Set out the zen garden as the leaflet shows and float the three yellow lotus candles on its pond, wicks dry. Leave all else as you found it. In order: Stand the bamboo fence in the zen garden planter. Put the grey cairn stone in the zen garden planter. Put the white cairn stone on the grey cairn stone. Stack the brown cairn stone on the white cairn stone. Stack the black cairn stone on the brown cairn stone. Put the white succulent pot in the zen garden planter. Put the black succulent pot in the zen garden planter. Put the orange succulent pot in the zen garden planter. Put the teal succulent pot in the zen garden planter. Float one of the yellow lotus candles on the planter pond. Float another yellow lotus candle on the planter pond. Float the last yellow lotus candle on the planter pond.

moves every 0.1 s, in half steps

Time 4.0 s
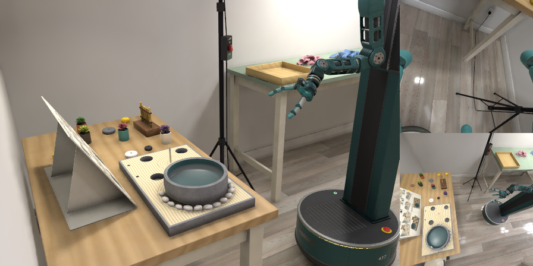C523 R588631633424565495487492599148t500416653i573542653m427542653e693585670

hold
R499498502504496499500t500506500i495497500m505497500
R501496504514488496500t500512500i490494500m510494500
R501496509523482495500t500511500i490494500m510494500
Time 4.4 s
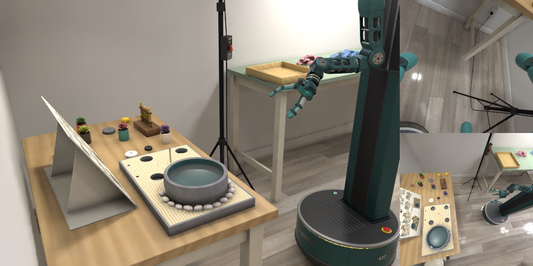C523 R589631634425566495481486597134t500425653i565538653m435538653e693585669

R503500511527480496500t500509500i491495500m509495500
R504504514528478497500t500506500i491495500m509495500
R505504518528476497500t500505500i491495500m509495500
R504502520528476497500t500505500i491495500m509495500
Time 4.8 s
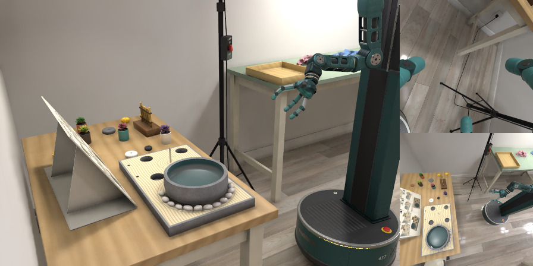C523 R590632637428569497465467588112t500433653i555532653m445532653e690586668

R505500523530478497500t500507500i491495500m509495500
R507500523530478497500t500508500i491495500m509495500
R507500525530478497500t500508500i490494500m510494500
R506500527528476497500t500508500i490494500m510494500
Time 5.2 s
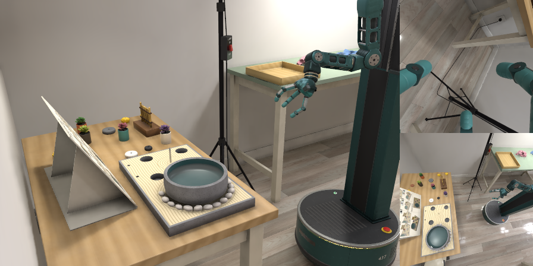C523 R591632642429571500450450571089t500442653i544525653m456525653e688586668

R506498527528476497500t500508500i490494500m510494500
R508496528530478497500t500508500i490494500m510494500
R507496530530478497500t500509500i489494500m511494500
R507496530528476497500t500512500i495497500m505497500
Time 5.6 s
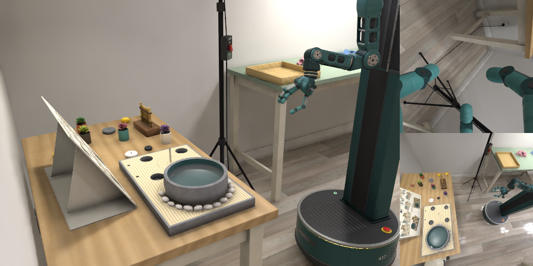C523 R593631649431572503438438549064t500453653i532518653m468518653e687587667

R509494530528476497500t500512500i495497500m505497500
R509492530528476497500t500513500
R509492532529476495500t500504499i492495498m508495498
R508492534529476495500t500510496i484491494m516491494
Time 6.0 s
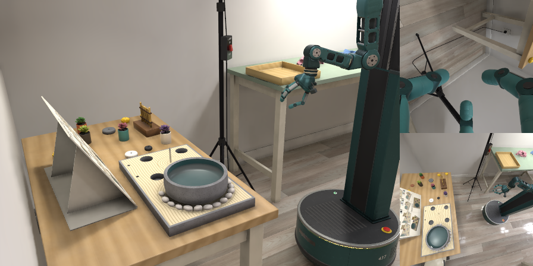C523 R595629655432573505429433523046t500465652i526515652m474515652e686587667

R509490532527476494500t500504499i497498499m503498499
R510490533527476494500t500501501i505503502m495503502
R509490532527474494500i509505503m491505503
R510488535527474494500
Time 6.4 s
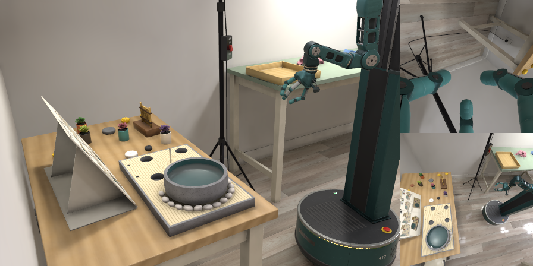C523 R597627662434575507425434495046t500468652i527515652m473515652e686587666

R508486534527476494500
R510486535528476492500
R507486536528476492500
R507486536526476490500
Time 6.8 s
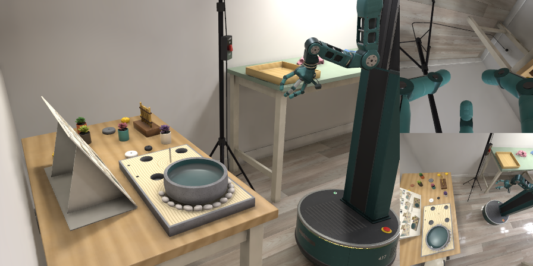C523 R599624670437577510425442469048t500467653i528516652m472516652e686587666

R507484536526476490500
R507482538526474490500
R509480538526476490500
R508478540526476490500
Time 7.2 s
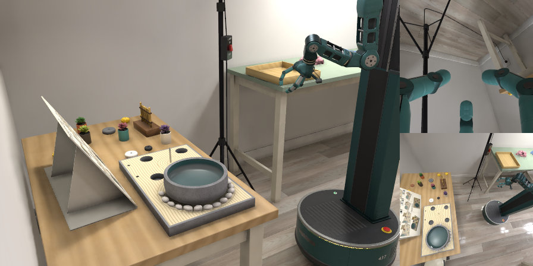C523 R601620679441580513429457445048t500467653i528516652m472516652e685587666

R506476540527476488500
R506472540525476487500
R506468540525476487500
R507464542526474485500
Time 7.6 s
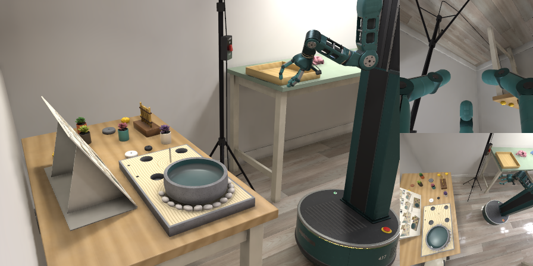C523 R603614687446583518438475426048t500467653i528516652m472516652e684587665

R510460541524474485500
R512456540522476484500
R513450538522474484500
R514452534519476485500
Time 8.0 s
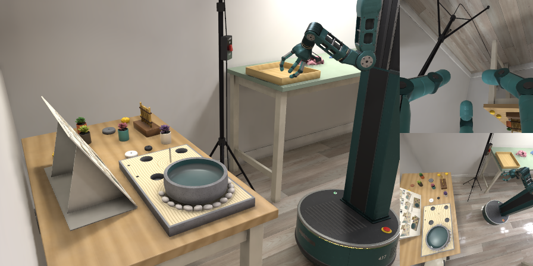C523 R606604696453585521452495413048t500467653i528516652m472516652e681587664

R514460528516482488500
R510474516511488493500
R506490506
hold
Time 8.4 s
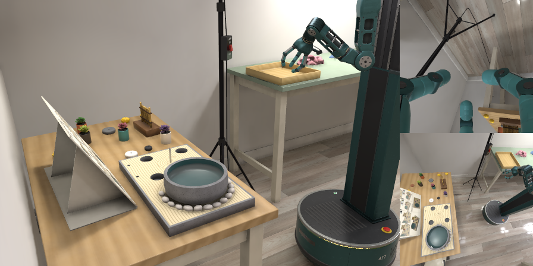C523 R608600699455586523458503409048t500467653i528516652m472516652e681587664

hold
R498500499
hold
R500498500
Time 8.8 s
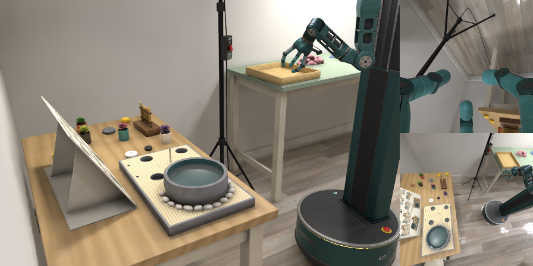C523 R607600699455586523458503409048t500467653i528516652m472516652e681587664

R500488500e500488500
R500474500e500474500
R500468500e502466501
R500472500e502470501
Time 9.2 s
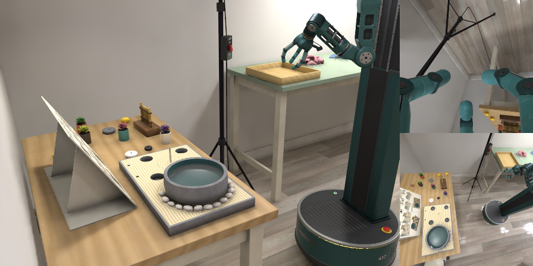C523 R607594699455586523458503409048t500467653i528516652m472516652e680583664

Re500482500
hold
R500500500
hold
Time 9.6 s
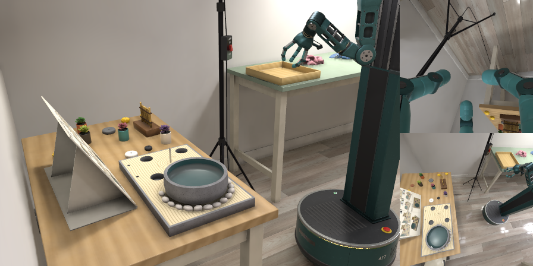C523 R607593699455586523458503409048t500467653i528516652m472516652e681581664

hold
hold
B503500500
B508500500
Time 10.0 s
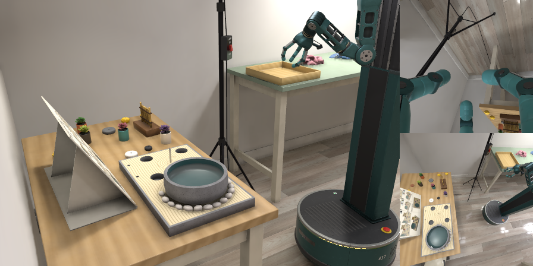C523 R607593699455586523458502409048t500467653i528516652m472516652e680581664

B514500500
B519500500
B525500499
B531500499
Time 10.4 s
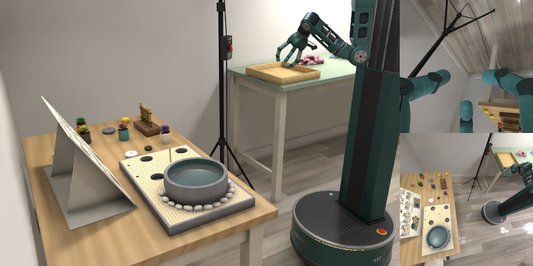C523 R598593696455586523458502409048t500467653i528516652m472516652e673581661

B537500499
B542500499
B547500499
B552500499
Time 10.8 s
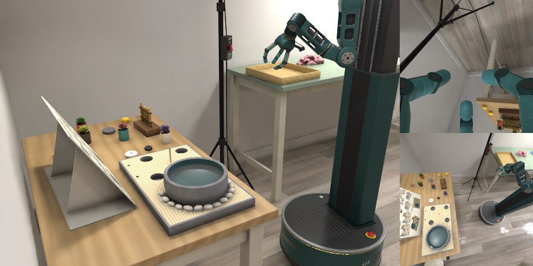C523 R581593689455586523458502409048t500467653i528516652m472516652e657581655

B556500499
B560500499
B563500499
B566500499
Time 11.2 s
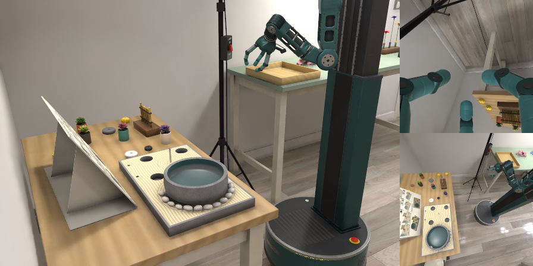C523 R557593680455586524457502410048t500467653i528516652m472516652e633581646

B569500499
B571500499
B573500499
B574500499
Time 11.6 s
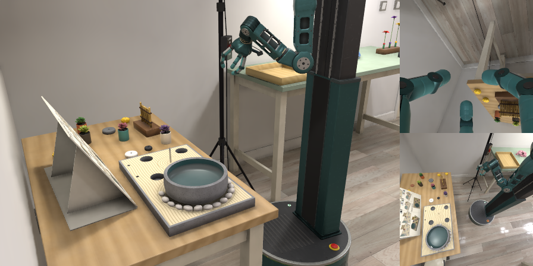C523 R528593670455586524457502410048t500467653i528516652m472516652e605581635

B575500498
B575500498
B574500499
B573500499
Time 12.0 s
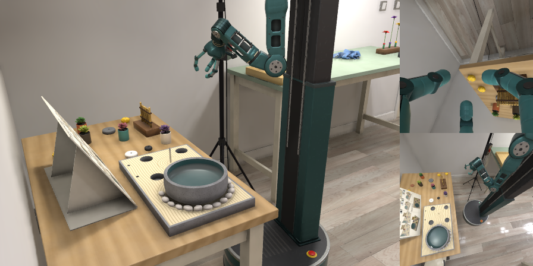C523 R498593659455586524457503410048t500467653i528516652m472516652e574581624

B573500499
B572500498
B569500499
B566500499
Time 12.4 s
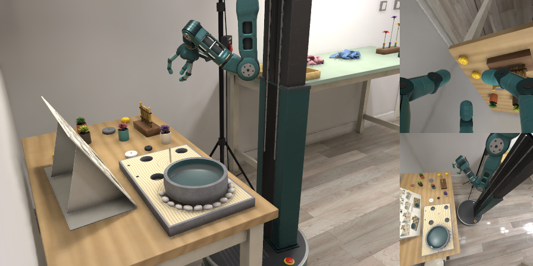C523 R470593648455586524457503410048t500467653i528516652m472516652e546581613

B563500499
B560500499
B556500499
B552500499
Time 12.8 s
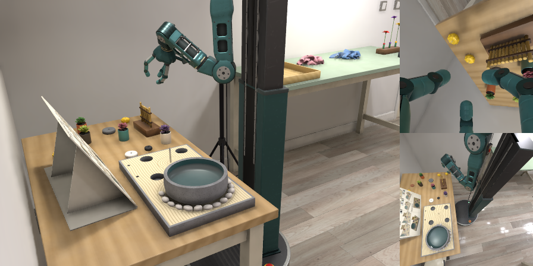C523 R446593640455586524456503410048t500467653i528516652m472516652e521581604

B547500499
B542500499
B537500499
B532500499
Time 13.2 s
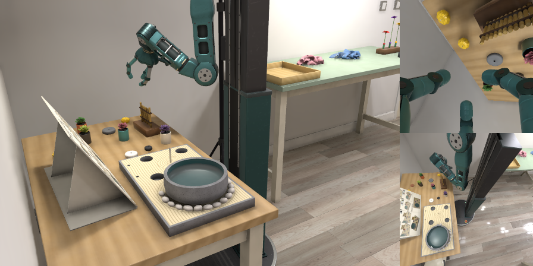C523 R430593634456586524456503410048t500467653i528516652m472516652e504581598

B526500500
B520500500
B514500500
B508500500
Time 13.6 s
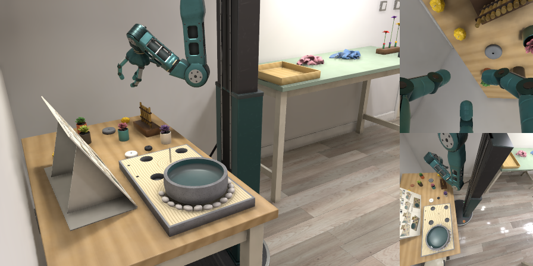C523 R422593631456586524456503410048t500467653i528516652m472516652e495581595

hold
hold
hold
hold
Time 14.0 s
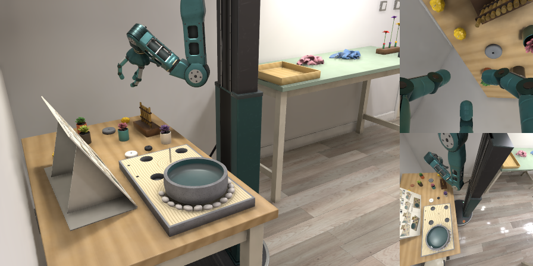C523 R423593632455586524456502410048t500467653i528516652m472516652e495581595

hold
R513504498498494491500
R529510494499486483500
R537514494499482477500
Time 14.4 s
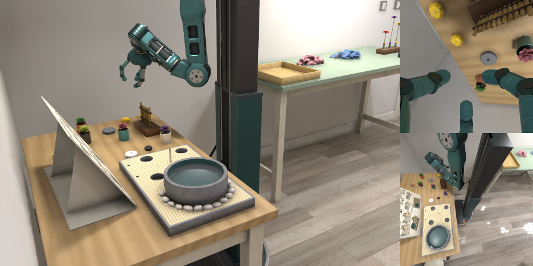C523 R426595631461590521462505408048t500467653i528516652m472516652e496581595

R537516496495480474500
R530520497494478471500
R525524495494478471500
R520526496493476473500
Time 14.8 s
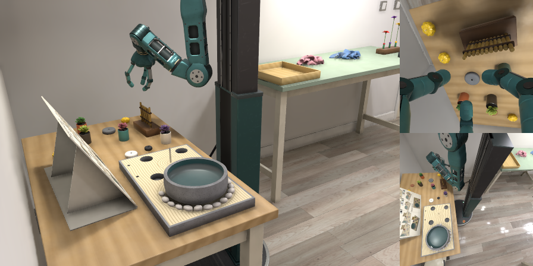C523 R433600629478597512479507402048t500467653i528516652m472516652e497581594

R518528497493476475500
R515534498491478474500
R513538500490478476500
R506536500491480481500
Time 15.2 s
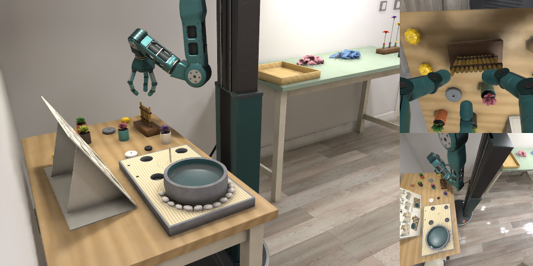C523 R437607629495600503497503400048t500467653i528516652m472516652e496581594

R502532501494484486500
R500520500497492491500
hold
hold
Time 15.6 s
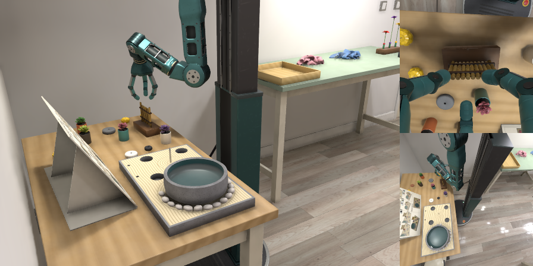C523 R437611629500600500502500400048t500467653i528516652m472516652e494581594

hold
R502516492499498502500
R504534487499494502500
R503548489
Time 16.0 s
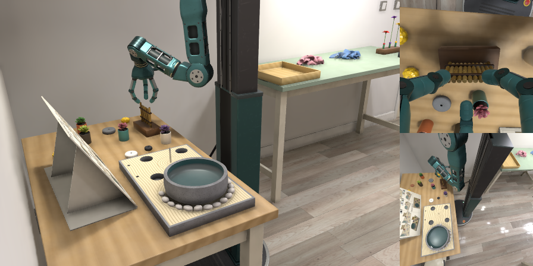C523 R437615627500600500505500400048t500467653i528516652m472516652e497581593

R502552494
R501554498
R500552500t500503500i498499500m502499500
R500546500t500505500i496497500m504497500
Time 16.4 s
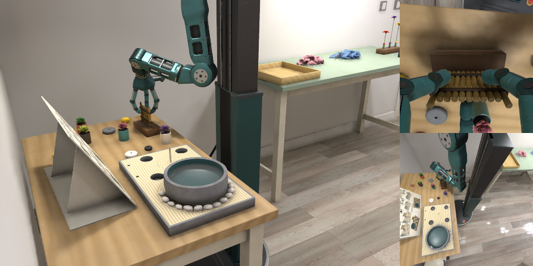C523 R438627627500600500505500400046t500469653i527516652m473516652e501580592

R500536500t500505500
R500520500t500505500i496497500m504497500
Rt500502499i498499499m502499499
Rt500506498i493496497m507496497
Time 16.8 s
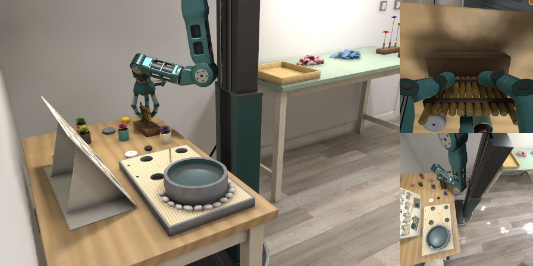C523 R438631627499600500505500400036t500474652i523513652m477513652e502580592

Rt500504500i496498500m504498500
hold
Rt500502501i499499502m501499502
Rt500504501i497498501m503498501
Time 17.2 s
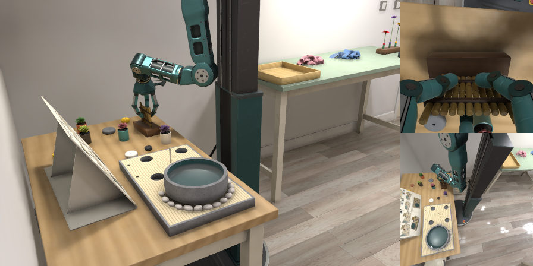C523 R437630627499600500505500400027t500479652i519511653m481511653e502580592

Rt500505500i496498500m504498500
Rt500505500i495497500m505497500
Rt500506500i495497500m505497500
Rt500505500i495497500m505497500
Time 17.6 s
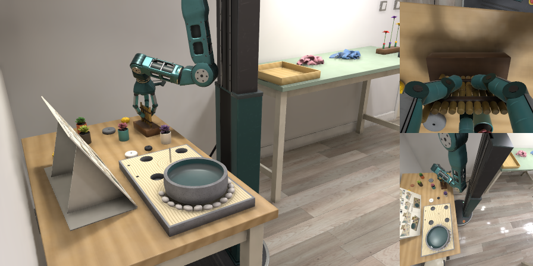C523 R438630627499600500505500400014t500485653i514508653m486508653e502580592

Rt500505500i495497500m505497500
Rt500506500i495497500m501499500
Rt500506500i499500499
Rt500502499i498499499m503498498
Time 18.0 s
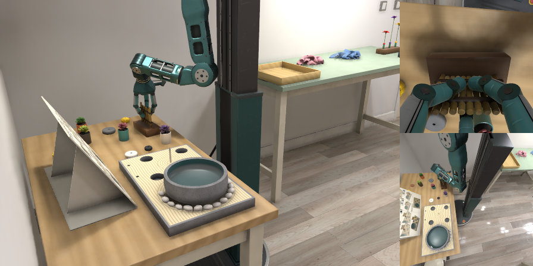C523 R437630627499600500505500400008t500491653i510506653m486508654e502580592

Rt500504497i494496496m511494495
Rt500507495i488493494m516491492
Rt500510494i486492492m518490490
Ri488493493
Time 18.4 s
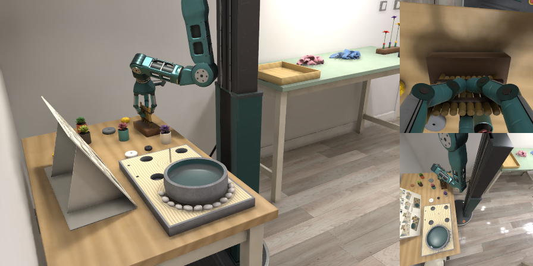C523 R437631627499600500505500400004t500492652i507504651m488507653e502580592

R500500500i489494493
Rt500507497i491495495m515492492
Rt500505497i493497496m512493493
R500498500i493497496
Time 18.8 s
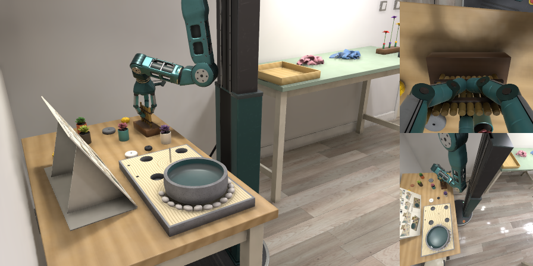C523 R437631627499600500505500400004t500491652i507504651m488507653e502580592

R500490500i493497496
R500480500i493497496m514492492
R500474500i492497496
R500470500i492497496m513492493
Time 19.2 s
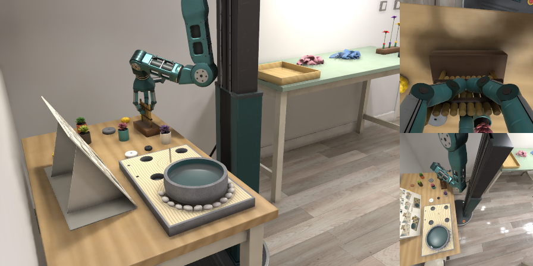C523 R438626627499600500505500400004t500491651i507504651m488507653e502580592

R500466500i492497496
R500466500t499505498i492497496
R500474500t499505498i492498496m514492492
R500480500t499505498i492498496
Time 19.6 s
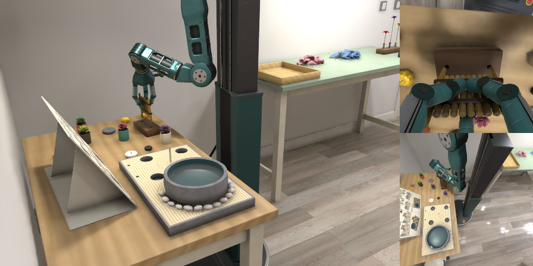C523 R437620627499600500505500400004t500491652i507504651m488507653e500580592

Rt499505497i492498496
Rt499505497i492498496m514491492
Rt499505497i492498496m514491492
Rt499505498i492498496m514491492
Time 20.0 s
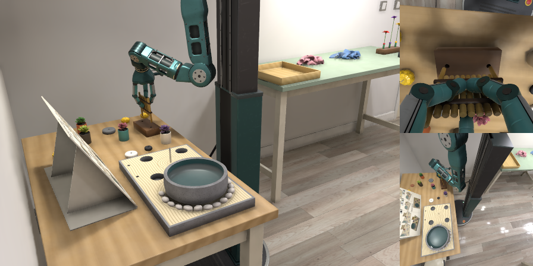C523 R437619627499600500505500400004t500491651i507504651m488507653e500580593

R500498500t499505498i492498496m514491492
R499492504501508504500t499505498i492498496m514491492
R500486506501520511500t499505497i492498496m514491492
R498486506500528515500t499505497i492498496m514491492
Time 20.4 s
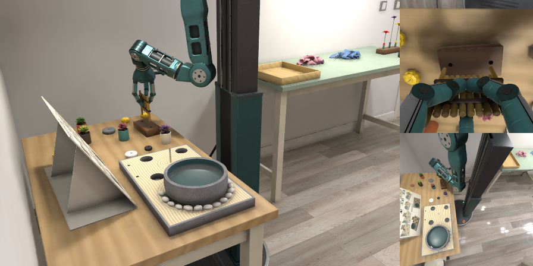C523 R437617627494600501496500400004t500491652i507504651m488507653e500580592

R496488505501532517500t499505497i492499496m514491492
R493490502501532519500t499505498i492499496m514491492
R490492499498532520500t499505498i492499496m514491492
R484494497496532522500t499505498i492499497m514491492
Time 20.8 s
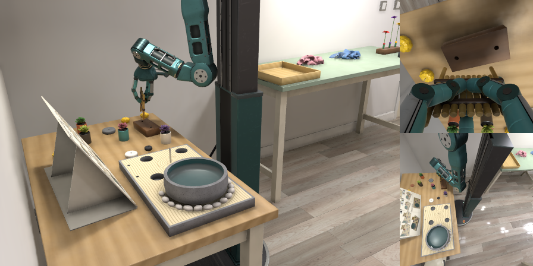C523 R435615628480598503472497404004t500491652i507504651m488507653e501580592

R482494497496530522500t499505498i492499497m514491492
R479494494496530522500t499505498i492499497m514491492
R478496491493530523500t499505498i492499497m514491492
R476496491491530522500t499505498i492499497m514491492
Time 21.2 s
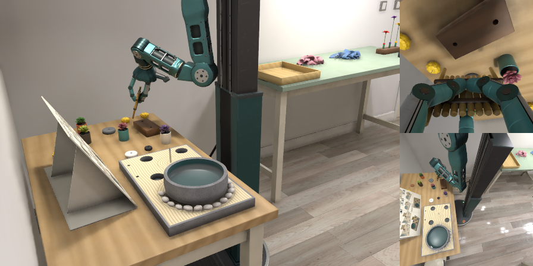C523 R430614626465594505452487413005t500491652i507504652m488507653e502580592

R474496488489528522500t499505497i492499496m514491492
R474496484489528524500t499505497i492499496m514491492
R472496481487528523500t499505497i492499496m514491492
R471496479485528521500t499505498i492500497m513491492
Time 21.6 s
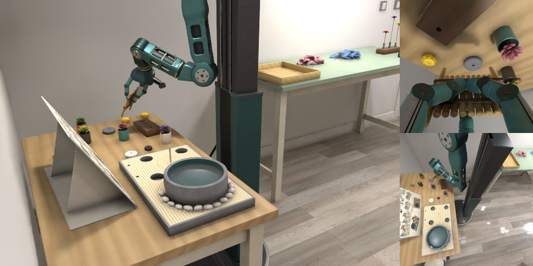C523 R424613623451587506439471426004t500491652i507504652m488507653e502580592

R470496474485526521500t499505498i492500497m514491492
R469496470483526522500t499505498i492500497m514490492
R470498466481526521500t499505497i492500496m514490491
R472498462478526518500t499505497i492500496m514490491
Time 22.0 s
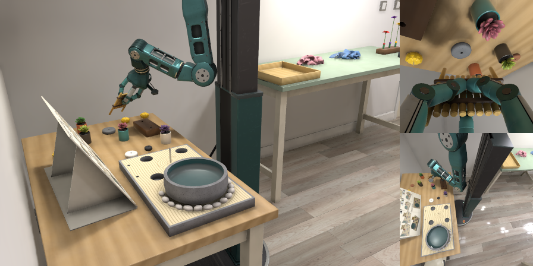C523 R417612616439579507432453444004t500491652i507504652m488507653e502580594

R473498458476524516500t499505497i492500496m513491492
R472498454475524515500t499505498i492500497m513491493
R476500449475524513500t499504498i492500497m513491493
R479500444472524510500t499505497i491500496m514490491
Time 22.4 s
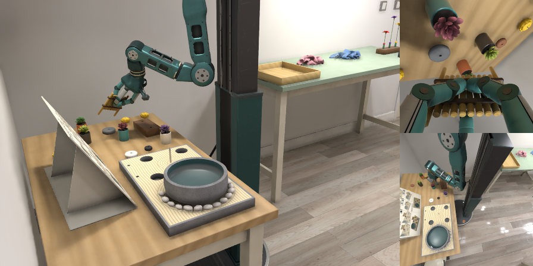C523 R411612606432573505429437467005t500491652i507504652m488507653e500580595

R483500439470524510500t499505498i492501497m514490491
R486502433469522507500t499506497i490500496m515489490
R491502431469520505500t499507497i489499495m515489490
R495500427468520501500t499508496i488498494m517488489
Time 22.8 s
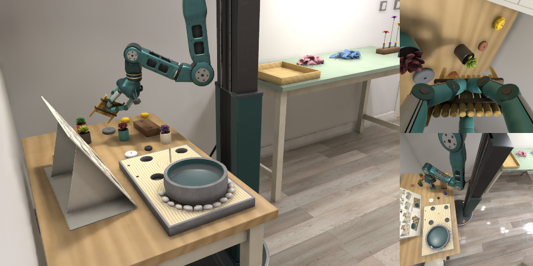C523 R408612591429571501429429494004t500492652i507504651m488507653e499580597

R500500425467520499500t499508496i488499494m517488489
R507500421468520495500t499507496i488499494m517488489
R515500421469520493500t499507496i488499494m517488489
R522500421469520491500t499507496i488499494m517488489
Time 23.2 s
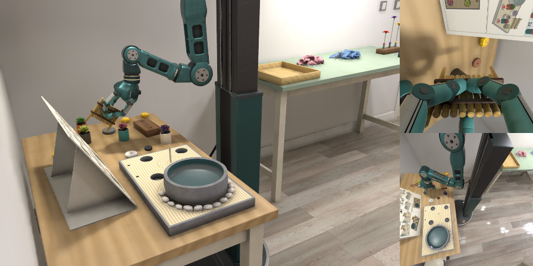C523 R410612574432573496428434521004t500492652i507504651m488507653e497581598

R525500422468520488500t499507496i488499494m517488489
R529498423470520487500t499507497i488499495m517488489
R532498426472520483500t499507497i488500495m517488489
R537498432474522482500t499507497i488500495m517488489
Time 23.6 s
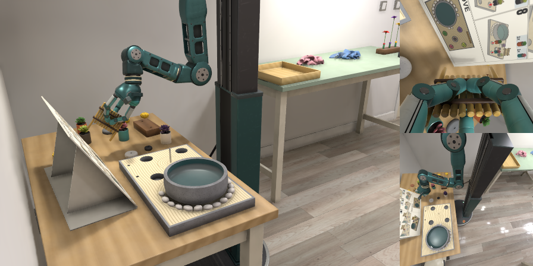C523 R417612558439579490427449545004t500492652i507504651m488507653e495581599

R537498438477524480500t499507496i488500495m517488489
R537496444479524481500t499507496i488500495m517488489
R538496449481526480500t499507496i488500495m517488489
R537498455483528480500t499507497i488500495m517488489
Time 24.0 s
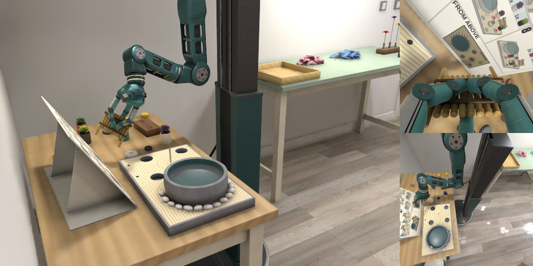C523 R426612546449585489432467565004t500492652i507504651m488507653e493581599

R533500460485528481500t499507497i488500495m517488489
R527500464487530480500t499507497i488500495m517488489
R525500466487530480500t499507496i488500495m517488489
R522502467489530480500t499507496i488500495m517487489
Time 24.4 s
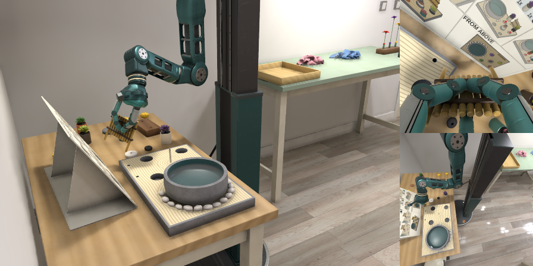C523 R432612538460591492445483582004t500492652i507504652m488507653e491581598

R519504470491532481500t499507496i488500495m517487489
R515506471494532479500t499507497i488501495m517487489
R515508471494532479500t499507497i488501495m517487489
R511508470496530480500t499507497i488501495m517487489
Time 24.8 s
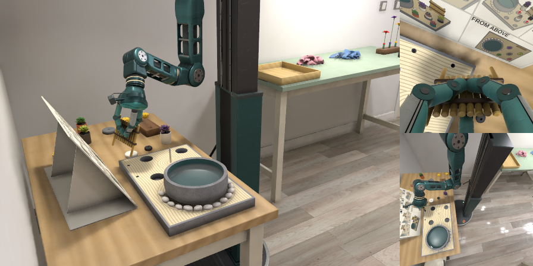C523 R436614532472596496464494593004t500492652i507504652m488507653e488581596

R509508469496532480500t499506497i490501496m516488490
R508510467496532478500t499505497i491501496m514489491
R506512464498530479500t499505497i492501497m513489491
R507514462498530479500t499504497i493501497m513490491
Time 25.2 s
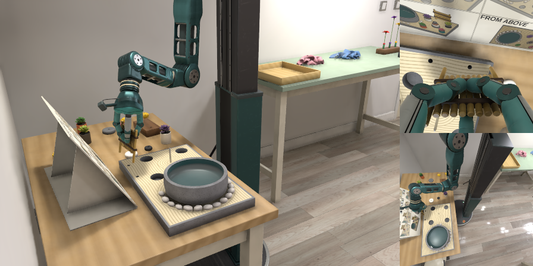C523 R437616524487599499486500599004t500491652i507504652m488507653e484581591

R507514462500530479500t499504498i493501497m513490492
R506516466499524481500t499505498i492501497m513490492
R504516472500516485500t499505498i492501497m513490492
R504510487500508492500t499505498i492501497m513490492
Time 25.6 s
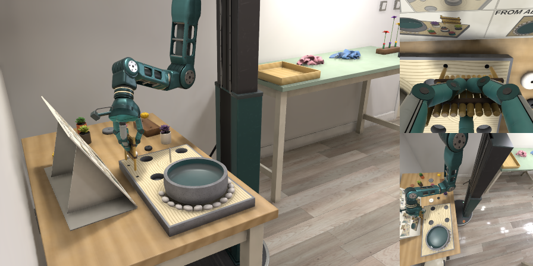C523 R439620518500600500502500600004t500491652i507504651m488507653e480580585

R501502496t499505498i492501497m513490492
Rt499505498i492501497m513490492
Rt499505497i492501497m513490492
Rt499505497i492501497m513490492
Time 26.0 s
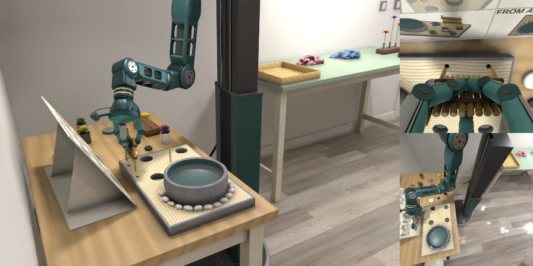C523 R439620518500600500502500600004t500491652i507504651m488507653e479580585

Rt499505497i492501497m513490492
R499508498502502499500t499505498i492501497m513490492
R501522498504502495500t499505498i492501497m513490492
R501530498504502493500t499505498i492501497m513490492
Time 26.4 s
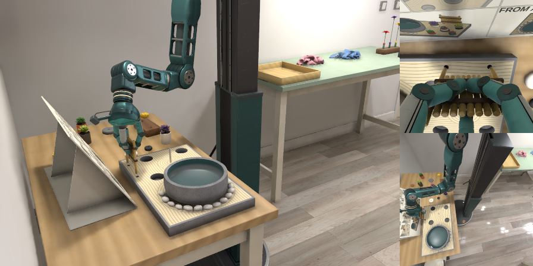C523 R439623518503600502503498600004t500491652i507504651m488507653e479580584

R501526498t499505497i492501497m513490492
R499522498t499505497i492501497m513490492
R500520500t499505497i492501497m513490492
R499520502t499505498i492501497m513490492
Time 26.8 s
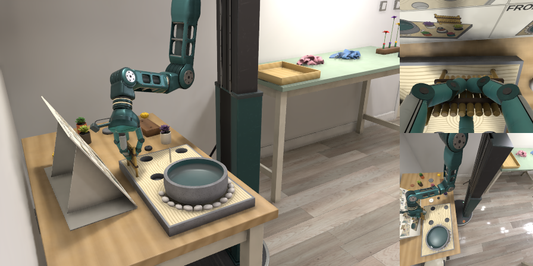C523 R439628517504600502504497600004t500491652i507504651m488507653e479580584

R499518502t499505498i492501497m513490492
R500514500t499505498i492501497m513490492
Rt499505497i492501497m513490492
Rt499505497i492501497m513490492
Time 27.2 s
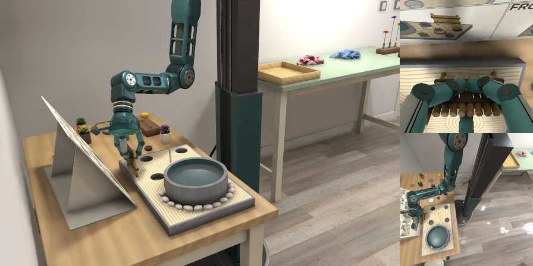C523 R439630517504600502504498600004t500491652i507504651m488507653e479580585

Rt499506497i491500496m514489491
Rt499506497i491500496m514489491
R500502500t500503499i495500498m507494496
Rt500499500i500500501m501500500
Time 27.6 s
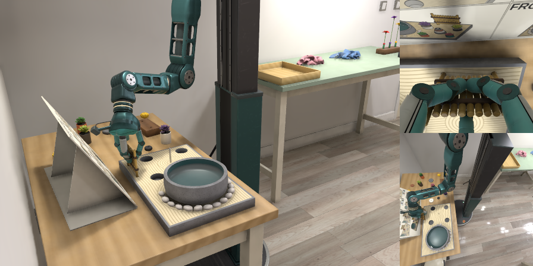C523 R439630517504600502504498600005t500491652i507504651m487507653e479580585

Ri501501500m499500500
Rt500498500i502501500m499501500
Rt500498500i502501500m499501500
Rt500497500i503502500m498501499
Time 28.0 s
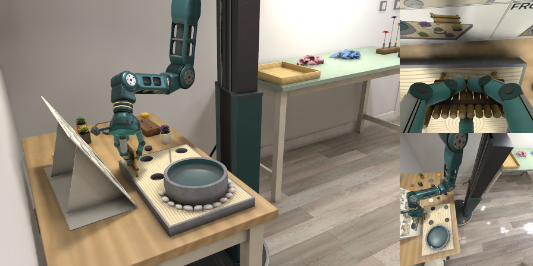C523 R439630517504600502504498600009t500489652i509505652m485508654e479580585

Rt500491500i509505500m494504499
Rt500485500i513508500m490506499
Rt500485501i514508501m490506500
Rm494504500
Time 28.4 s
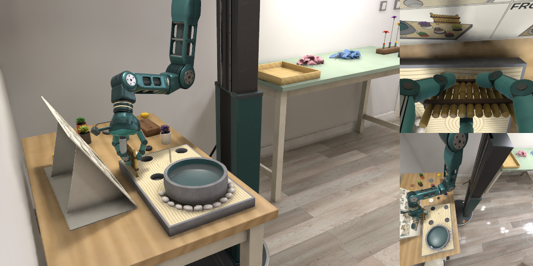C523 R439630517504600502504498600037t500474652i522513652m476514653e479580585

hold
Rt500498500
hold
hold
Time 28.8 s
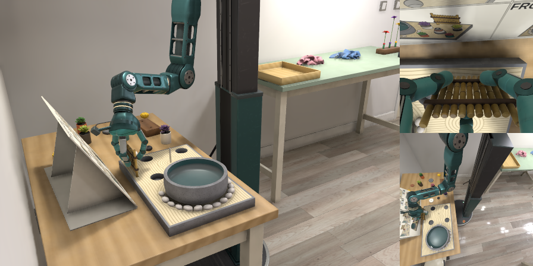C523 R439630517504600502504498600042t500471653i525515653m475515653e479580585

hold
R500482500
R500460500
R500442500
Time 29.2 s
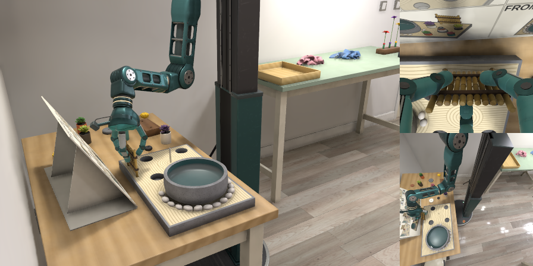C523 R439625517503600502504498600042t500471653i525515653m475515653e479580584

R500432500t500498500i502501500m498501500
R498434501499500502500t500492500i507504500m493504500
R494442507494502505500t500487500i511507500m489507500
R483456522486504511500t500488500i511506500m489506500
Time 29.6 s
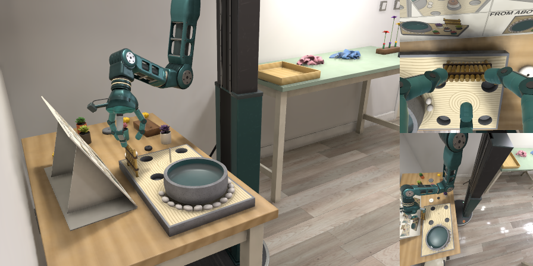C523 R438611518500600499505501600061t500461653i533519653m467519653e478579583

R472470538478504517500
R463482547475504522500
R462488551474506526500
R462492551476508526500
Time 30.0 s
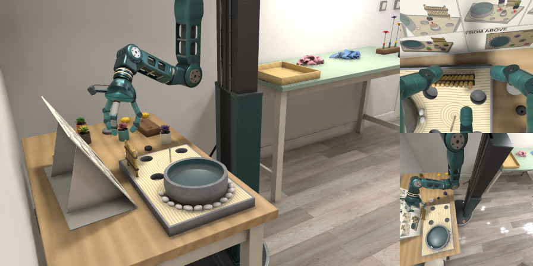C523 R430607528484597480507521598071t500456653i538522653m462522653e486581594

R459496553477508527500
R457498560481508530500
R454500570485512529500
R449504579492514527500
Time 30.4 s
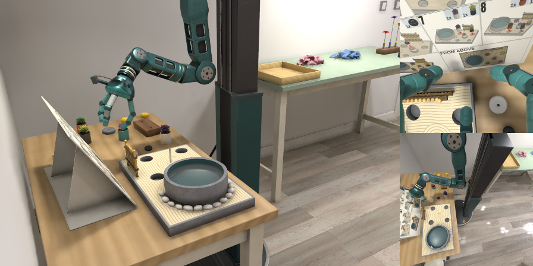C523 R420607541463588470508535593071t500456653i538522653m462522653e499580601

R446506584498516522500
R446508588504516514500
R450510591510518507500
R454512593511518505500
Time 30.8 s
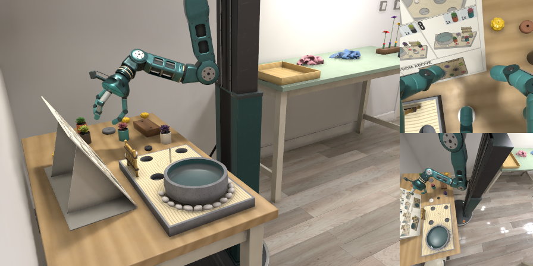C523 R409608561451585478516533593071t500456653i538522653m462522653e504580598

R457514596511518503500
R463516597511518503500
R466520599513518504500
R471524598512518502500
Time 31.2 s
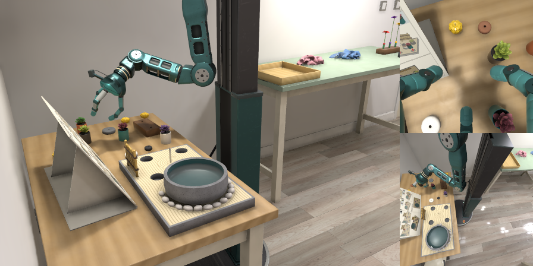C523 R401612582447584491527527592071t500456653i538522653m462522653e501580594

R473526598513518498500
R475528597512516489500
R478530596511516478500
R481530586507514471500
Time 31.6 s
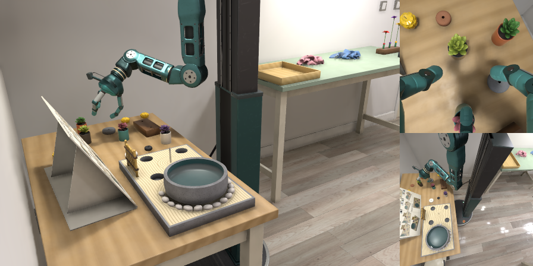C523 R396618603456590503540517590071t500456653i538522653m462522653e492581594

R485532577504510466500
R490534568500508465500
R492536560498508464500
R493540550496508463500
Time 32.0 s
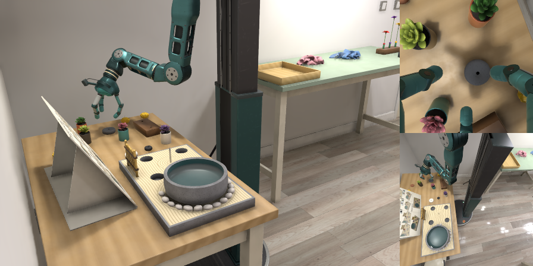C523 R395626618481598504548506587071t500456653i538522653m462522653e476580601

R494544542496506465500
R495542530494504471500
R497536516496504480500
R500522506
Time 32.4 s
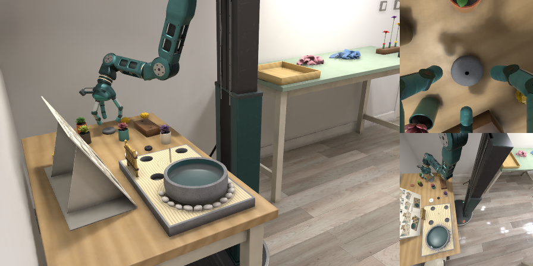C523 R395635623500600500552500585071t500456653i538522653m462522653e464577608

R502508501499500498500
hold
hold
R498512499
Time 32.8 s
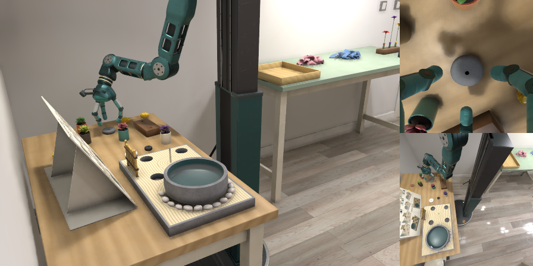C523 R395635623500600500552500586071t500456653i538522653m462522653e463576608

R496528501502500501500
R496540501
R498544501501500502500t500502500i498499500m502499500
R500540500t500504499i495497499m505497499
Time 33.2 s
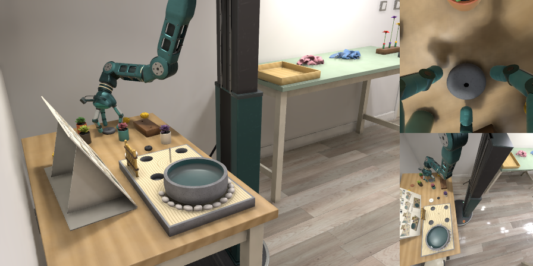C523 R394644623499600500552500586070t500457653i537522653m463522653e462576609

R500530500t500502500i498499500m502499500
R500514500
R500504500
hold
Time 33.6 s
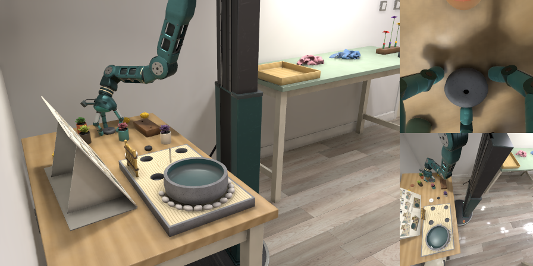C523 R394647623499600501552500586066t500458653i536521653m465520653e462576609

Rt500503500i498499500m502499500
Rt500505500i496497500m504497500
Rt500505500
Rt500505500i496497500m504497500
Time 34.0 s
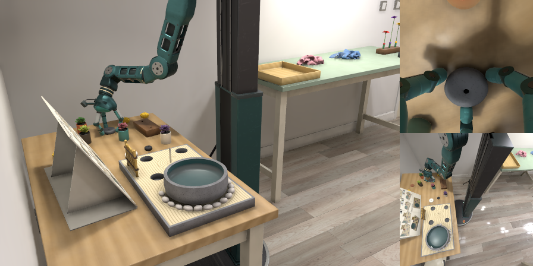C523 R394647623499600501552500586058t500463653i532519652m467519653e462576609

Rt500505500i496497500m504497500
Rt500505500i496497500m504497500
Rt500501500i499500500m501500500
Rt500505498i494497498m506496498
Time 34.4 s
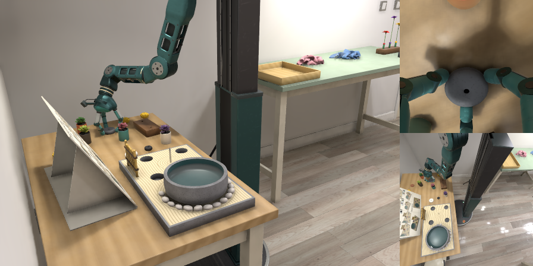C523 R394647623499600501552500586055t500465653i530518653m468518653e462576609

Rt500509497i489494496m512493496
Rt500512496i485492495m515491495
hold
hold
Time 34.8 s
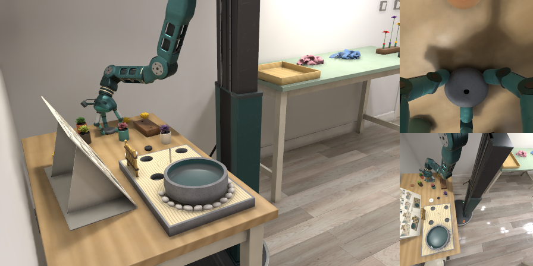C523 R394647623499600501552500586052t500466652i529517652m469518652e462576609

R500480500
R501458498501498504500
R502436488504494516500
R503424476507490527500
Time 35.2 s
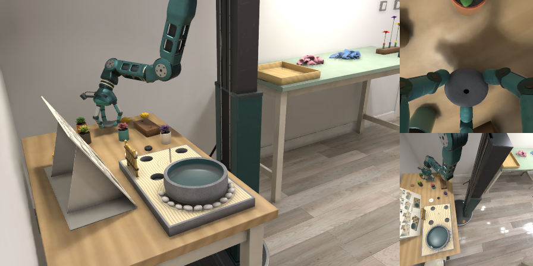C523 R394637622491600502549502587051t500467652i529517652m470518652e466577607

R508424461509488532500
R508428446507486533500
R509434429505482533500
R509442419502480530500
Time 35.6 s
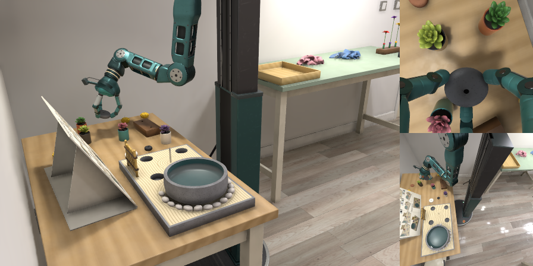C523 R395622609467594505537508592051t500467652i529517652m470518652e479581599

R514448410500478521500
R518454405498478514500
R523460401496476507500
R530466400496474501500
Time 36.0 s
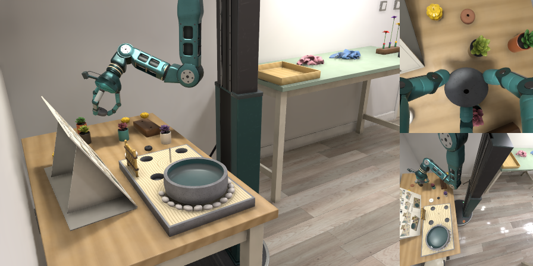C523 R399612588459591497520512597051t500467652i529517652m470518652e488581596

R538472401496472499500
R543476404494472498500
R551480407495472496500
R558484411495472496500
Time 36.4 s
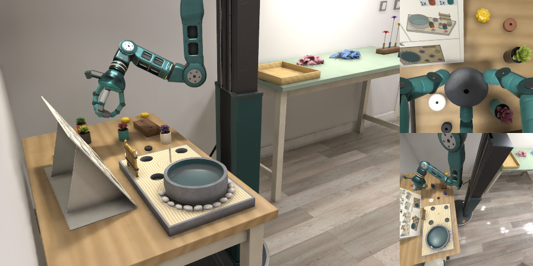C523 R409607567462591487500514599051t500467652i529517652m470518652e492581596

R567490416495472496500
R576494420495474496500
R582498427495474494500
R586502434495472494500
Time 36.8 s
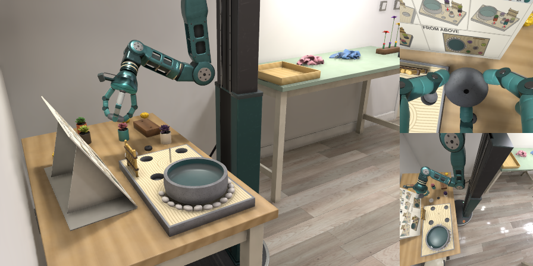C523 R426606550468592478481517597051t500467652i529517652m470518652e499580599

R591508441496472493500
R593512446498474491500
R595516453505476485500
R597520460512478481500
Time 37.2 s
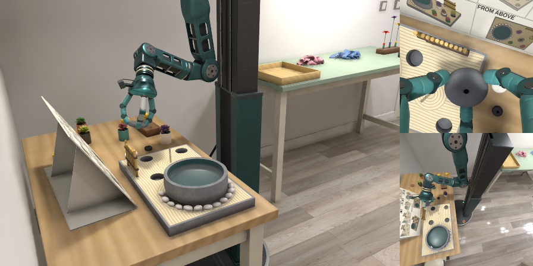C523 R446609539480595474465517592051t500467652i529517652m470518652e503579605

R594524465519480479500
R588530470525482480500
R583538475529484481500
R573546480527486485500
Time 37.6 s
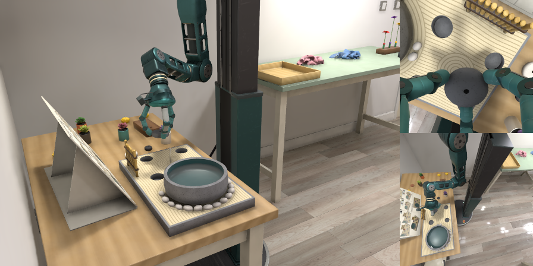C523 R465616533495599491455506589051t500467652i529517652m470518652e496580607

R547546489522490490500
R522540496512494493500
R507522498
R502506501501498498500
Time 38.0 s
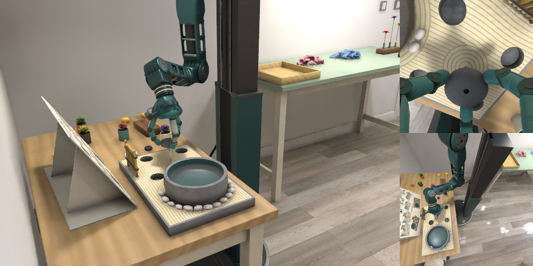C523 R470623532499600499452500588051t500467652i529517652m470518652e493580605

R500500500
R500500500
R500502500
R502512501
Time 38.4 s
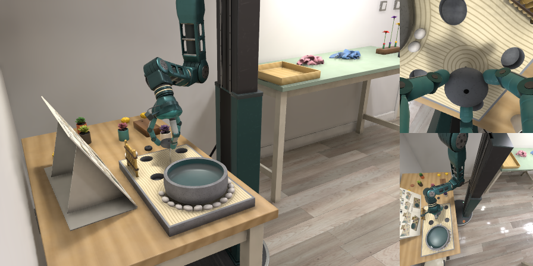C523 R470623532499600499451500587051t500467652i529517652m470518652e493581605

R503524503
R501534502
R500540500
R500546500
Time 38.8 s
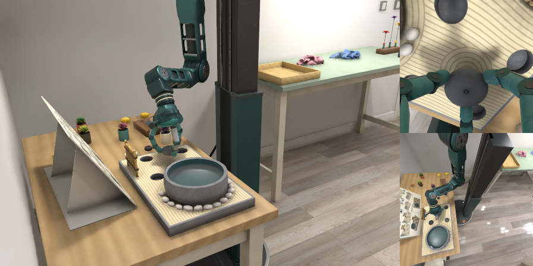C523 R470631533499600500451500587051t500467652i529517652m470518652e494580606

R500550500
R500544500
R500530500
R500514500
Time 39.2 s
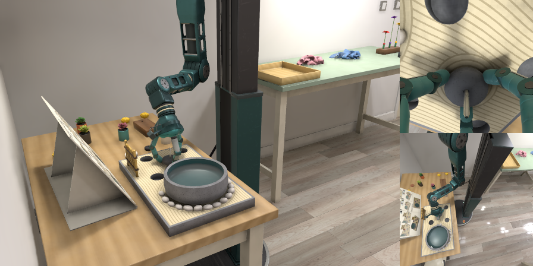C523 R470639533499600499452500587051t500467652i529517652m470518652e494580606

hold
hold
R500504500t500505499i493496498m507496498
Rt500499500i499500500m500500501
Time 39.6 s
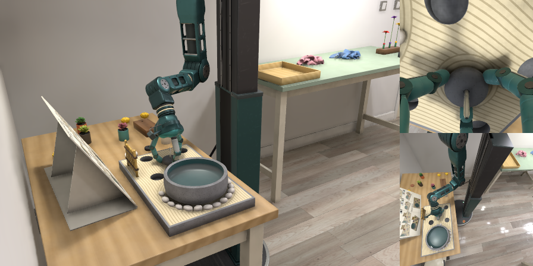C523 R470639533499600499452500587052t500466652i529517652m469518652e494580606

Ri501500500m499500500
Rt500498500i501501500m499501500
Rt500498500i502501500m498501500
Rt500497500i502501500m497502500
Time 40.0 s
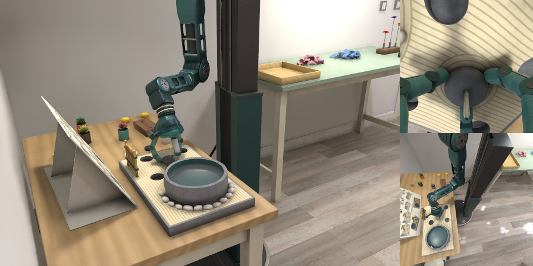C523 R470640532499600499452500587055t500464652i531518652m469518652e494580606

Rt500493500i507504500m493504501
Rt500492500i507504500m492504501
Rt500493500i508504500m492505501
Rt500498500m492505501
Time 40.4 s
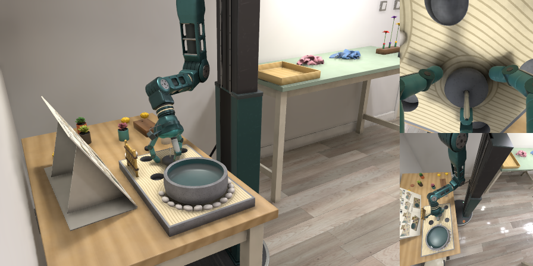C523 R470640532499600499452500587068t500456652i537522652m465520651e494580606

Rt500501500i502501500m492505501
Ri499499501m492504502
hold
Rt500501500i498499500
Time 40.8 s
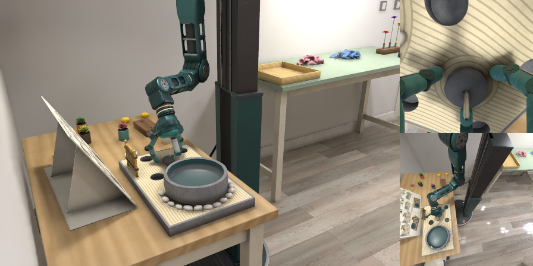C523 R470639532499600499452500588070t500457652i538522653m462522652e494580606

Ri497499500
R501494502
R501478502
R499454502498504501500t500503500i498499500m503498500
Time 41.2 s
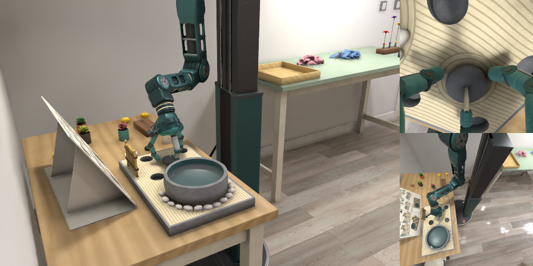C523 R470636532499600499452500588071t500458652i536521653m458524653e494580606

R496430501491508502500
R483418501484514504500
R466416500479518506500m505497499
R449422502479524508500t500502500i496498499
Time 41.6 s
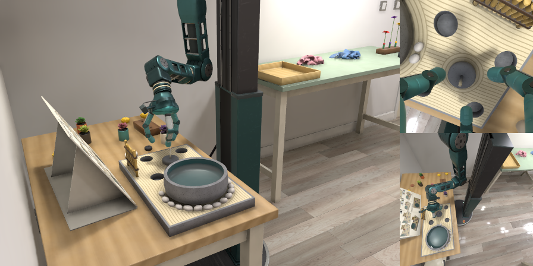C523 R465619532495599487462510592064t500461652i534520653m464521653e497580609

R434434503481526509500t500506499i491495498m508495498
R421448512483528507500t500499500i501500500m501499500
R414462522487530509500i503502501
R414480537494532507500t500497501
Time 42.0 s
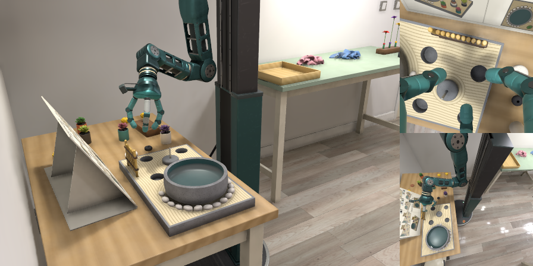C523 R448609536485596478481519596061t500461652i533519652m467519652e500580606

R418500553499534504500
R429520564504534499500
R441536570510532495500
R457550568514530489500
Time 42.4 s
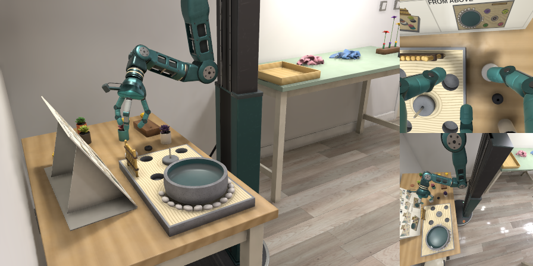C523 R434613550484598485505516599062t500461653i534520653m466520652e501580602

R468562564515528486500
R478572554516526482500
R484578539514522481500
R490572526511516483500
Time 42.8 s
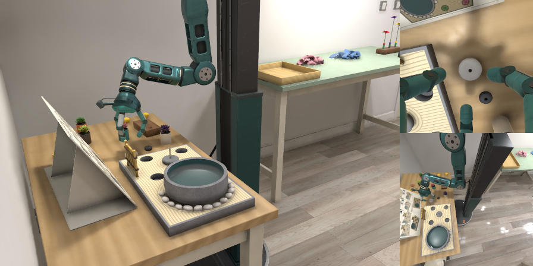C523 R430629560496600497524504597062t500461653i534520653m466520652e500580599

R496556513510512488500
R499532504
R502514501502502499500
hold
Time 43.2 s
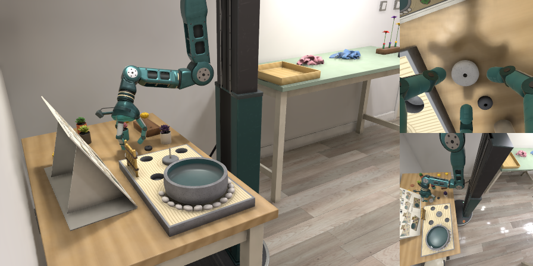C523 R430635562500600500528500596062t500461653i534520653m466520652e498581599

hold
hold
R501514498
R502528499
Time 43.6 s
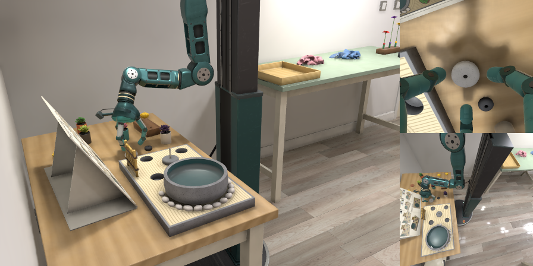C523 R430637561500600500528500596062t500461653i534520653m466520652e498581599

R504540499
R502544499t500502500i498499500m502499500
R502540501t500504499i495497499m504498499
R500530500498500501500t500501500i498499500m501499500
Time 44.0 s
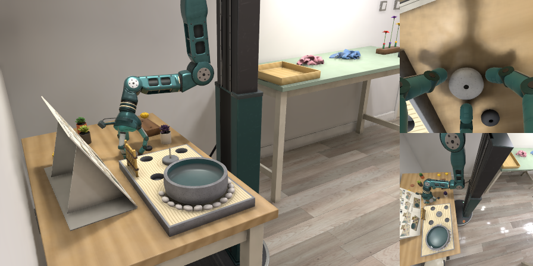C523 R430646561500600500528500596057t500464652i531518652m468518652e498581599

R500516500
hold
hold
Rt500503500i498499500m502499500
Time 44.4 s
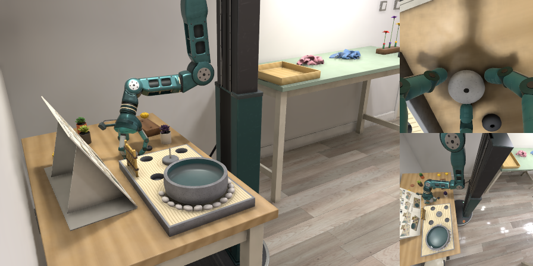C523 R430647561499600499528501596057t500463653i531518652m468518652e498580599

Rt500505500i496498500m504498500
Rt500506500
Rt500505500i496498500m504498500
Rt500505500i496498500m504498500
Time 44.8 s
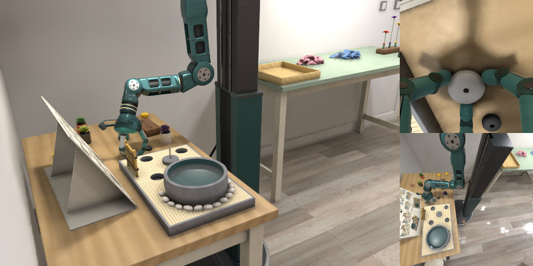C523 R430647561499600499528501596047t500469653i527516652m472516652e498580599

Rt500506500i496498500
Rt500500499i499499500m499500500
Rt500505498i495497498m505497498
Rt500509496i490494496m510494496
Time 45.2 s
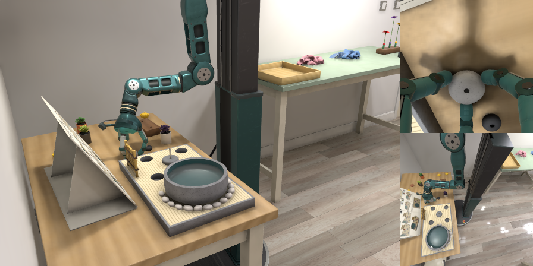C523 R430647561499600499528501596044t500470652i526515652m473516652e498580599

Rt500512496i486492495m515492495
hold
hold
R498482499i487493495
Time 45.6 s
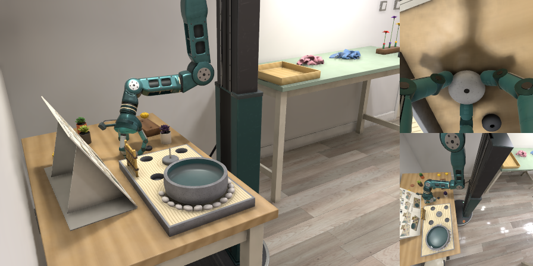C523 R431647561500600499528501596043t500471652i526515652m474515652e498580599

R499460498499498502500
R502432494495490509500
R505414489491482516500
R509406478488476519500
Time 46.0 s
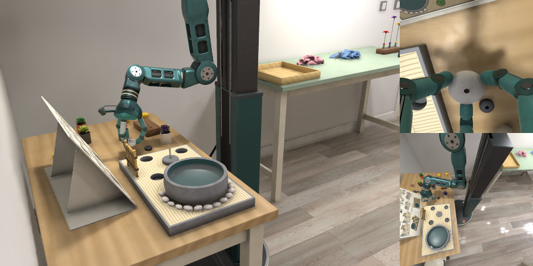C523 R431631559491599495519507598043t500471652i526515652m474515652e501580600

R515410463488474519500
R522420448489470516500
R529430438490468512500
R540442430494466507500
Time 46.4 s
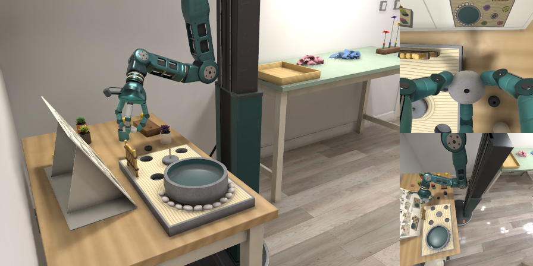C523 R436615547482597484495515599043t500471652i526515652m474515652e502580602

R555456427498464501500
R570476433501464496500
R583492445507466492500
R591510462512468489500
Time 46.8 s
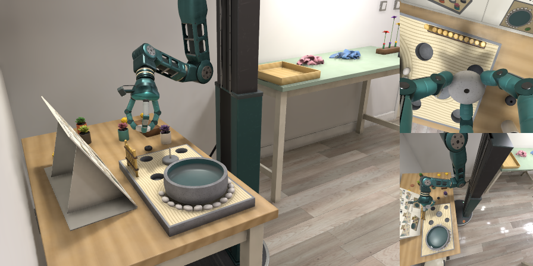C523 R452610534489598484470512595043t500471652i526515652m474515652e497580603

R590524477516470488500
R584540490520474487500
R574548497520478489500
R550548500515484492500
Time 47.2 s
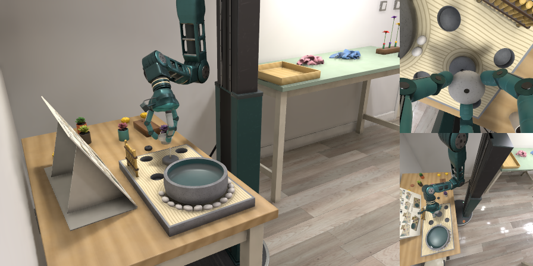C523 R469619532498600497454502589043t500471652i526515652m474515652e493580605

R522540502507492496500
R506522502503498497500
hold
R500500500
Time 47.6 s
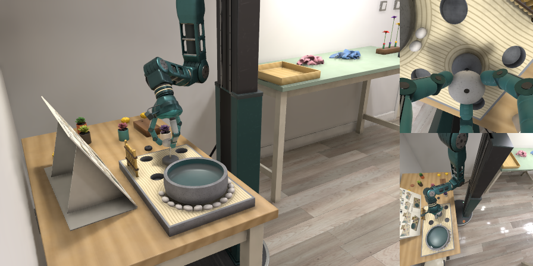C523 R470623533500600499452501588043t500471652i526515652m474515652e493580605

hold
R500502500
R500514500
R500526500499500502500
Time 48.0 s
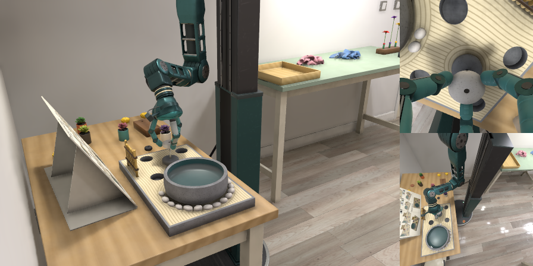C523 R471625533500600499452501588043t500471652i526515652m474515652e493580605

R500538500
R500546500
R500544500
R500534500
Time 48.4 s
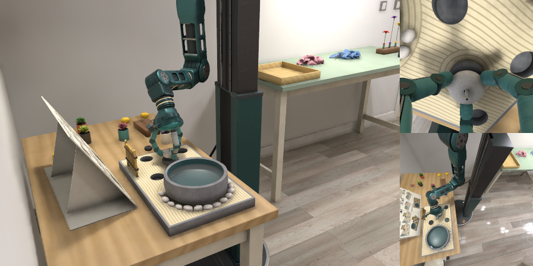C523 R470634532499600499452501588043t500471652i526515652m474515652e494580606

R500518500
hold
hold
R499502502t500505499i493496498m507496498
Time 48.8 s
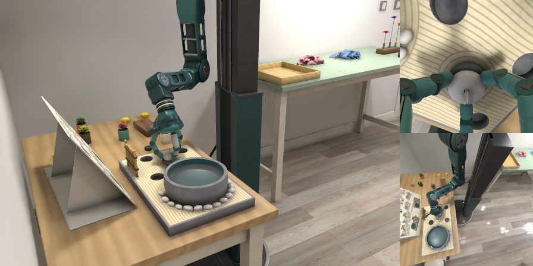C523 R470635532499600499452501588043t500471652i526515652m474515652e494580607

Rt500501500i499500500m501500500
Rt500499500i501500500m499500500
Rt500499500i501501500m499501500
Rt500498500i502501500m498501500
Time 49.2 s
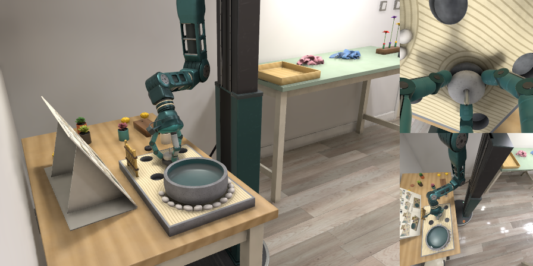C523 R470636533499600499452501588047t500469653i527516652m472516652e494580607

Rt500498500i502501500m498501500
Rt500493500i505503500m495503500
Rt500495500m497502500
hold
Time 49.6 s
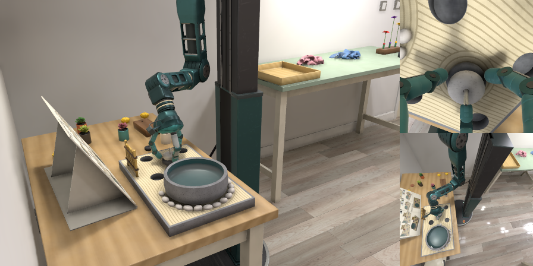C523 R470636533499600499452501588057t500463653i532518652m468518652e494580607

hold
Rm499500500
hold
hold
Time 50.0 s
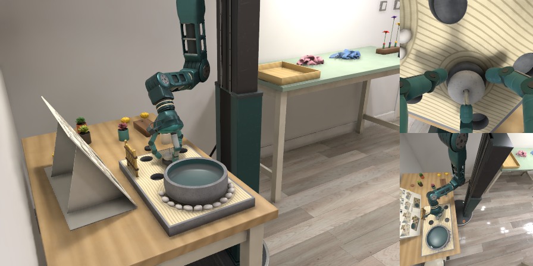C523 R470636533499600499452501588058t500463653i532519652m468519652e494580607

R500480500
R500460500t500502500i498499500m502499500
R491450503496504501500t500504499i496498499m504498499
R476446512493508502500t500502500i498499500m501499500
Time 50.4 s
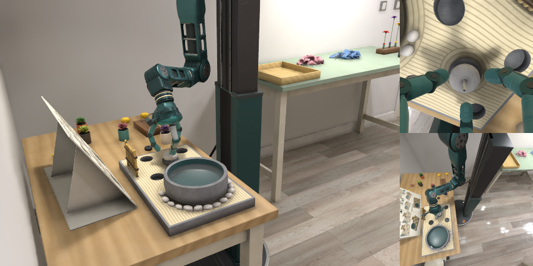C523 R469627533499600497454502589053t500466652i530517652m470517652e494580607

R451446525486516506500m501500500
R429450535481522509500
R415456541480528511500
R410460542483530514500
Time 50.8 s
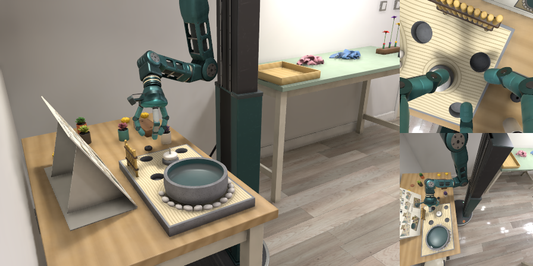C523 R453617541491598484469513594053t500465653i530518652m470517652e501579608

R406466543488532513500
R404470542493536510500
R402474542498538508500
R401478544499538504500
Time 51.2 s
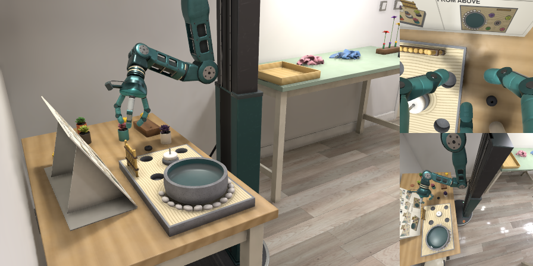C523 R433610550480596483494516598053t500465653i530518652m470517652e502580602

R404480542499538502500
R404482542499538502500
R406486541499538502500
R406490541498538501500
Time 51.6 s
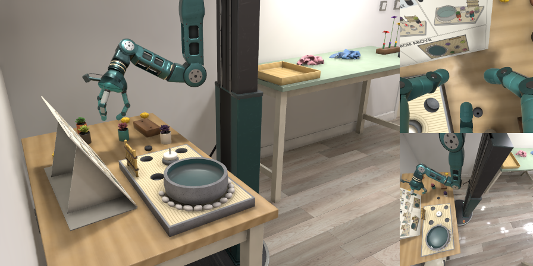C523 R413607559476596487521518596053t500465653i530518652m470517652e491581596

R406492541498538501500
R406496541498538501500
R406500541495538503500
R406506543495538503500
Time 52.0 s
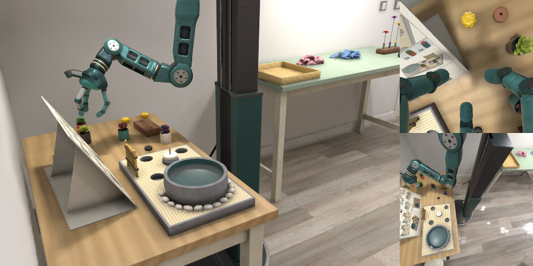C523 R392606568472596491547521586053t500465653i530518652m470517652e479581595

R404512542496538501500
R402520542496536499500
R404530542497536495500
R407540539497534489500
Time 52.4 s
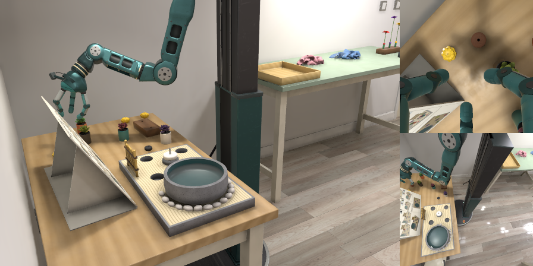C523 R372612578474597496569521569053t500465653i530518652m470517652e465578595

R417552534499530483500
R429564529501528477500
R448576522501526475500
R462582514501522475500
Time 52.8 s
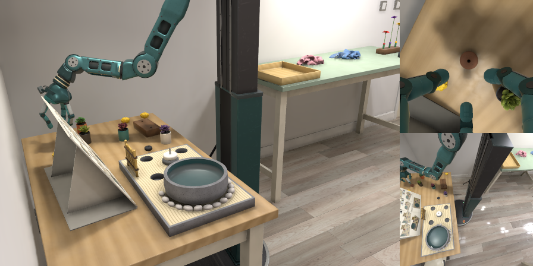C523 R359626584491600499584508554053t500465653i530518652m470517652e447570595

R481570507502516480500
R493548502502510488500
R501526498502504494500
hold
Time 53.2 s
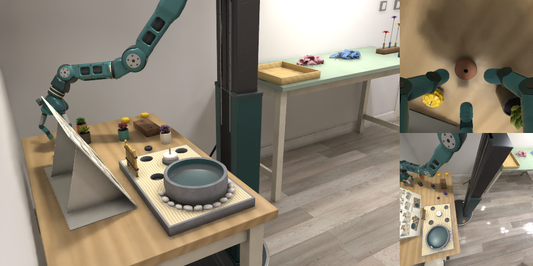C523 R357635584500600500588500548053t500465653i530518652m470517652e437565595

hold
hold
R498516501
R493532502
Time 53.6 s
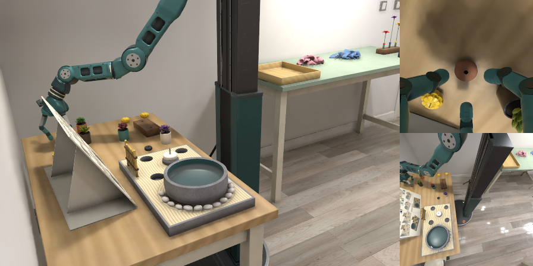C523 R357637585500600500587500549053t500465653i530518652m470517652e437564595

R493544502500502500500
R494546500t500502500i498499500m502499500
R498542499t500504499i496498499m503498499
R500530500t500501500i498499500m501499500
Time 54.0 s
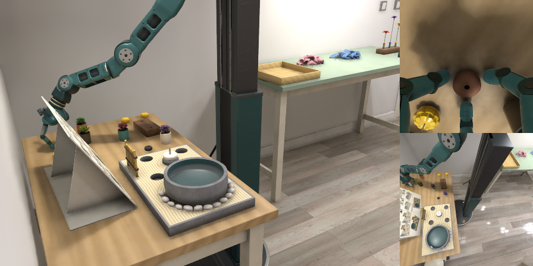C523 R356646585500600500588500548048t500468652i528516652m472516652e431559594

R502516501
hold
hold
Rt500502500i499499500m501499500
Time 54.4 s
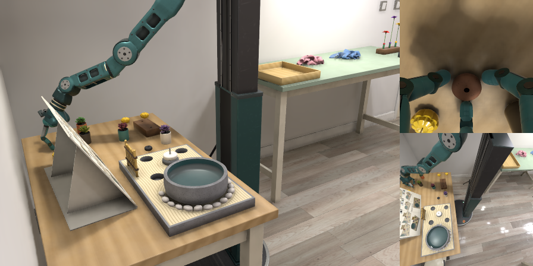C523 R356647585499600500588500548048t500468652i528516652m472516652e430558594

Rt500505500i497498500m503498500
Rm503498501
Rt500505500i497498501m503498501
Rt500505500i497498500m503498500
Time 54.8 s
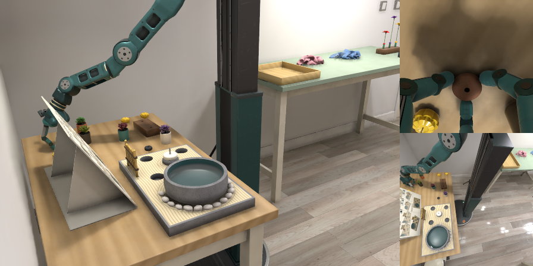C523 R356647585500600500588500548040t500473652i525514652m474515652e430558594

Rt500505500i496498500m504498500
Rt500505500i496497500m504497500
Rt500499500i500500501m504498500
R500504500t500504498i496497498m505497498
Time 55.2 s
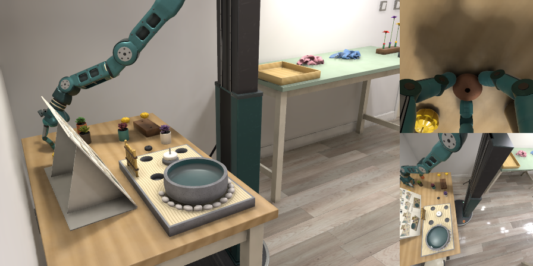C523 R356647585500600500588500548037t500475653i523514653m476514653e430558594

Rt500508497i490494496m510494496
Rt500512495i486492493m513492493
Rm513493494
hold
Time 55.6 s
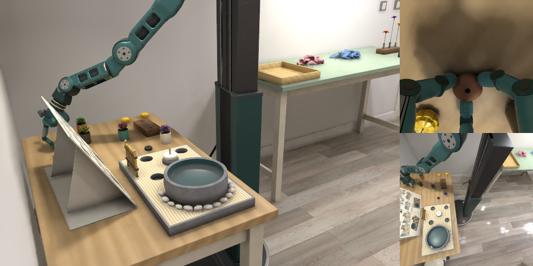C523 R356647585500600500588500548034t500477652i522513652m478513652e429558594

R502502501
hold
R502500501
R502484501
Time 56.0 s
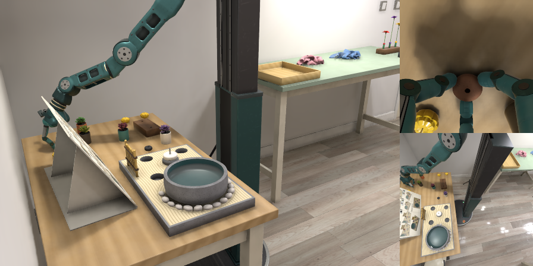C523 R356647585500600500588500548034t500477652i522513652m478513652e430558594

R502464501499498502500
R507446498499492510500
R514438494499488516500
R526434491499484518500
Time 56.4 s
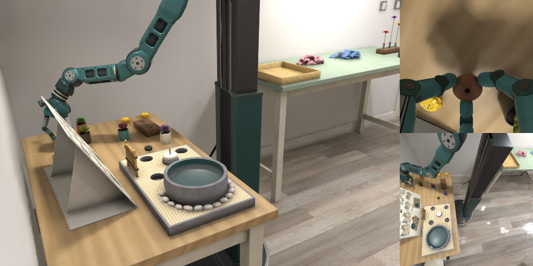C523 R358635584491600499584508553034t500477652i522513652m478513652e441567595

R541432483499480523500
R557434477499476525500
R572440469499472523500
R582450464503468520500
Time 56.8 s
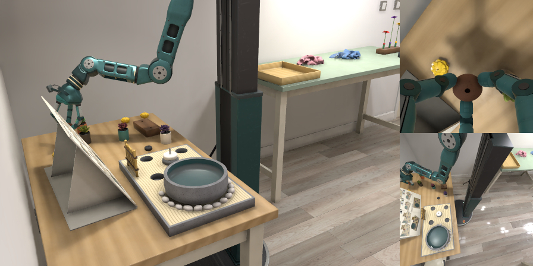C523 R370622579474597496571521568034t500477652i522513652m478513652e460577595

R589460460504466514500
R592468457504464507500
R590476456504462501500
R590482458505462497500
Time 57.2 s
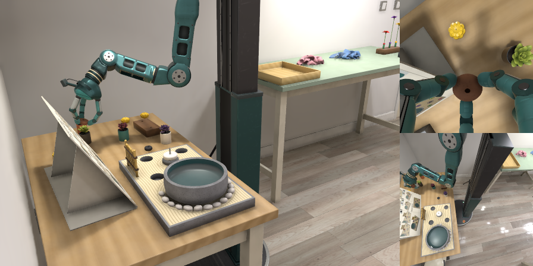C523 R389615570471595492549522584034t500477652i522513652m478513652e477580595

R589486460505464497500
R590490458505462497500
R590494458504462499500
R589498460504462499500
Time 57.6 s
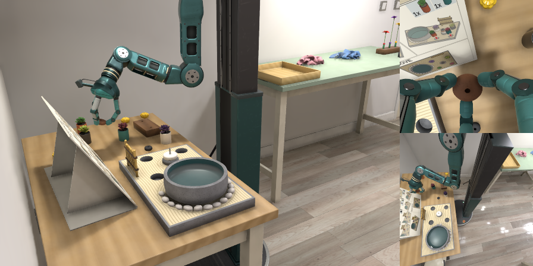C523 R409613561474596489525518595034t500477652i522513652m478513652e489581596

R589500460502462499500
R587500459502462499500
R589502460502464499500
R592506458501464496500
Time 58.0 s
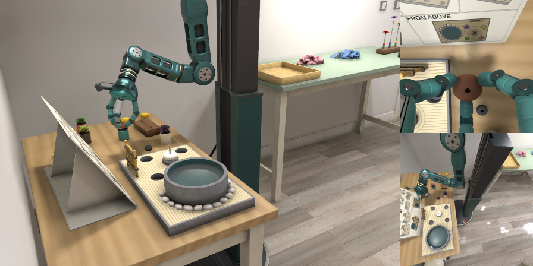C523 R428614552477596485498515599034t500477652i522513652m478513652e499580599

R592508458502464494500
R592510457504464493500
R592512457507464490500
R592514457510466486500
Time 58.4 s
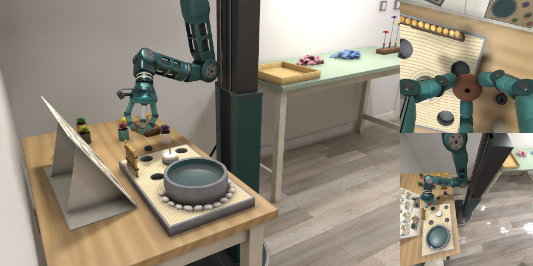C523 R448616543487598485473511596034t500477652i522513652m478513652e502579605

R590516456515470486500
R586518457517474486500
R581522459518476489500
R569524466516482490500
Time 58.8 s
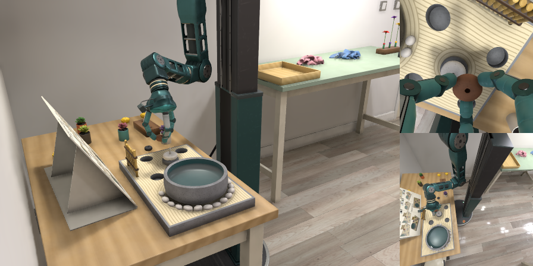C523 R466620534497600496456502590034t500477652i522513652m478513652e496580606

R544522478511488493500
R520520489
R506512495501498498500
hold
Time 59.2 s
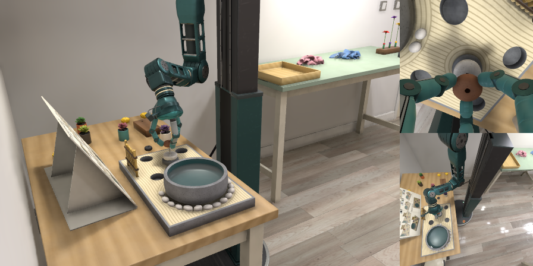C523 R471624532499600500452500588034t500477652i522513652m478513652e493581605

hold
R499508502
R501518502
R501526502
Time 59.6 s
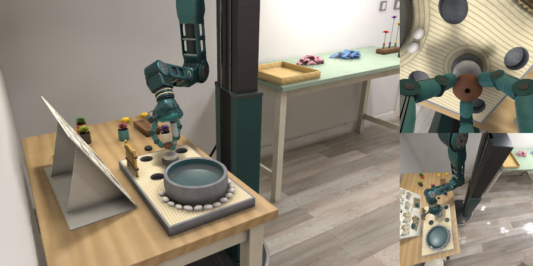C523 R471626532500600500452500588034t500477652i522513652m478513652e493580605

R499528502
R498524499
R500520500
R500512500i488492495
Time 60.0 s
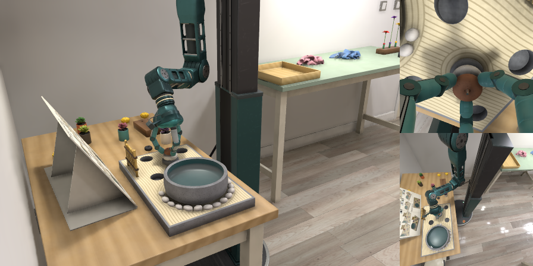C523 R471631533500600500452500588034t500477652i522513652m478513652e494580606

Ri488492495
Ri488491495
Ri488491494
Rt500508497i491493496m509494496
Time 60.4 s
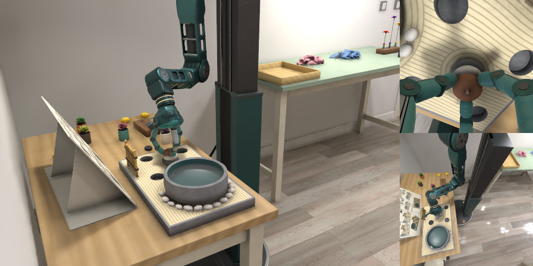C523 R471631533500600499452500588034t500477652i522513652m478513652e494580606

Rt500503499i497498499m503498499
Rt500499500i501500500m499500500
Rt500499500i501501500
Rt500498500i501501500m499501500
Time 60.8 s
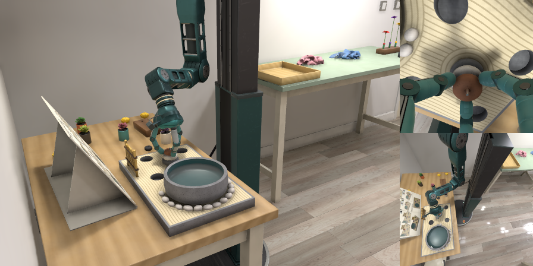C523 R471631533500600499452500588037t500475652i524514652m476514652e494580606

Rt500498500i502501500m498501500
Rt500493500i504503500m495503500
hold
Rm498501500
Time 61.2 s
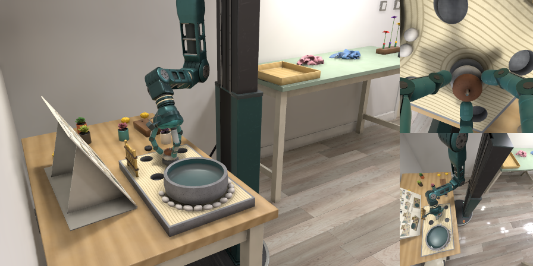C523 R471631533500600499452500588048t500468652i528516652m472516652e494580606

hold
hold
hold
R500482500
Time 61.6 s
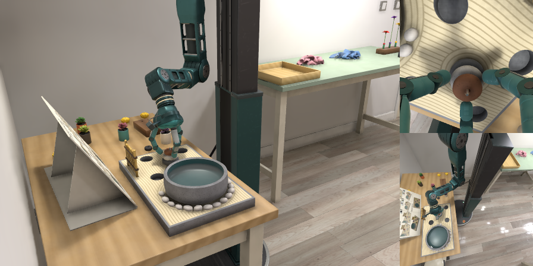C523 R471631533500600500452500588048t500468652i528516652m472516652e494580606

R500464500t500502500i498499500m502499500
R494446500497504503500i497498499m503498499
R482438503494508507500t500506498i492496498m507496498
R460438507488514511500t500501500i499500500m501500500
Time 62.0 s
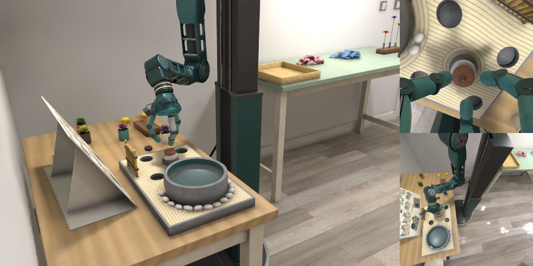C523 R468619533496600496456502590039t500472651i524514651m476514651e494580606

R438446511483518516500t500504499i496498499m504498499
R428458512480522517500t500498501i503502501m497502501
R426468511480522517500i502501501
R426476511480522519500
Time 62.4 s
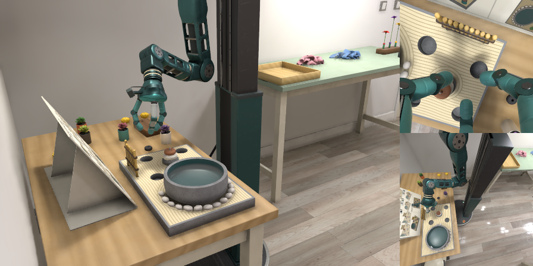C523 R452610535483597483469511595042t500471652i525515652m475515652e498580607

R426482511478522518500m499501501
R426488511478520517500
R422490510476520516500
R419498511477518514500
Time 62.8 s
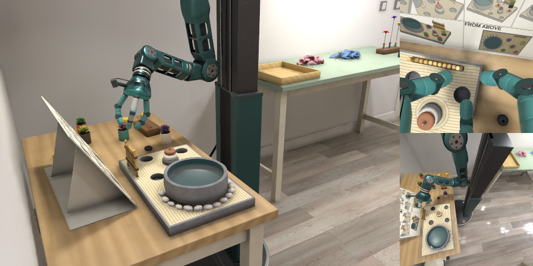C523 R435608537468590471482525595043t500470652i526515652m474515652e503579606

R421506512480516513500
R439514509484514510500
R463518504490508505500
R485512502
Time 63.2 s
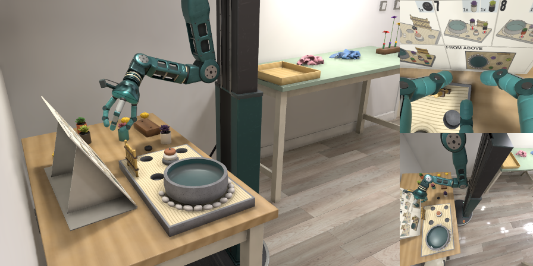C523 R424611539461585465488533593043t500470652i526515652m474515652e503579603

R496502501499502502500
hold
R502500501
B499500499
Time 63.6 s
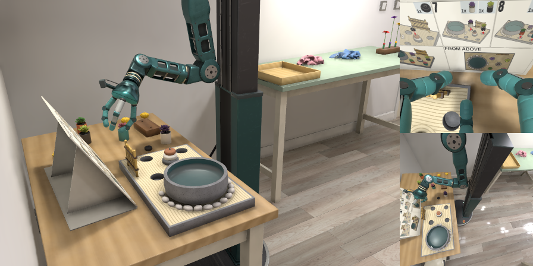C523 R424610539460585465488533594043t500470652i526515652m474515652e504579603

B493500495
B480500486
B466501477
R509496505 B454501469
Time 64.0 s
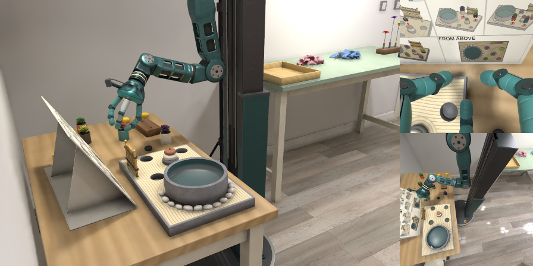C523 R429611546459585467493533594043t500470652i526515652m474515652e511579606

B445502463
B439502459
B438502458
B440502460
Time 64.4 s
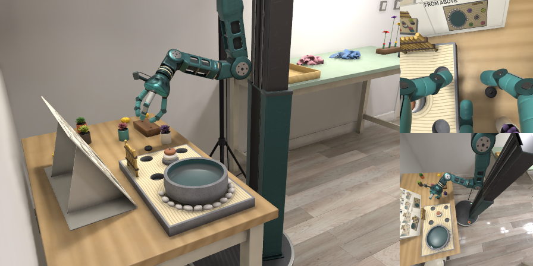C523 R449610563455585472504533594043t500470652i526515652m474515652e535579612

B446502463
B454502469
B466501478
B480501488
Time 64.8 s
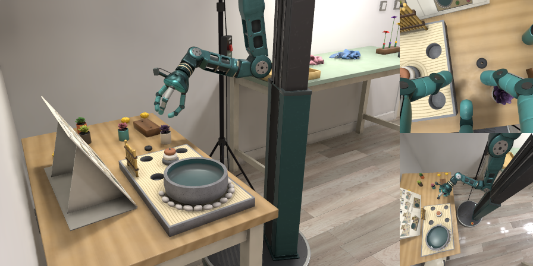C523 R464610574452585476512533594043t500470652i526515652m474515652e555579615

hold
R490504498
hold
hold
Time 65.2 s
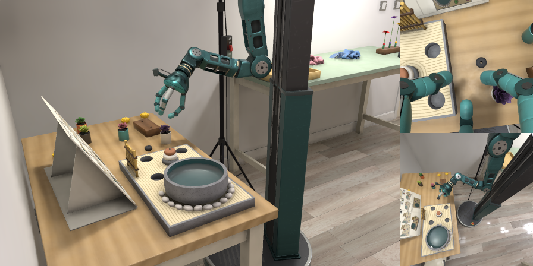C523 R462611573453585476512533594043t500470652i526515652m474515652e557579616

hold
hold
hold
hold
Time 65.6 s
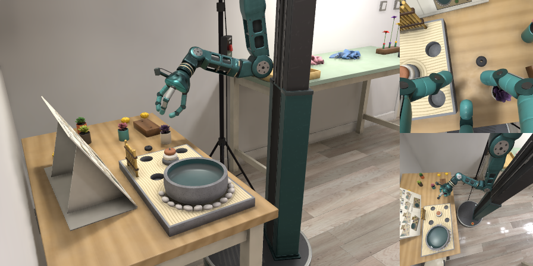C523 R464610574453585476512533594043t500470652i526515652m474515652e557579616

hold
hold
R480508501502500492500
R460516501507502484500
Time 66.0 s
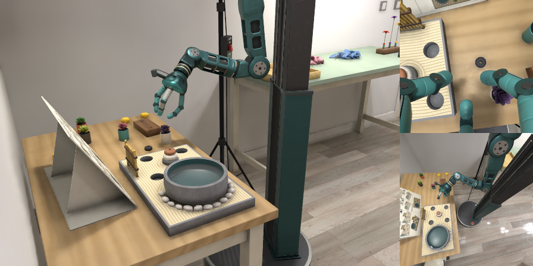C523 R460612574456587477514531594043t500470652i526515652m474515652e554580615

R444526500511504474500
R438538502515504469500
R444546502517504467500
R454550500517506467500
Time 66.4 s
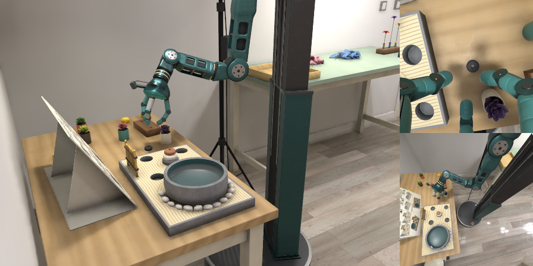C523 R449621574476596488522517596043t500470652i526515652m474515652e533581611

R466556499515506467500
R474560499515506467500
R484556499513504474500
R492546500509502484500
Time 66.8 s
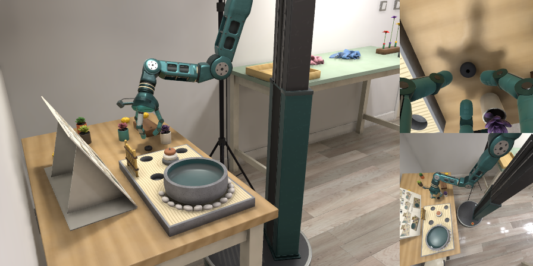C523 R445633575498600499528502596043t500470652i526515652m474515652e516578607

R498526500504500492500
hold
hold
hold
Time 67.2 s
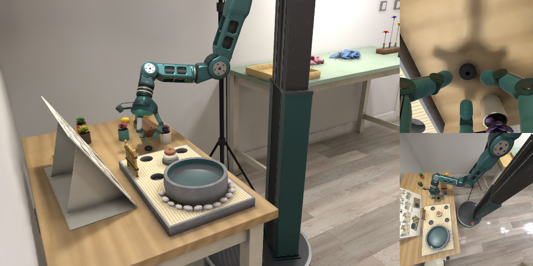C523 R445635575500600500528500596043t500470652i526515652m474515652e514577607

R500514502
R500530504
R500542504
R500544502t500502500i499499500m502499500
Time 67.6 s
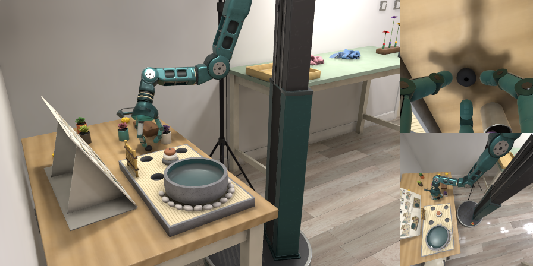C523 R445642575500600500528500596043t500470652i526515652m474515652e514577607

R500540502t500503499i496498499m504498499
R500530500t500501500i499499500m501499500
R500516500500500502500t500503500i496498499m504498499
Rt500499501i501500501m499500501
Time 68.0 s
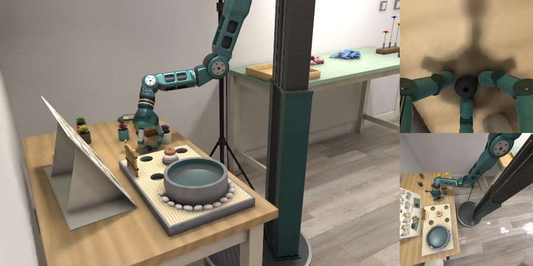C523 R445647575499600500528500596037t500473652i523513652m477513652e513577607

hold
Rt500502501i499500501m501500501
Rt500505500i496498500m504498500
Rt500506500
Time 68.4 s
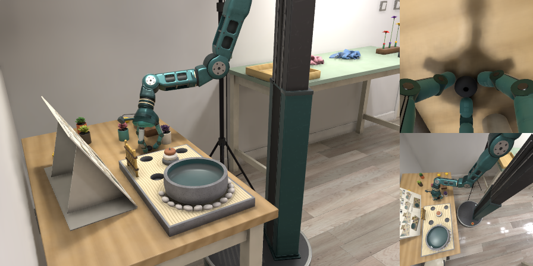C523 R445647575499600500528500596033t500476653i522512653m478513652e513577607

Rt500506500i495497500m505497500
Rt500505500i496497500m504498500
Rt500503500i495497500m500500501
Rt500504498i495497498m505497498
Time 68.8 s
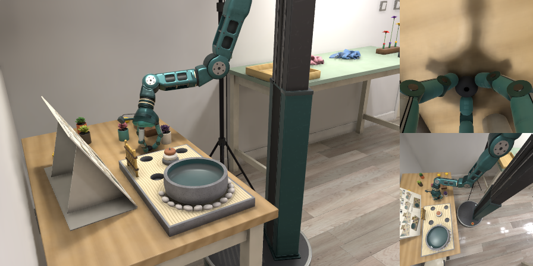C523 R445647575499600500528500596028t500478653i519511653m480511653e513577607

Rt500508496i490494495m510494495
Rt500512494i486492492m515491492
hold
hold
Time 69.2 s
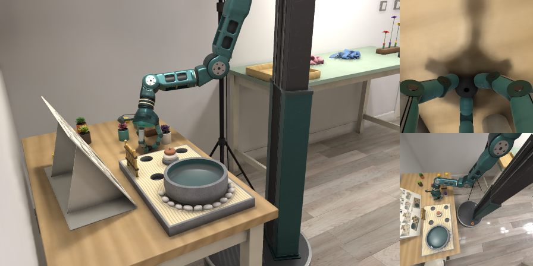C523 R445647575499600500528500596025t500480652i518510652m482511652e513577607

R502482500498500502500m513492493
R502462498498500506500
R504452494493498516500
R508454490489496528500
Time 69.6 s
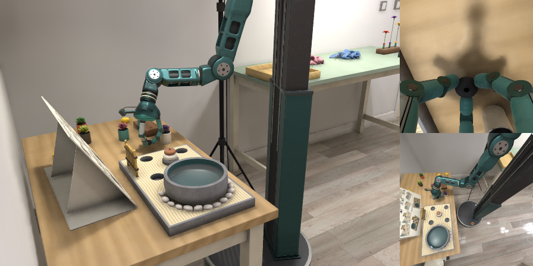C523 R445639574491600496527506596025t500480652i518510652m482511652e518578608

R515458484487496534500
R519460479485494533500
R523464473483494533500
R523466467483492533500
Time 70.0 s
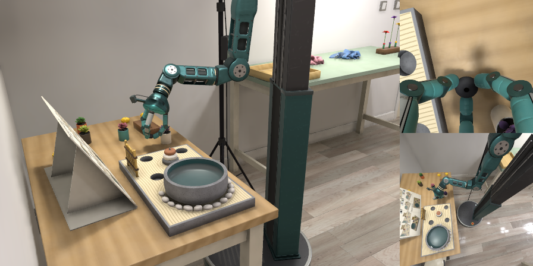C523 R449631569467593485519523596025t500480652i518510652m482511652e533581611

R530464457481490529500
R536462445481488525500
R544464431486486512500
R549466422494484498500
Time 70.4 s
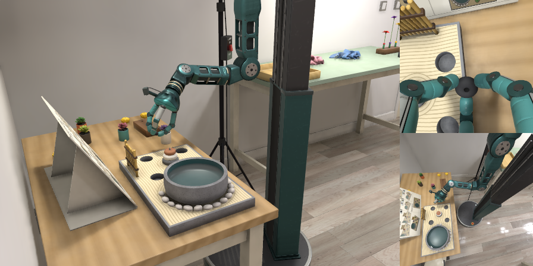C523 R457623556457585471506535594025t500480652i518510652m482511652e544581614

R543470423505486484500
R534478433515488474500
R528486443519490469500
R524490451521492469500
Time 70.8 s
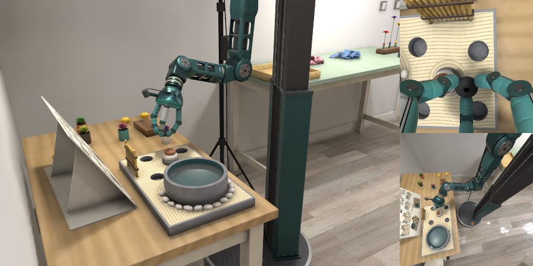C523 R464619542475594478504524597025t500480652i518510652m482511652e535581609

R524494457525494471500
R524496457525496473500
R521502459525496475500
R517510465523496479500
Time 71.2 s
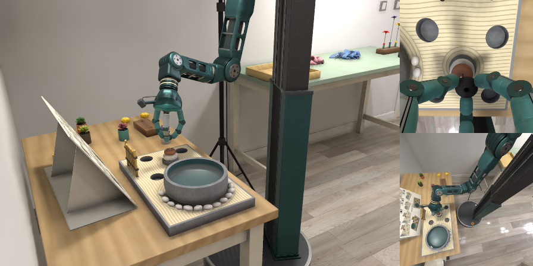C523 R470619534495600496503504600025t500480652i518510652m482511652e523578598

R511520478514498486500
R504526494
R502518502
hold
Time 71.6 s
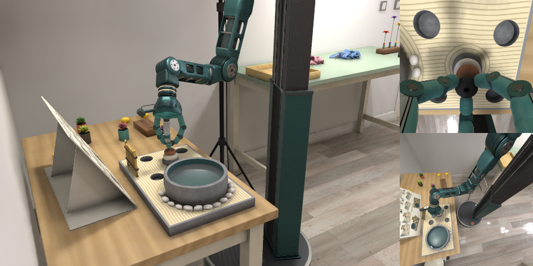C523 R471623532499600500503500600025t500480652i518510652m482511652e520577594

hold
hold
R498510500
R496518500
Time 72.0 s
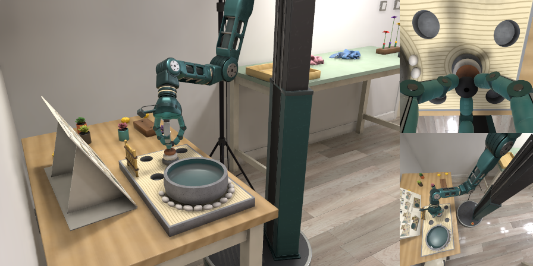C523 R471624532499600500503500600025t500480652i518510652m482511652e520577594

R498522502
R500518502
R500512502
hold
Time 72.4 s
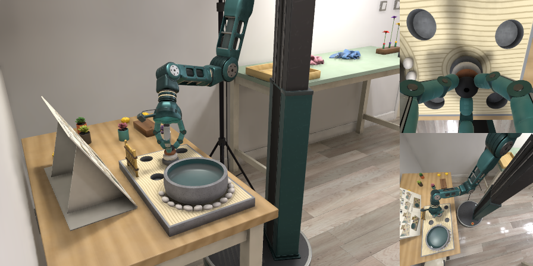C523 R470628533499600500503500600025t500480652i518510652m482511652e520577595

hold
Rt500508497i489495495m510494496
Rt500503499i496498499m503498499
Rt500499500i501500500m499500500
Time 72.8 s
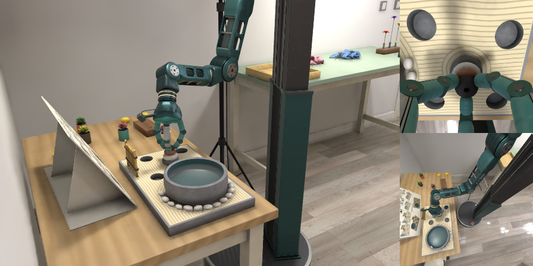C523 R470627533499600500503500600026t500479653i519511653m481511652e520577595

Rt500499500
Rt500498500i501501500m499501500
Rt500498500i502501500m498501500
Rt500494500i505503500m495503500
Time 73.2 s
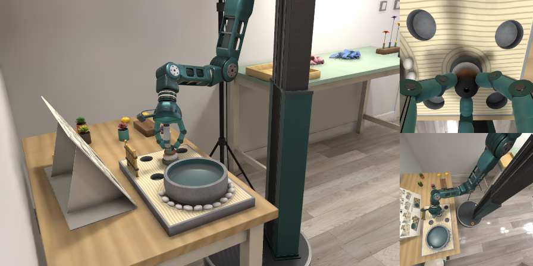C523 R470628533499600500503500600031t500476653i520512653m479512652e520577595

hold
Rm497502500
hold
hold
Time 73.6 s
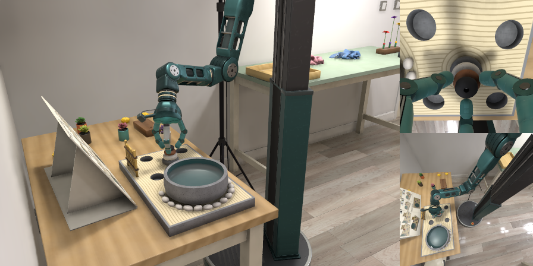C523 R470628533499600500503500600040t500472653i524514653m475514652e520577595

hold
R500482500
R500466500t500497500i502501500m498501500
R500460508496500504500t500492500i507504500m493504500
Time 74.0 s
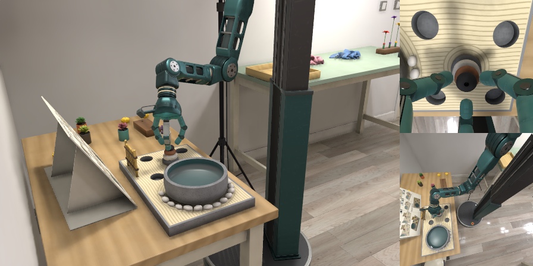C523 R470623533498600499503501600043t500470653i525515653m474515652e520577594

R497468520490500508500t500488500i511506500m490506500
R495478538483498515500
R494486552477498521500
R494492560475500527500
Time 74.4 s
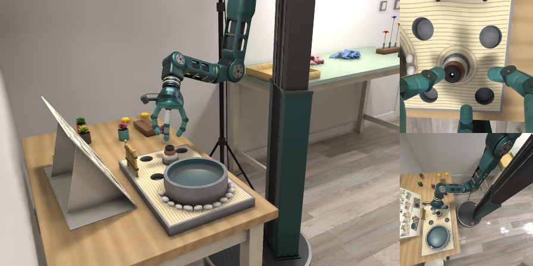C523 R469618541486598486501515599064t500459653i535520653m465520652e527580603

R494496564477500529500
R492498572481500529500
R487500582487502528500
R485502592497504522500
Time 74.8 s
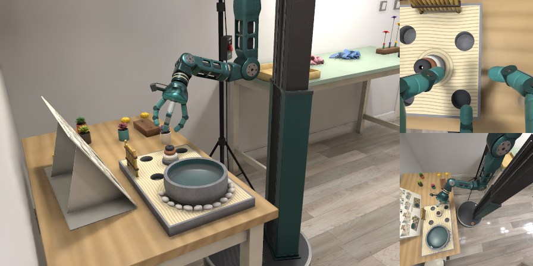C523 R466618557466590474497527596065t500459653i536521653m465520652e544581614

R483504597508504512500
R483506593516502497500
R481508585523502483500
R481508575525502475500
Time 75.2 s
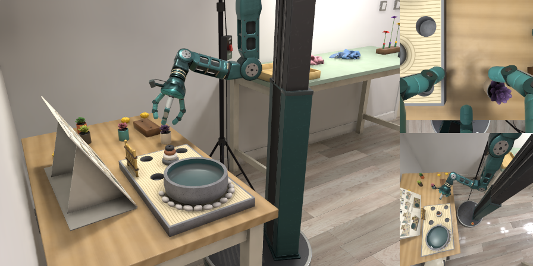C523 R463619577469594485500516599065t500459653i536521653m465520652e546581614

R484510565523500469500
R484514559519500467500
R486516554517500467500
R491520542513500470500
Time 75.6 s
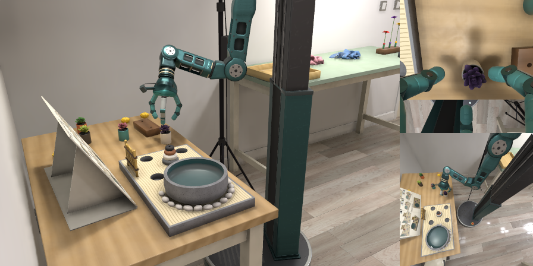C523 R461622589492600497501503600065t500459653i536521653m465520652e532581612

R493522530509500478500
R495514516504502488500
hold
R502500500502500498500
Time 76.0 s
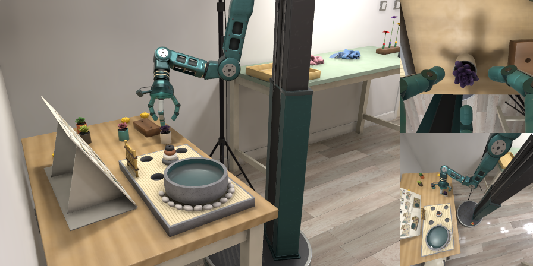C523 R460625592500600500502500600065t500459653i536521653m465520652e526580612

hold
hold
R500520498500500502500
R500540496
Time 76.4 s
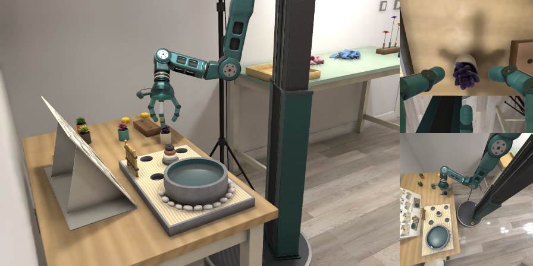C523 R461628592500600500502500600065t500459653i536521653m465520652e526580612

R500552498
R500554500t500503500i497498500m502499500
R500550500t500506500i495497500m504498500
R500540500
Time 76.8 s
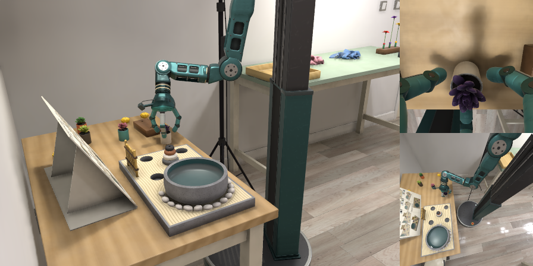C523 R461639592500600500502500600058t500463653i533519653m467519652e527580612

R498522500t500505500i495497500m504498500
R500508500t500503499i497498499
Rt500506498i492496498m507496498
Rt500503500i497498500m503498500
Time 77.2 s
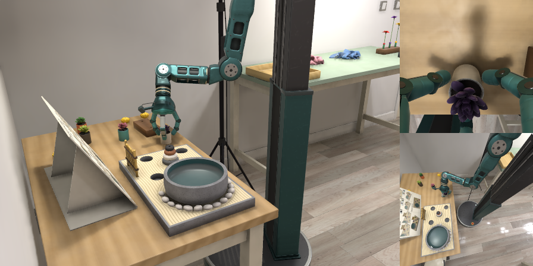C523 R460641592499600500502500600046t500469651i527515652m472516652e527580612

Rt500503501i497498501m504498501
Rt500503501i498499501m502499501
Rt500504500i496498500m504498500
Rt500505500i495497500m505497500
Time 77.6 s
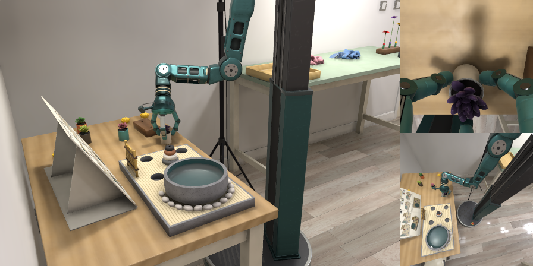C523 R460641592499600500502500600041t500472653i525514653m474515653e527580612

Rt500502499i497498499m503498499
Rt500506498i492495497m508495497
Rt500510496i487493494m513492494
Rt500512495i486492493m514492493
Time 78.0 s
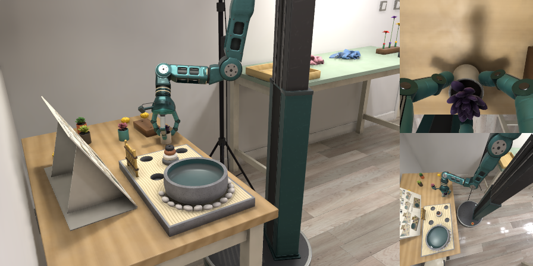C523 R460641592499600500502500600039t500472652i523513652m476514652e527580612

Rm514492494
Rt500511496
hold
hold
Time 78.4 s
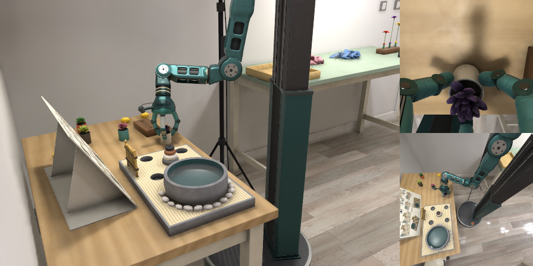C523 R461641592499600500502500600038t500473652i523513652m476514652e527580612

R500478500
R500456494
R499438472
R500428448500502500500
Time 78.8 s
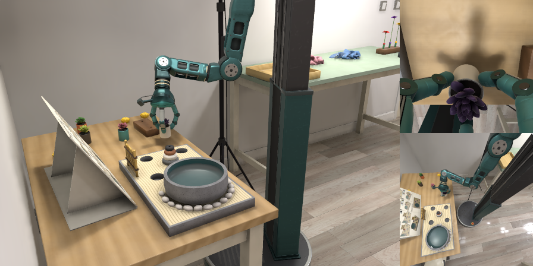C523 R460631588499600500502500600038t500473652i523513652m476514652e527580612

R501430424500504500500
R503440406
R502450398500504500500
R502456394498506500500
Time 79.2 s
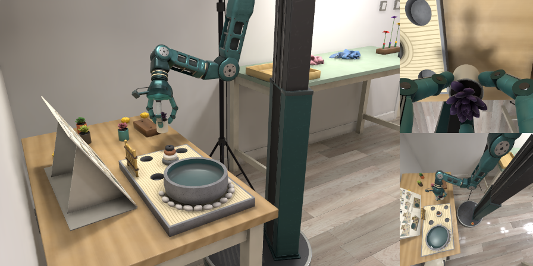C523 R461618568499600501505499600038t500473652i523513652m476514652e523579607

R502464394498506500500
R502470392498506500500
R502476390
R502484388500504500500
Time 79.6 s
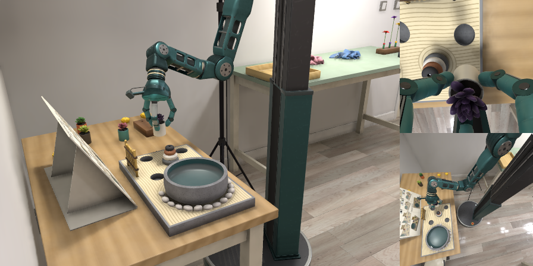C523 R461613544499600500509500600038t500473652i523513652m476514652e516576598

R502492388500506500500
R502500388498506500500
R502514390498504500500
R502530396498504502500
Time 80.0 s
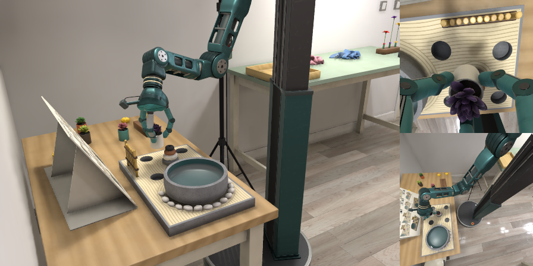C523 R461614520500600501513499599038t500473652i523513652m476514652e510571584

R501552414498504502500
R500566434
R497562462498502502500
R498548486498502502500
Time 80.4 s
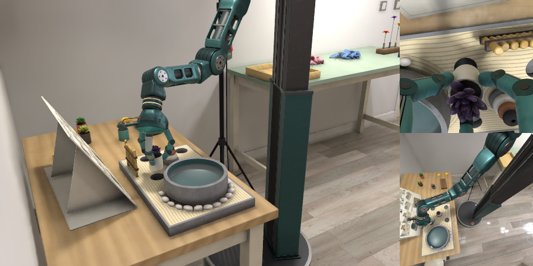C523 R461627508499600501515499599038t500473652i523513652m476514652e507565575

R498528500
hold
hold
hold
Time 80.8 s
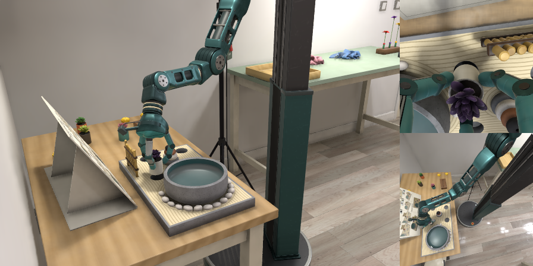C523 R461629508499600500515500599038t500473652i523513652m476514652e507565575

R500512502498500498500
R502524504
R502526504500500498500
R500522502
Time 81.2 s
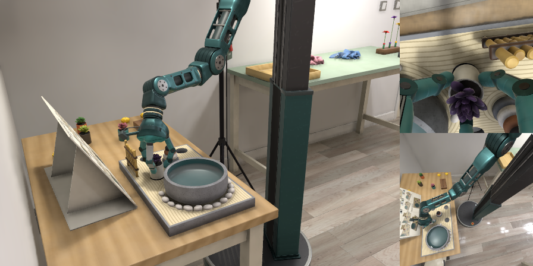C523 R461633508500600500515500599038t500473652i523513652m476514652e507565575

R500520500
R500520500i488492495m513491494
R500518500m513491494
R500516500i488492495m513491494
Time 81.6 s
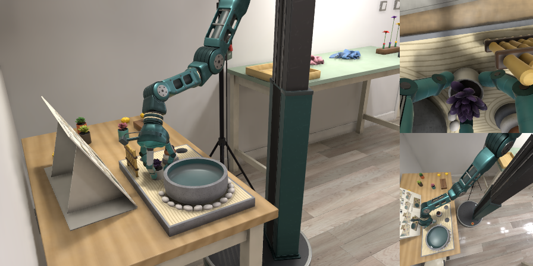C523 R461638508500600500515500599038t500473652i523513652m476514652e506564574

R500510500i488492495m513491494
Ri488492495m513491494
Ri488492495m513491494
Ri488492495m513491494
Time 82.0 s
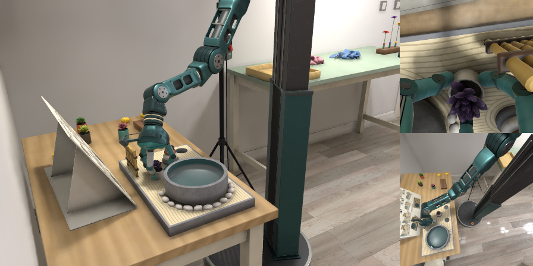C523 R461638508500600500515500599038t500473652i523513652m476514652e506564574

Ri488492495m513491494
Ri488492495m513491494
Rt500505498i494496497m507495497
Rt500501500i499500500m501500500
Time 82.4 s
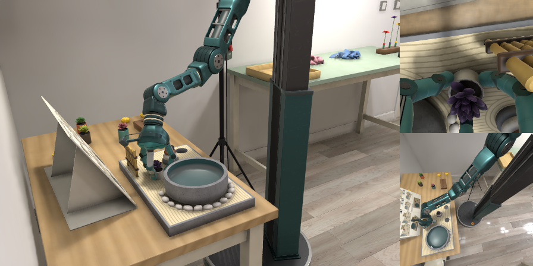C523 R461638508500600500515500599039t500472652i524514652m475514652e506564574

Rt500499500i501500500m499500500
Rt500498500i501501500m499501500
Rt500498500i502501500m498501500
Rt500497500i502501500m498501500
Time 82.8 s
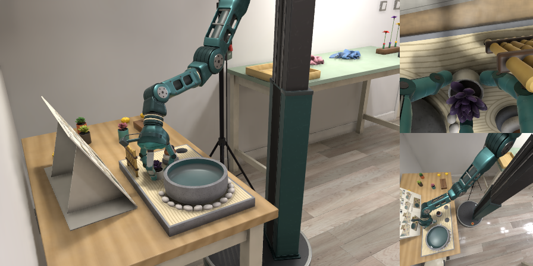C523 R461638508500600500515500599044t500470652i526515652m473515652e506564574

Rt500492500i508504500m493504500
R500500500t500492500
hold
Ri503502500
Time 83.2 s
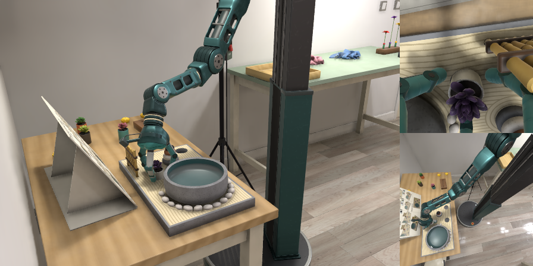C523 R461638508500600500515500599059t500462652i532519652m467519652e506564574

hold
hold
hold
hold
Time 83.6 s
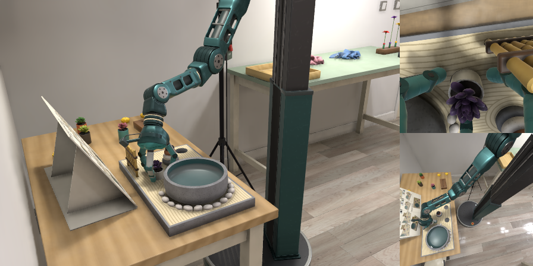C523 R461638508500600500515500599060t500461652i533519652m467519652e506564574

R500482500
R500462500
R500446502
R500434504t500498500i502501500m498501500
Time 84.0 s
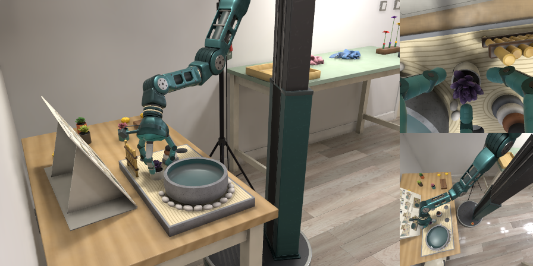C523 R461630508500600500515500599061t500461652i533519652m467519652e507565575

R500426512498500504500
R499428526494500510500t500498500
R496444556491500516500
R493458582489500520500
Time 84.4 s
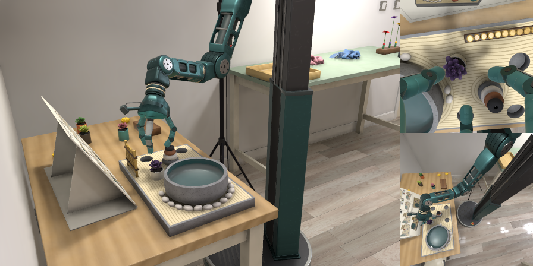C523 R460616516491599494515507599065t500459652i535520652m465520652e512571582

R493478598487500522500
R492494604487500526500
R490508606487500528500
R490516604487500528500
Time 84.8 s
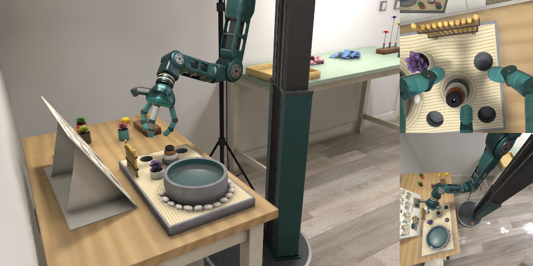C523 R458615538473595484512520597065t500459652i535520652m465520652e525579601

R490524602485500526500
R491530600487500526500
R491536594489500524500
R491538582489500520500
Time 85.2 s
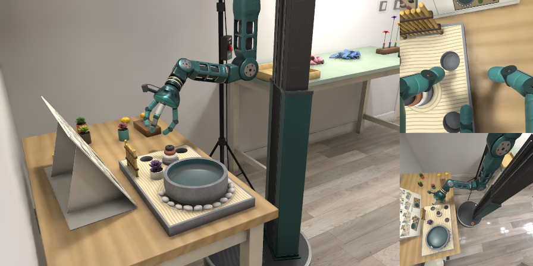C523 R456621558457587475508531595065t500459652i535520652m465520652e542581613

R492538560494500514500
R495532534498502508500
R498518514
hold
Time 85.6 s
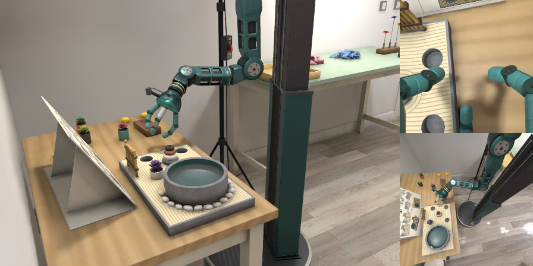C523 R455626565452584473507534594065t500459652i535520652m465520652e547581615

hold
hold
B503500500
B513500500
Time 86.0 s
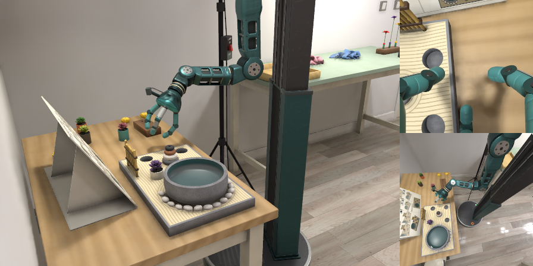C523 R455626564452584473506534594065t500459652i535520652m465520652e547581615

B528500499
R492504498 B542499493
B552499489
B558498491
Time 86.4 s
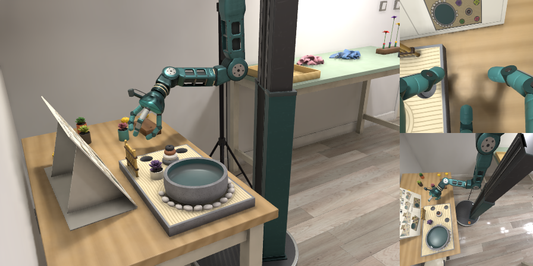C523 R436626561452584473505534594065t500459652i535520652m465520652e531581613

B561498493
B558498495
B552498496
B543498497
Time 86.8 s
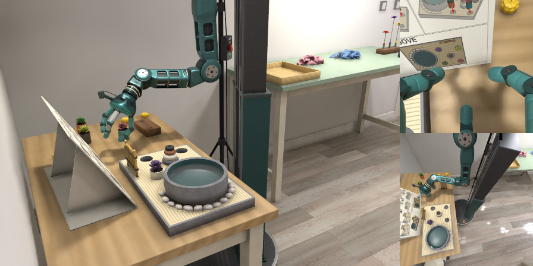C523 R412626560452584473507534594065t500459652i535520652m465520652e506581610

B531498499
B516498500
hold
hold
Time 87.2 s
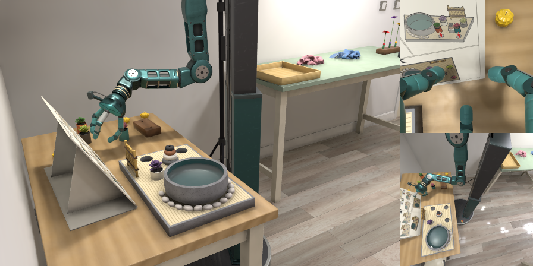C523 R405626560453584474507534594065t500459652i535520652m465520652e498581610

hold
hold
hold
hold
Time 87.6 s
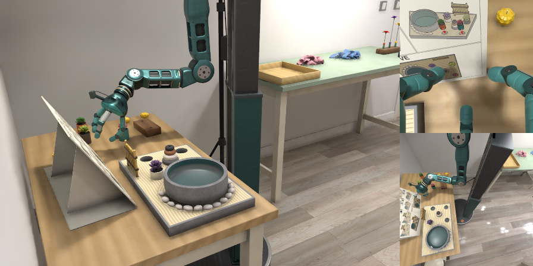C523 R406626560452584473507534594065t500459652i535520652m465520652e498581610

hold
hold
R502498502 B500500500
R489494516502500496500
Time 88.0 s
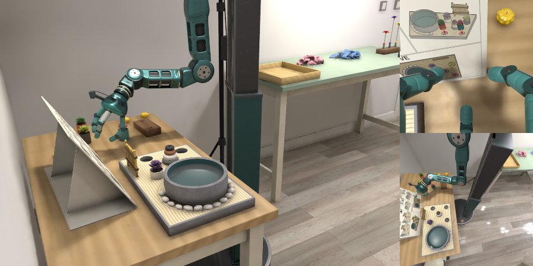C523 R406626560453584473507533594065t500459652i535520652m465520652e498581610

R471488531506500490500
R452480550511500482500
R442476566515500475500
R439478572517500471500
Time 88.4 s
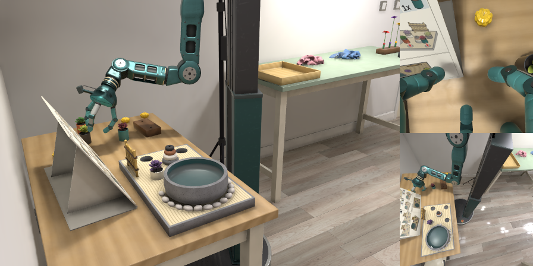C523 R396622572465592480510525596065t500459652i535520652m465520652e486581607

R441480572519500469500
R441484572519500467500
R439488572519502467500
R439500570517502471500
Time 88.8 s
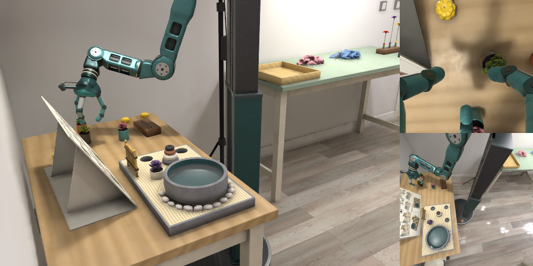C523 R384619588488599493515509599065t500459652i535520652m465520652e462576608

R444512564515500475500
R462524545511500482500
R481528523508500490500
R496520508504500496500
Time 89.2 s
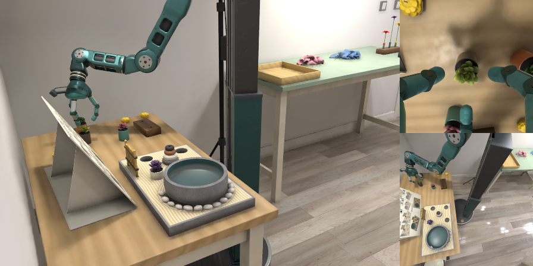C523 R378624596500600500515500599065t500459652i535520652m465520652e447569610

hold
hold
hold
R498520500
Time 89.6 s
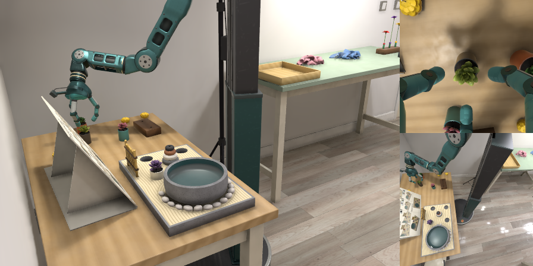C523 R378625596500600500515500599065t500459652i535520652m465520652e446569610

R496542498500498500500
R496554498
R498554500t500503500i498499500m502499500
R500550500t500505500i496498500m504497500
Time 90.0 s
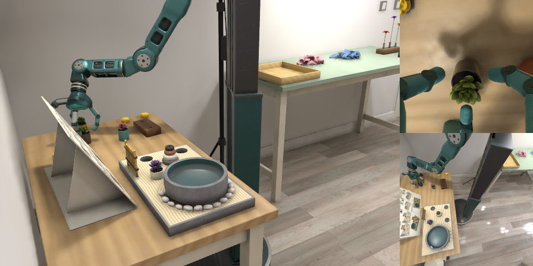C523 R377636596500600500514500599063t500461653i535520652m466520652e445568610

R500540500t500505500
R500524500t500505500i496498500m504497500
Rt500501500i498499500m502499500
Rt500505498i494496498m506496498
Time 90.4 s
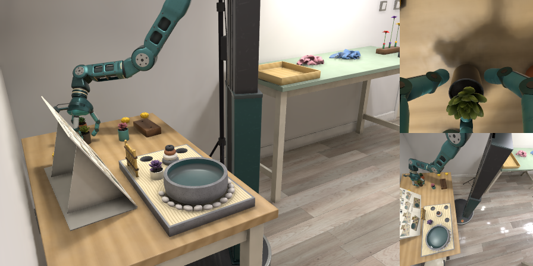C523 R377641596500600500514500599053t500465652i531518652m470517652e444567610

Rt500504500i497498500m504498500
Rt500504500i497498500m504498500
Rt500503501i498499501m502499501
Rt500504501i497498501m503498501
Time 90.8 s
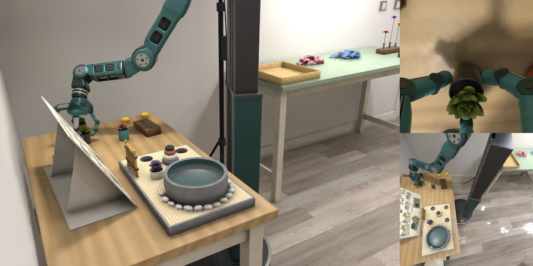C523 R377641596500600500514500599044t500470652i527515652m474515652e444567610

Rt500504500i497498500m504498500
Rt500499500i496498500m500500499
Rt500502499i499499499m502499499
Rt500507498i494496498m508496498
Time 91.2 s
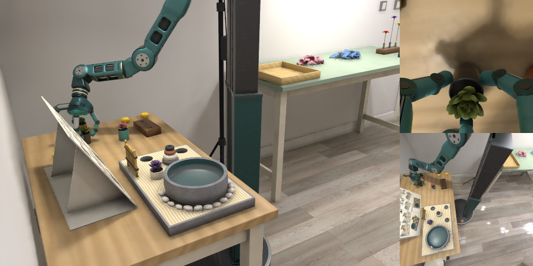C523 R377641596500600500514500599042t500471653i525514652m475515652e444567610

Rt500511497i490494496m512493496
Rt500513495i486492494m515491493
Rt500509497i490494496m511494496
hold
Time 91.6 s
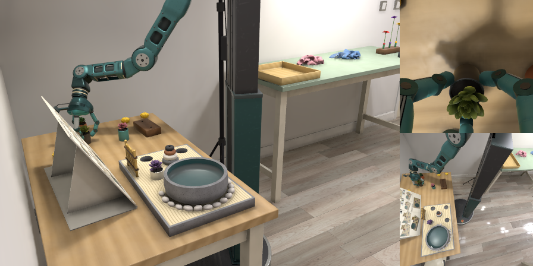C523 R377641596500600500514500599039t500473652i524514652m476514652e444567610

hold
R500482500
R504462500
R522448495500498500500
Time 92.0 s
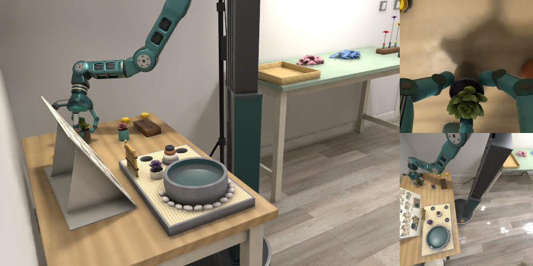C523 R378635596500600500514500599039t500473652i524514652m476514652e445568610

R544444490500494500500
R571452481500492500500t500510497i489493496m512493495
R589464473500490500500t500511496i487492495m514492494
R597474466500488498500t500512496
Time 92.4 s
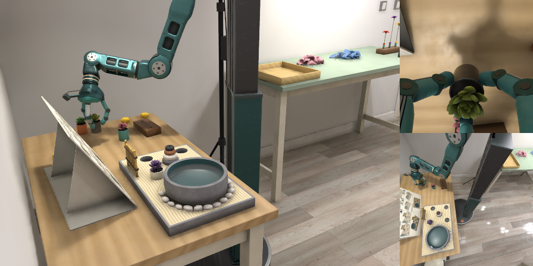C523 R393626591499600500508500600039t500473653i524514652m476514652e459575608

R598480460500488498500m514491494
R594486455500486498500i487492494
R592490451500486498500
R590494443500486498500
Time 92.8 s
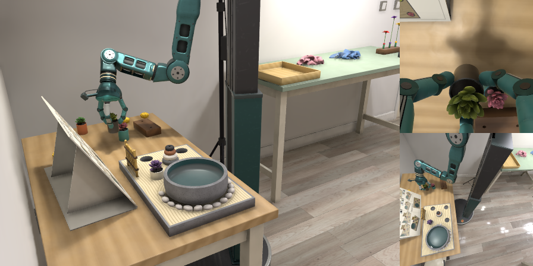C523 R413623581499600500498500600038t500473653i524514652m476514652e475580606

R586496439500486498500
R582498433500486500500
R577502429498486500500
R573504425498486498500
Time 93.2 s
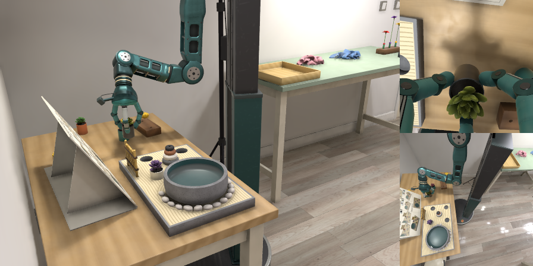C523 R431623566499600501487499599038t500473653i524514652m476514652e488581606

R567504420498488498500
R563508416498488500500
R557512416498490500500
R549514420498492498500
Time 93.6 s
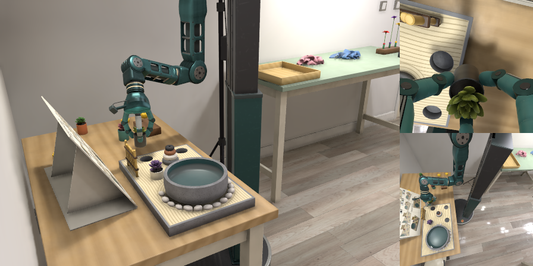C523 R444625549499600501479499598038t500473653i524514652m476514652e490581607

R539516429498492498500
R524520453
R509520476498498500500
R502512492
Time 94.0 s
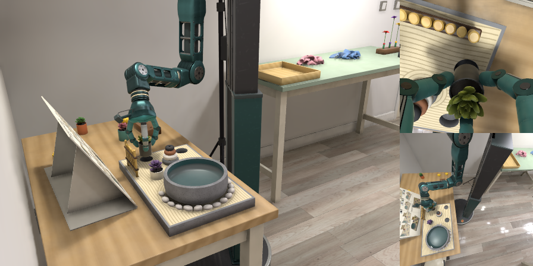C523 R448629540500600501476499597038t500473653i524514652m476514652e488581605

hold
hold
hold
R498510502496500500500
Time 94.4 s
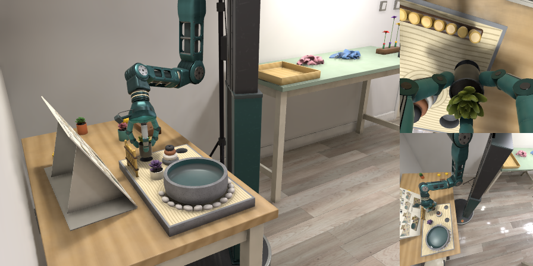C523 R448629540500600500476500597038t500473653i524514652m476514652e489581605

R498520504494500500500
R500522504
R500520500
R500520500
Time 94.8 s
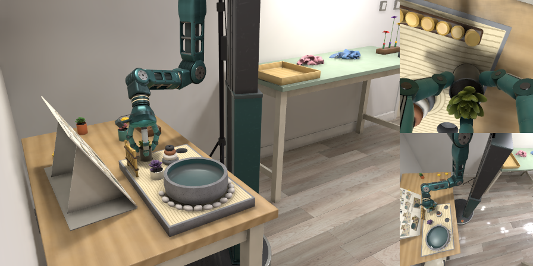C523 R448634541500600498476502597038t500473653i524514652m476514652e490581607

R500520500
R500518500
R500516500
hold
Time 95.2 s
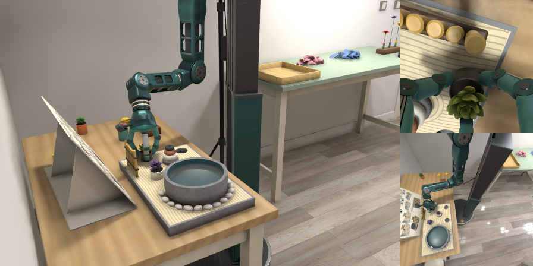C523 R448638541500600498476502597038t500473653i524514652m476514652e490581607

R500502500
hold
hold
R498500500t500506498i493496498m507495498
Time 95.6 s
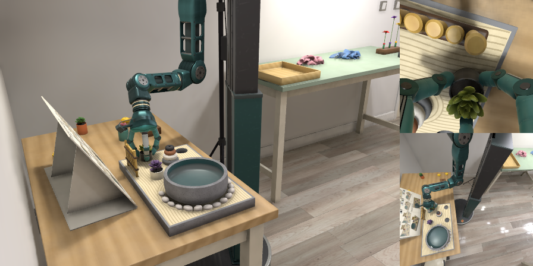C523 R448638541500600498476502597038t500473653i524514652m476514652e490581607

Rt500500499i499500500m501500500
Rt500499500i501500500m499500500
R500500500t500499500i501501500m499501500
Rt500498500i502501500m498501500
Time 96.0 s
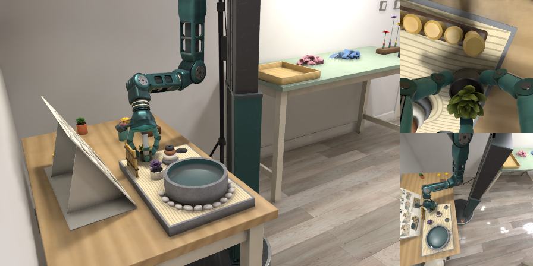C523 R448638541500600498476502597043t500471653i526515653m474515653e490581607

Rt500498500i502501500m498501500
Rt500491500i507504500m493504500
Ri507504500m493504500
hold
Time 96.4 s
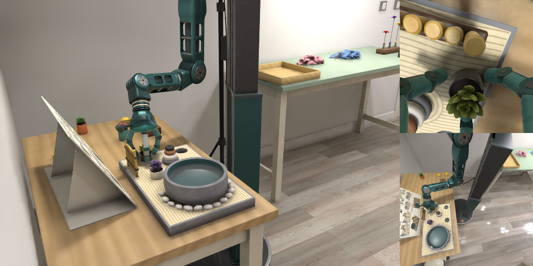C523 R448638541500600498476502597058t500462653i532518653m468518653e490581607

hold
hold
hold
hold
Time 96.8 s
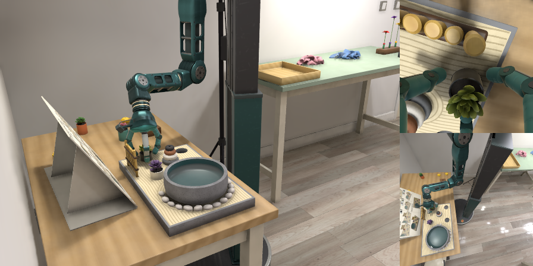C523 R448638541500600498476502597061t500461653i533519653m467519653e490581607

hold
R500480500
R500458500
R500442500
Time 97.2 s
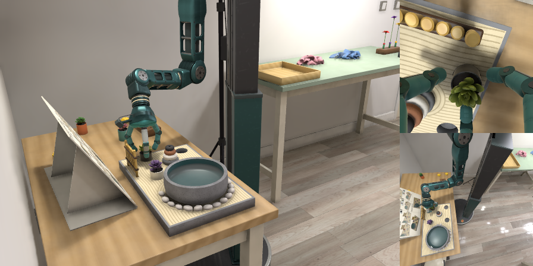C523 R448632541500600497476502597061t500461653i533519653m467519653e490581607

R498434502498500500500t500498500i502501500m498501500
R486440513494504504500
R471454531488510510500
R456470548481514517500
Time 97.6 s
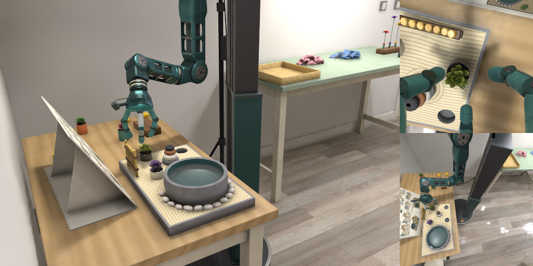C523 R444621545494599491480508598064t500460653i535520653m465520653e491581608

R446478560477518521500
R440486566479522523500
R435492568483524525500
R429496571489526524500
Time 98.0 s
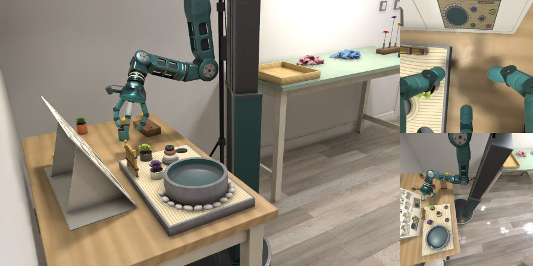C523 R430618559475594478494521598065t500460653i535520653m465520653e502580613

R425496573493528520500
R423498575497532514500
R421500577502534508500
R419502579502534504500
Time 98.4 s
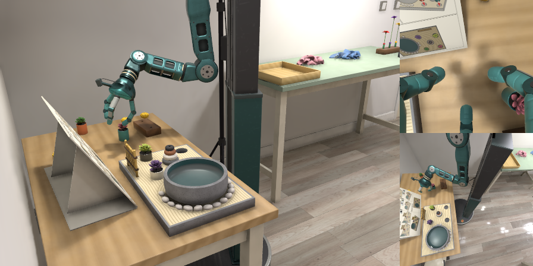C523 R413617575463591484515523596065t500460653i535520653m465520653e503580609

R421504577500534502500
R421504577500534502500
R419504577500534502500
R421506577500532498500
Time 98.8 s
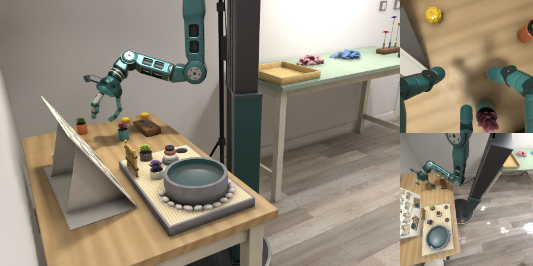C523 R396618592459591492537524589065t500460653i535520653m465520653e493581607

R421508577500532494500
R421508575501530486500
R423508571501526478500
R428508565501522472500
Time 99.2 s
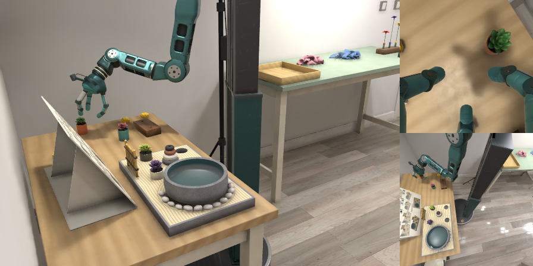C523 R380620609470595499558518580065t500460653i535520653m465520653e475580610

R434510560499520470500
R438512558499518468500
R444512554499516468500
R454514542499512474500
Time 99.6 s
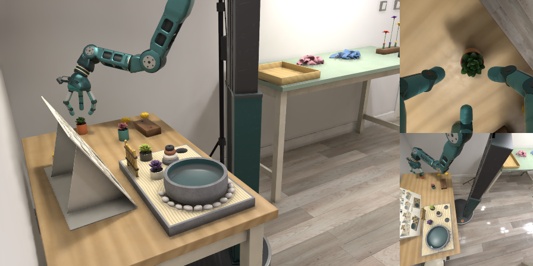C523 R368623621494600501570504571065t500460653i535520653m465520653e451571617

R469516529499508482500
R485510515500504490500
R496502504500502498500
hold
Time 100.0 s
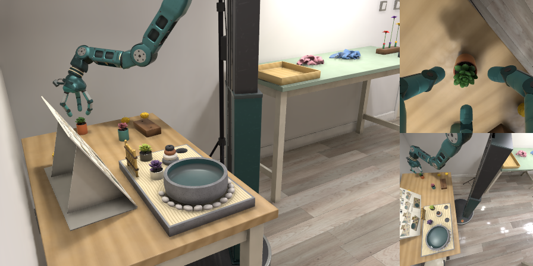C523 R365625623500600500572500569065t500460653i535520653m465520653e442565620

hold
R502520498
R502540498
R502554498500498500500
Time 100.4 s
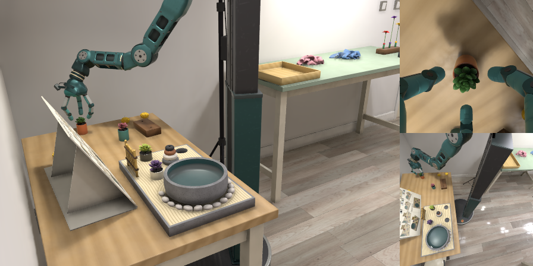C523 R366630623500600500572500569065t500460653i535520653m465520653e442565619

R500554498t500504500i497498500m503498500
R500550500t500506500i495497500m505497500
R500540500t500506500
R500524500t500502499i499499499m502499499
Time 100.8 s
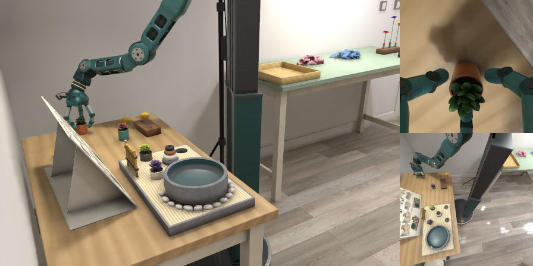C523 R366640623500600500571500570054t500465653i531518653m469518653e440564620

Rt500505498i494497498m506496498
Rt500501500i498499500m502499500
Rt500503500i497498500m503498500
Rt500500501i500500501m500500501
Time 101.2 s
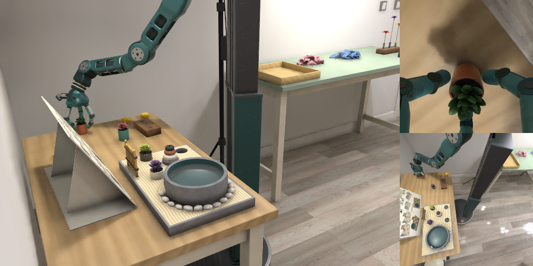C523 R366640623500600500572500570048t500468652i528516652m472516652e440563620

Rt500504500i497498500m504498500
Rt500504500m504498500
Rt500505500i496498500m504497500
Rt500502500i497498500m504498500
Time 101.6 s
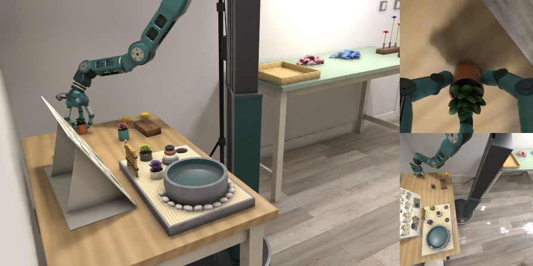C523 R366640623500600500572500570042t500471653i526515652m475514653e440563620

Ri499500500m501499500
Rt500505498i494497498m507496497
Rt500509497i489494496m512493495
Rt500511496i486492494m514492494
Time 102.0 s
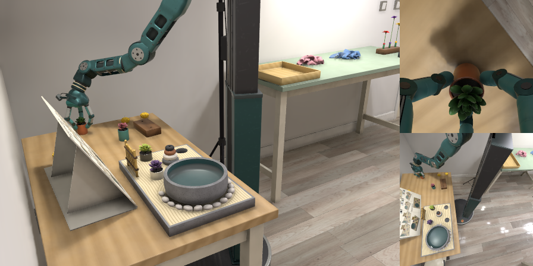C523 R366640623500600500572500570039t500472652i525514652m477513652e440563620

hold
hold
R500482500
R504466498
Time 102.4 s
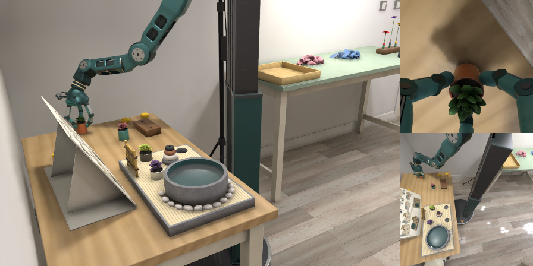C523 R366638623500600500572500570039t500472652i525514652m477513652e440564620

R518456487500494500500
R541456471500488500500
R562456454500482500500
R576456443500476500500
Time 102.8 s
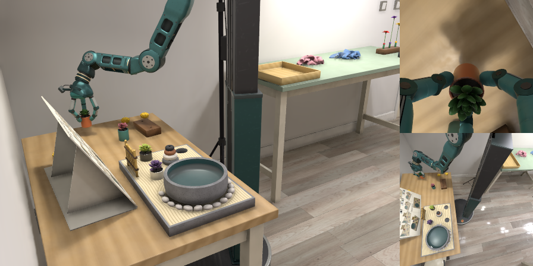C523 R375629616499600500564501577039t500472652i525514652m477513652e450570616

R582460437500472498500
R584464437500470498500
R586466435500468498500
R586468435500466498500
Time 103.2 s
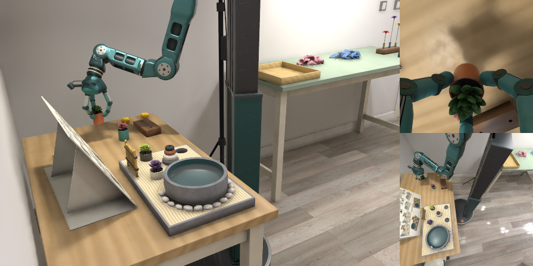C523 R393621602499600501545500589039t500472652i525514652m477513652e465577611

R586470435498466498500
R586472435498464498500
R586474435500462498500
R586476433500462498500
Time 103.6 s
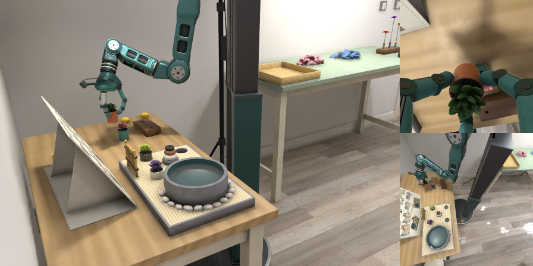C523 R412615588499600501520500598039t500472652i525514652m477513652e477580607

R586478433498462498500
R586480435498462498500
R586480435500460498500
R584482435500460498500
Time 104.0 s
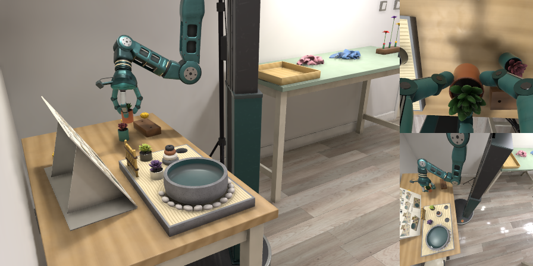C523 R430610575499600501492499600039t500472652i525514652m477513652e486581606

R584484435498462498500
R586488435498462498500
R586490435498462498500
R588490433498460498500
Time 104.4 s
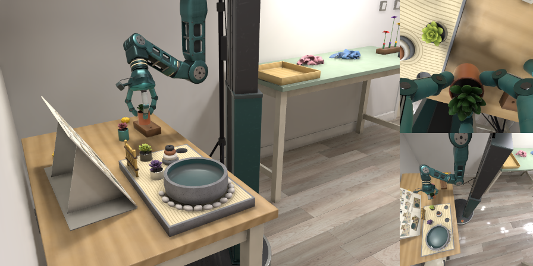C523 R448607561499600501465499594039t500472652i525514652m477513652e492581608

R589492431498462498500
R589498431498462498500
R591502431498464498500
R591506431500464498500
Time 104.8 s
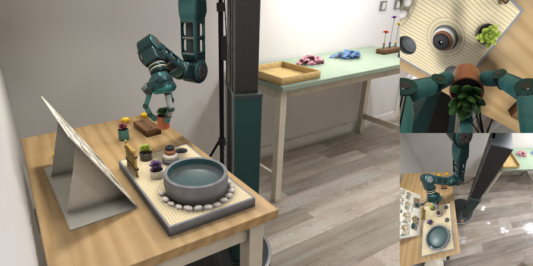C523 R467607547499600500441499581039t500472652i525514652m477513652e491581608

R589514431498466498500
R587522431498466498500
R586534435498468498500
R580546439498470498500
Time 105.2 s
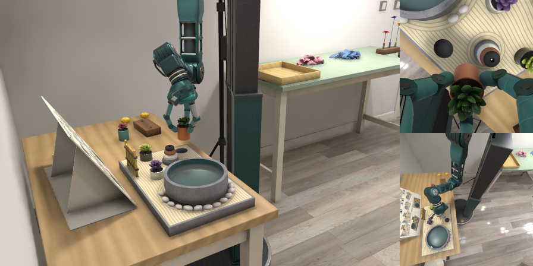C523 R486613533499600501423499564039t500472652i525514652m477513652e489581603

R568564448498474496500
R549576462498478498500
R529568477498484498500
R512550488498488498500
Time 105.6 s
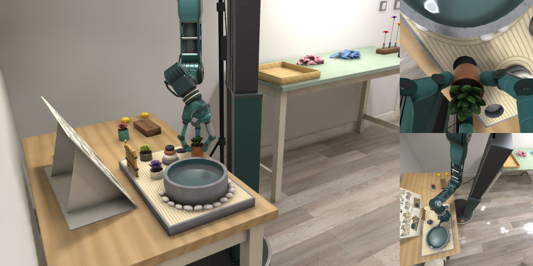C523 R494627526499600500415499553039t500472652i525514652m477513652e489581600

R502526496i488492494
R500508500i488492494
Ri488492495m512492494
Ri488492495
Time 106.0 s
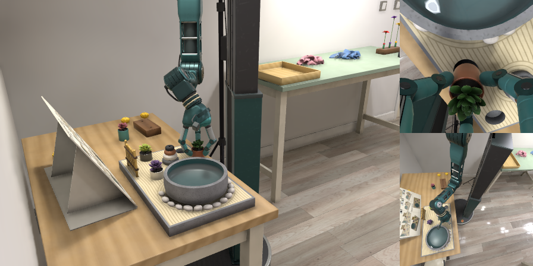C523 R495629526500600500414500551039t500472652i525514652m477513652e489581600

R500502500i488492495
R502512500i488491495
R502522500500500498500i488491495
R502524502i488491495
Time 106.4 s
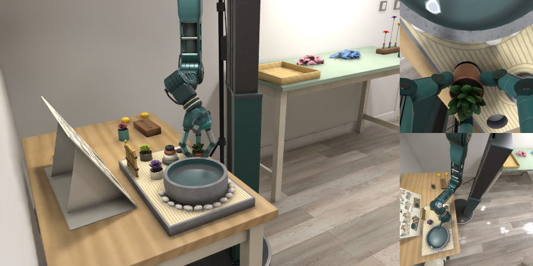C523 R495632526501600500414501551039t500472652i525514652m477513652e489581600

R500522502i488491495
R500522500i488491495
R500520500i488491495
R500518500i488491495
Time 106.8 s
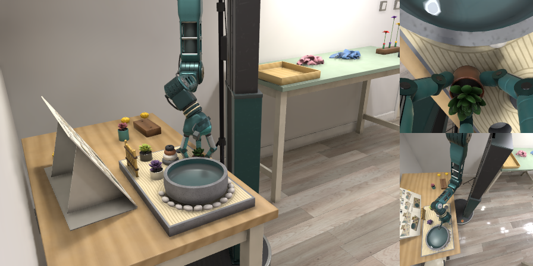C523 R495637526501600500414501551039t500472652i525514652m477513652e489581600

R500516500i488491495
R500510500i488491495
Ri488491495
Ri488491495
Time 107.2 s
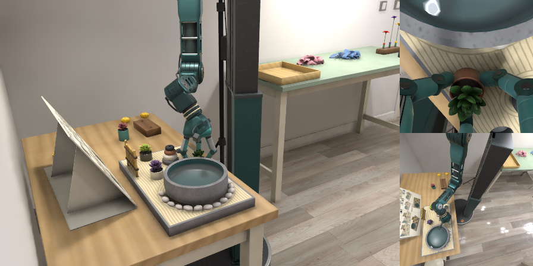C523 R495638526501600500414501551039t500473652i525514652m477513652e489581600

Ri488491495
R500502500502500500500t500508497i491493496m509494496
Rt500503499i497498499m503498499
Rt500499500i501500500m499500500
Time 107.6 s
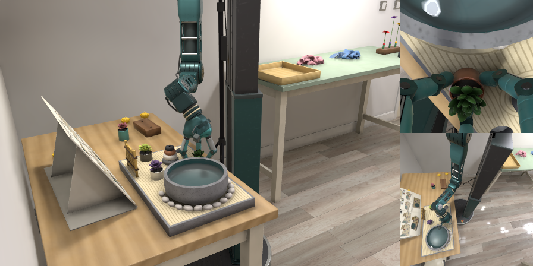C523 R495638526501600500414501551040t500472652i525515652m476514652e489581600

Rt500499500i501501500
Rt500498500i501501500m499501500
Rt500498500i502501500m498501500
Rt500494500i505503500m494503500
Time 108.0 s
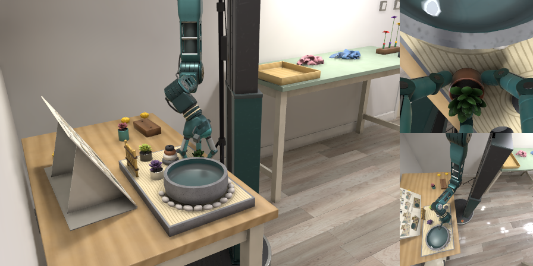C523 R495638526501600501414500551045t500470652i527516652m474515652e489581600

Rt500492500i507504500m492505500
R500500500t500493500i505503500
hold
hold
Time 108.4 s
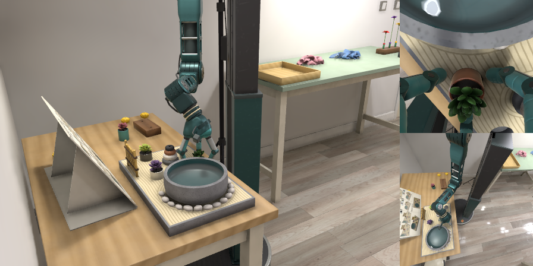C523 R495638526501600501414500551060t500462652i533519652m467519652e489581600

hold
hold
R500482500
R500460500
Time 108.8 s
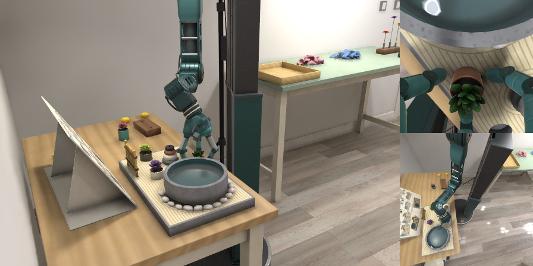C523 R495636526501600500414500551060t500462652i533519652m467519652e489581600

R500444500
R498438500t500498500i502501500m498501500
R492446500496502500500
R482460501490504500500t500498500
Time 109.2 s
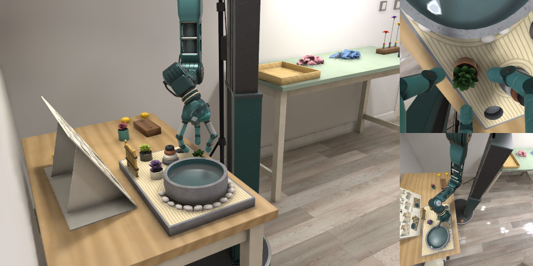C523 R494624526501600498415502552063t500460652i534520652m465520652e489581600

R464470507482508501500
R448474508472512501500
R442476510468514503500
R440478510466514505500
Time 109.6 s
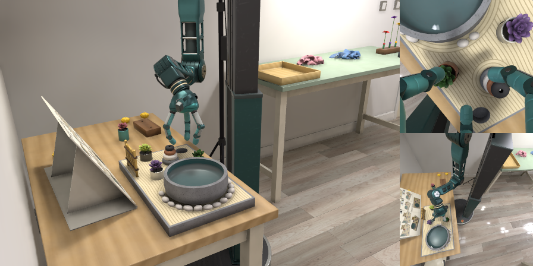C523 R483618527498597477419512558064t500459652i535520652m465520652e491581609

R440478512468514509500
R437478514470518509500
R431478516472520511500
R425476521476522511500
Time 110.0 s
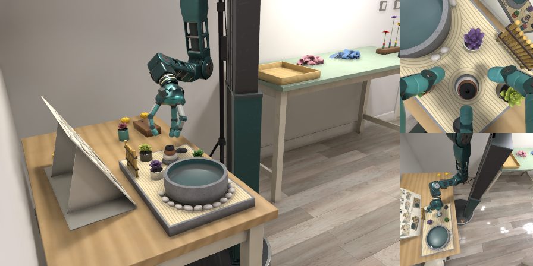C523 R468613530488590457426521564064t500459652i535520652m465520652e497580618

R419474529482528509500
R413472535488532508500
R410472541496532506500
R410474547500534504500
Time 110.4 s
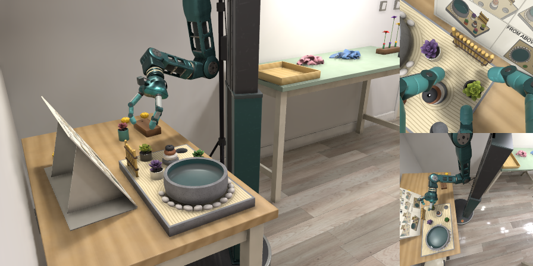C523 R449607538474585455441523578064t500459652i535520652m465520652e503579618

R414476557502536502500
R420478565502536502500
R427482573504536502500
R433486580504536502500
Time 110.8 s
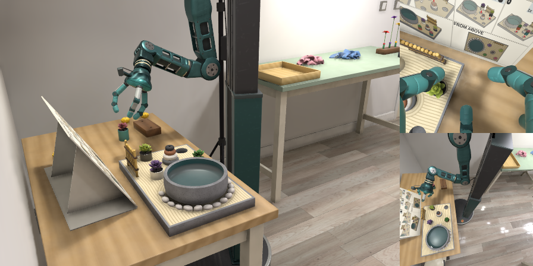C523 R432603553462585464463522590064t500459652i535520652m465520652e505580614

R441490586504536502500
R449496592504536500500
R456504596506536498500
R460510597508534496500
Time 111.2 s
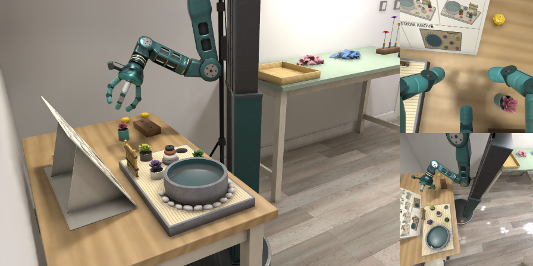C523 R422602573455586476487520597064t500459652i535520652m465520652e507580609

R469516591510532488500
R475522585513528480500
R481528577513524474500
R484532567511522470500
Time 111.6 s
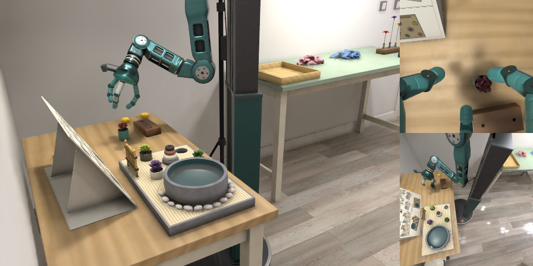C523 R417607591465593491509513599064t500459652i535520652m465520652e501580606

R488538558509518468500
R490546548509516468500
R493552538507516466500
R495556528505514468500
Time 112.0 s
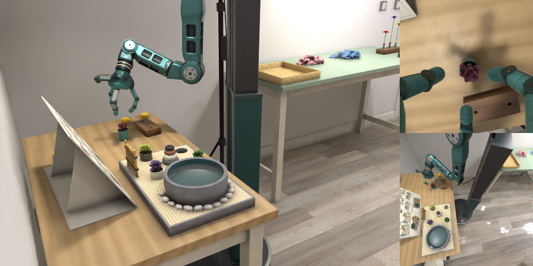C523 R416618601488599499523504597064t500459652i535520652m465520652e490581607

R495552518503510474500
R498542508503508480500
R498522502
R500506500
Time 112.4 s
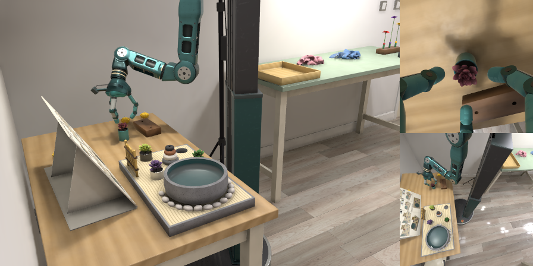C523 R416625603500600500527500596064t500459652i535520652m465520652e484581608

R502500500500500500500
hold
R500504500
R498520500
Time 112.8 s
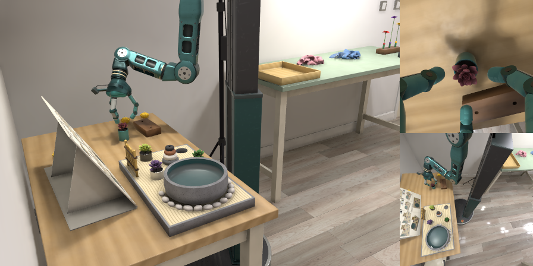C523 R416626603500600500527500596064t500459652i535520652m465520652e484581608

R498538498
R498550498
R500554498t500502500i498499500m502499500
R500548498t500504500i496498500m504498500
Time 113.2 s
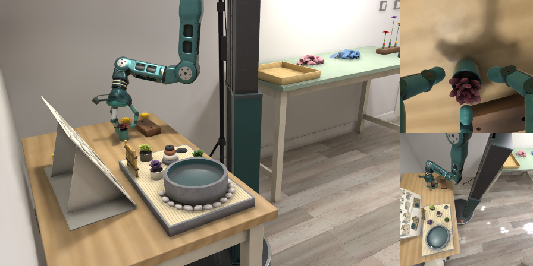C523 R416636602500600500527500596063t500460652i534520652m466520652e485581608

R500538500t500505500
R500522500t500504500i497498500m504498500
R500508500t500501500i499500500m501500500
Rt500504499i495497499m505497499
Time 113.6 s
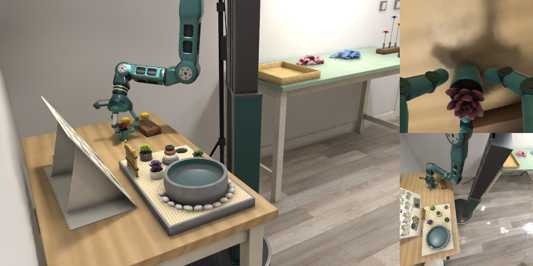C523 R416640602500600500527500596055t500465652i531518652m469518652e486581608

Rt500502500i499499500m501499500
Rt500504501i497498501m503498501
Rt500503501i497499501m503498501
Rt500504500
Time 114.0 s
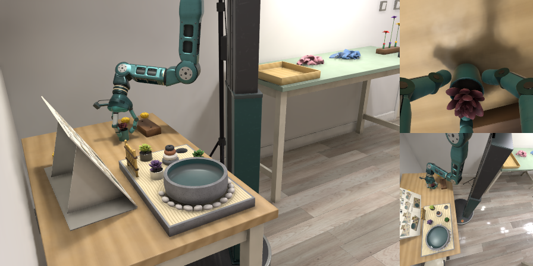C523 R416640602500600500527500596046t500469653i527516653m473516653e486581608

Rt500506500i496497500m505497500
Ri496497500m505497500
Rt500500499i496497500m505497500
Rt500503498i496498498m504498498
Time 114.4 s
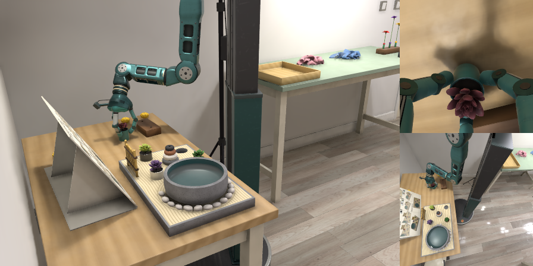C523 R416640602500600500527500596041t500471653i525514653m476514653e486581608

Rt500508497i491495496m509495496
Rt500512496i487492494m514492493
Rt500512496i486492494
hold
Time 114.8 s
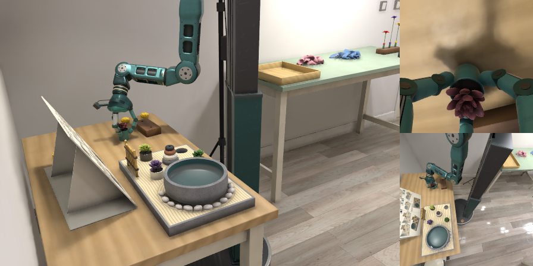C523 R416640602500600500527500596039t500473652i524514652m476514652e486581608

hold
R500484500
R500468498
R509460484500496500500
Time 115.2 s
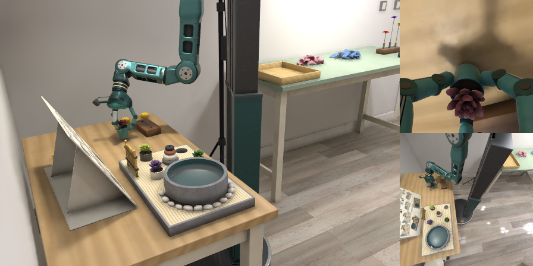C523 R416636602500600500527500596039t500473652i524514652m476514652e486581608

R517462465500490500500
R532466441500484500500
R545472424500478500500
R553478418498474500500
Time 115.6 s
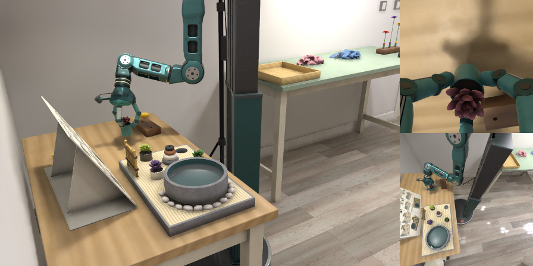C523 R423629588499600500514500599039t500473652i524514652m476514652e490581607

R559482420498472500500
R565486424498472500500
R571488429500470498500
R576490435500468498500
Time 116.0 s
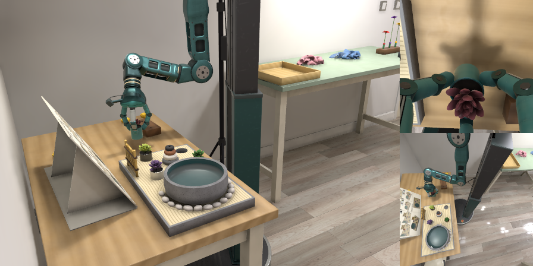C523 R437626572500600501492499600039t500473652i524514652m476514652e497581609

R582492441498468500500
R588496447498468500500
R592498453498470498500
R594500459498470498500
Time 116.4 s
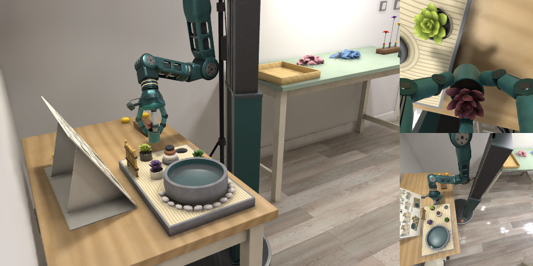C523 R456625561499600501470499595039t500473652i524514652m476514652e503580616

R595502467498472498500
R591506475498476500500
R585510481498480500500
R565514486500486498500
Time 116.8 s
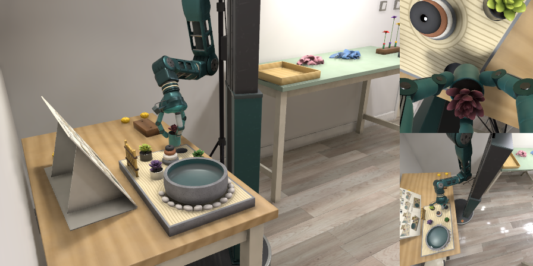C523 R475627556499600500454499589039t500473652i524514652m476514652e503578626

R540514493500492498500
R518510497
hold
R500500500498500498500
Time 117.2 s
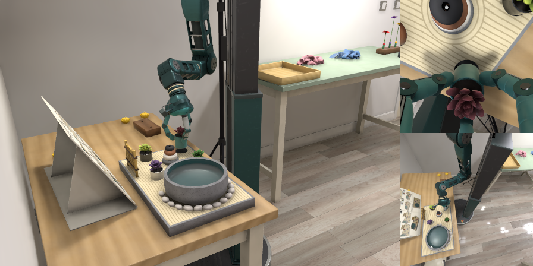C523 R479629555499600500452499588039t500473652i524514652m476514652e502578628

hold
hold
R502512502
R502524502
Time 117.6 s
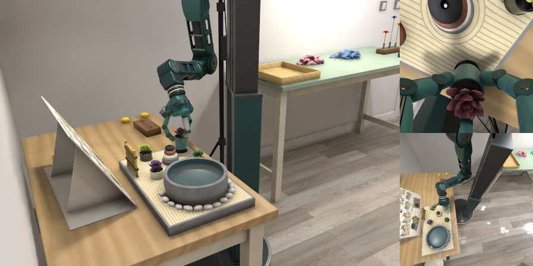C523 R479630556500600500452500588039t500473652i524514652m476514652e502578628

R500526502
R500522500
R500520500
R500518500
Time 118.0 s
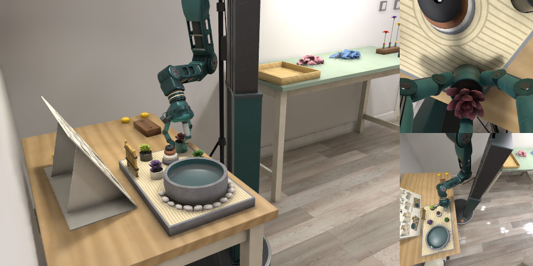C523 R479635556500600500452500588039t500473652i524514652m476514652e503578629

R500518500
R500516500
R500510500
hold
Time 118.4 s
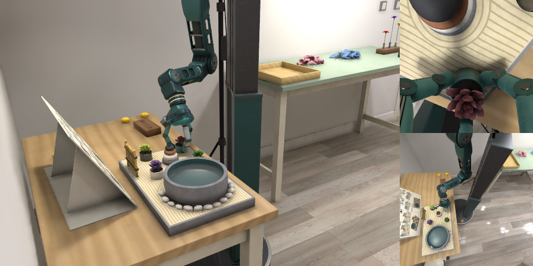C523 R479638556500600500452500588038t500473652i524514652m476514652e503578629

hold
Rt500505498i493496497m507496497
Rt500501500i499500500m500500501
Rt500499500i501500500m499500500
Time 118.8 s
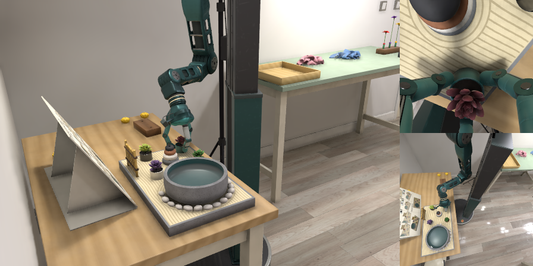C523 R479638556500600500452500588041t500472652i525514652m475514653e503578629

Rt500498500i501501500m499501500
Rt500498500i502501500m498501500
Rt500497500i502501500m498501500
Rt500492500i507504500m493504500
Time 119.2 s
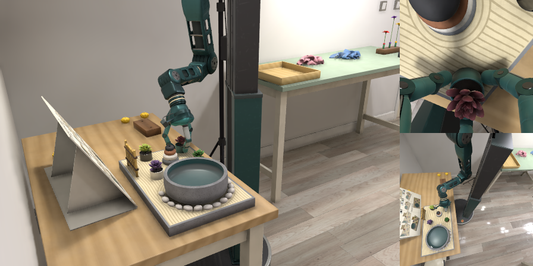C523 R479638556500600500452500588046t500469652i527516652m473515653e503578629

Rt500492500m493504500
hold
hold
Rt500499500
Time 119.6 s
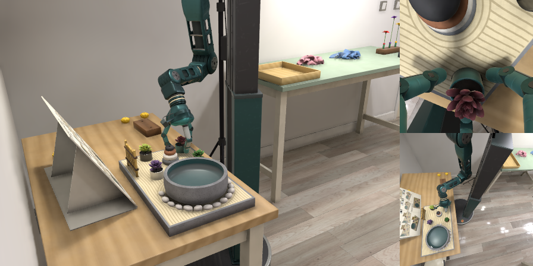C523 R479638556500600500452500588060t500462652i533519652m467519653e503578629

hold
hold
hold
R500480500
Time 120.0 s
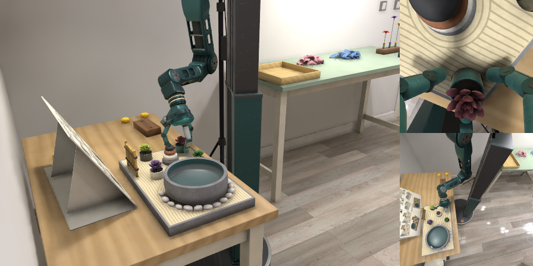C523 R479638556500600500452500588060t500461652i533519652m467519653e503578629

R500458500t500502500i498499500m502499500
R500442500i496498500m504498499
R498434500t500506499i492495498m509495498
R480442501498504502500t500501500i499499500m502499500
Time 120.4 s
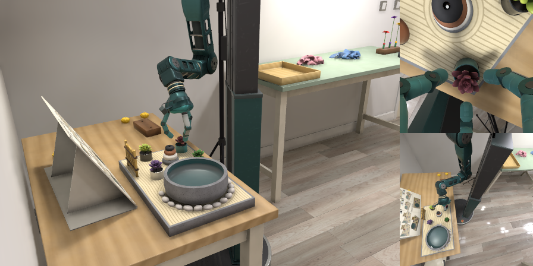C523 R478625556500600499452501588050t500465652i528516652m472516652e502578628

R456456506496510506500m498501500
R428474511494514512500i503502501m496502501
R405486515491516516500
R395496516489516520500
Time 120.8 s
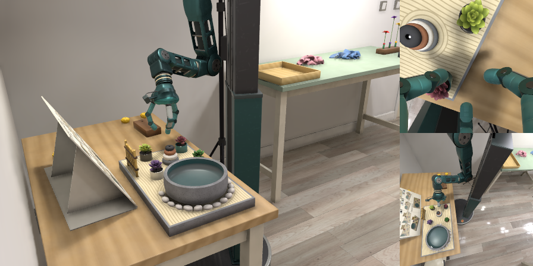C523 R461620558491599494461502592055t500464652i530518652m469518653e506578624

R391500518489516522500
R391502522489516522500
R393504526491516522500
R395506530491516522500
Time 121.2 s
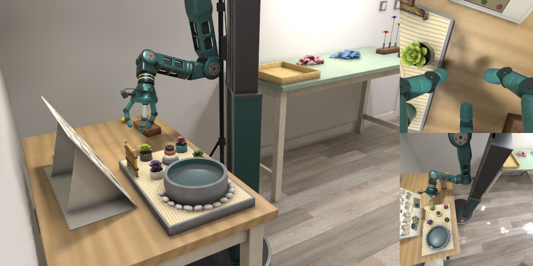C523 R438620563475596488472505596055t500464652i530518652m469518653e506579616

R395506534489518520500
R395506534489520518500
R397506536489520516500
R397508538487522514500
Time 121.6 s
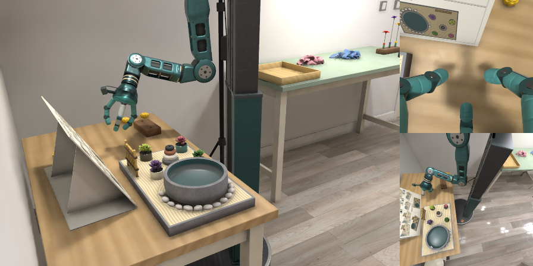C523 R415621571462591484485511598055t500464652i530518652m469518653e500581609

R397510538488524510500
R395512534486526505500
R395514530484528499500
R395518520484530491500
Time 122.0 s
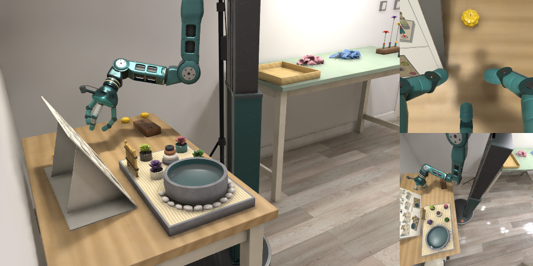C523 R393624578457589482504522598055t500464652i530518652m469518653e486581607

R394522508487530486500
R394526488491526480500
R399526468495522476500
R410520447505514476500
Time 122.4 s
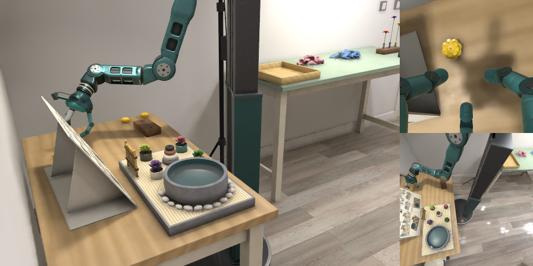C523 R371630575469594484526525593055t500464652i530518652m469518653e462576606

R422514437515506479500
R446508442516498487500
R470504457514496493500
R487502478510496498500
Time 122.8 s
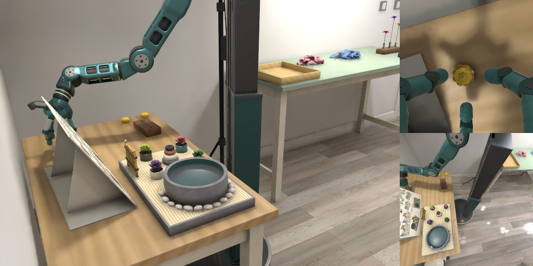C523 R361632565478597494527512596055t500464652i531518652m469518653e443566598

hold
R502500500
hold
R500504498
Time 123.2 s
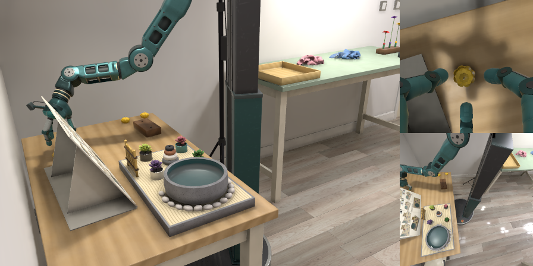C523 R361632565478597495526511596055t500464652i531518652m469518653e442565597

R500516496
R500530494498500498500
R502544496
R502548498t500502500i498499500m503499500
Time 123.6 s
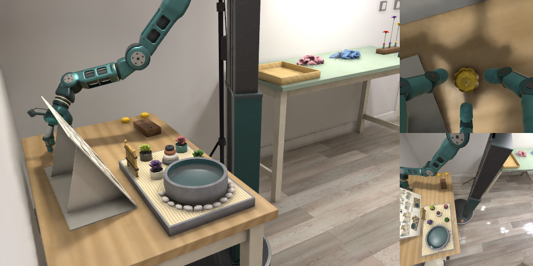C523 R361639564479598494526512596055t500464652i530518652m469518653e439563597

R500544498i497498499m503498499
R500534500t500505499i493496498m508496498
R500518500t500500501i499500500m501500500
Rt500503499i496498499m504498499
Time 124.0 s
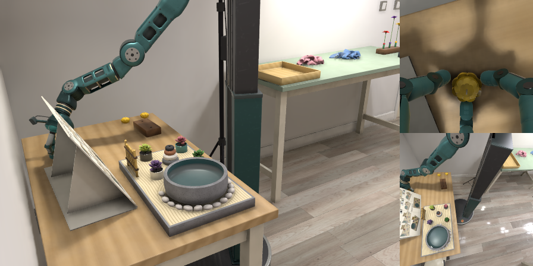C523 R361645563479597494526512596046t500467652i526515651m474515652e435559596

Rt500500501i502501501m497501501
Rt500503500i499500501m501499501
Rt500504500i498499501m502499501
Rt500505500m504498500
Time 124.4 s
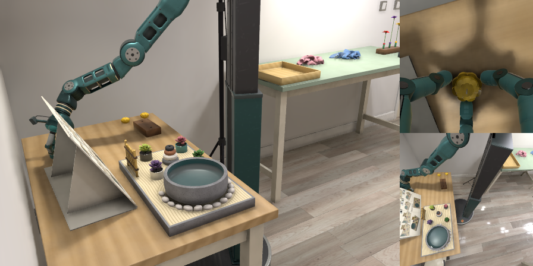C523 R361645563478597494526512596042t500471652i525515652m475515653e435559596

Rt500505500i496498500m504497500
Rt500504500i496498500m504498500
Rt500501500i499500500m501500500
Rt500503499i496497498m505497498
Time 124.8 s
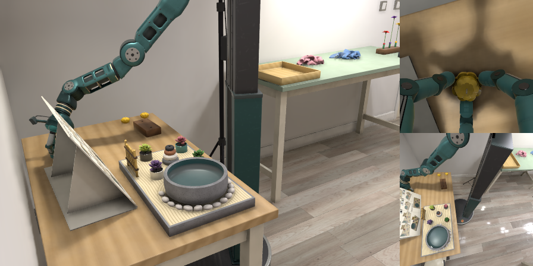C523 R361645563478597494526512596038t500473653i524514653m476514653e435559596

Rt500506497i491495496m509495496
Rt500509497i489493495m511493495
Rt500508497
hold
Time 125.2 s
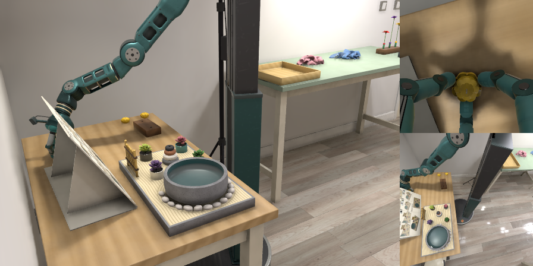C523 R361645563479597494526512596035t500474652i523513652m478513652e435559596

hold
R498482502
R492460504498504500500
R480436513492514500500
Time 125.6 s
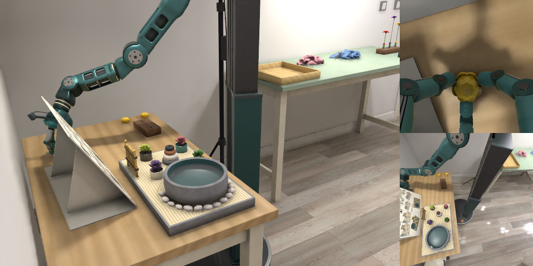C523 R360640564478597493528513595035t500474652i523513652m478513652e437562597

R467420521488520500500
R459406521484522501500
R459400517482522501500
R466394511480518503500
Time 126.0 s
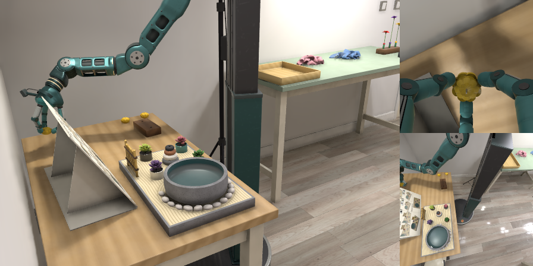C523 R351619568476596485543525587035t500474652i523513652m478513652e438563600

R474390503482512505500
R488390496484506505500
R498390488484502505500
R511394478488496508500
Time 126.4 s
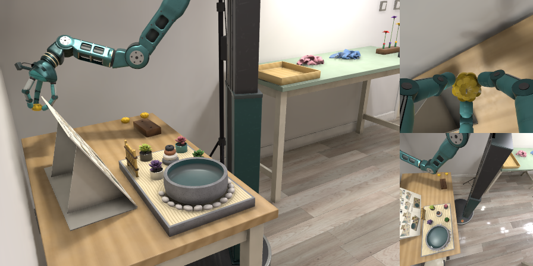C523 R349595566471592474545537581035t500474652i523513652m478513652e438563602

R523400469492490510500
R540410457496484510500
R554420448500480510500
R566436438506476512500
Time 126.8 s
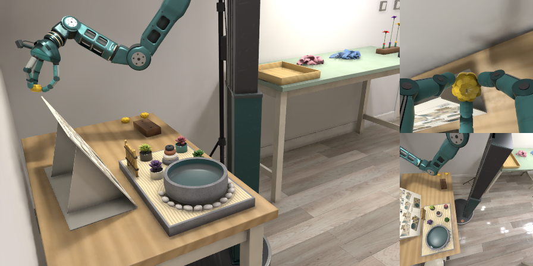C523 R359577556467589469531542585035t500474652i523513652m478513652e440564600

R576452435510474512500
R582468433514476513500
R587482431516476513500
R591498431516476513500
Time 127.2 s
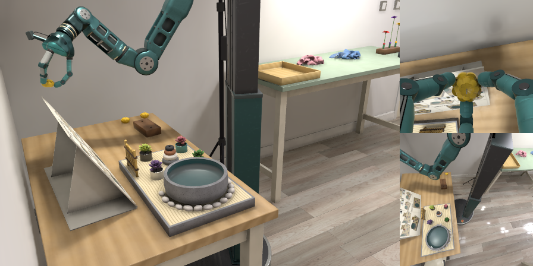C523 R376571542463589472511535593035t500474652i523513652m478513652e446567593

R592508433516478513500
R592516437518480511500
R592524439518482509500
R592532443518484509500
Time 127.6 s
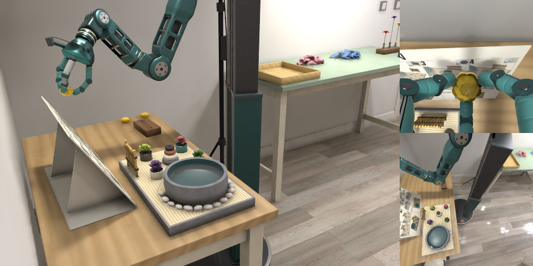C523 R396575528459589478495522597035t500474652i523513652m478513652e457572586

R592536447516484509500
R592540449516486507500
R594542451514488507500
R594546453512490506500
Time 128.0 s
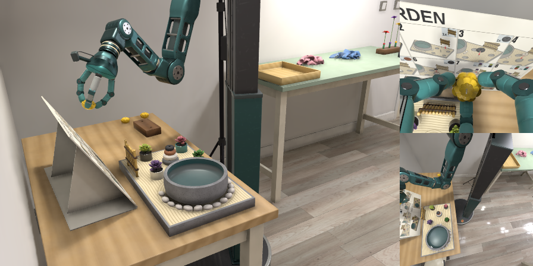C523 R416584518456588484485510598035t500474652i523513652m478513652e470575584

R592550457512490506500
R590552457512490506500
R590552457508490504500
R590552455506490500500
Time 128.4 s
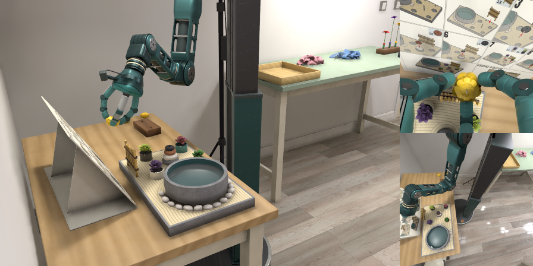C523 R435595508453588487478502597035t500474652i523513652m478513652e480577585

R590550455504490498500
R588550455500492496500
R588550457498492494500
R590548457498492490500
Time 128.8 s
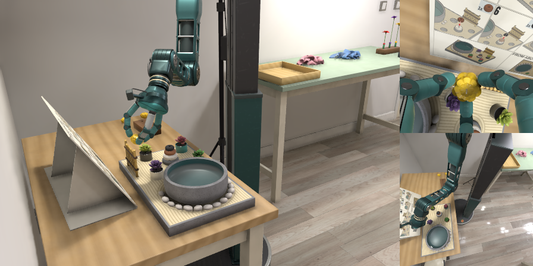C523 R454606499457589486472502596035t500474652i523513652m478513652e485578585

R592546455499492486500
R592542455497494480500
R592540457497496478500
R591534461497496474500
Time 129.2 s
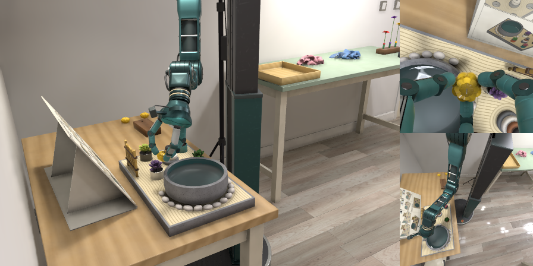C523 R474615489470594483469507595035t500474652i523513652m478513652e489577580

R587528465499498472500
R567520472499500476500
R547512480499500482500
R522506491
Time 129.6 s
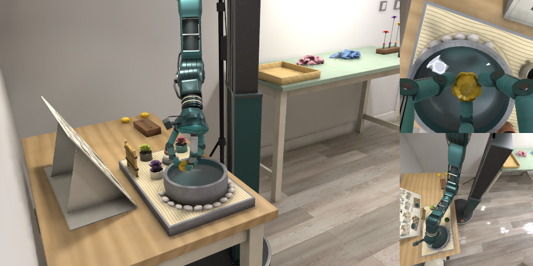C523 R488619483485597483470512595035t500474652i523513652m478513652e491575576

R506500498
hold
hold
hold
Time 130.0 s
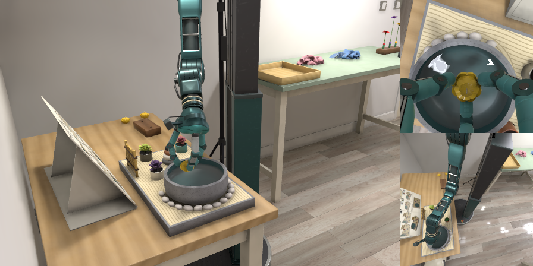C523 R488619483485597482470513595035t500474652i523513652m478513652e491575576

hold
R498512508
R495524514502500500500
R496530512
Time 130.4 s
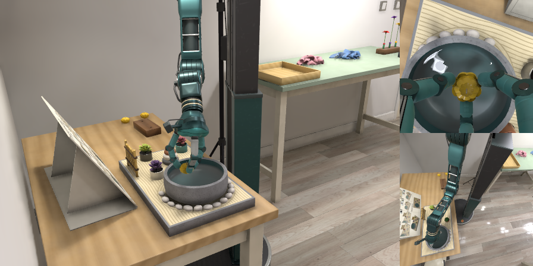C523 R487622485485597483470512595035t500474652i523513652m478513652e491576577

R498530504
R500532502
R502530500
R502530500
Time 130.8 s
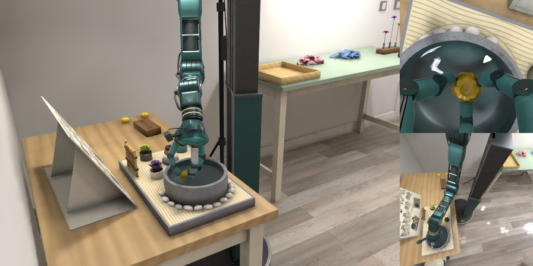C523 R487629485485597483470512595035t500474652i523513652m478513652e490576578

R500526502
R500516502
hold
hold
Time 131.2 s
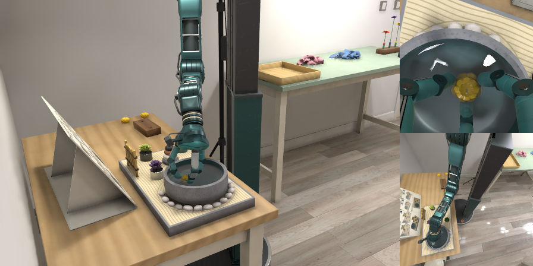C523 R487632486485597483470512595035t500474652i523513652m478513652e491576578

hold
Ri491495496m509495496
Rt500502499i496498498m504498498
Rt500496500i503501500m497502500
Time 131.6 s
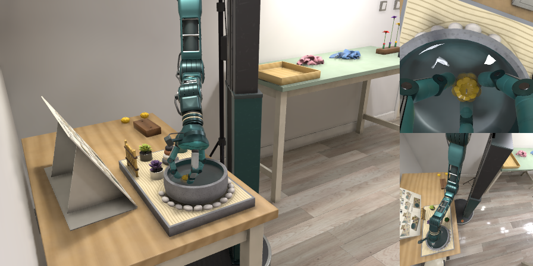C523 R487632486485597483470512595036t500474652i523513652m477513652e491576578

Rt500494501i505503501m495503501
Rt500494501i505503501m495503501
hold
Rt500499500i501501500
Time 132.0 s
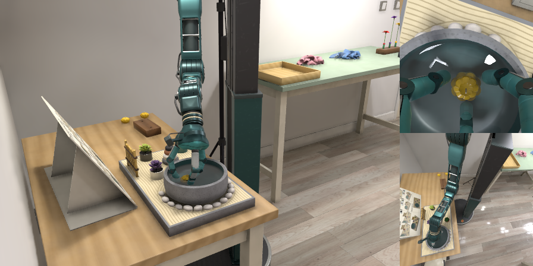C523 R487632486485597483470512595048t500468653i528516653m473516653e491576578

hold
hold
hold
R500488500
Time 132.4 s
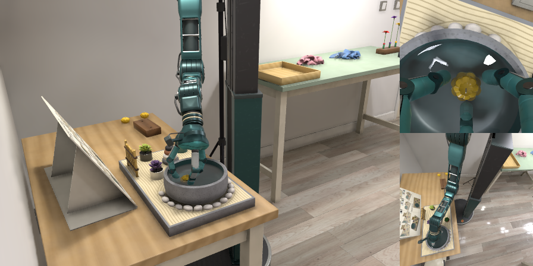C523 R487631486485597483470512595048t500468653i528516653m472516653e491576578

R500474500
R500464500
R498460502498500500500t500498500i502501500m498501500
R490448506490502498500t500496500i503502500m497502500
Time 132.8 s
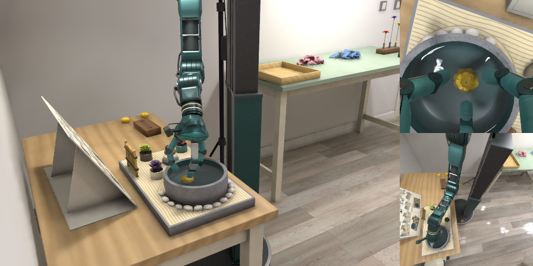C523 R487623486485597482470513595050t500467653i528516653m471517653e490576578

R476440511482502495500
R455444520472504493500
R437456530466506493500
R425466539464508497500
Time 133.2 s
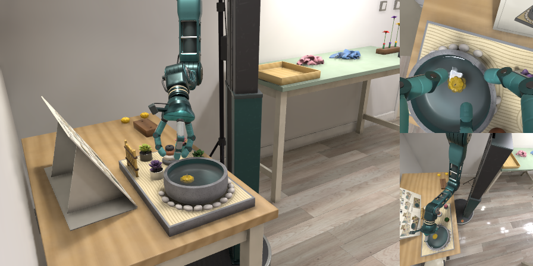C523 R477612490489592462475534590055t500464653i531518653m469518653e488579590

R416472545466508499500
R410480549472510503500
R406484551478514505500
R406486555488518506500
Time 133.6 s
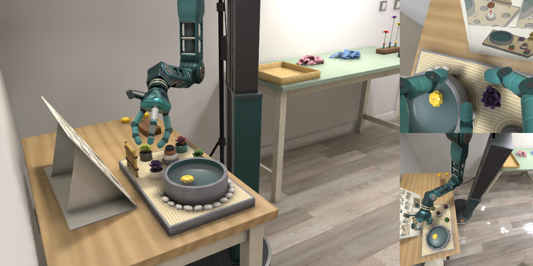C523 R457607501483583446481551584055t500464653i531518653m469518653e489581605

R410490557498518506500
R412492559504518508500
R414496563504520508500
R416496567504520506500
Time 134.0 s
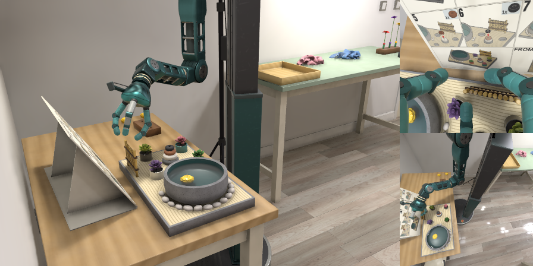C523 R439606514472582450491549586055t500464653i531518653m469518653e492581609

R419500573506520504500
R423500577506520506500
R427502579506522506500
R431504582508522504500
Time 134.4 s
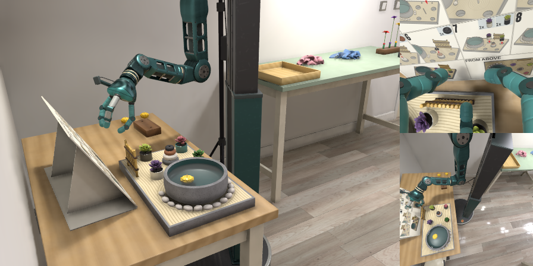C523 R422606531463583458502546589055t500464653i531518653m469518653e494581611

R435506586508522504500
R441508590506522504500
R447508592506522504500
R451510594508522504500
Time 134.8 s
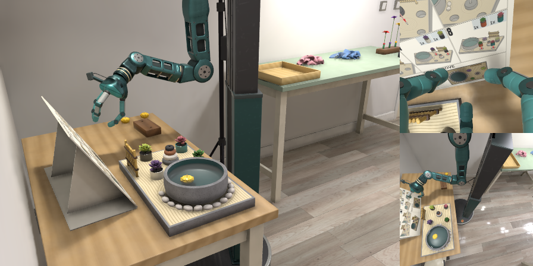C523 R410607551455583467515543589055t500464653i531518653m469518653e497581611

R456512598508522502500
R462514601508522502500
R468514601510522502500
R474514601510520502500
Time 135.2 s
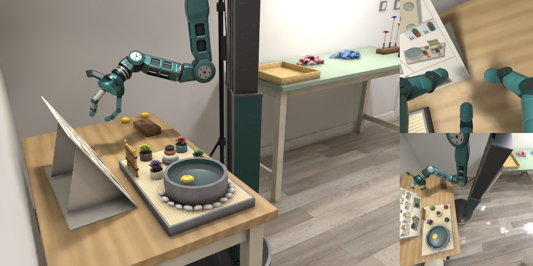C523 R402610573449584479528539588055t500464653i531518653m469518653e500581609

R480516605510520502500
R486518606510522502500
R490518606510522500500
R496520606510520500500
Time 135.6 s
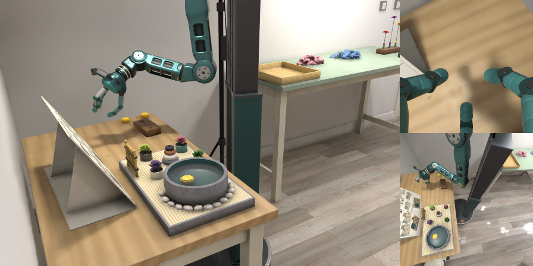C523 R399613596446584492540534585055t500464653i531518653m469518653e502580606

R500520606510520500500
R504522604510520498500
R506524604510520496500
R510524604510520490500
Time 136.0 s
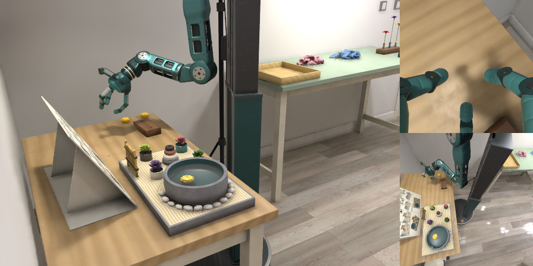C523 R401618619447585505553528580055t500464653i531518653m469518653e501580603

R514524605509518482500
R516528605505516476500
R516532603499514472500
R519534597493512468500
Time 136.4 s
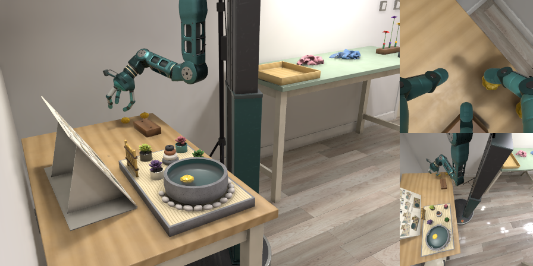C523 R405625641464593511565517574055t500464653i531518653m469518653e491581607

R519538587491512470500
R514536563491508478500
R509532534493504486500
R504518512
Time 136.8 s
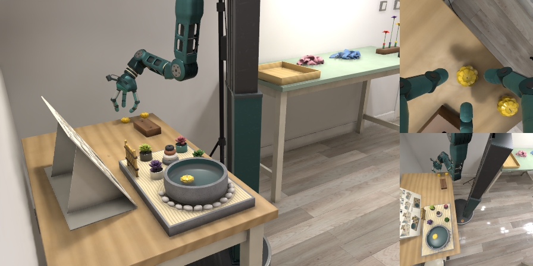C523 R408632652478597505570512570055t500464653i531518653m469518653e482580616

R502506502
hold
hold
R498516500
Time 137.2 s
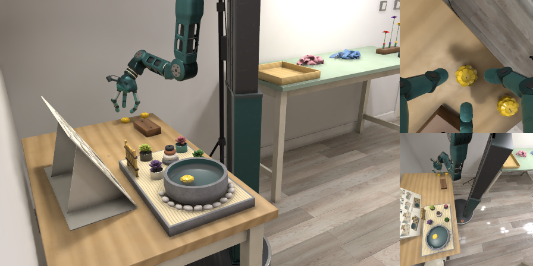C523 R408633652478597506570512570055t500464653i531518653m469518653e481580616

R498532500500502500500
R498542498
R500546498t500503500i498499500m502499500
R500542500t500504499i495497499m505497499
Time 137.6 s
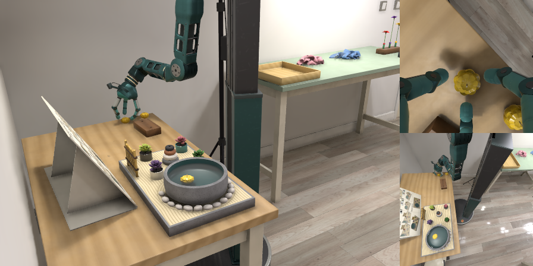C523 R408642652478597506571512570053t500466653i530517653m470517653e481580616

R500532500t500503500i498499500m502499500
R500516500t500501500
hold
R500500500
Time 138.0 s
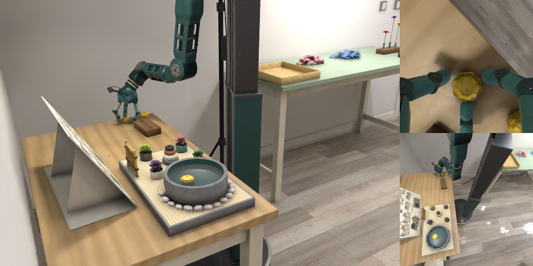C523 R408645652478597506571512569049t500467653i528516652m472516653e481580616

Rt500503500i498499500m503498500
Rt500505500i496497500m505497500
Rt500505500
Rt500505500i496497500m505497500
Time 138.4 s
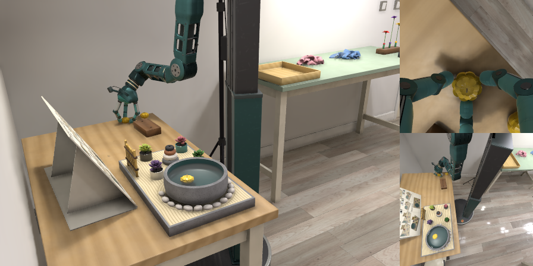C523 R408645652478597506571512570040t500472653i525514653m476514653e481580616

Rt500505500i496497500m505497500
Rt500505500i499500500m501500500
Rt500503499i496498498m504497498
Rt500506497i491495496m509495496
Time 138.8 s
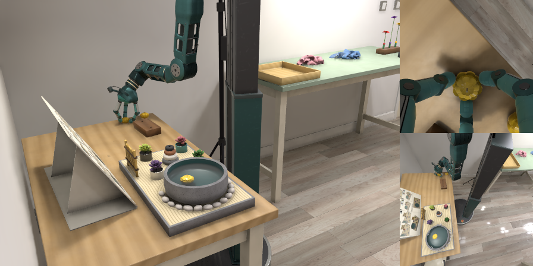C523 R408645652478597506571512570037t500474653i524514653m477513653e481580616

Rt500508496i487493495m513493494
hold
hold
R500482500
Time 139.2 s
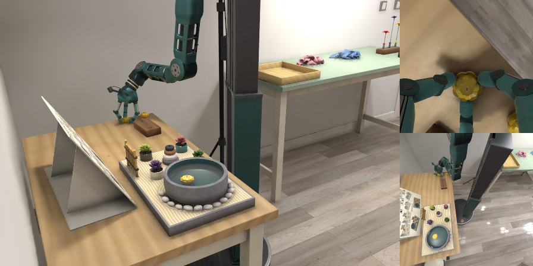C523 R408645652478597506571512569035t500475652i523513652m478513652e481580616

R498462494502498502500m511494496
R493452472508496508500
R488450446511492518500
R487454419511488526500
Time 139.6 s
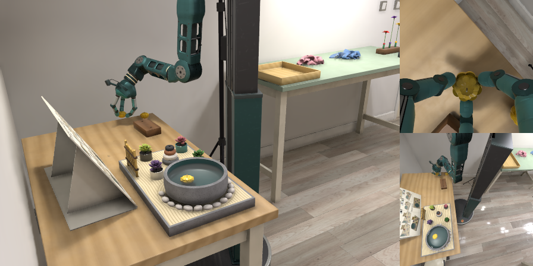C523 R406634644469594511567514573035t500475652i523513652m478513652e486581611

R483458403511486530500
R484462397505484528500
R486466397499480526500
R488470397495478520500
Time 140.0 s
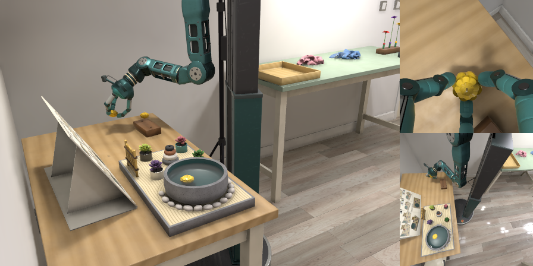C523 R402626622450586509553523581035t500475652i523513652m478513652e498581603

R490472396494478512500
R492472394492478506500
R496472392492476502500
R502474392492476500500
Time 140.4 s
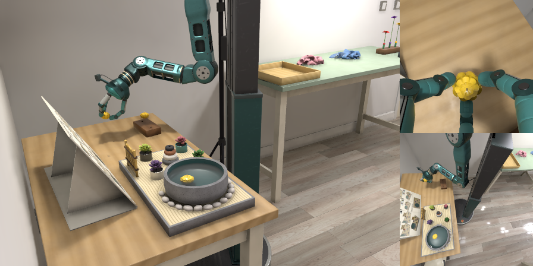C523 R400620599447584496538528588035t500475652i523513652m478513652e503580605

R504476394492476500500
R508476394492474500500
R514478394492474500500
R518478395492474498500
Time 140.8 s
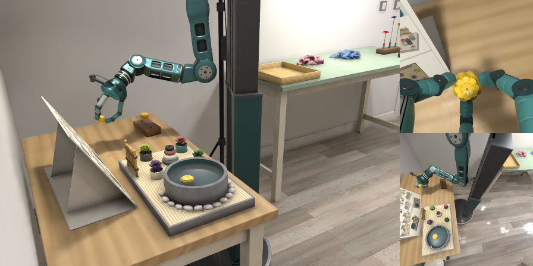C523 R403615576449584483522533592035t500475652i523513652m478513652e502580608

R522478395492474498500
R528480395494474498500
R534482395494474498500
R538482399494474500500
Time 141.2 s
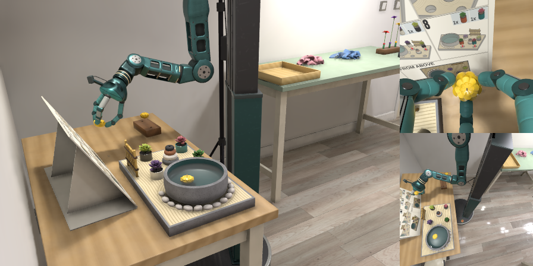C523 R409611553454584470505536593035t500475652i523513652m478513652e498581610

R544482402494472500500
R550484404496472498500
R553484406496474498500
R559486408496474498500
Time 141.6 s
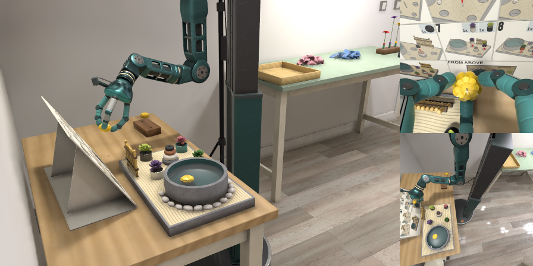C523 R420607532461583460488538592035t500475652i523513652m478513652e493581609

R565488412496474496500
R569490416496474496500
R573492419496474498500
R577494421496474498500
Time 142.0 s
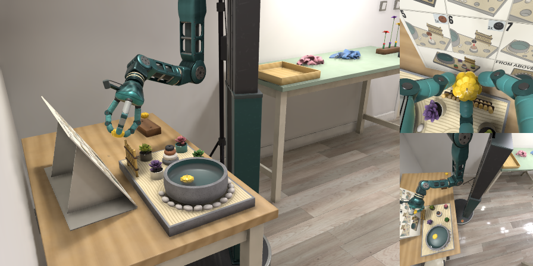C523 R436605514470582452471540587035t500475652i523513652m478513652e490581606

R581496425496476496500
R585498429496476496500
R586500433496476496500
R588502435496478496500
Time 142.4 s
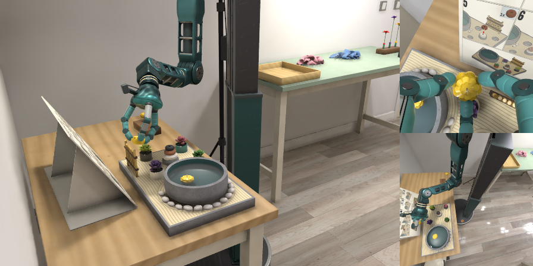C523 R454605499481582446458543580035t500475652i523513652m478513652e487581602

R590504439500478496500
R594508441508480494500
R594512443518482495500
R592516447526482497500
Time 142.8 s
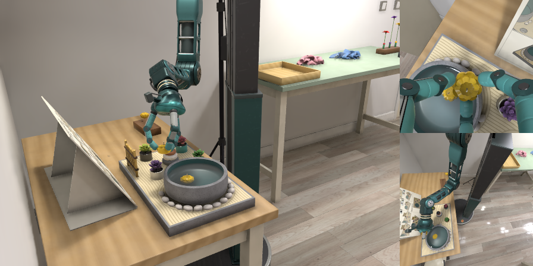C523 R475607486491587451448537577035t500475652i523513652m478513652e486580592

R588520451532484499500
R582530459534488503500
R569538466534492505500
R547540480528494505500
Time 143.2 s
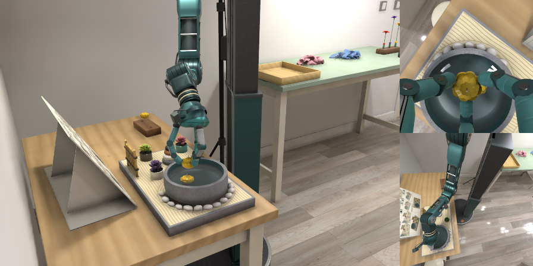C523 R491615478491596474441516579035t500475652i523513652m478513652e488575575

R524534489518494503500
R508522498
hold
R500500502
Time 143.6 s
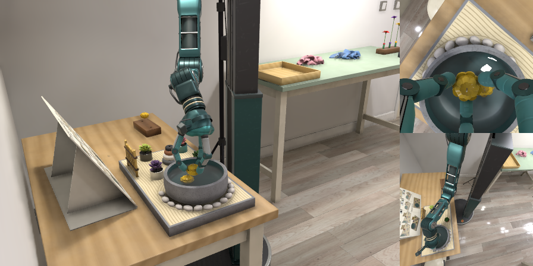C523 R493619478491597479439512579035t500475652i523513652m478513652e489572570

hold
R500502500
R502514500
R504528500
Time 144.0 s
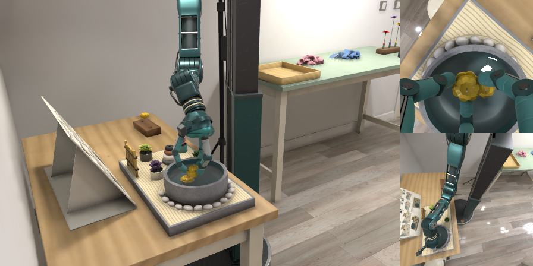C523 R493621478491597479440512579035t500475652i523513652m478513652e489572570

R504534502
R502532502500500502500
R500530502
R500528500
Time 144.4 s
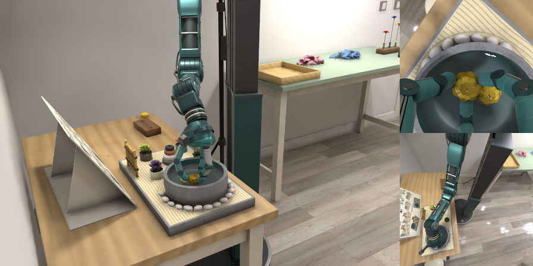C523 R493627478490597479439511579035t500475652i523513652m478513652e490573570

R500526500
R500522500
hold
hold
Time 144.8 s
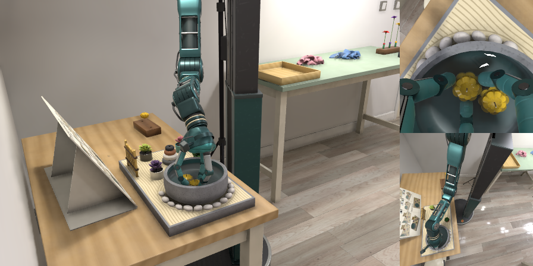C523 R493631478490597479439511579035t500475652i523513652m478513652e490573570

hold
hold
Rt500509497
Rt500505498i492496497m508496497
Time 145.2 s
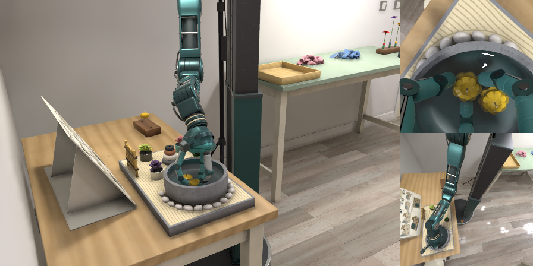C523 R493631478490597479439511579035t500475652i523513652m478513652e490573570

Rt500498499i499500499m500500499
Rt500494500i504502500m495503500
Rt500494500i504503500m495503500
Ri504502500m495503500
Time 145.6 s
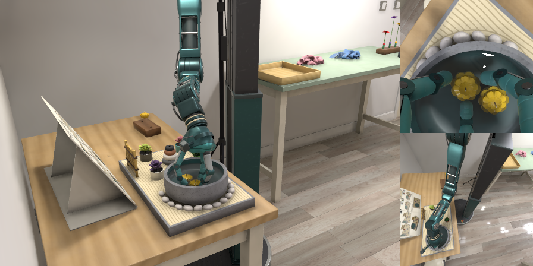C523 R493631478490597479439511579045t500469652i526515652m474515652e490573570

Rm498501500
R500502500
hold
hold
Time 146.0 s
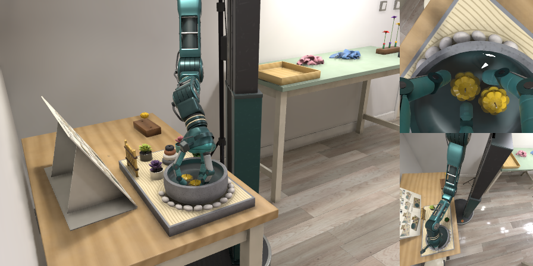C523 R493631478490597479439511579048t500468652i528516652m472516652e490573570

hold
hold
R500486500
R500474500
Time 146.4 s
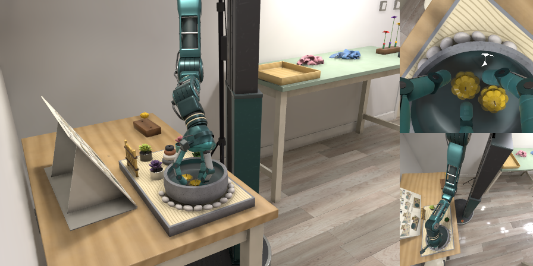C523 R493629478491597479439511579048t500468652i528516652m472516652e490573570

R500466500
R498460502498500500500t500496500i503502500m497502500
R488446508490502496500
R475436517482506493500
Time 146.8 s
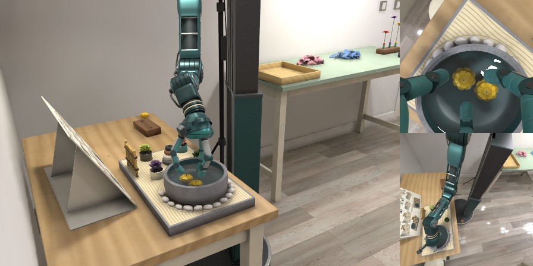C523 R492619479492596474441517579054t500465652i530518652m470517652e489574572

R459438529474508493500
R443448540468510495500
R428456549466512497500
R422462557468514497500
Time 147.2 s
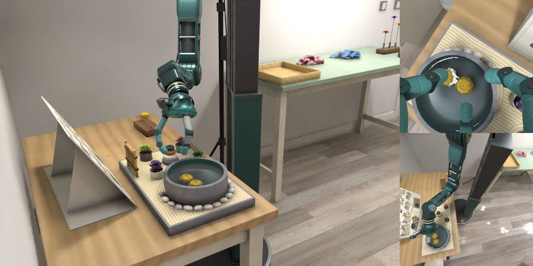C523 R479608487493588453447536577055t500464652i531518652m469518652e487579588

R420466561474516499500
R418470563482518503500
R418474565492518504500
R418478567498520504500
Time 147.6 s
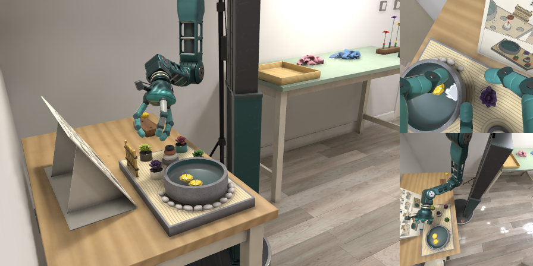C523 R462601501485582445457545578055t500464652i531518652m469518652e489581603

R419480569502522504500
R423482573506524504500
R425482577506524502500
R427484581506524502500
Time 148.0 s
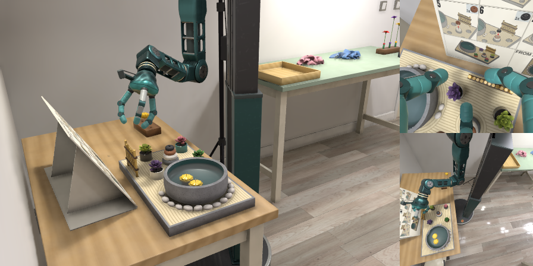C523 R445597517475583450470542585055t500464652i531518652m469518652e492581609

R431488584506524502500
R435490586506526504500
R437492590506526504500
R441492592506526502500
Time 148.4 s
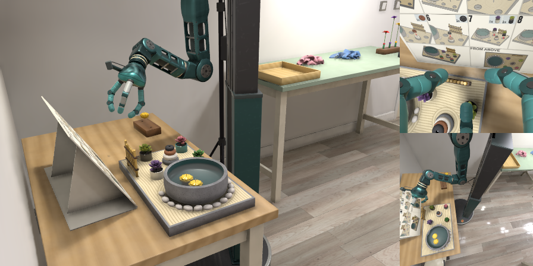C523 R432595536465584458485539591055t500464652i531518652m469518652e497581612

R447496594506526502500
R450498596506528502500
R456498598508528502500
R460500603508528502500
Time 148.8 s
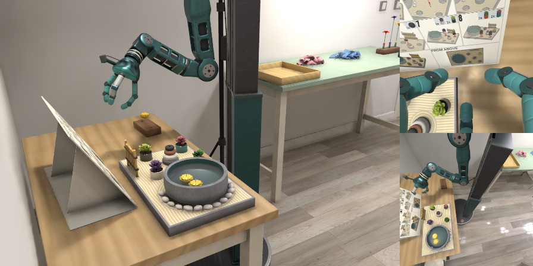C523 R422594557457585469502536593055t500464652i531518652m469518652e502580612

R466502605508528502500
R470504605508528502500
R474506605510526502500
R480510607510526500500
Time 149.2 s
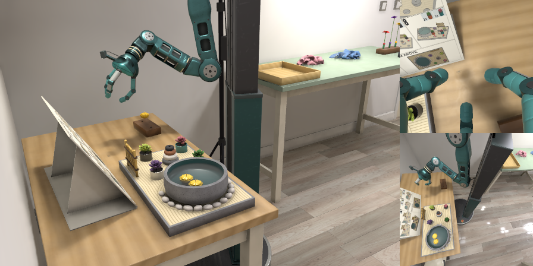C523 R416594580451585481520531593055t500464652i531518652m469518652e507580608

R486512608510528500500
R490512608510528500500
R496514608510528500500
R500518610510528498500
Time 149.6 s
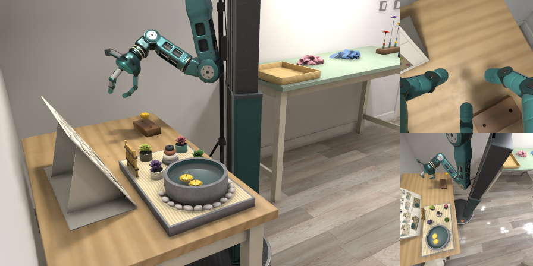C523 R415597603448586496538527589055t500464652i531518652m469518652e508579602

R504522608512526498500
R508524608512526498500
R512526607510526498500
R516528605510526496500
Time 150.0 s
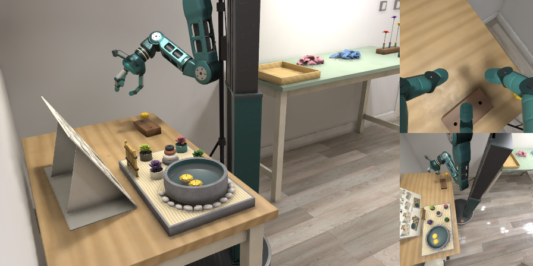C523 R417602626450586511554520582055t500464652i531518652m469518652e505579597

R518532603512524496500
R520536603510522494500
R522542601504522490500
R524546597501522484500
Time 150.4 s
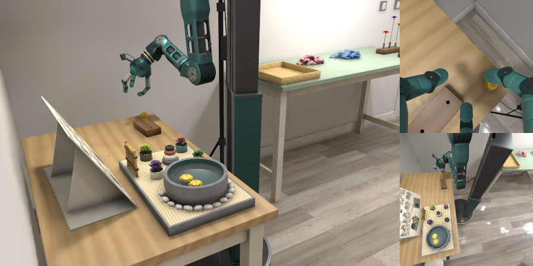C523 R422609648457587523567514573055t500464652i531518652m469518652e499580597

R525554593493520480500
R525562585485516477500
R521572571481514477500
R518576557479512481500
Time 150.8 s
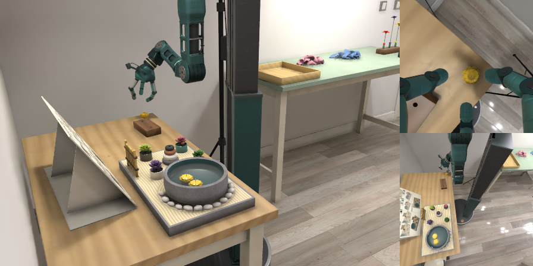C523 R427624665474595516577511563055t500464652i531518652m469518652e490581609

R511564532480508487500
R505546514488506492500
R502524502
R500506498500500498500
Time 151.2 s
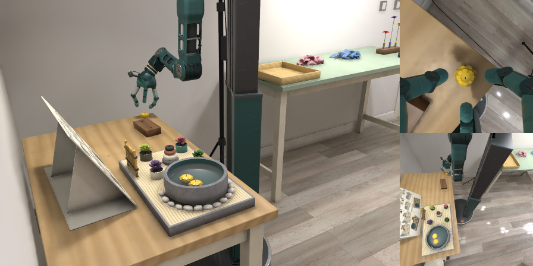C523 R429632668479597509579512560055t500464652i531518652m469518652e486581615

hold
hold
R498516502
R498534502498500500500
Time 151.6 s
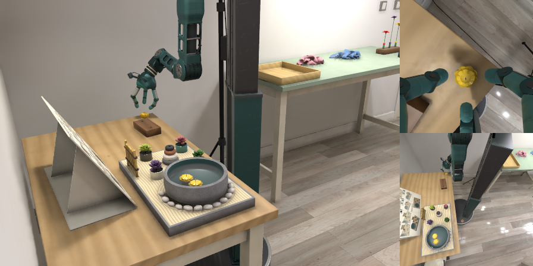C523 R428635668479597509579511560055t500464652i531518652m469518652e486581615

R498544500
R498546500t500502500i498499500m502499500
R498542500i497498500m503498500
R500532500t500505499i493496498m507496498
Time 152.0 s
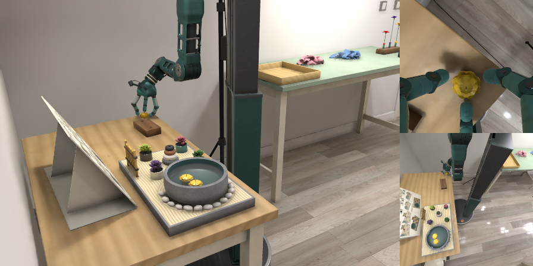C523 R428644668479597508579512560051t500466652i529517652m471517652e486581616

R500516500t500500501i499500500m501500500
R500504500t500503499i496498499m504498499
Rt500500501i502501501m498501501
Rt500502500i499500501m501500501
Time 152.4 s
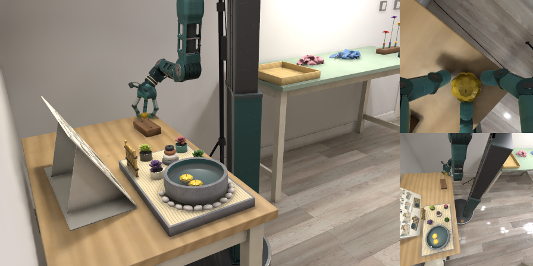C523 R428645668479597508579512560046t500468652i527515652m474515652e486581616

Rt500504501i497498501m502499501
Rt500505500m503498500
Rt500505500i496497500m504498500
Rt500505500i495497500m504498500
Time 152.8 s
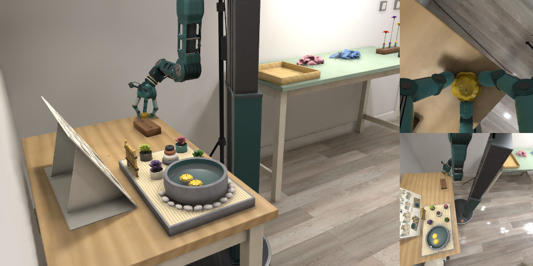C523 R428645668479597508579512560038t500473653i523514653m476514652e486581616

Rt500502500i495497500m504498500
Rt500502499i497498499m503498499
Rt500506497i493496496m507496496
Rt500509496i489494494m511494495
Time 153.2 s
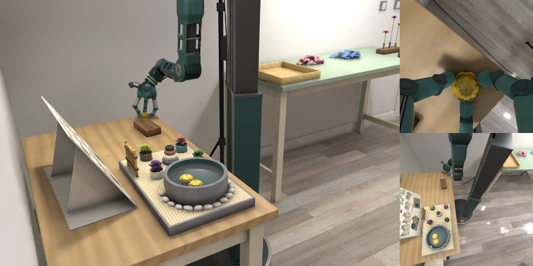C523 R428645668479597508579512560036t500474652i522513653m477513652e486581616

hold
hold
hold
R500480500
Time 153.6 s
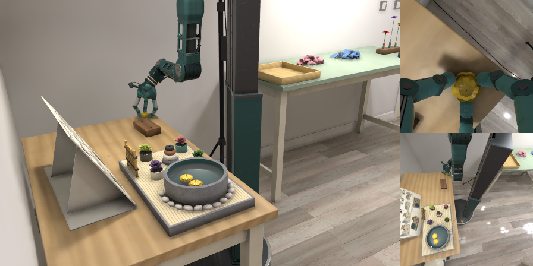C523 R428645668479597508579512560035t500474652i522513652m477513652e486581616

R498460496504498502500
R493448476512492506500
R486446449520484511500
R483450429524478513500
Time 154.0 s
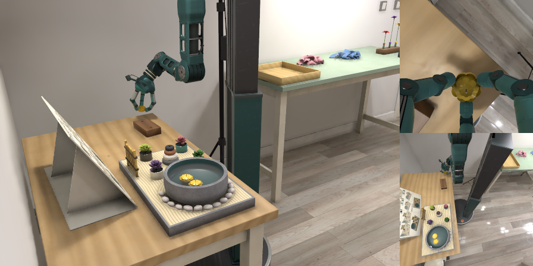C523 R426634661473595517573509567035t500474652i522513652m477513652e489581609

R481458421521476517500
R479464415517474519500
R479470411513470518500
R479472409509466514500
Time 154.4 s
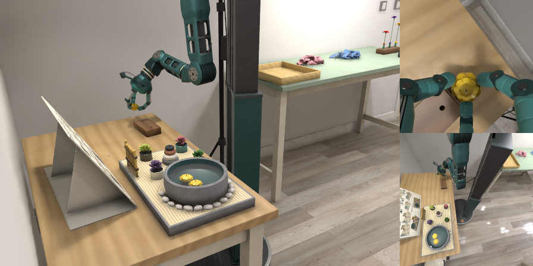C523 R421626642458588521557508582035t500474652i522513652m477513652e499580598

R481474405506464512500
R485476405502464506500
R487478405498462502500
R489478408498462500500
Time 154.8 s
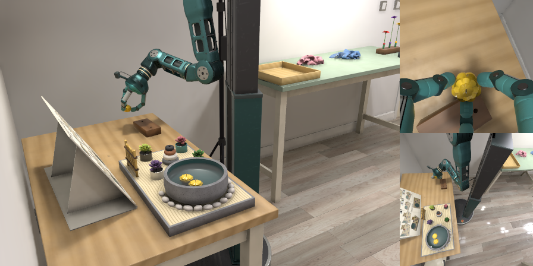C523 R417621622450586510532508594035t500474652i522513652m477513652e507579596

R491480410500462500500
R495482412500462500500
R499484412500462500500
R501484412500462500500
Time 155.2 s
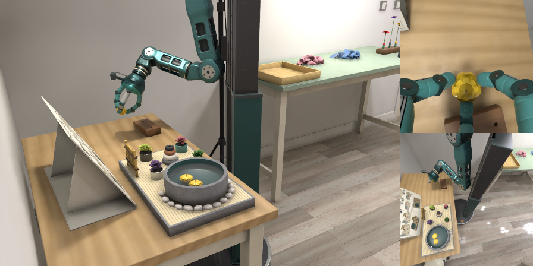C523 R417617602449586497505506600035t500474652i522513652m477513652e509579601

R503486414500462500500
R507486416500460500500
R511486416500460500500
R513488418502462500500
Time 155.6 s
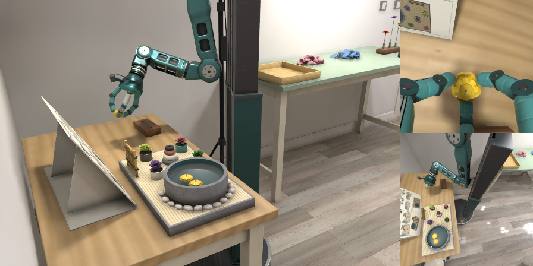C523 R419614584451586484477505597035t500474652i522513652m477513652e507579606

R515488418502462502500
R519490419502462502500
R523490419502462502500
R527490421502462502500
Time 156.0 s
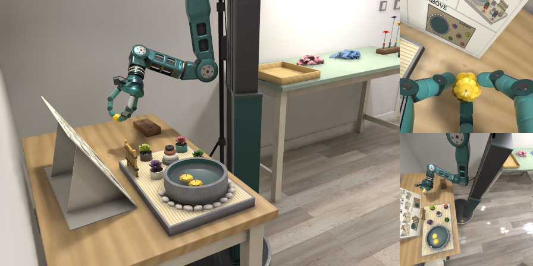C523 R423612566456586474451502587035t500474652i522513652m477513652e503580610

R531492423502462502500
R533492425502462504500
R535492425502462504500
R539492425502462504500
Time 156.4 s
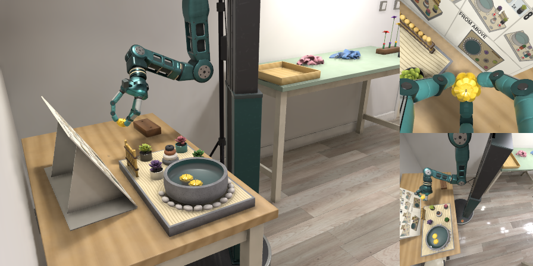C523 R430610549462585464429498571035t500474652i522513652m477513652e497581610

R543494426502462504500
R545494428502462504500
R549496430502462504500
R553496430500462504500
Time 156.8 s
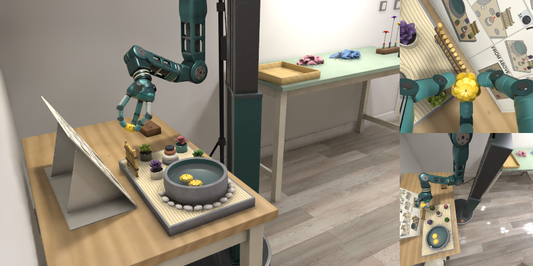C523 R441609533469585456413493548035t500474652i522513652m477513652e491581608

R557496430500462504500
R561496432500462506500
R564498434500462506500
R568500434500462506500
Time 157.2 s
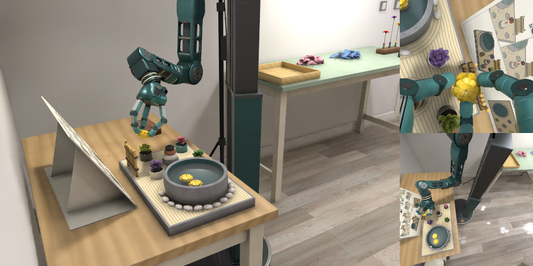C523 R454608518479584450403489522035t500474652i522513652m477513652e487581602

R570502435500462506500
R574502435500462504500
R578502437504464502500
R578504441510466498500
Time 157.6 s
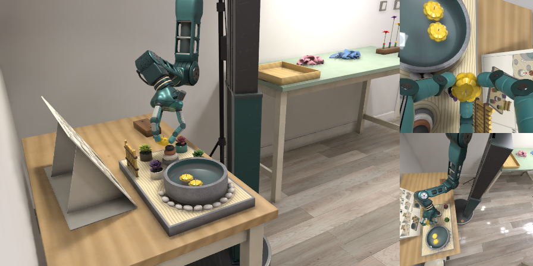C523 R471609504490584447401485495035t500474652i522513652m477513652e484580593

R574506447514468497500m510493496
R566506452520470493500
R562508456524472491500
R559510460526474489500
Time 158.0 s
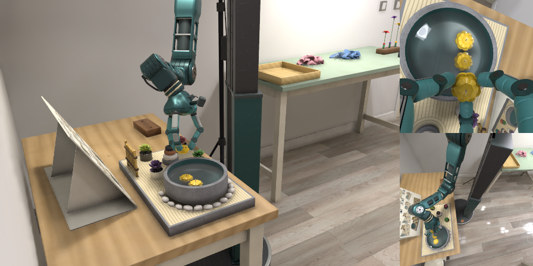C523 R486611494504592460404493472035t500474652i522513652m477513652e482575576

R557512462528478489500
R555516464528478489500
R553520468526478489500
R541526475522482491500
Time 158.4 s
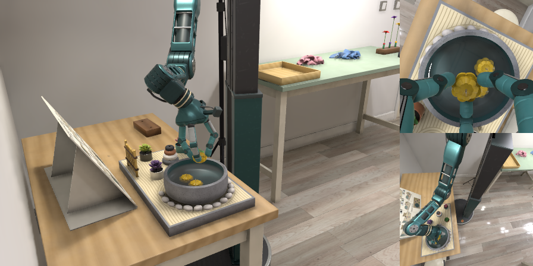C523 R498615488517597482410507457035t500474652i522513652m477513652e482565558

R527528485516488495500
R512520494510494498500m510493496
Rm510493496
Rm510493496
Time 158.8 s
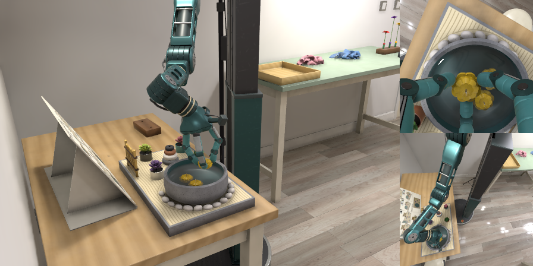C523 R500619486518598488412511454035t500474652i522513652m477513652e483559550

Rm510493496
R500502502m510493496
R500514502498500498500m510493496
R502526502m510493496
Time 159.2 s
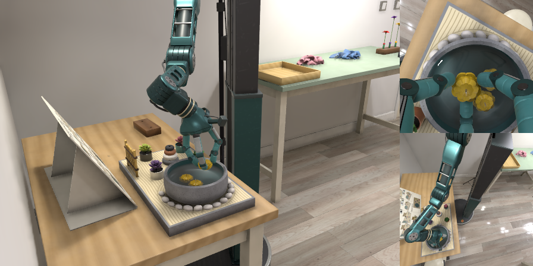C523 R500621487519597488412512454035t500474652i522513652m477513652e483559551

R502532502m510493496
R500532502m510493496
R500530500m510493496
R500526500m510493496
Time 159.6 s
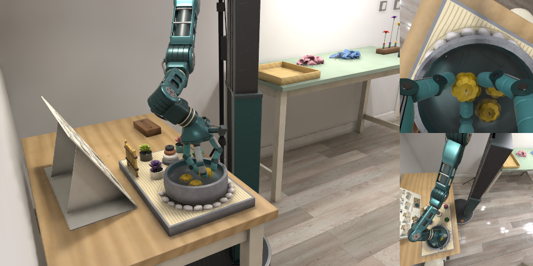C523 R500627487519597488412512454035t500474652i522513652m477513652e482558550

R500524500m510493496
R500522500
hold
R500504500
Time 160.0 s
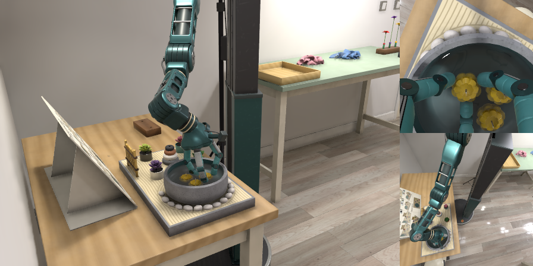C523 R500631487519597487412512454035t500474652i522513652m477513652e482557548

hold
hold
hold
hold
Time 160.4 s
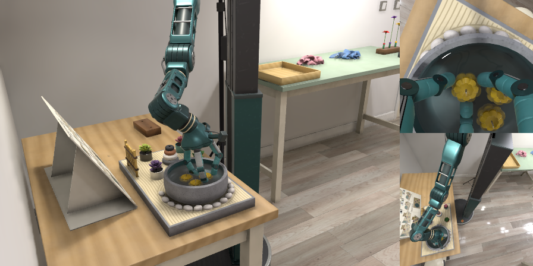C523 R500631487519597487412512454035t500474652i522513652m477513652e482557548

hold
Ri491495496m509495496
Rt500502499i497498498m504498498
Rt500496500i503502500m497501500
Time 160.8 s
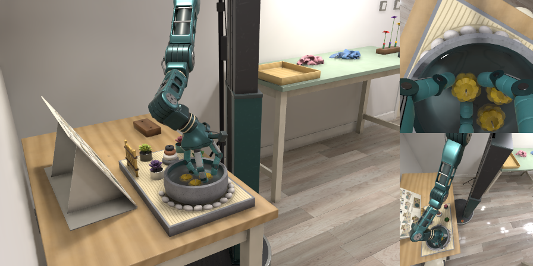C523 R500631487519597487412512454036t500474652i522513652m477513652e482557548

Rt500494501i505503501m495503501
Rt500494501i506503501m495503501
Rt500497500
Ri502501500m499501500
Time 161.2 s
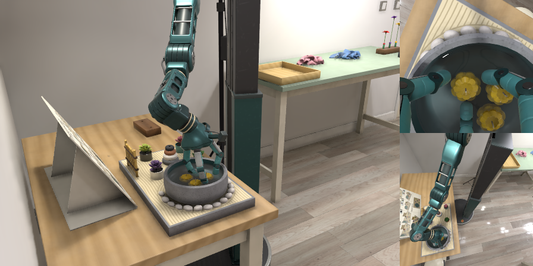C523 R500631487519597487412512454048t500468653i528516653m472516653e482557548

hold
hold
hold
hold
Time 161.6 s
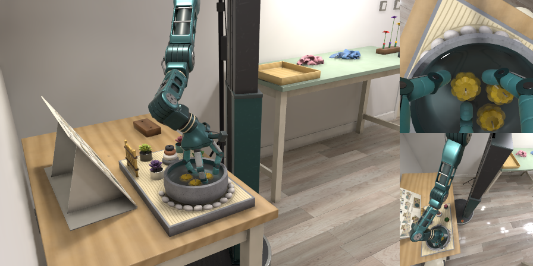C523 R500631487519597487412512454048t500468652i528516653m472516652e482557548

hold
R500488500
R500474500
R500466502
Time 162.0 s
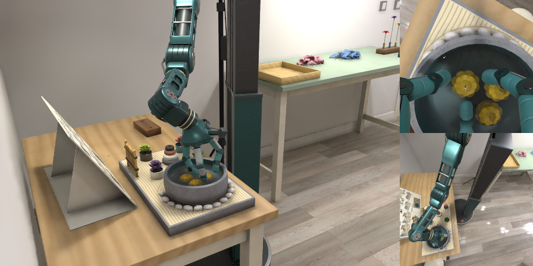C523 R500627487519597487412512454048t500468652i528516653m472516652e482558549

R500462502498500500500t500497500i502501500m497502500
R500450500490500504500t500491500i507504500m493504500
R500440502480502507500t500486500i512507500m488507500
R502440504472504511500t500483500i515509500m485508500
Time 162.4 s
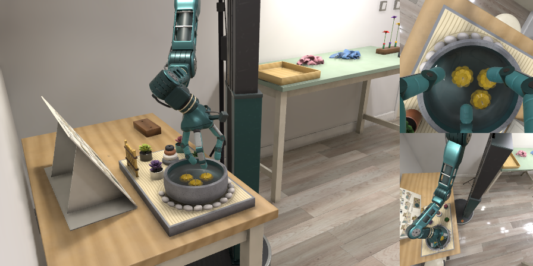C523 R500616487515596477411503455067t500457652i536521653m464521653e484563556

R502446506466504511500t500484500i515508500m485508500
R504448506464504511500t500490500
R502450504466504511500
R500454502472502509500
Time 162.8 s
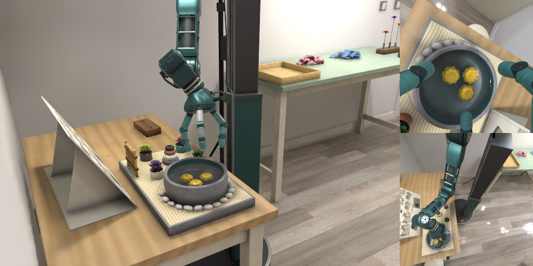C523 R500605487507588453410485459094t500445652i548528653m452528653e486571568

R500460502480502507500
R502476500488502504500
hold
hold
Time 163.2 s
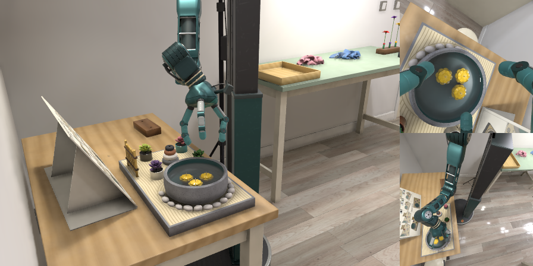C523 R500601487504585447410480461095t500445652i548528653m452528653e487573572

hold
hold
hold
hold
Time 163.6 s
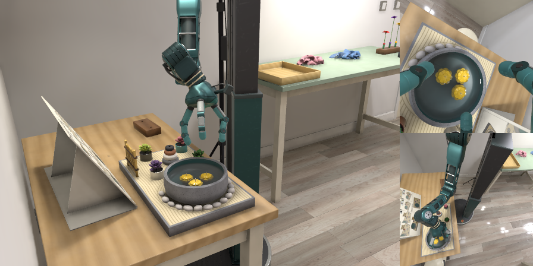C523 R500601487504585447410480461095t500445652i548528653m452528653e487573572

hold
hold
hold
hold
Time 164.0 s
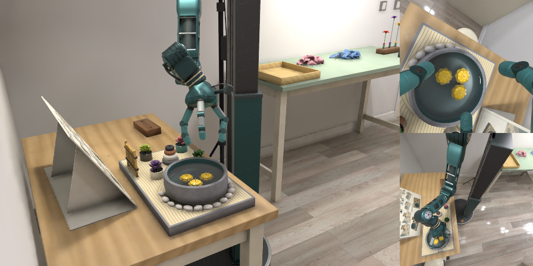C523 R500601487504585447410480461095t500445652i548528653m452528653e487573572

hold
hold
hold
hold
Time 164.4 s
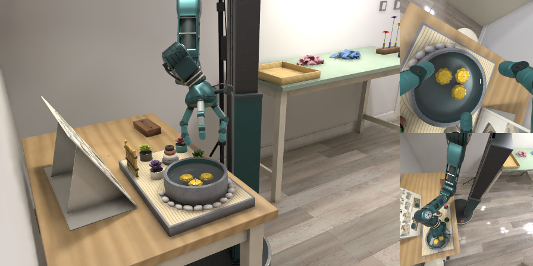C523 R500601487504585447410480461095t500445652i548528653m452528653e487573572

hold
hold
hold
hold
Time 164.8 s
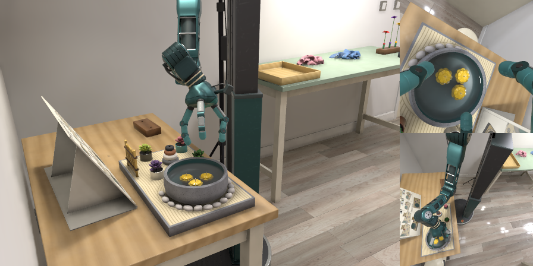C523 R500601487504585447410480461095t500445652i548528653m452528653e487573572

done
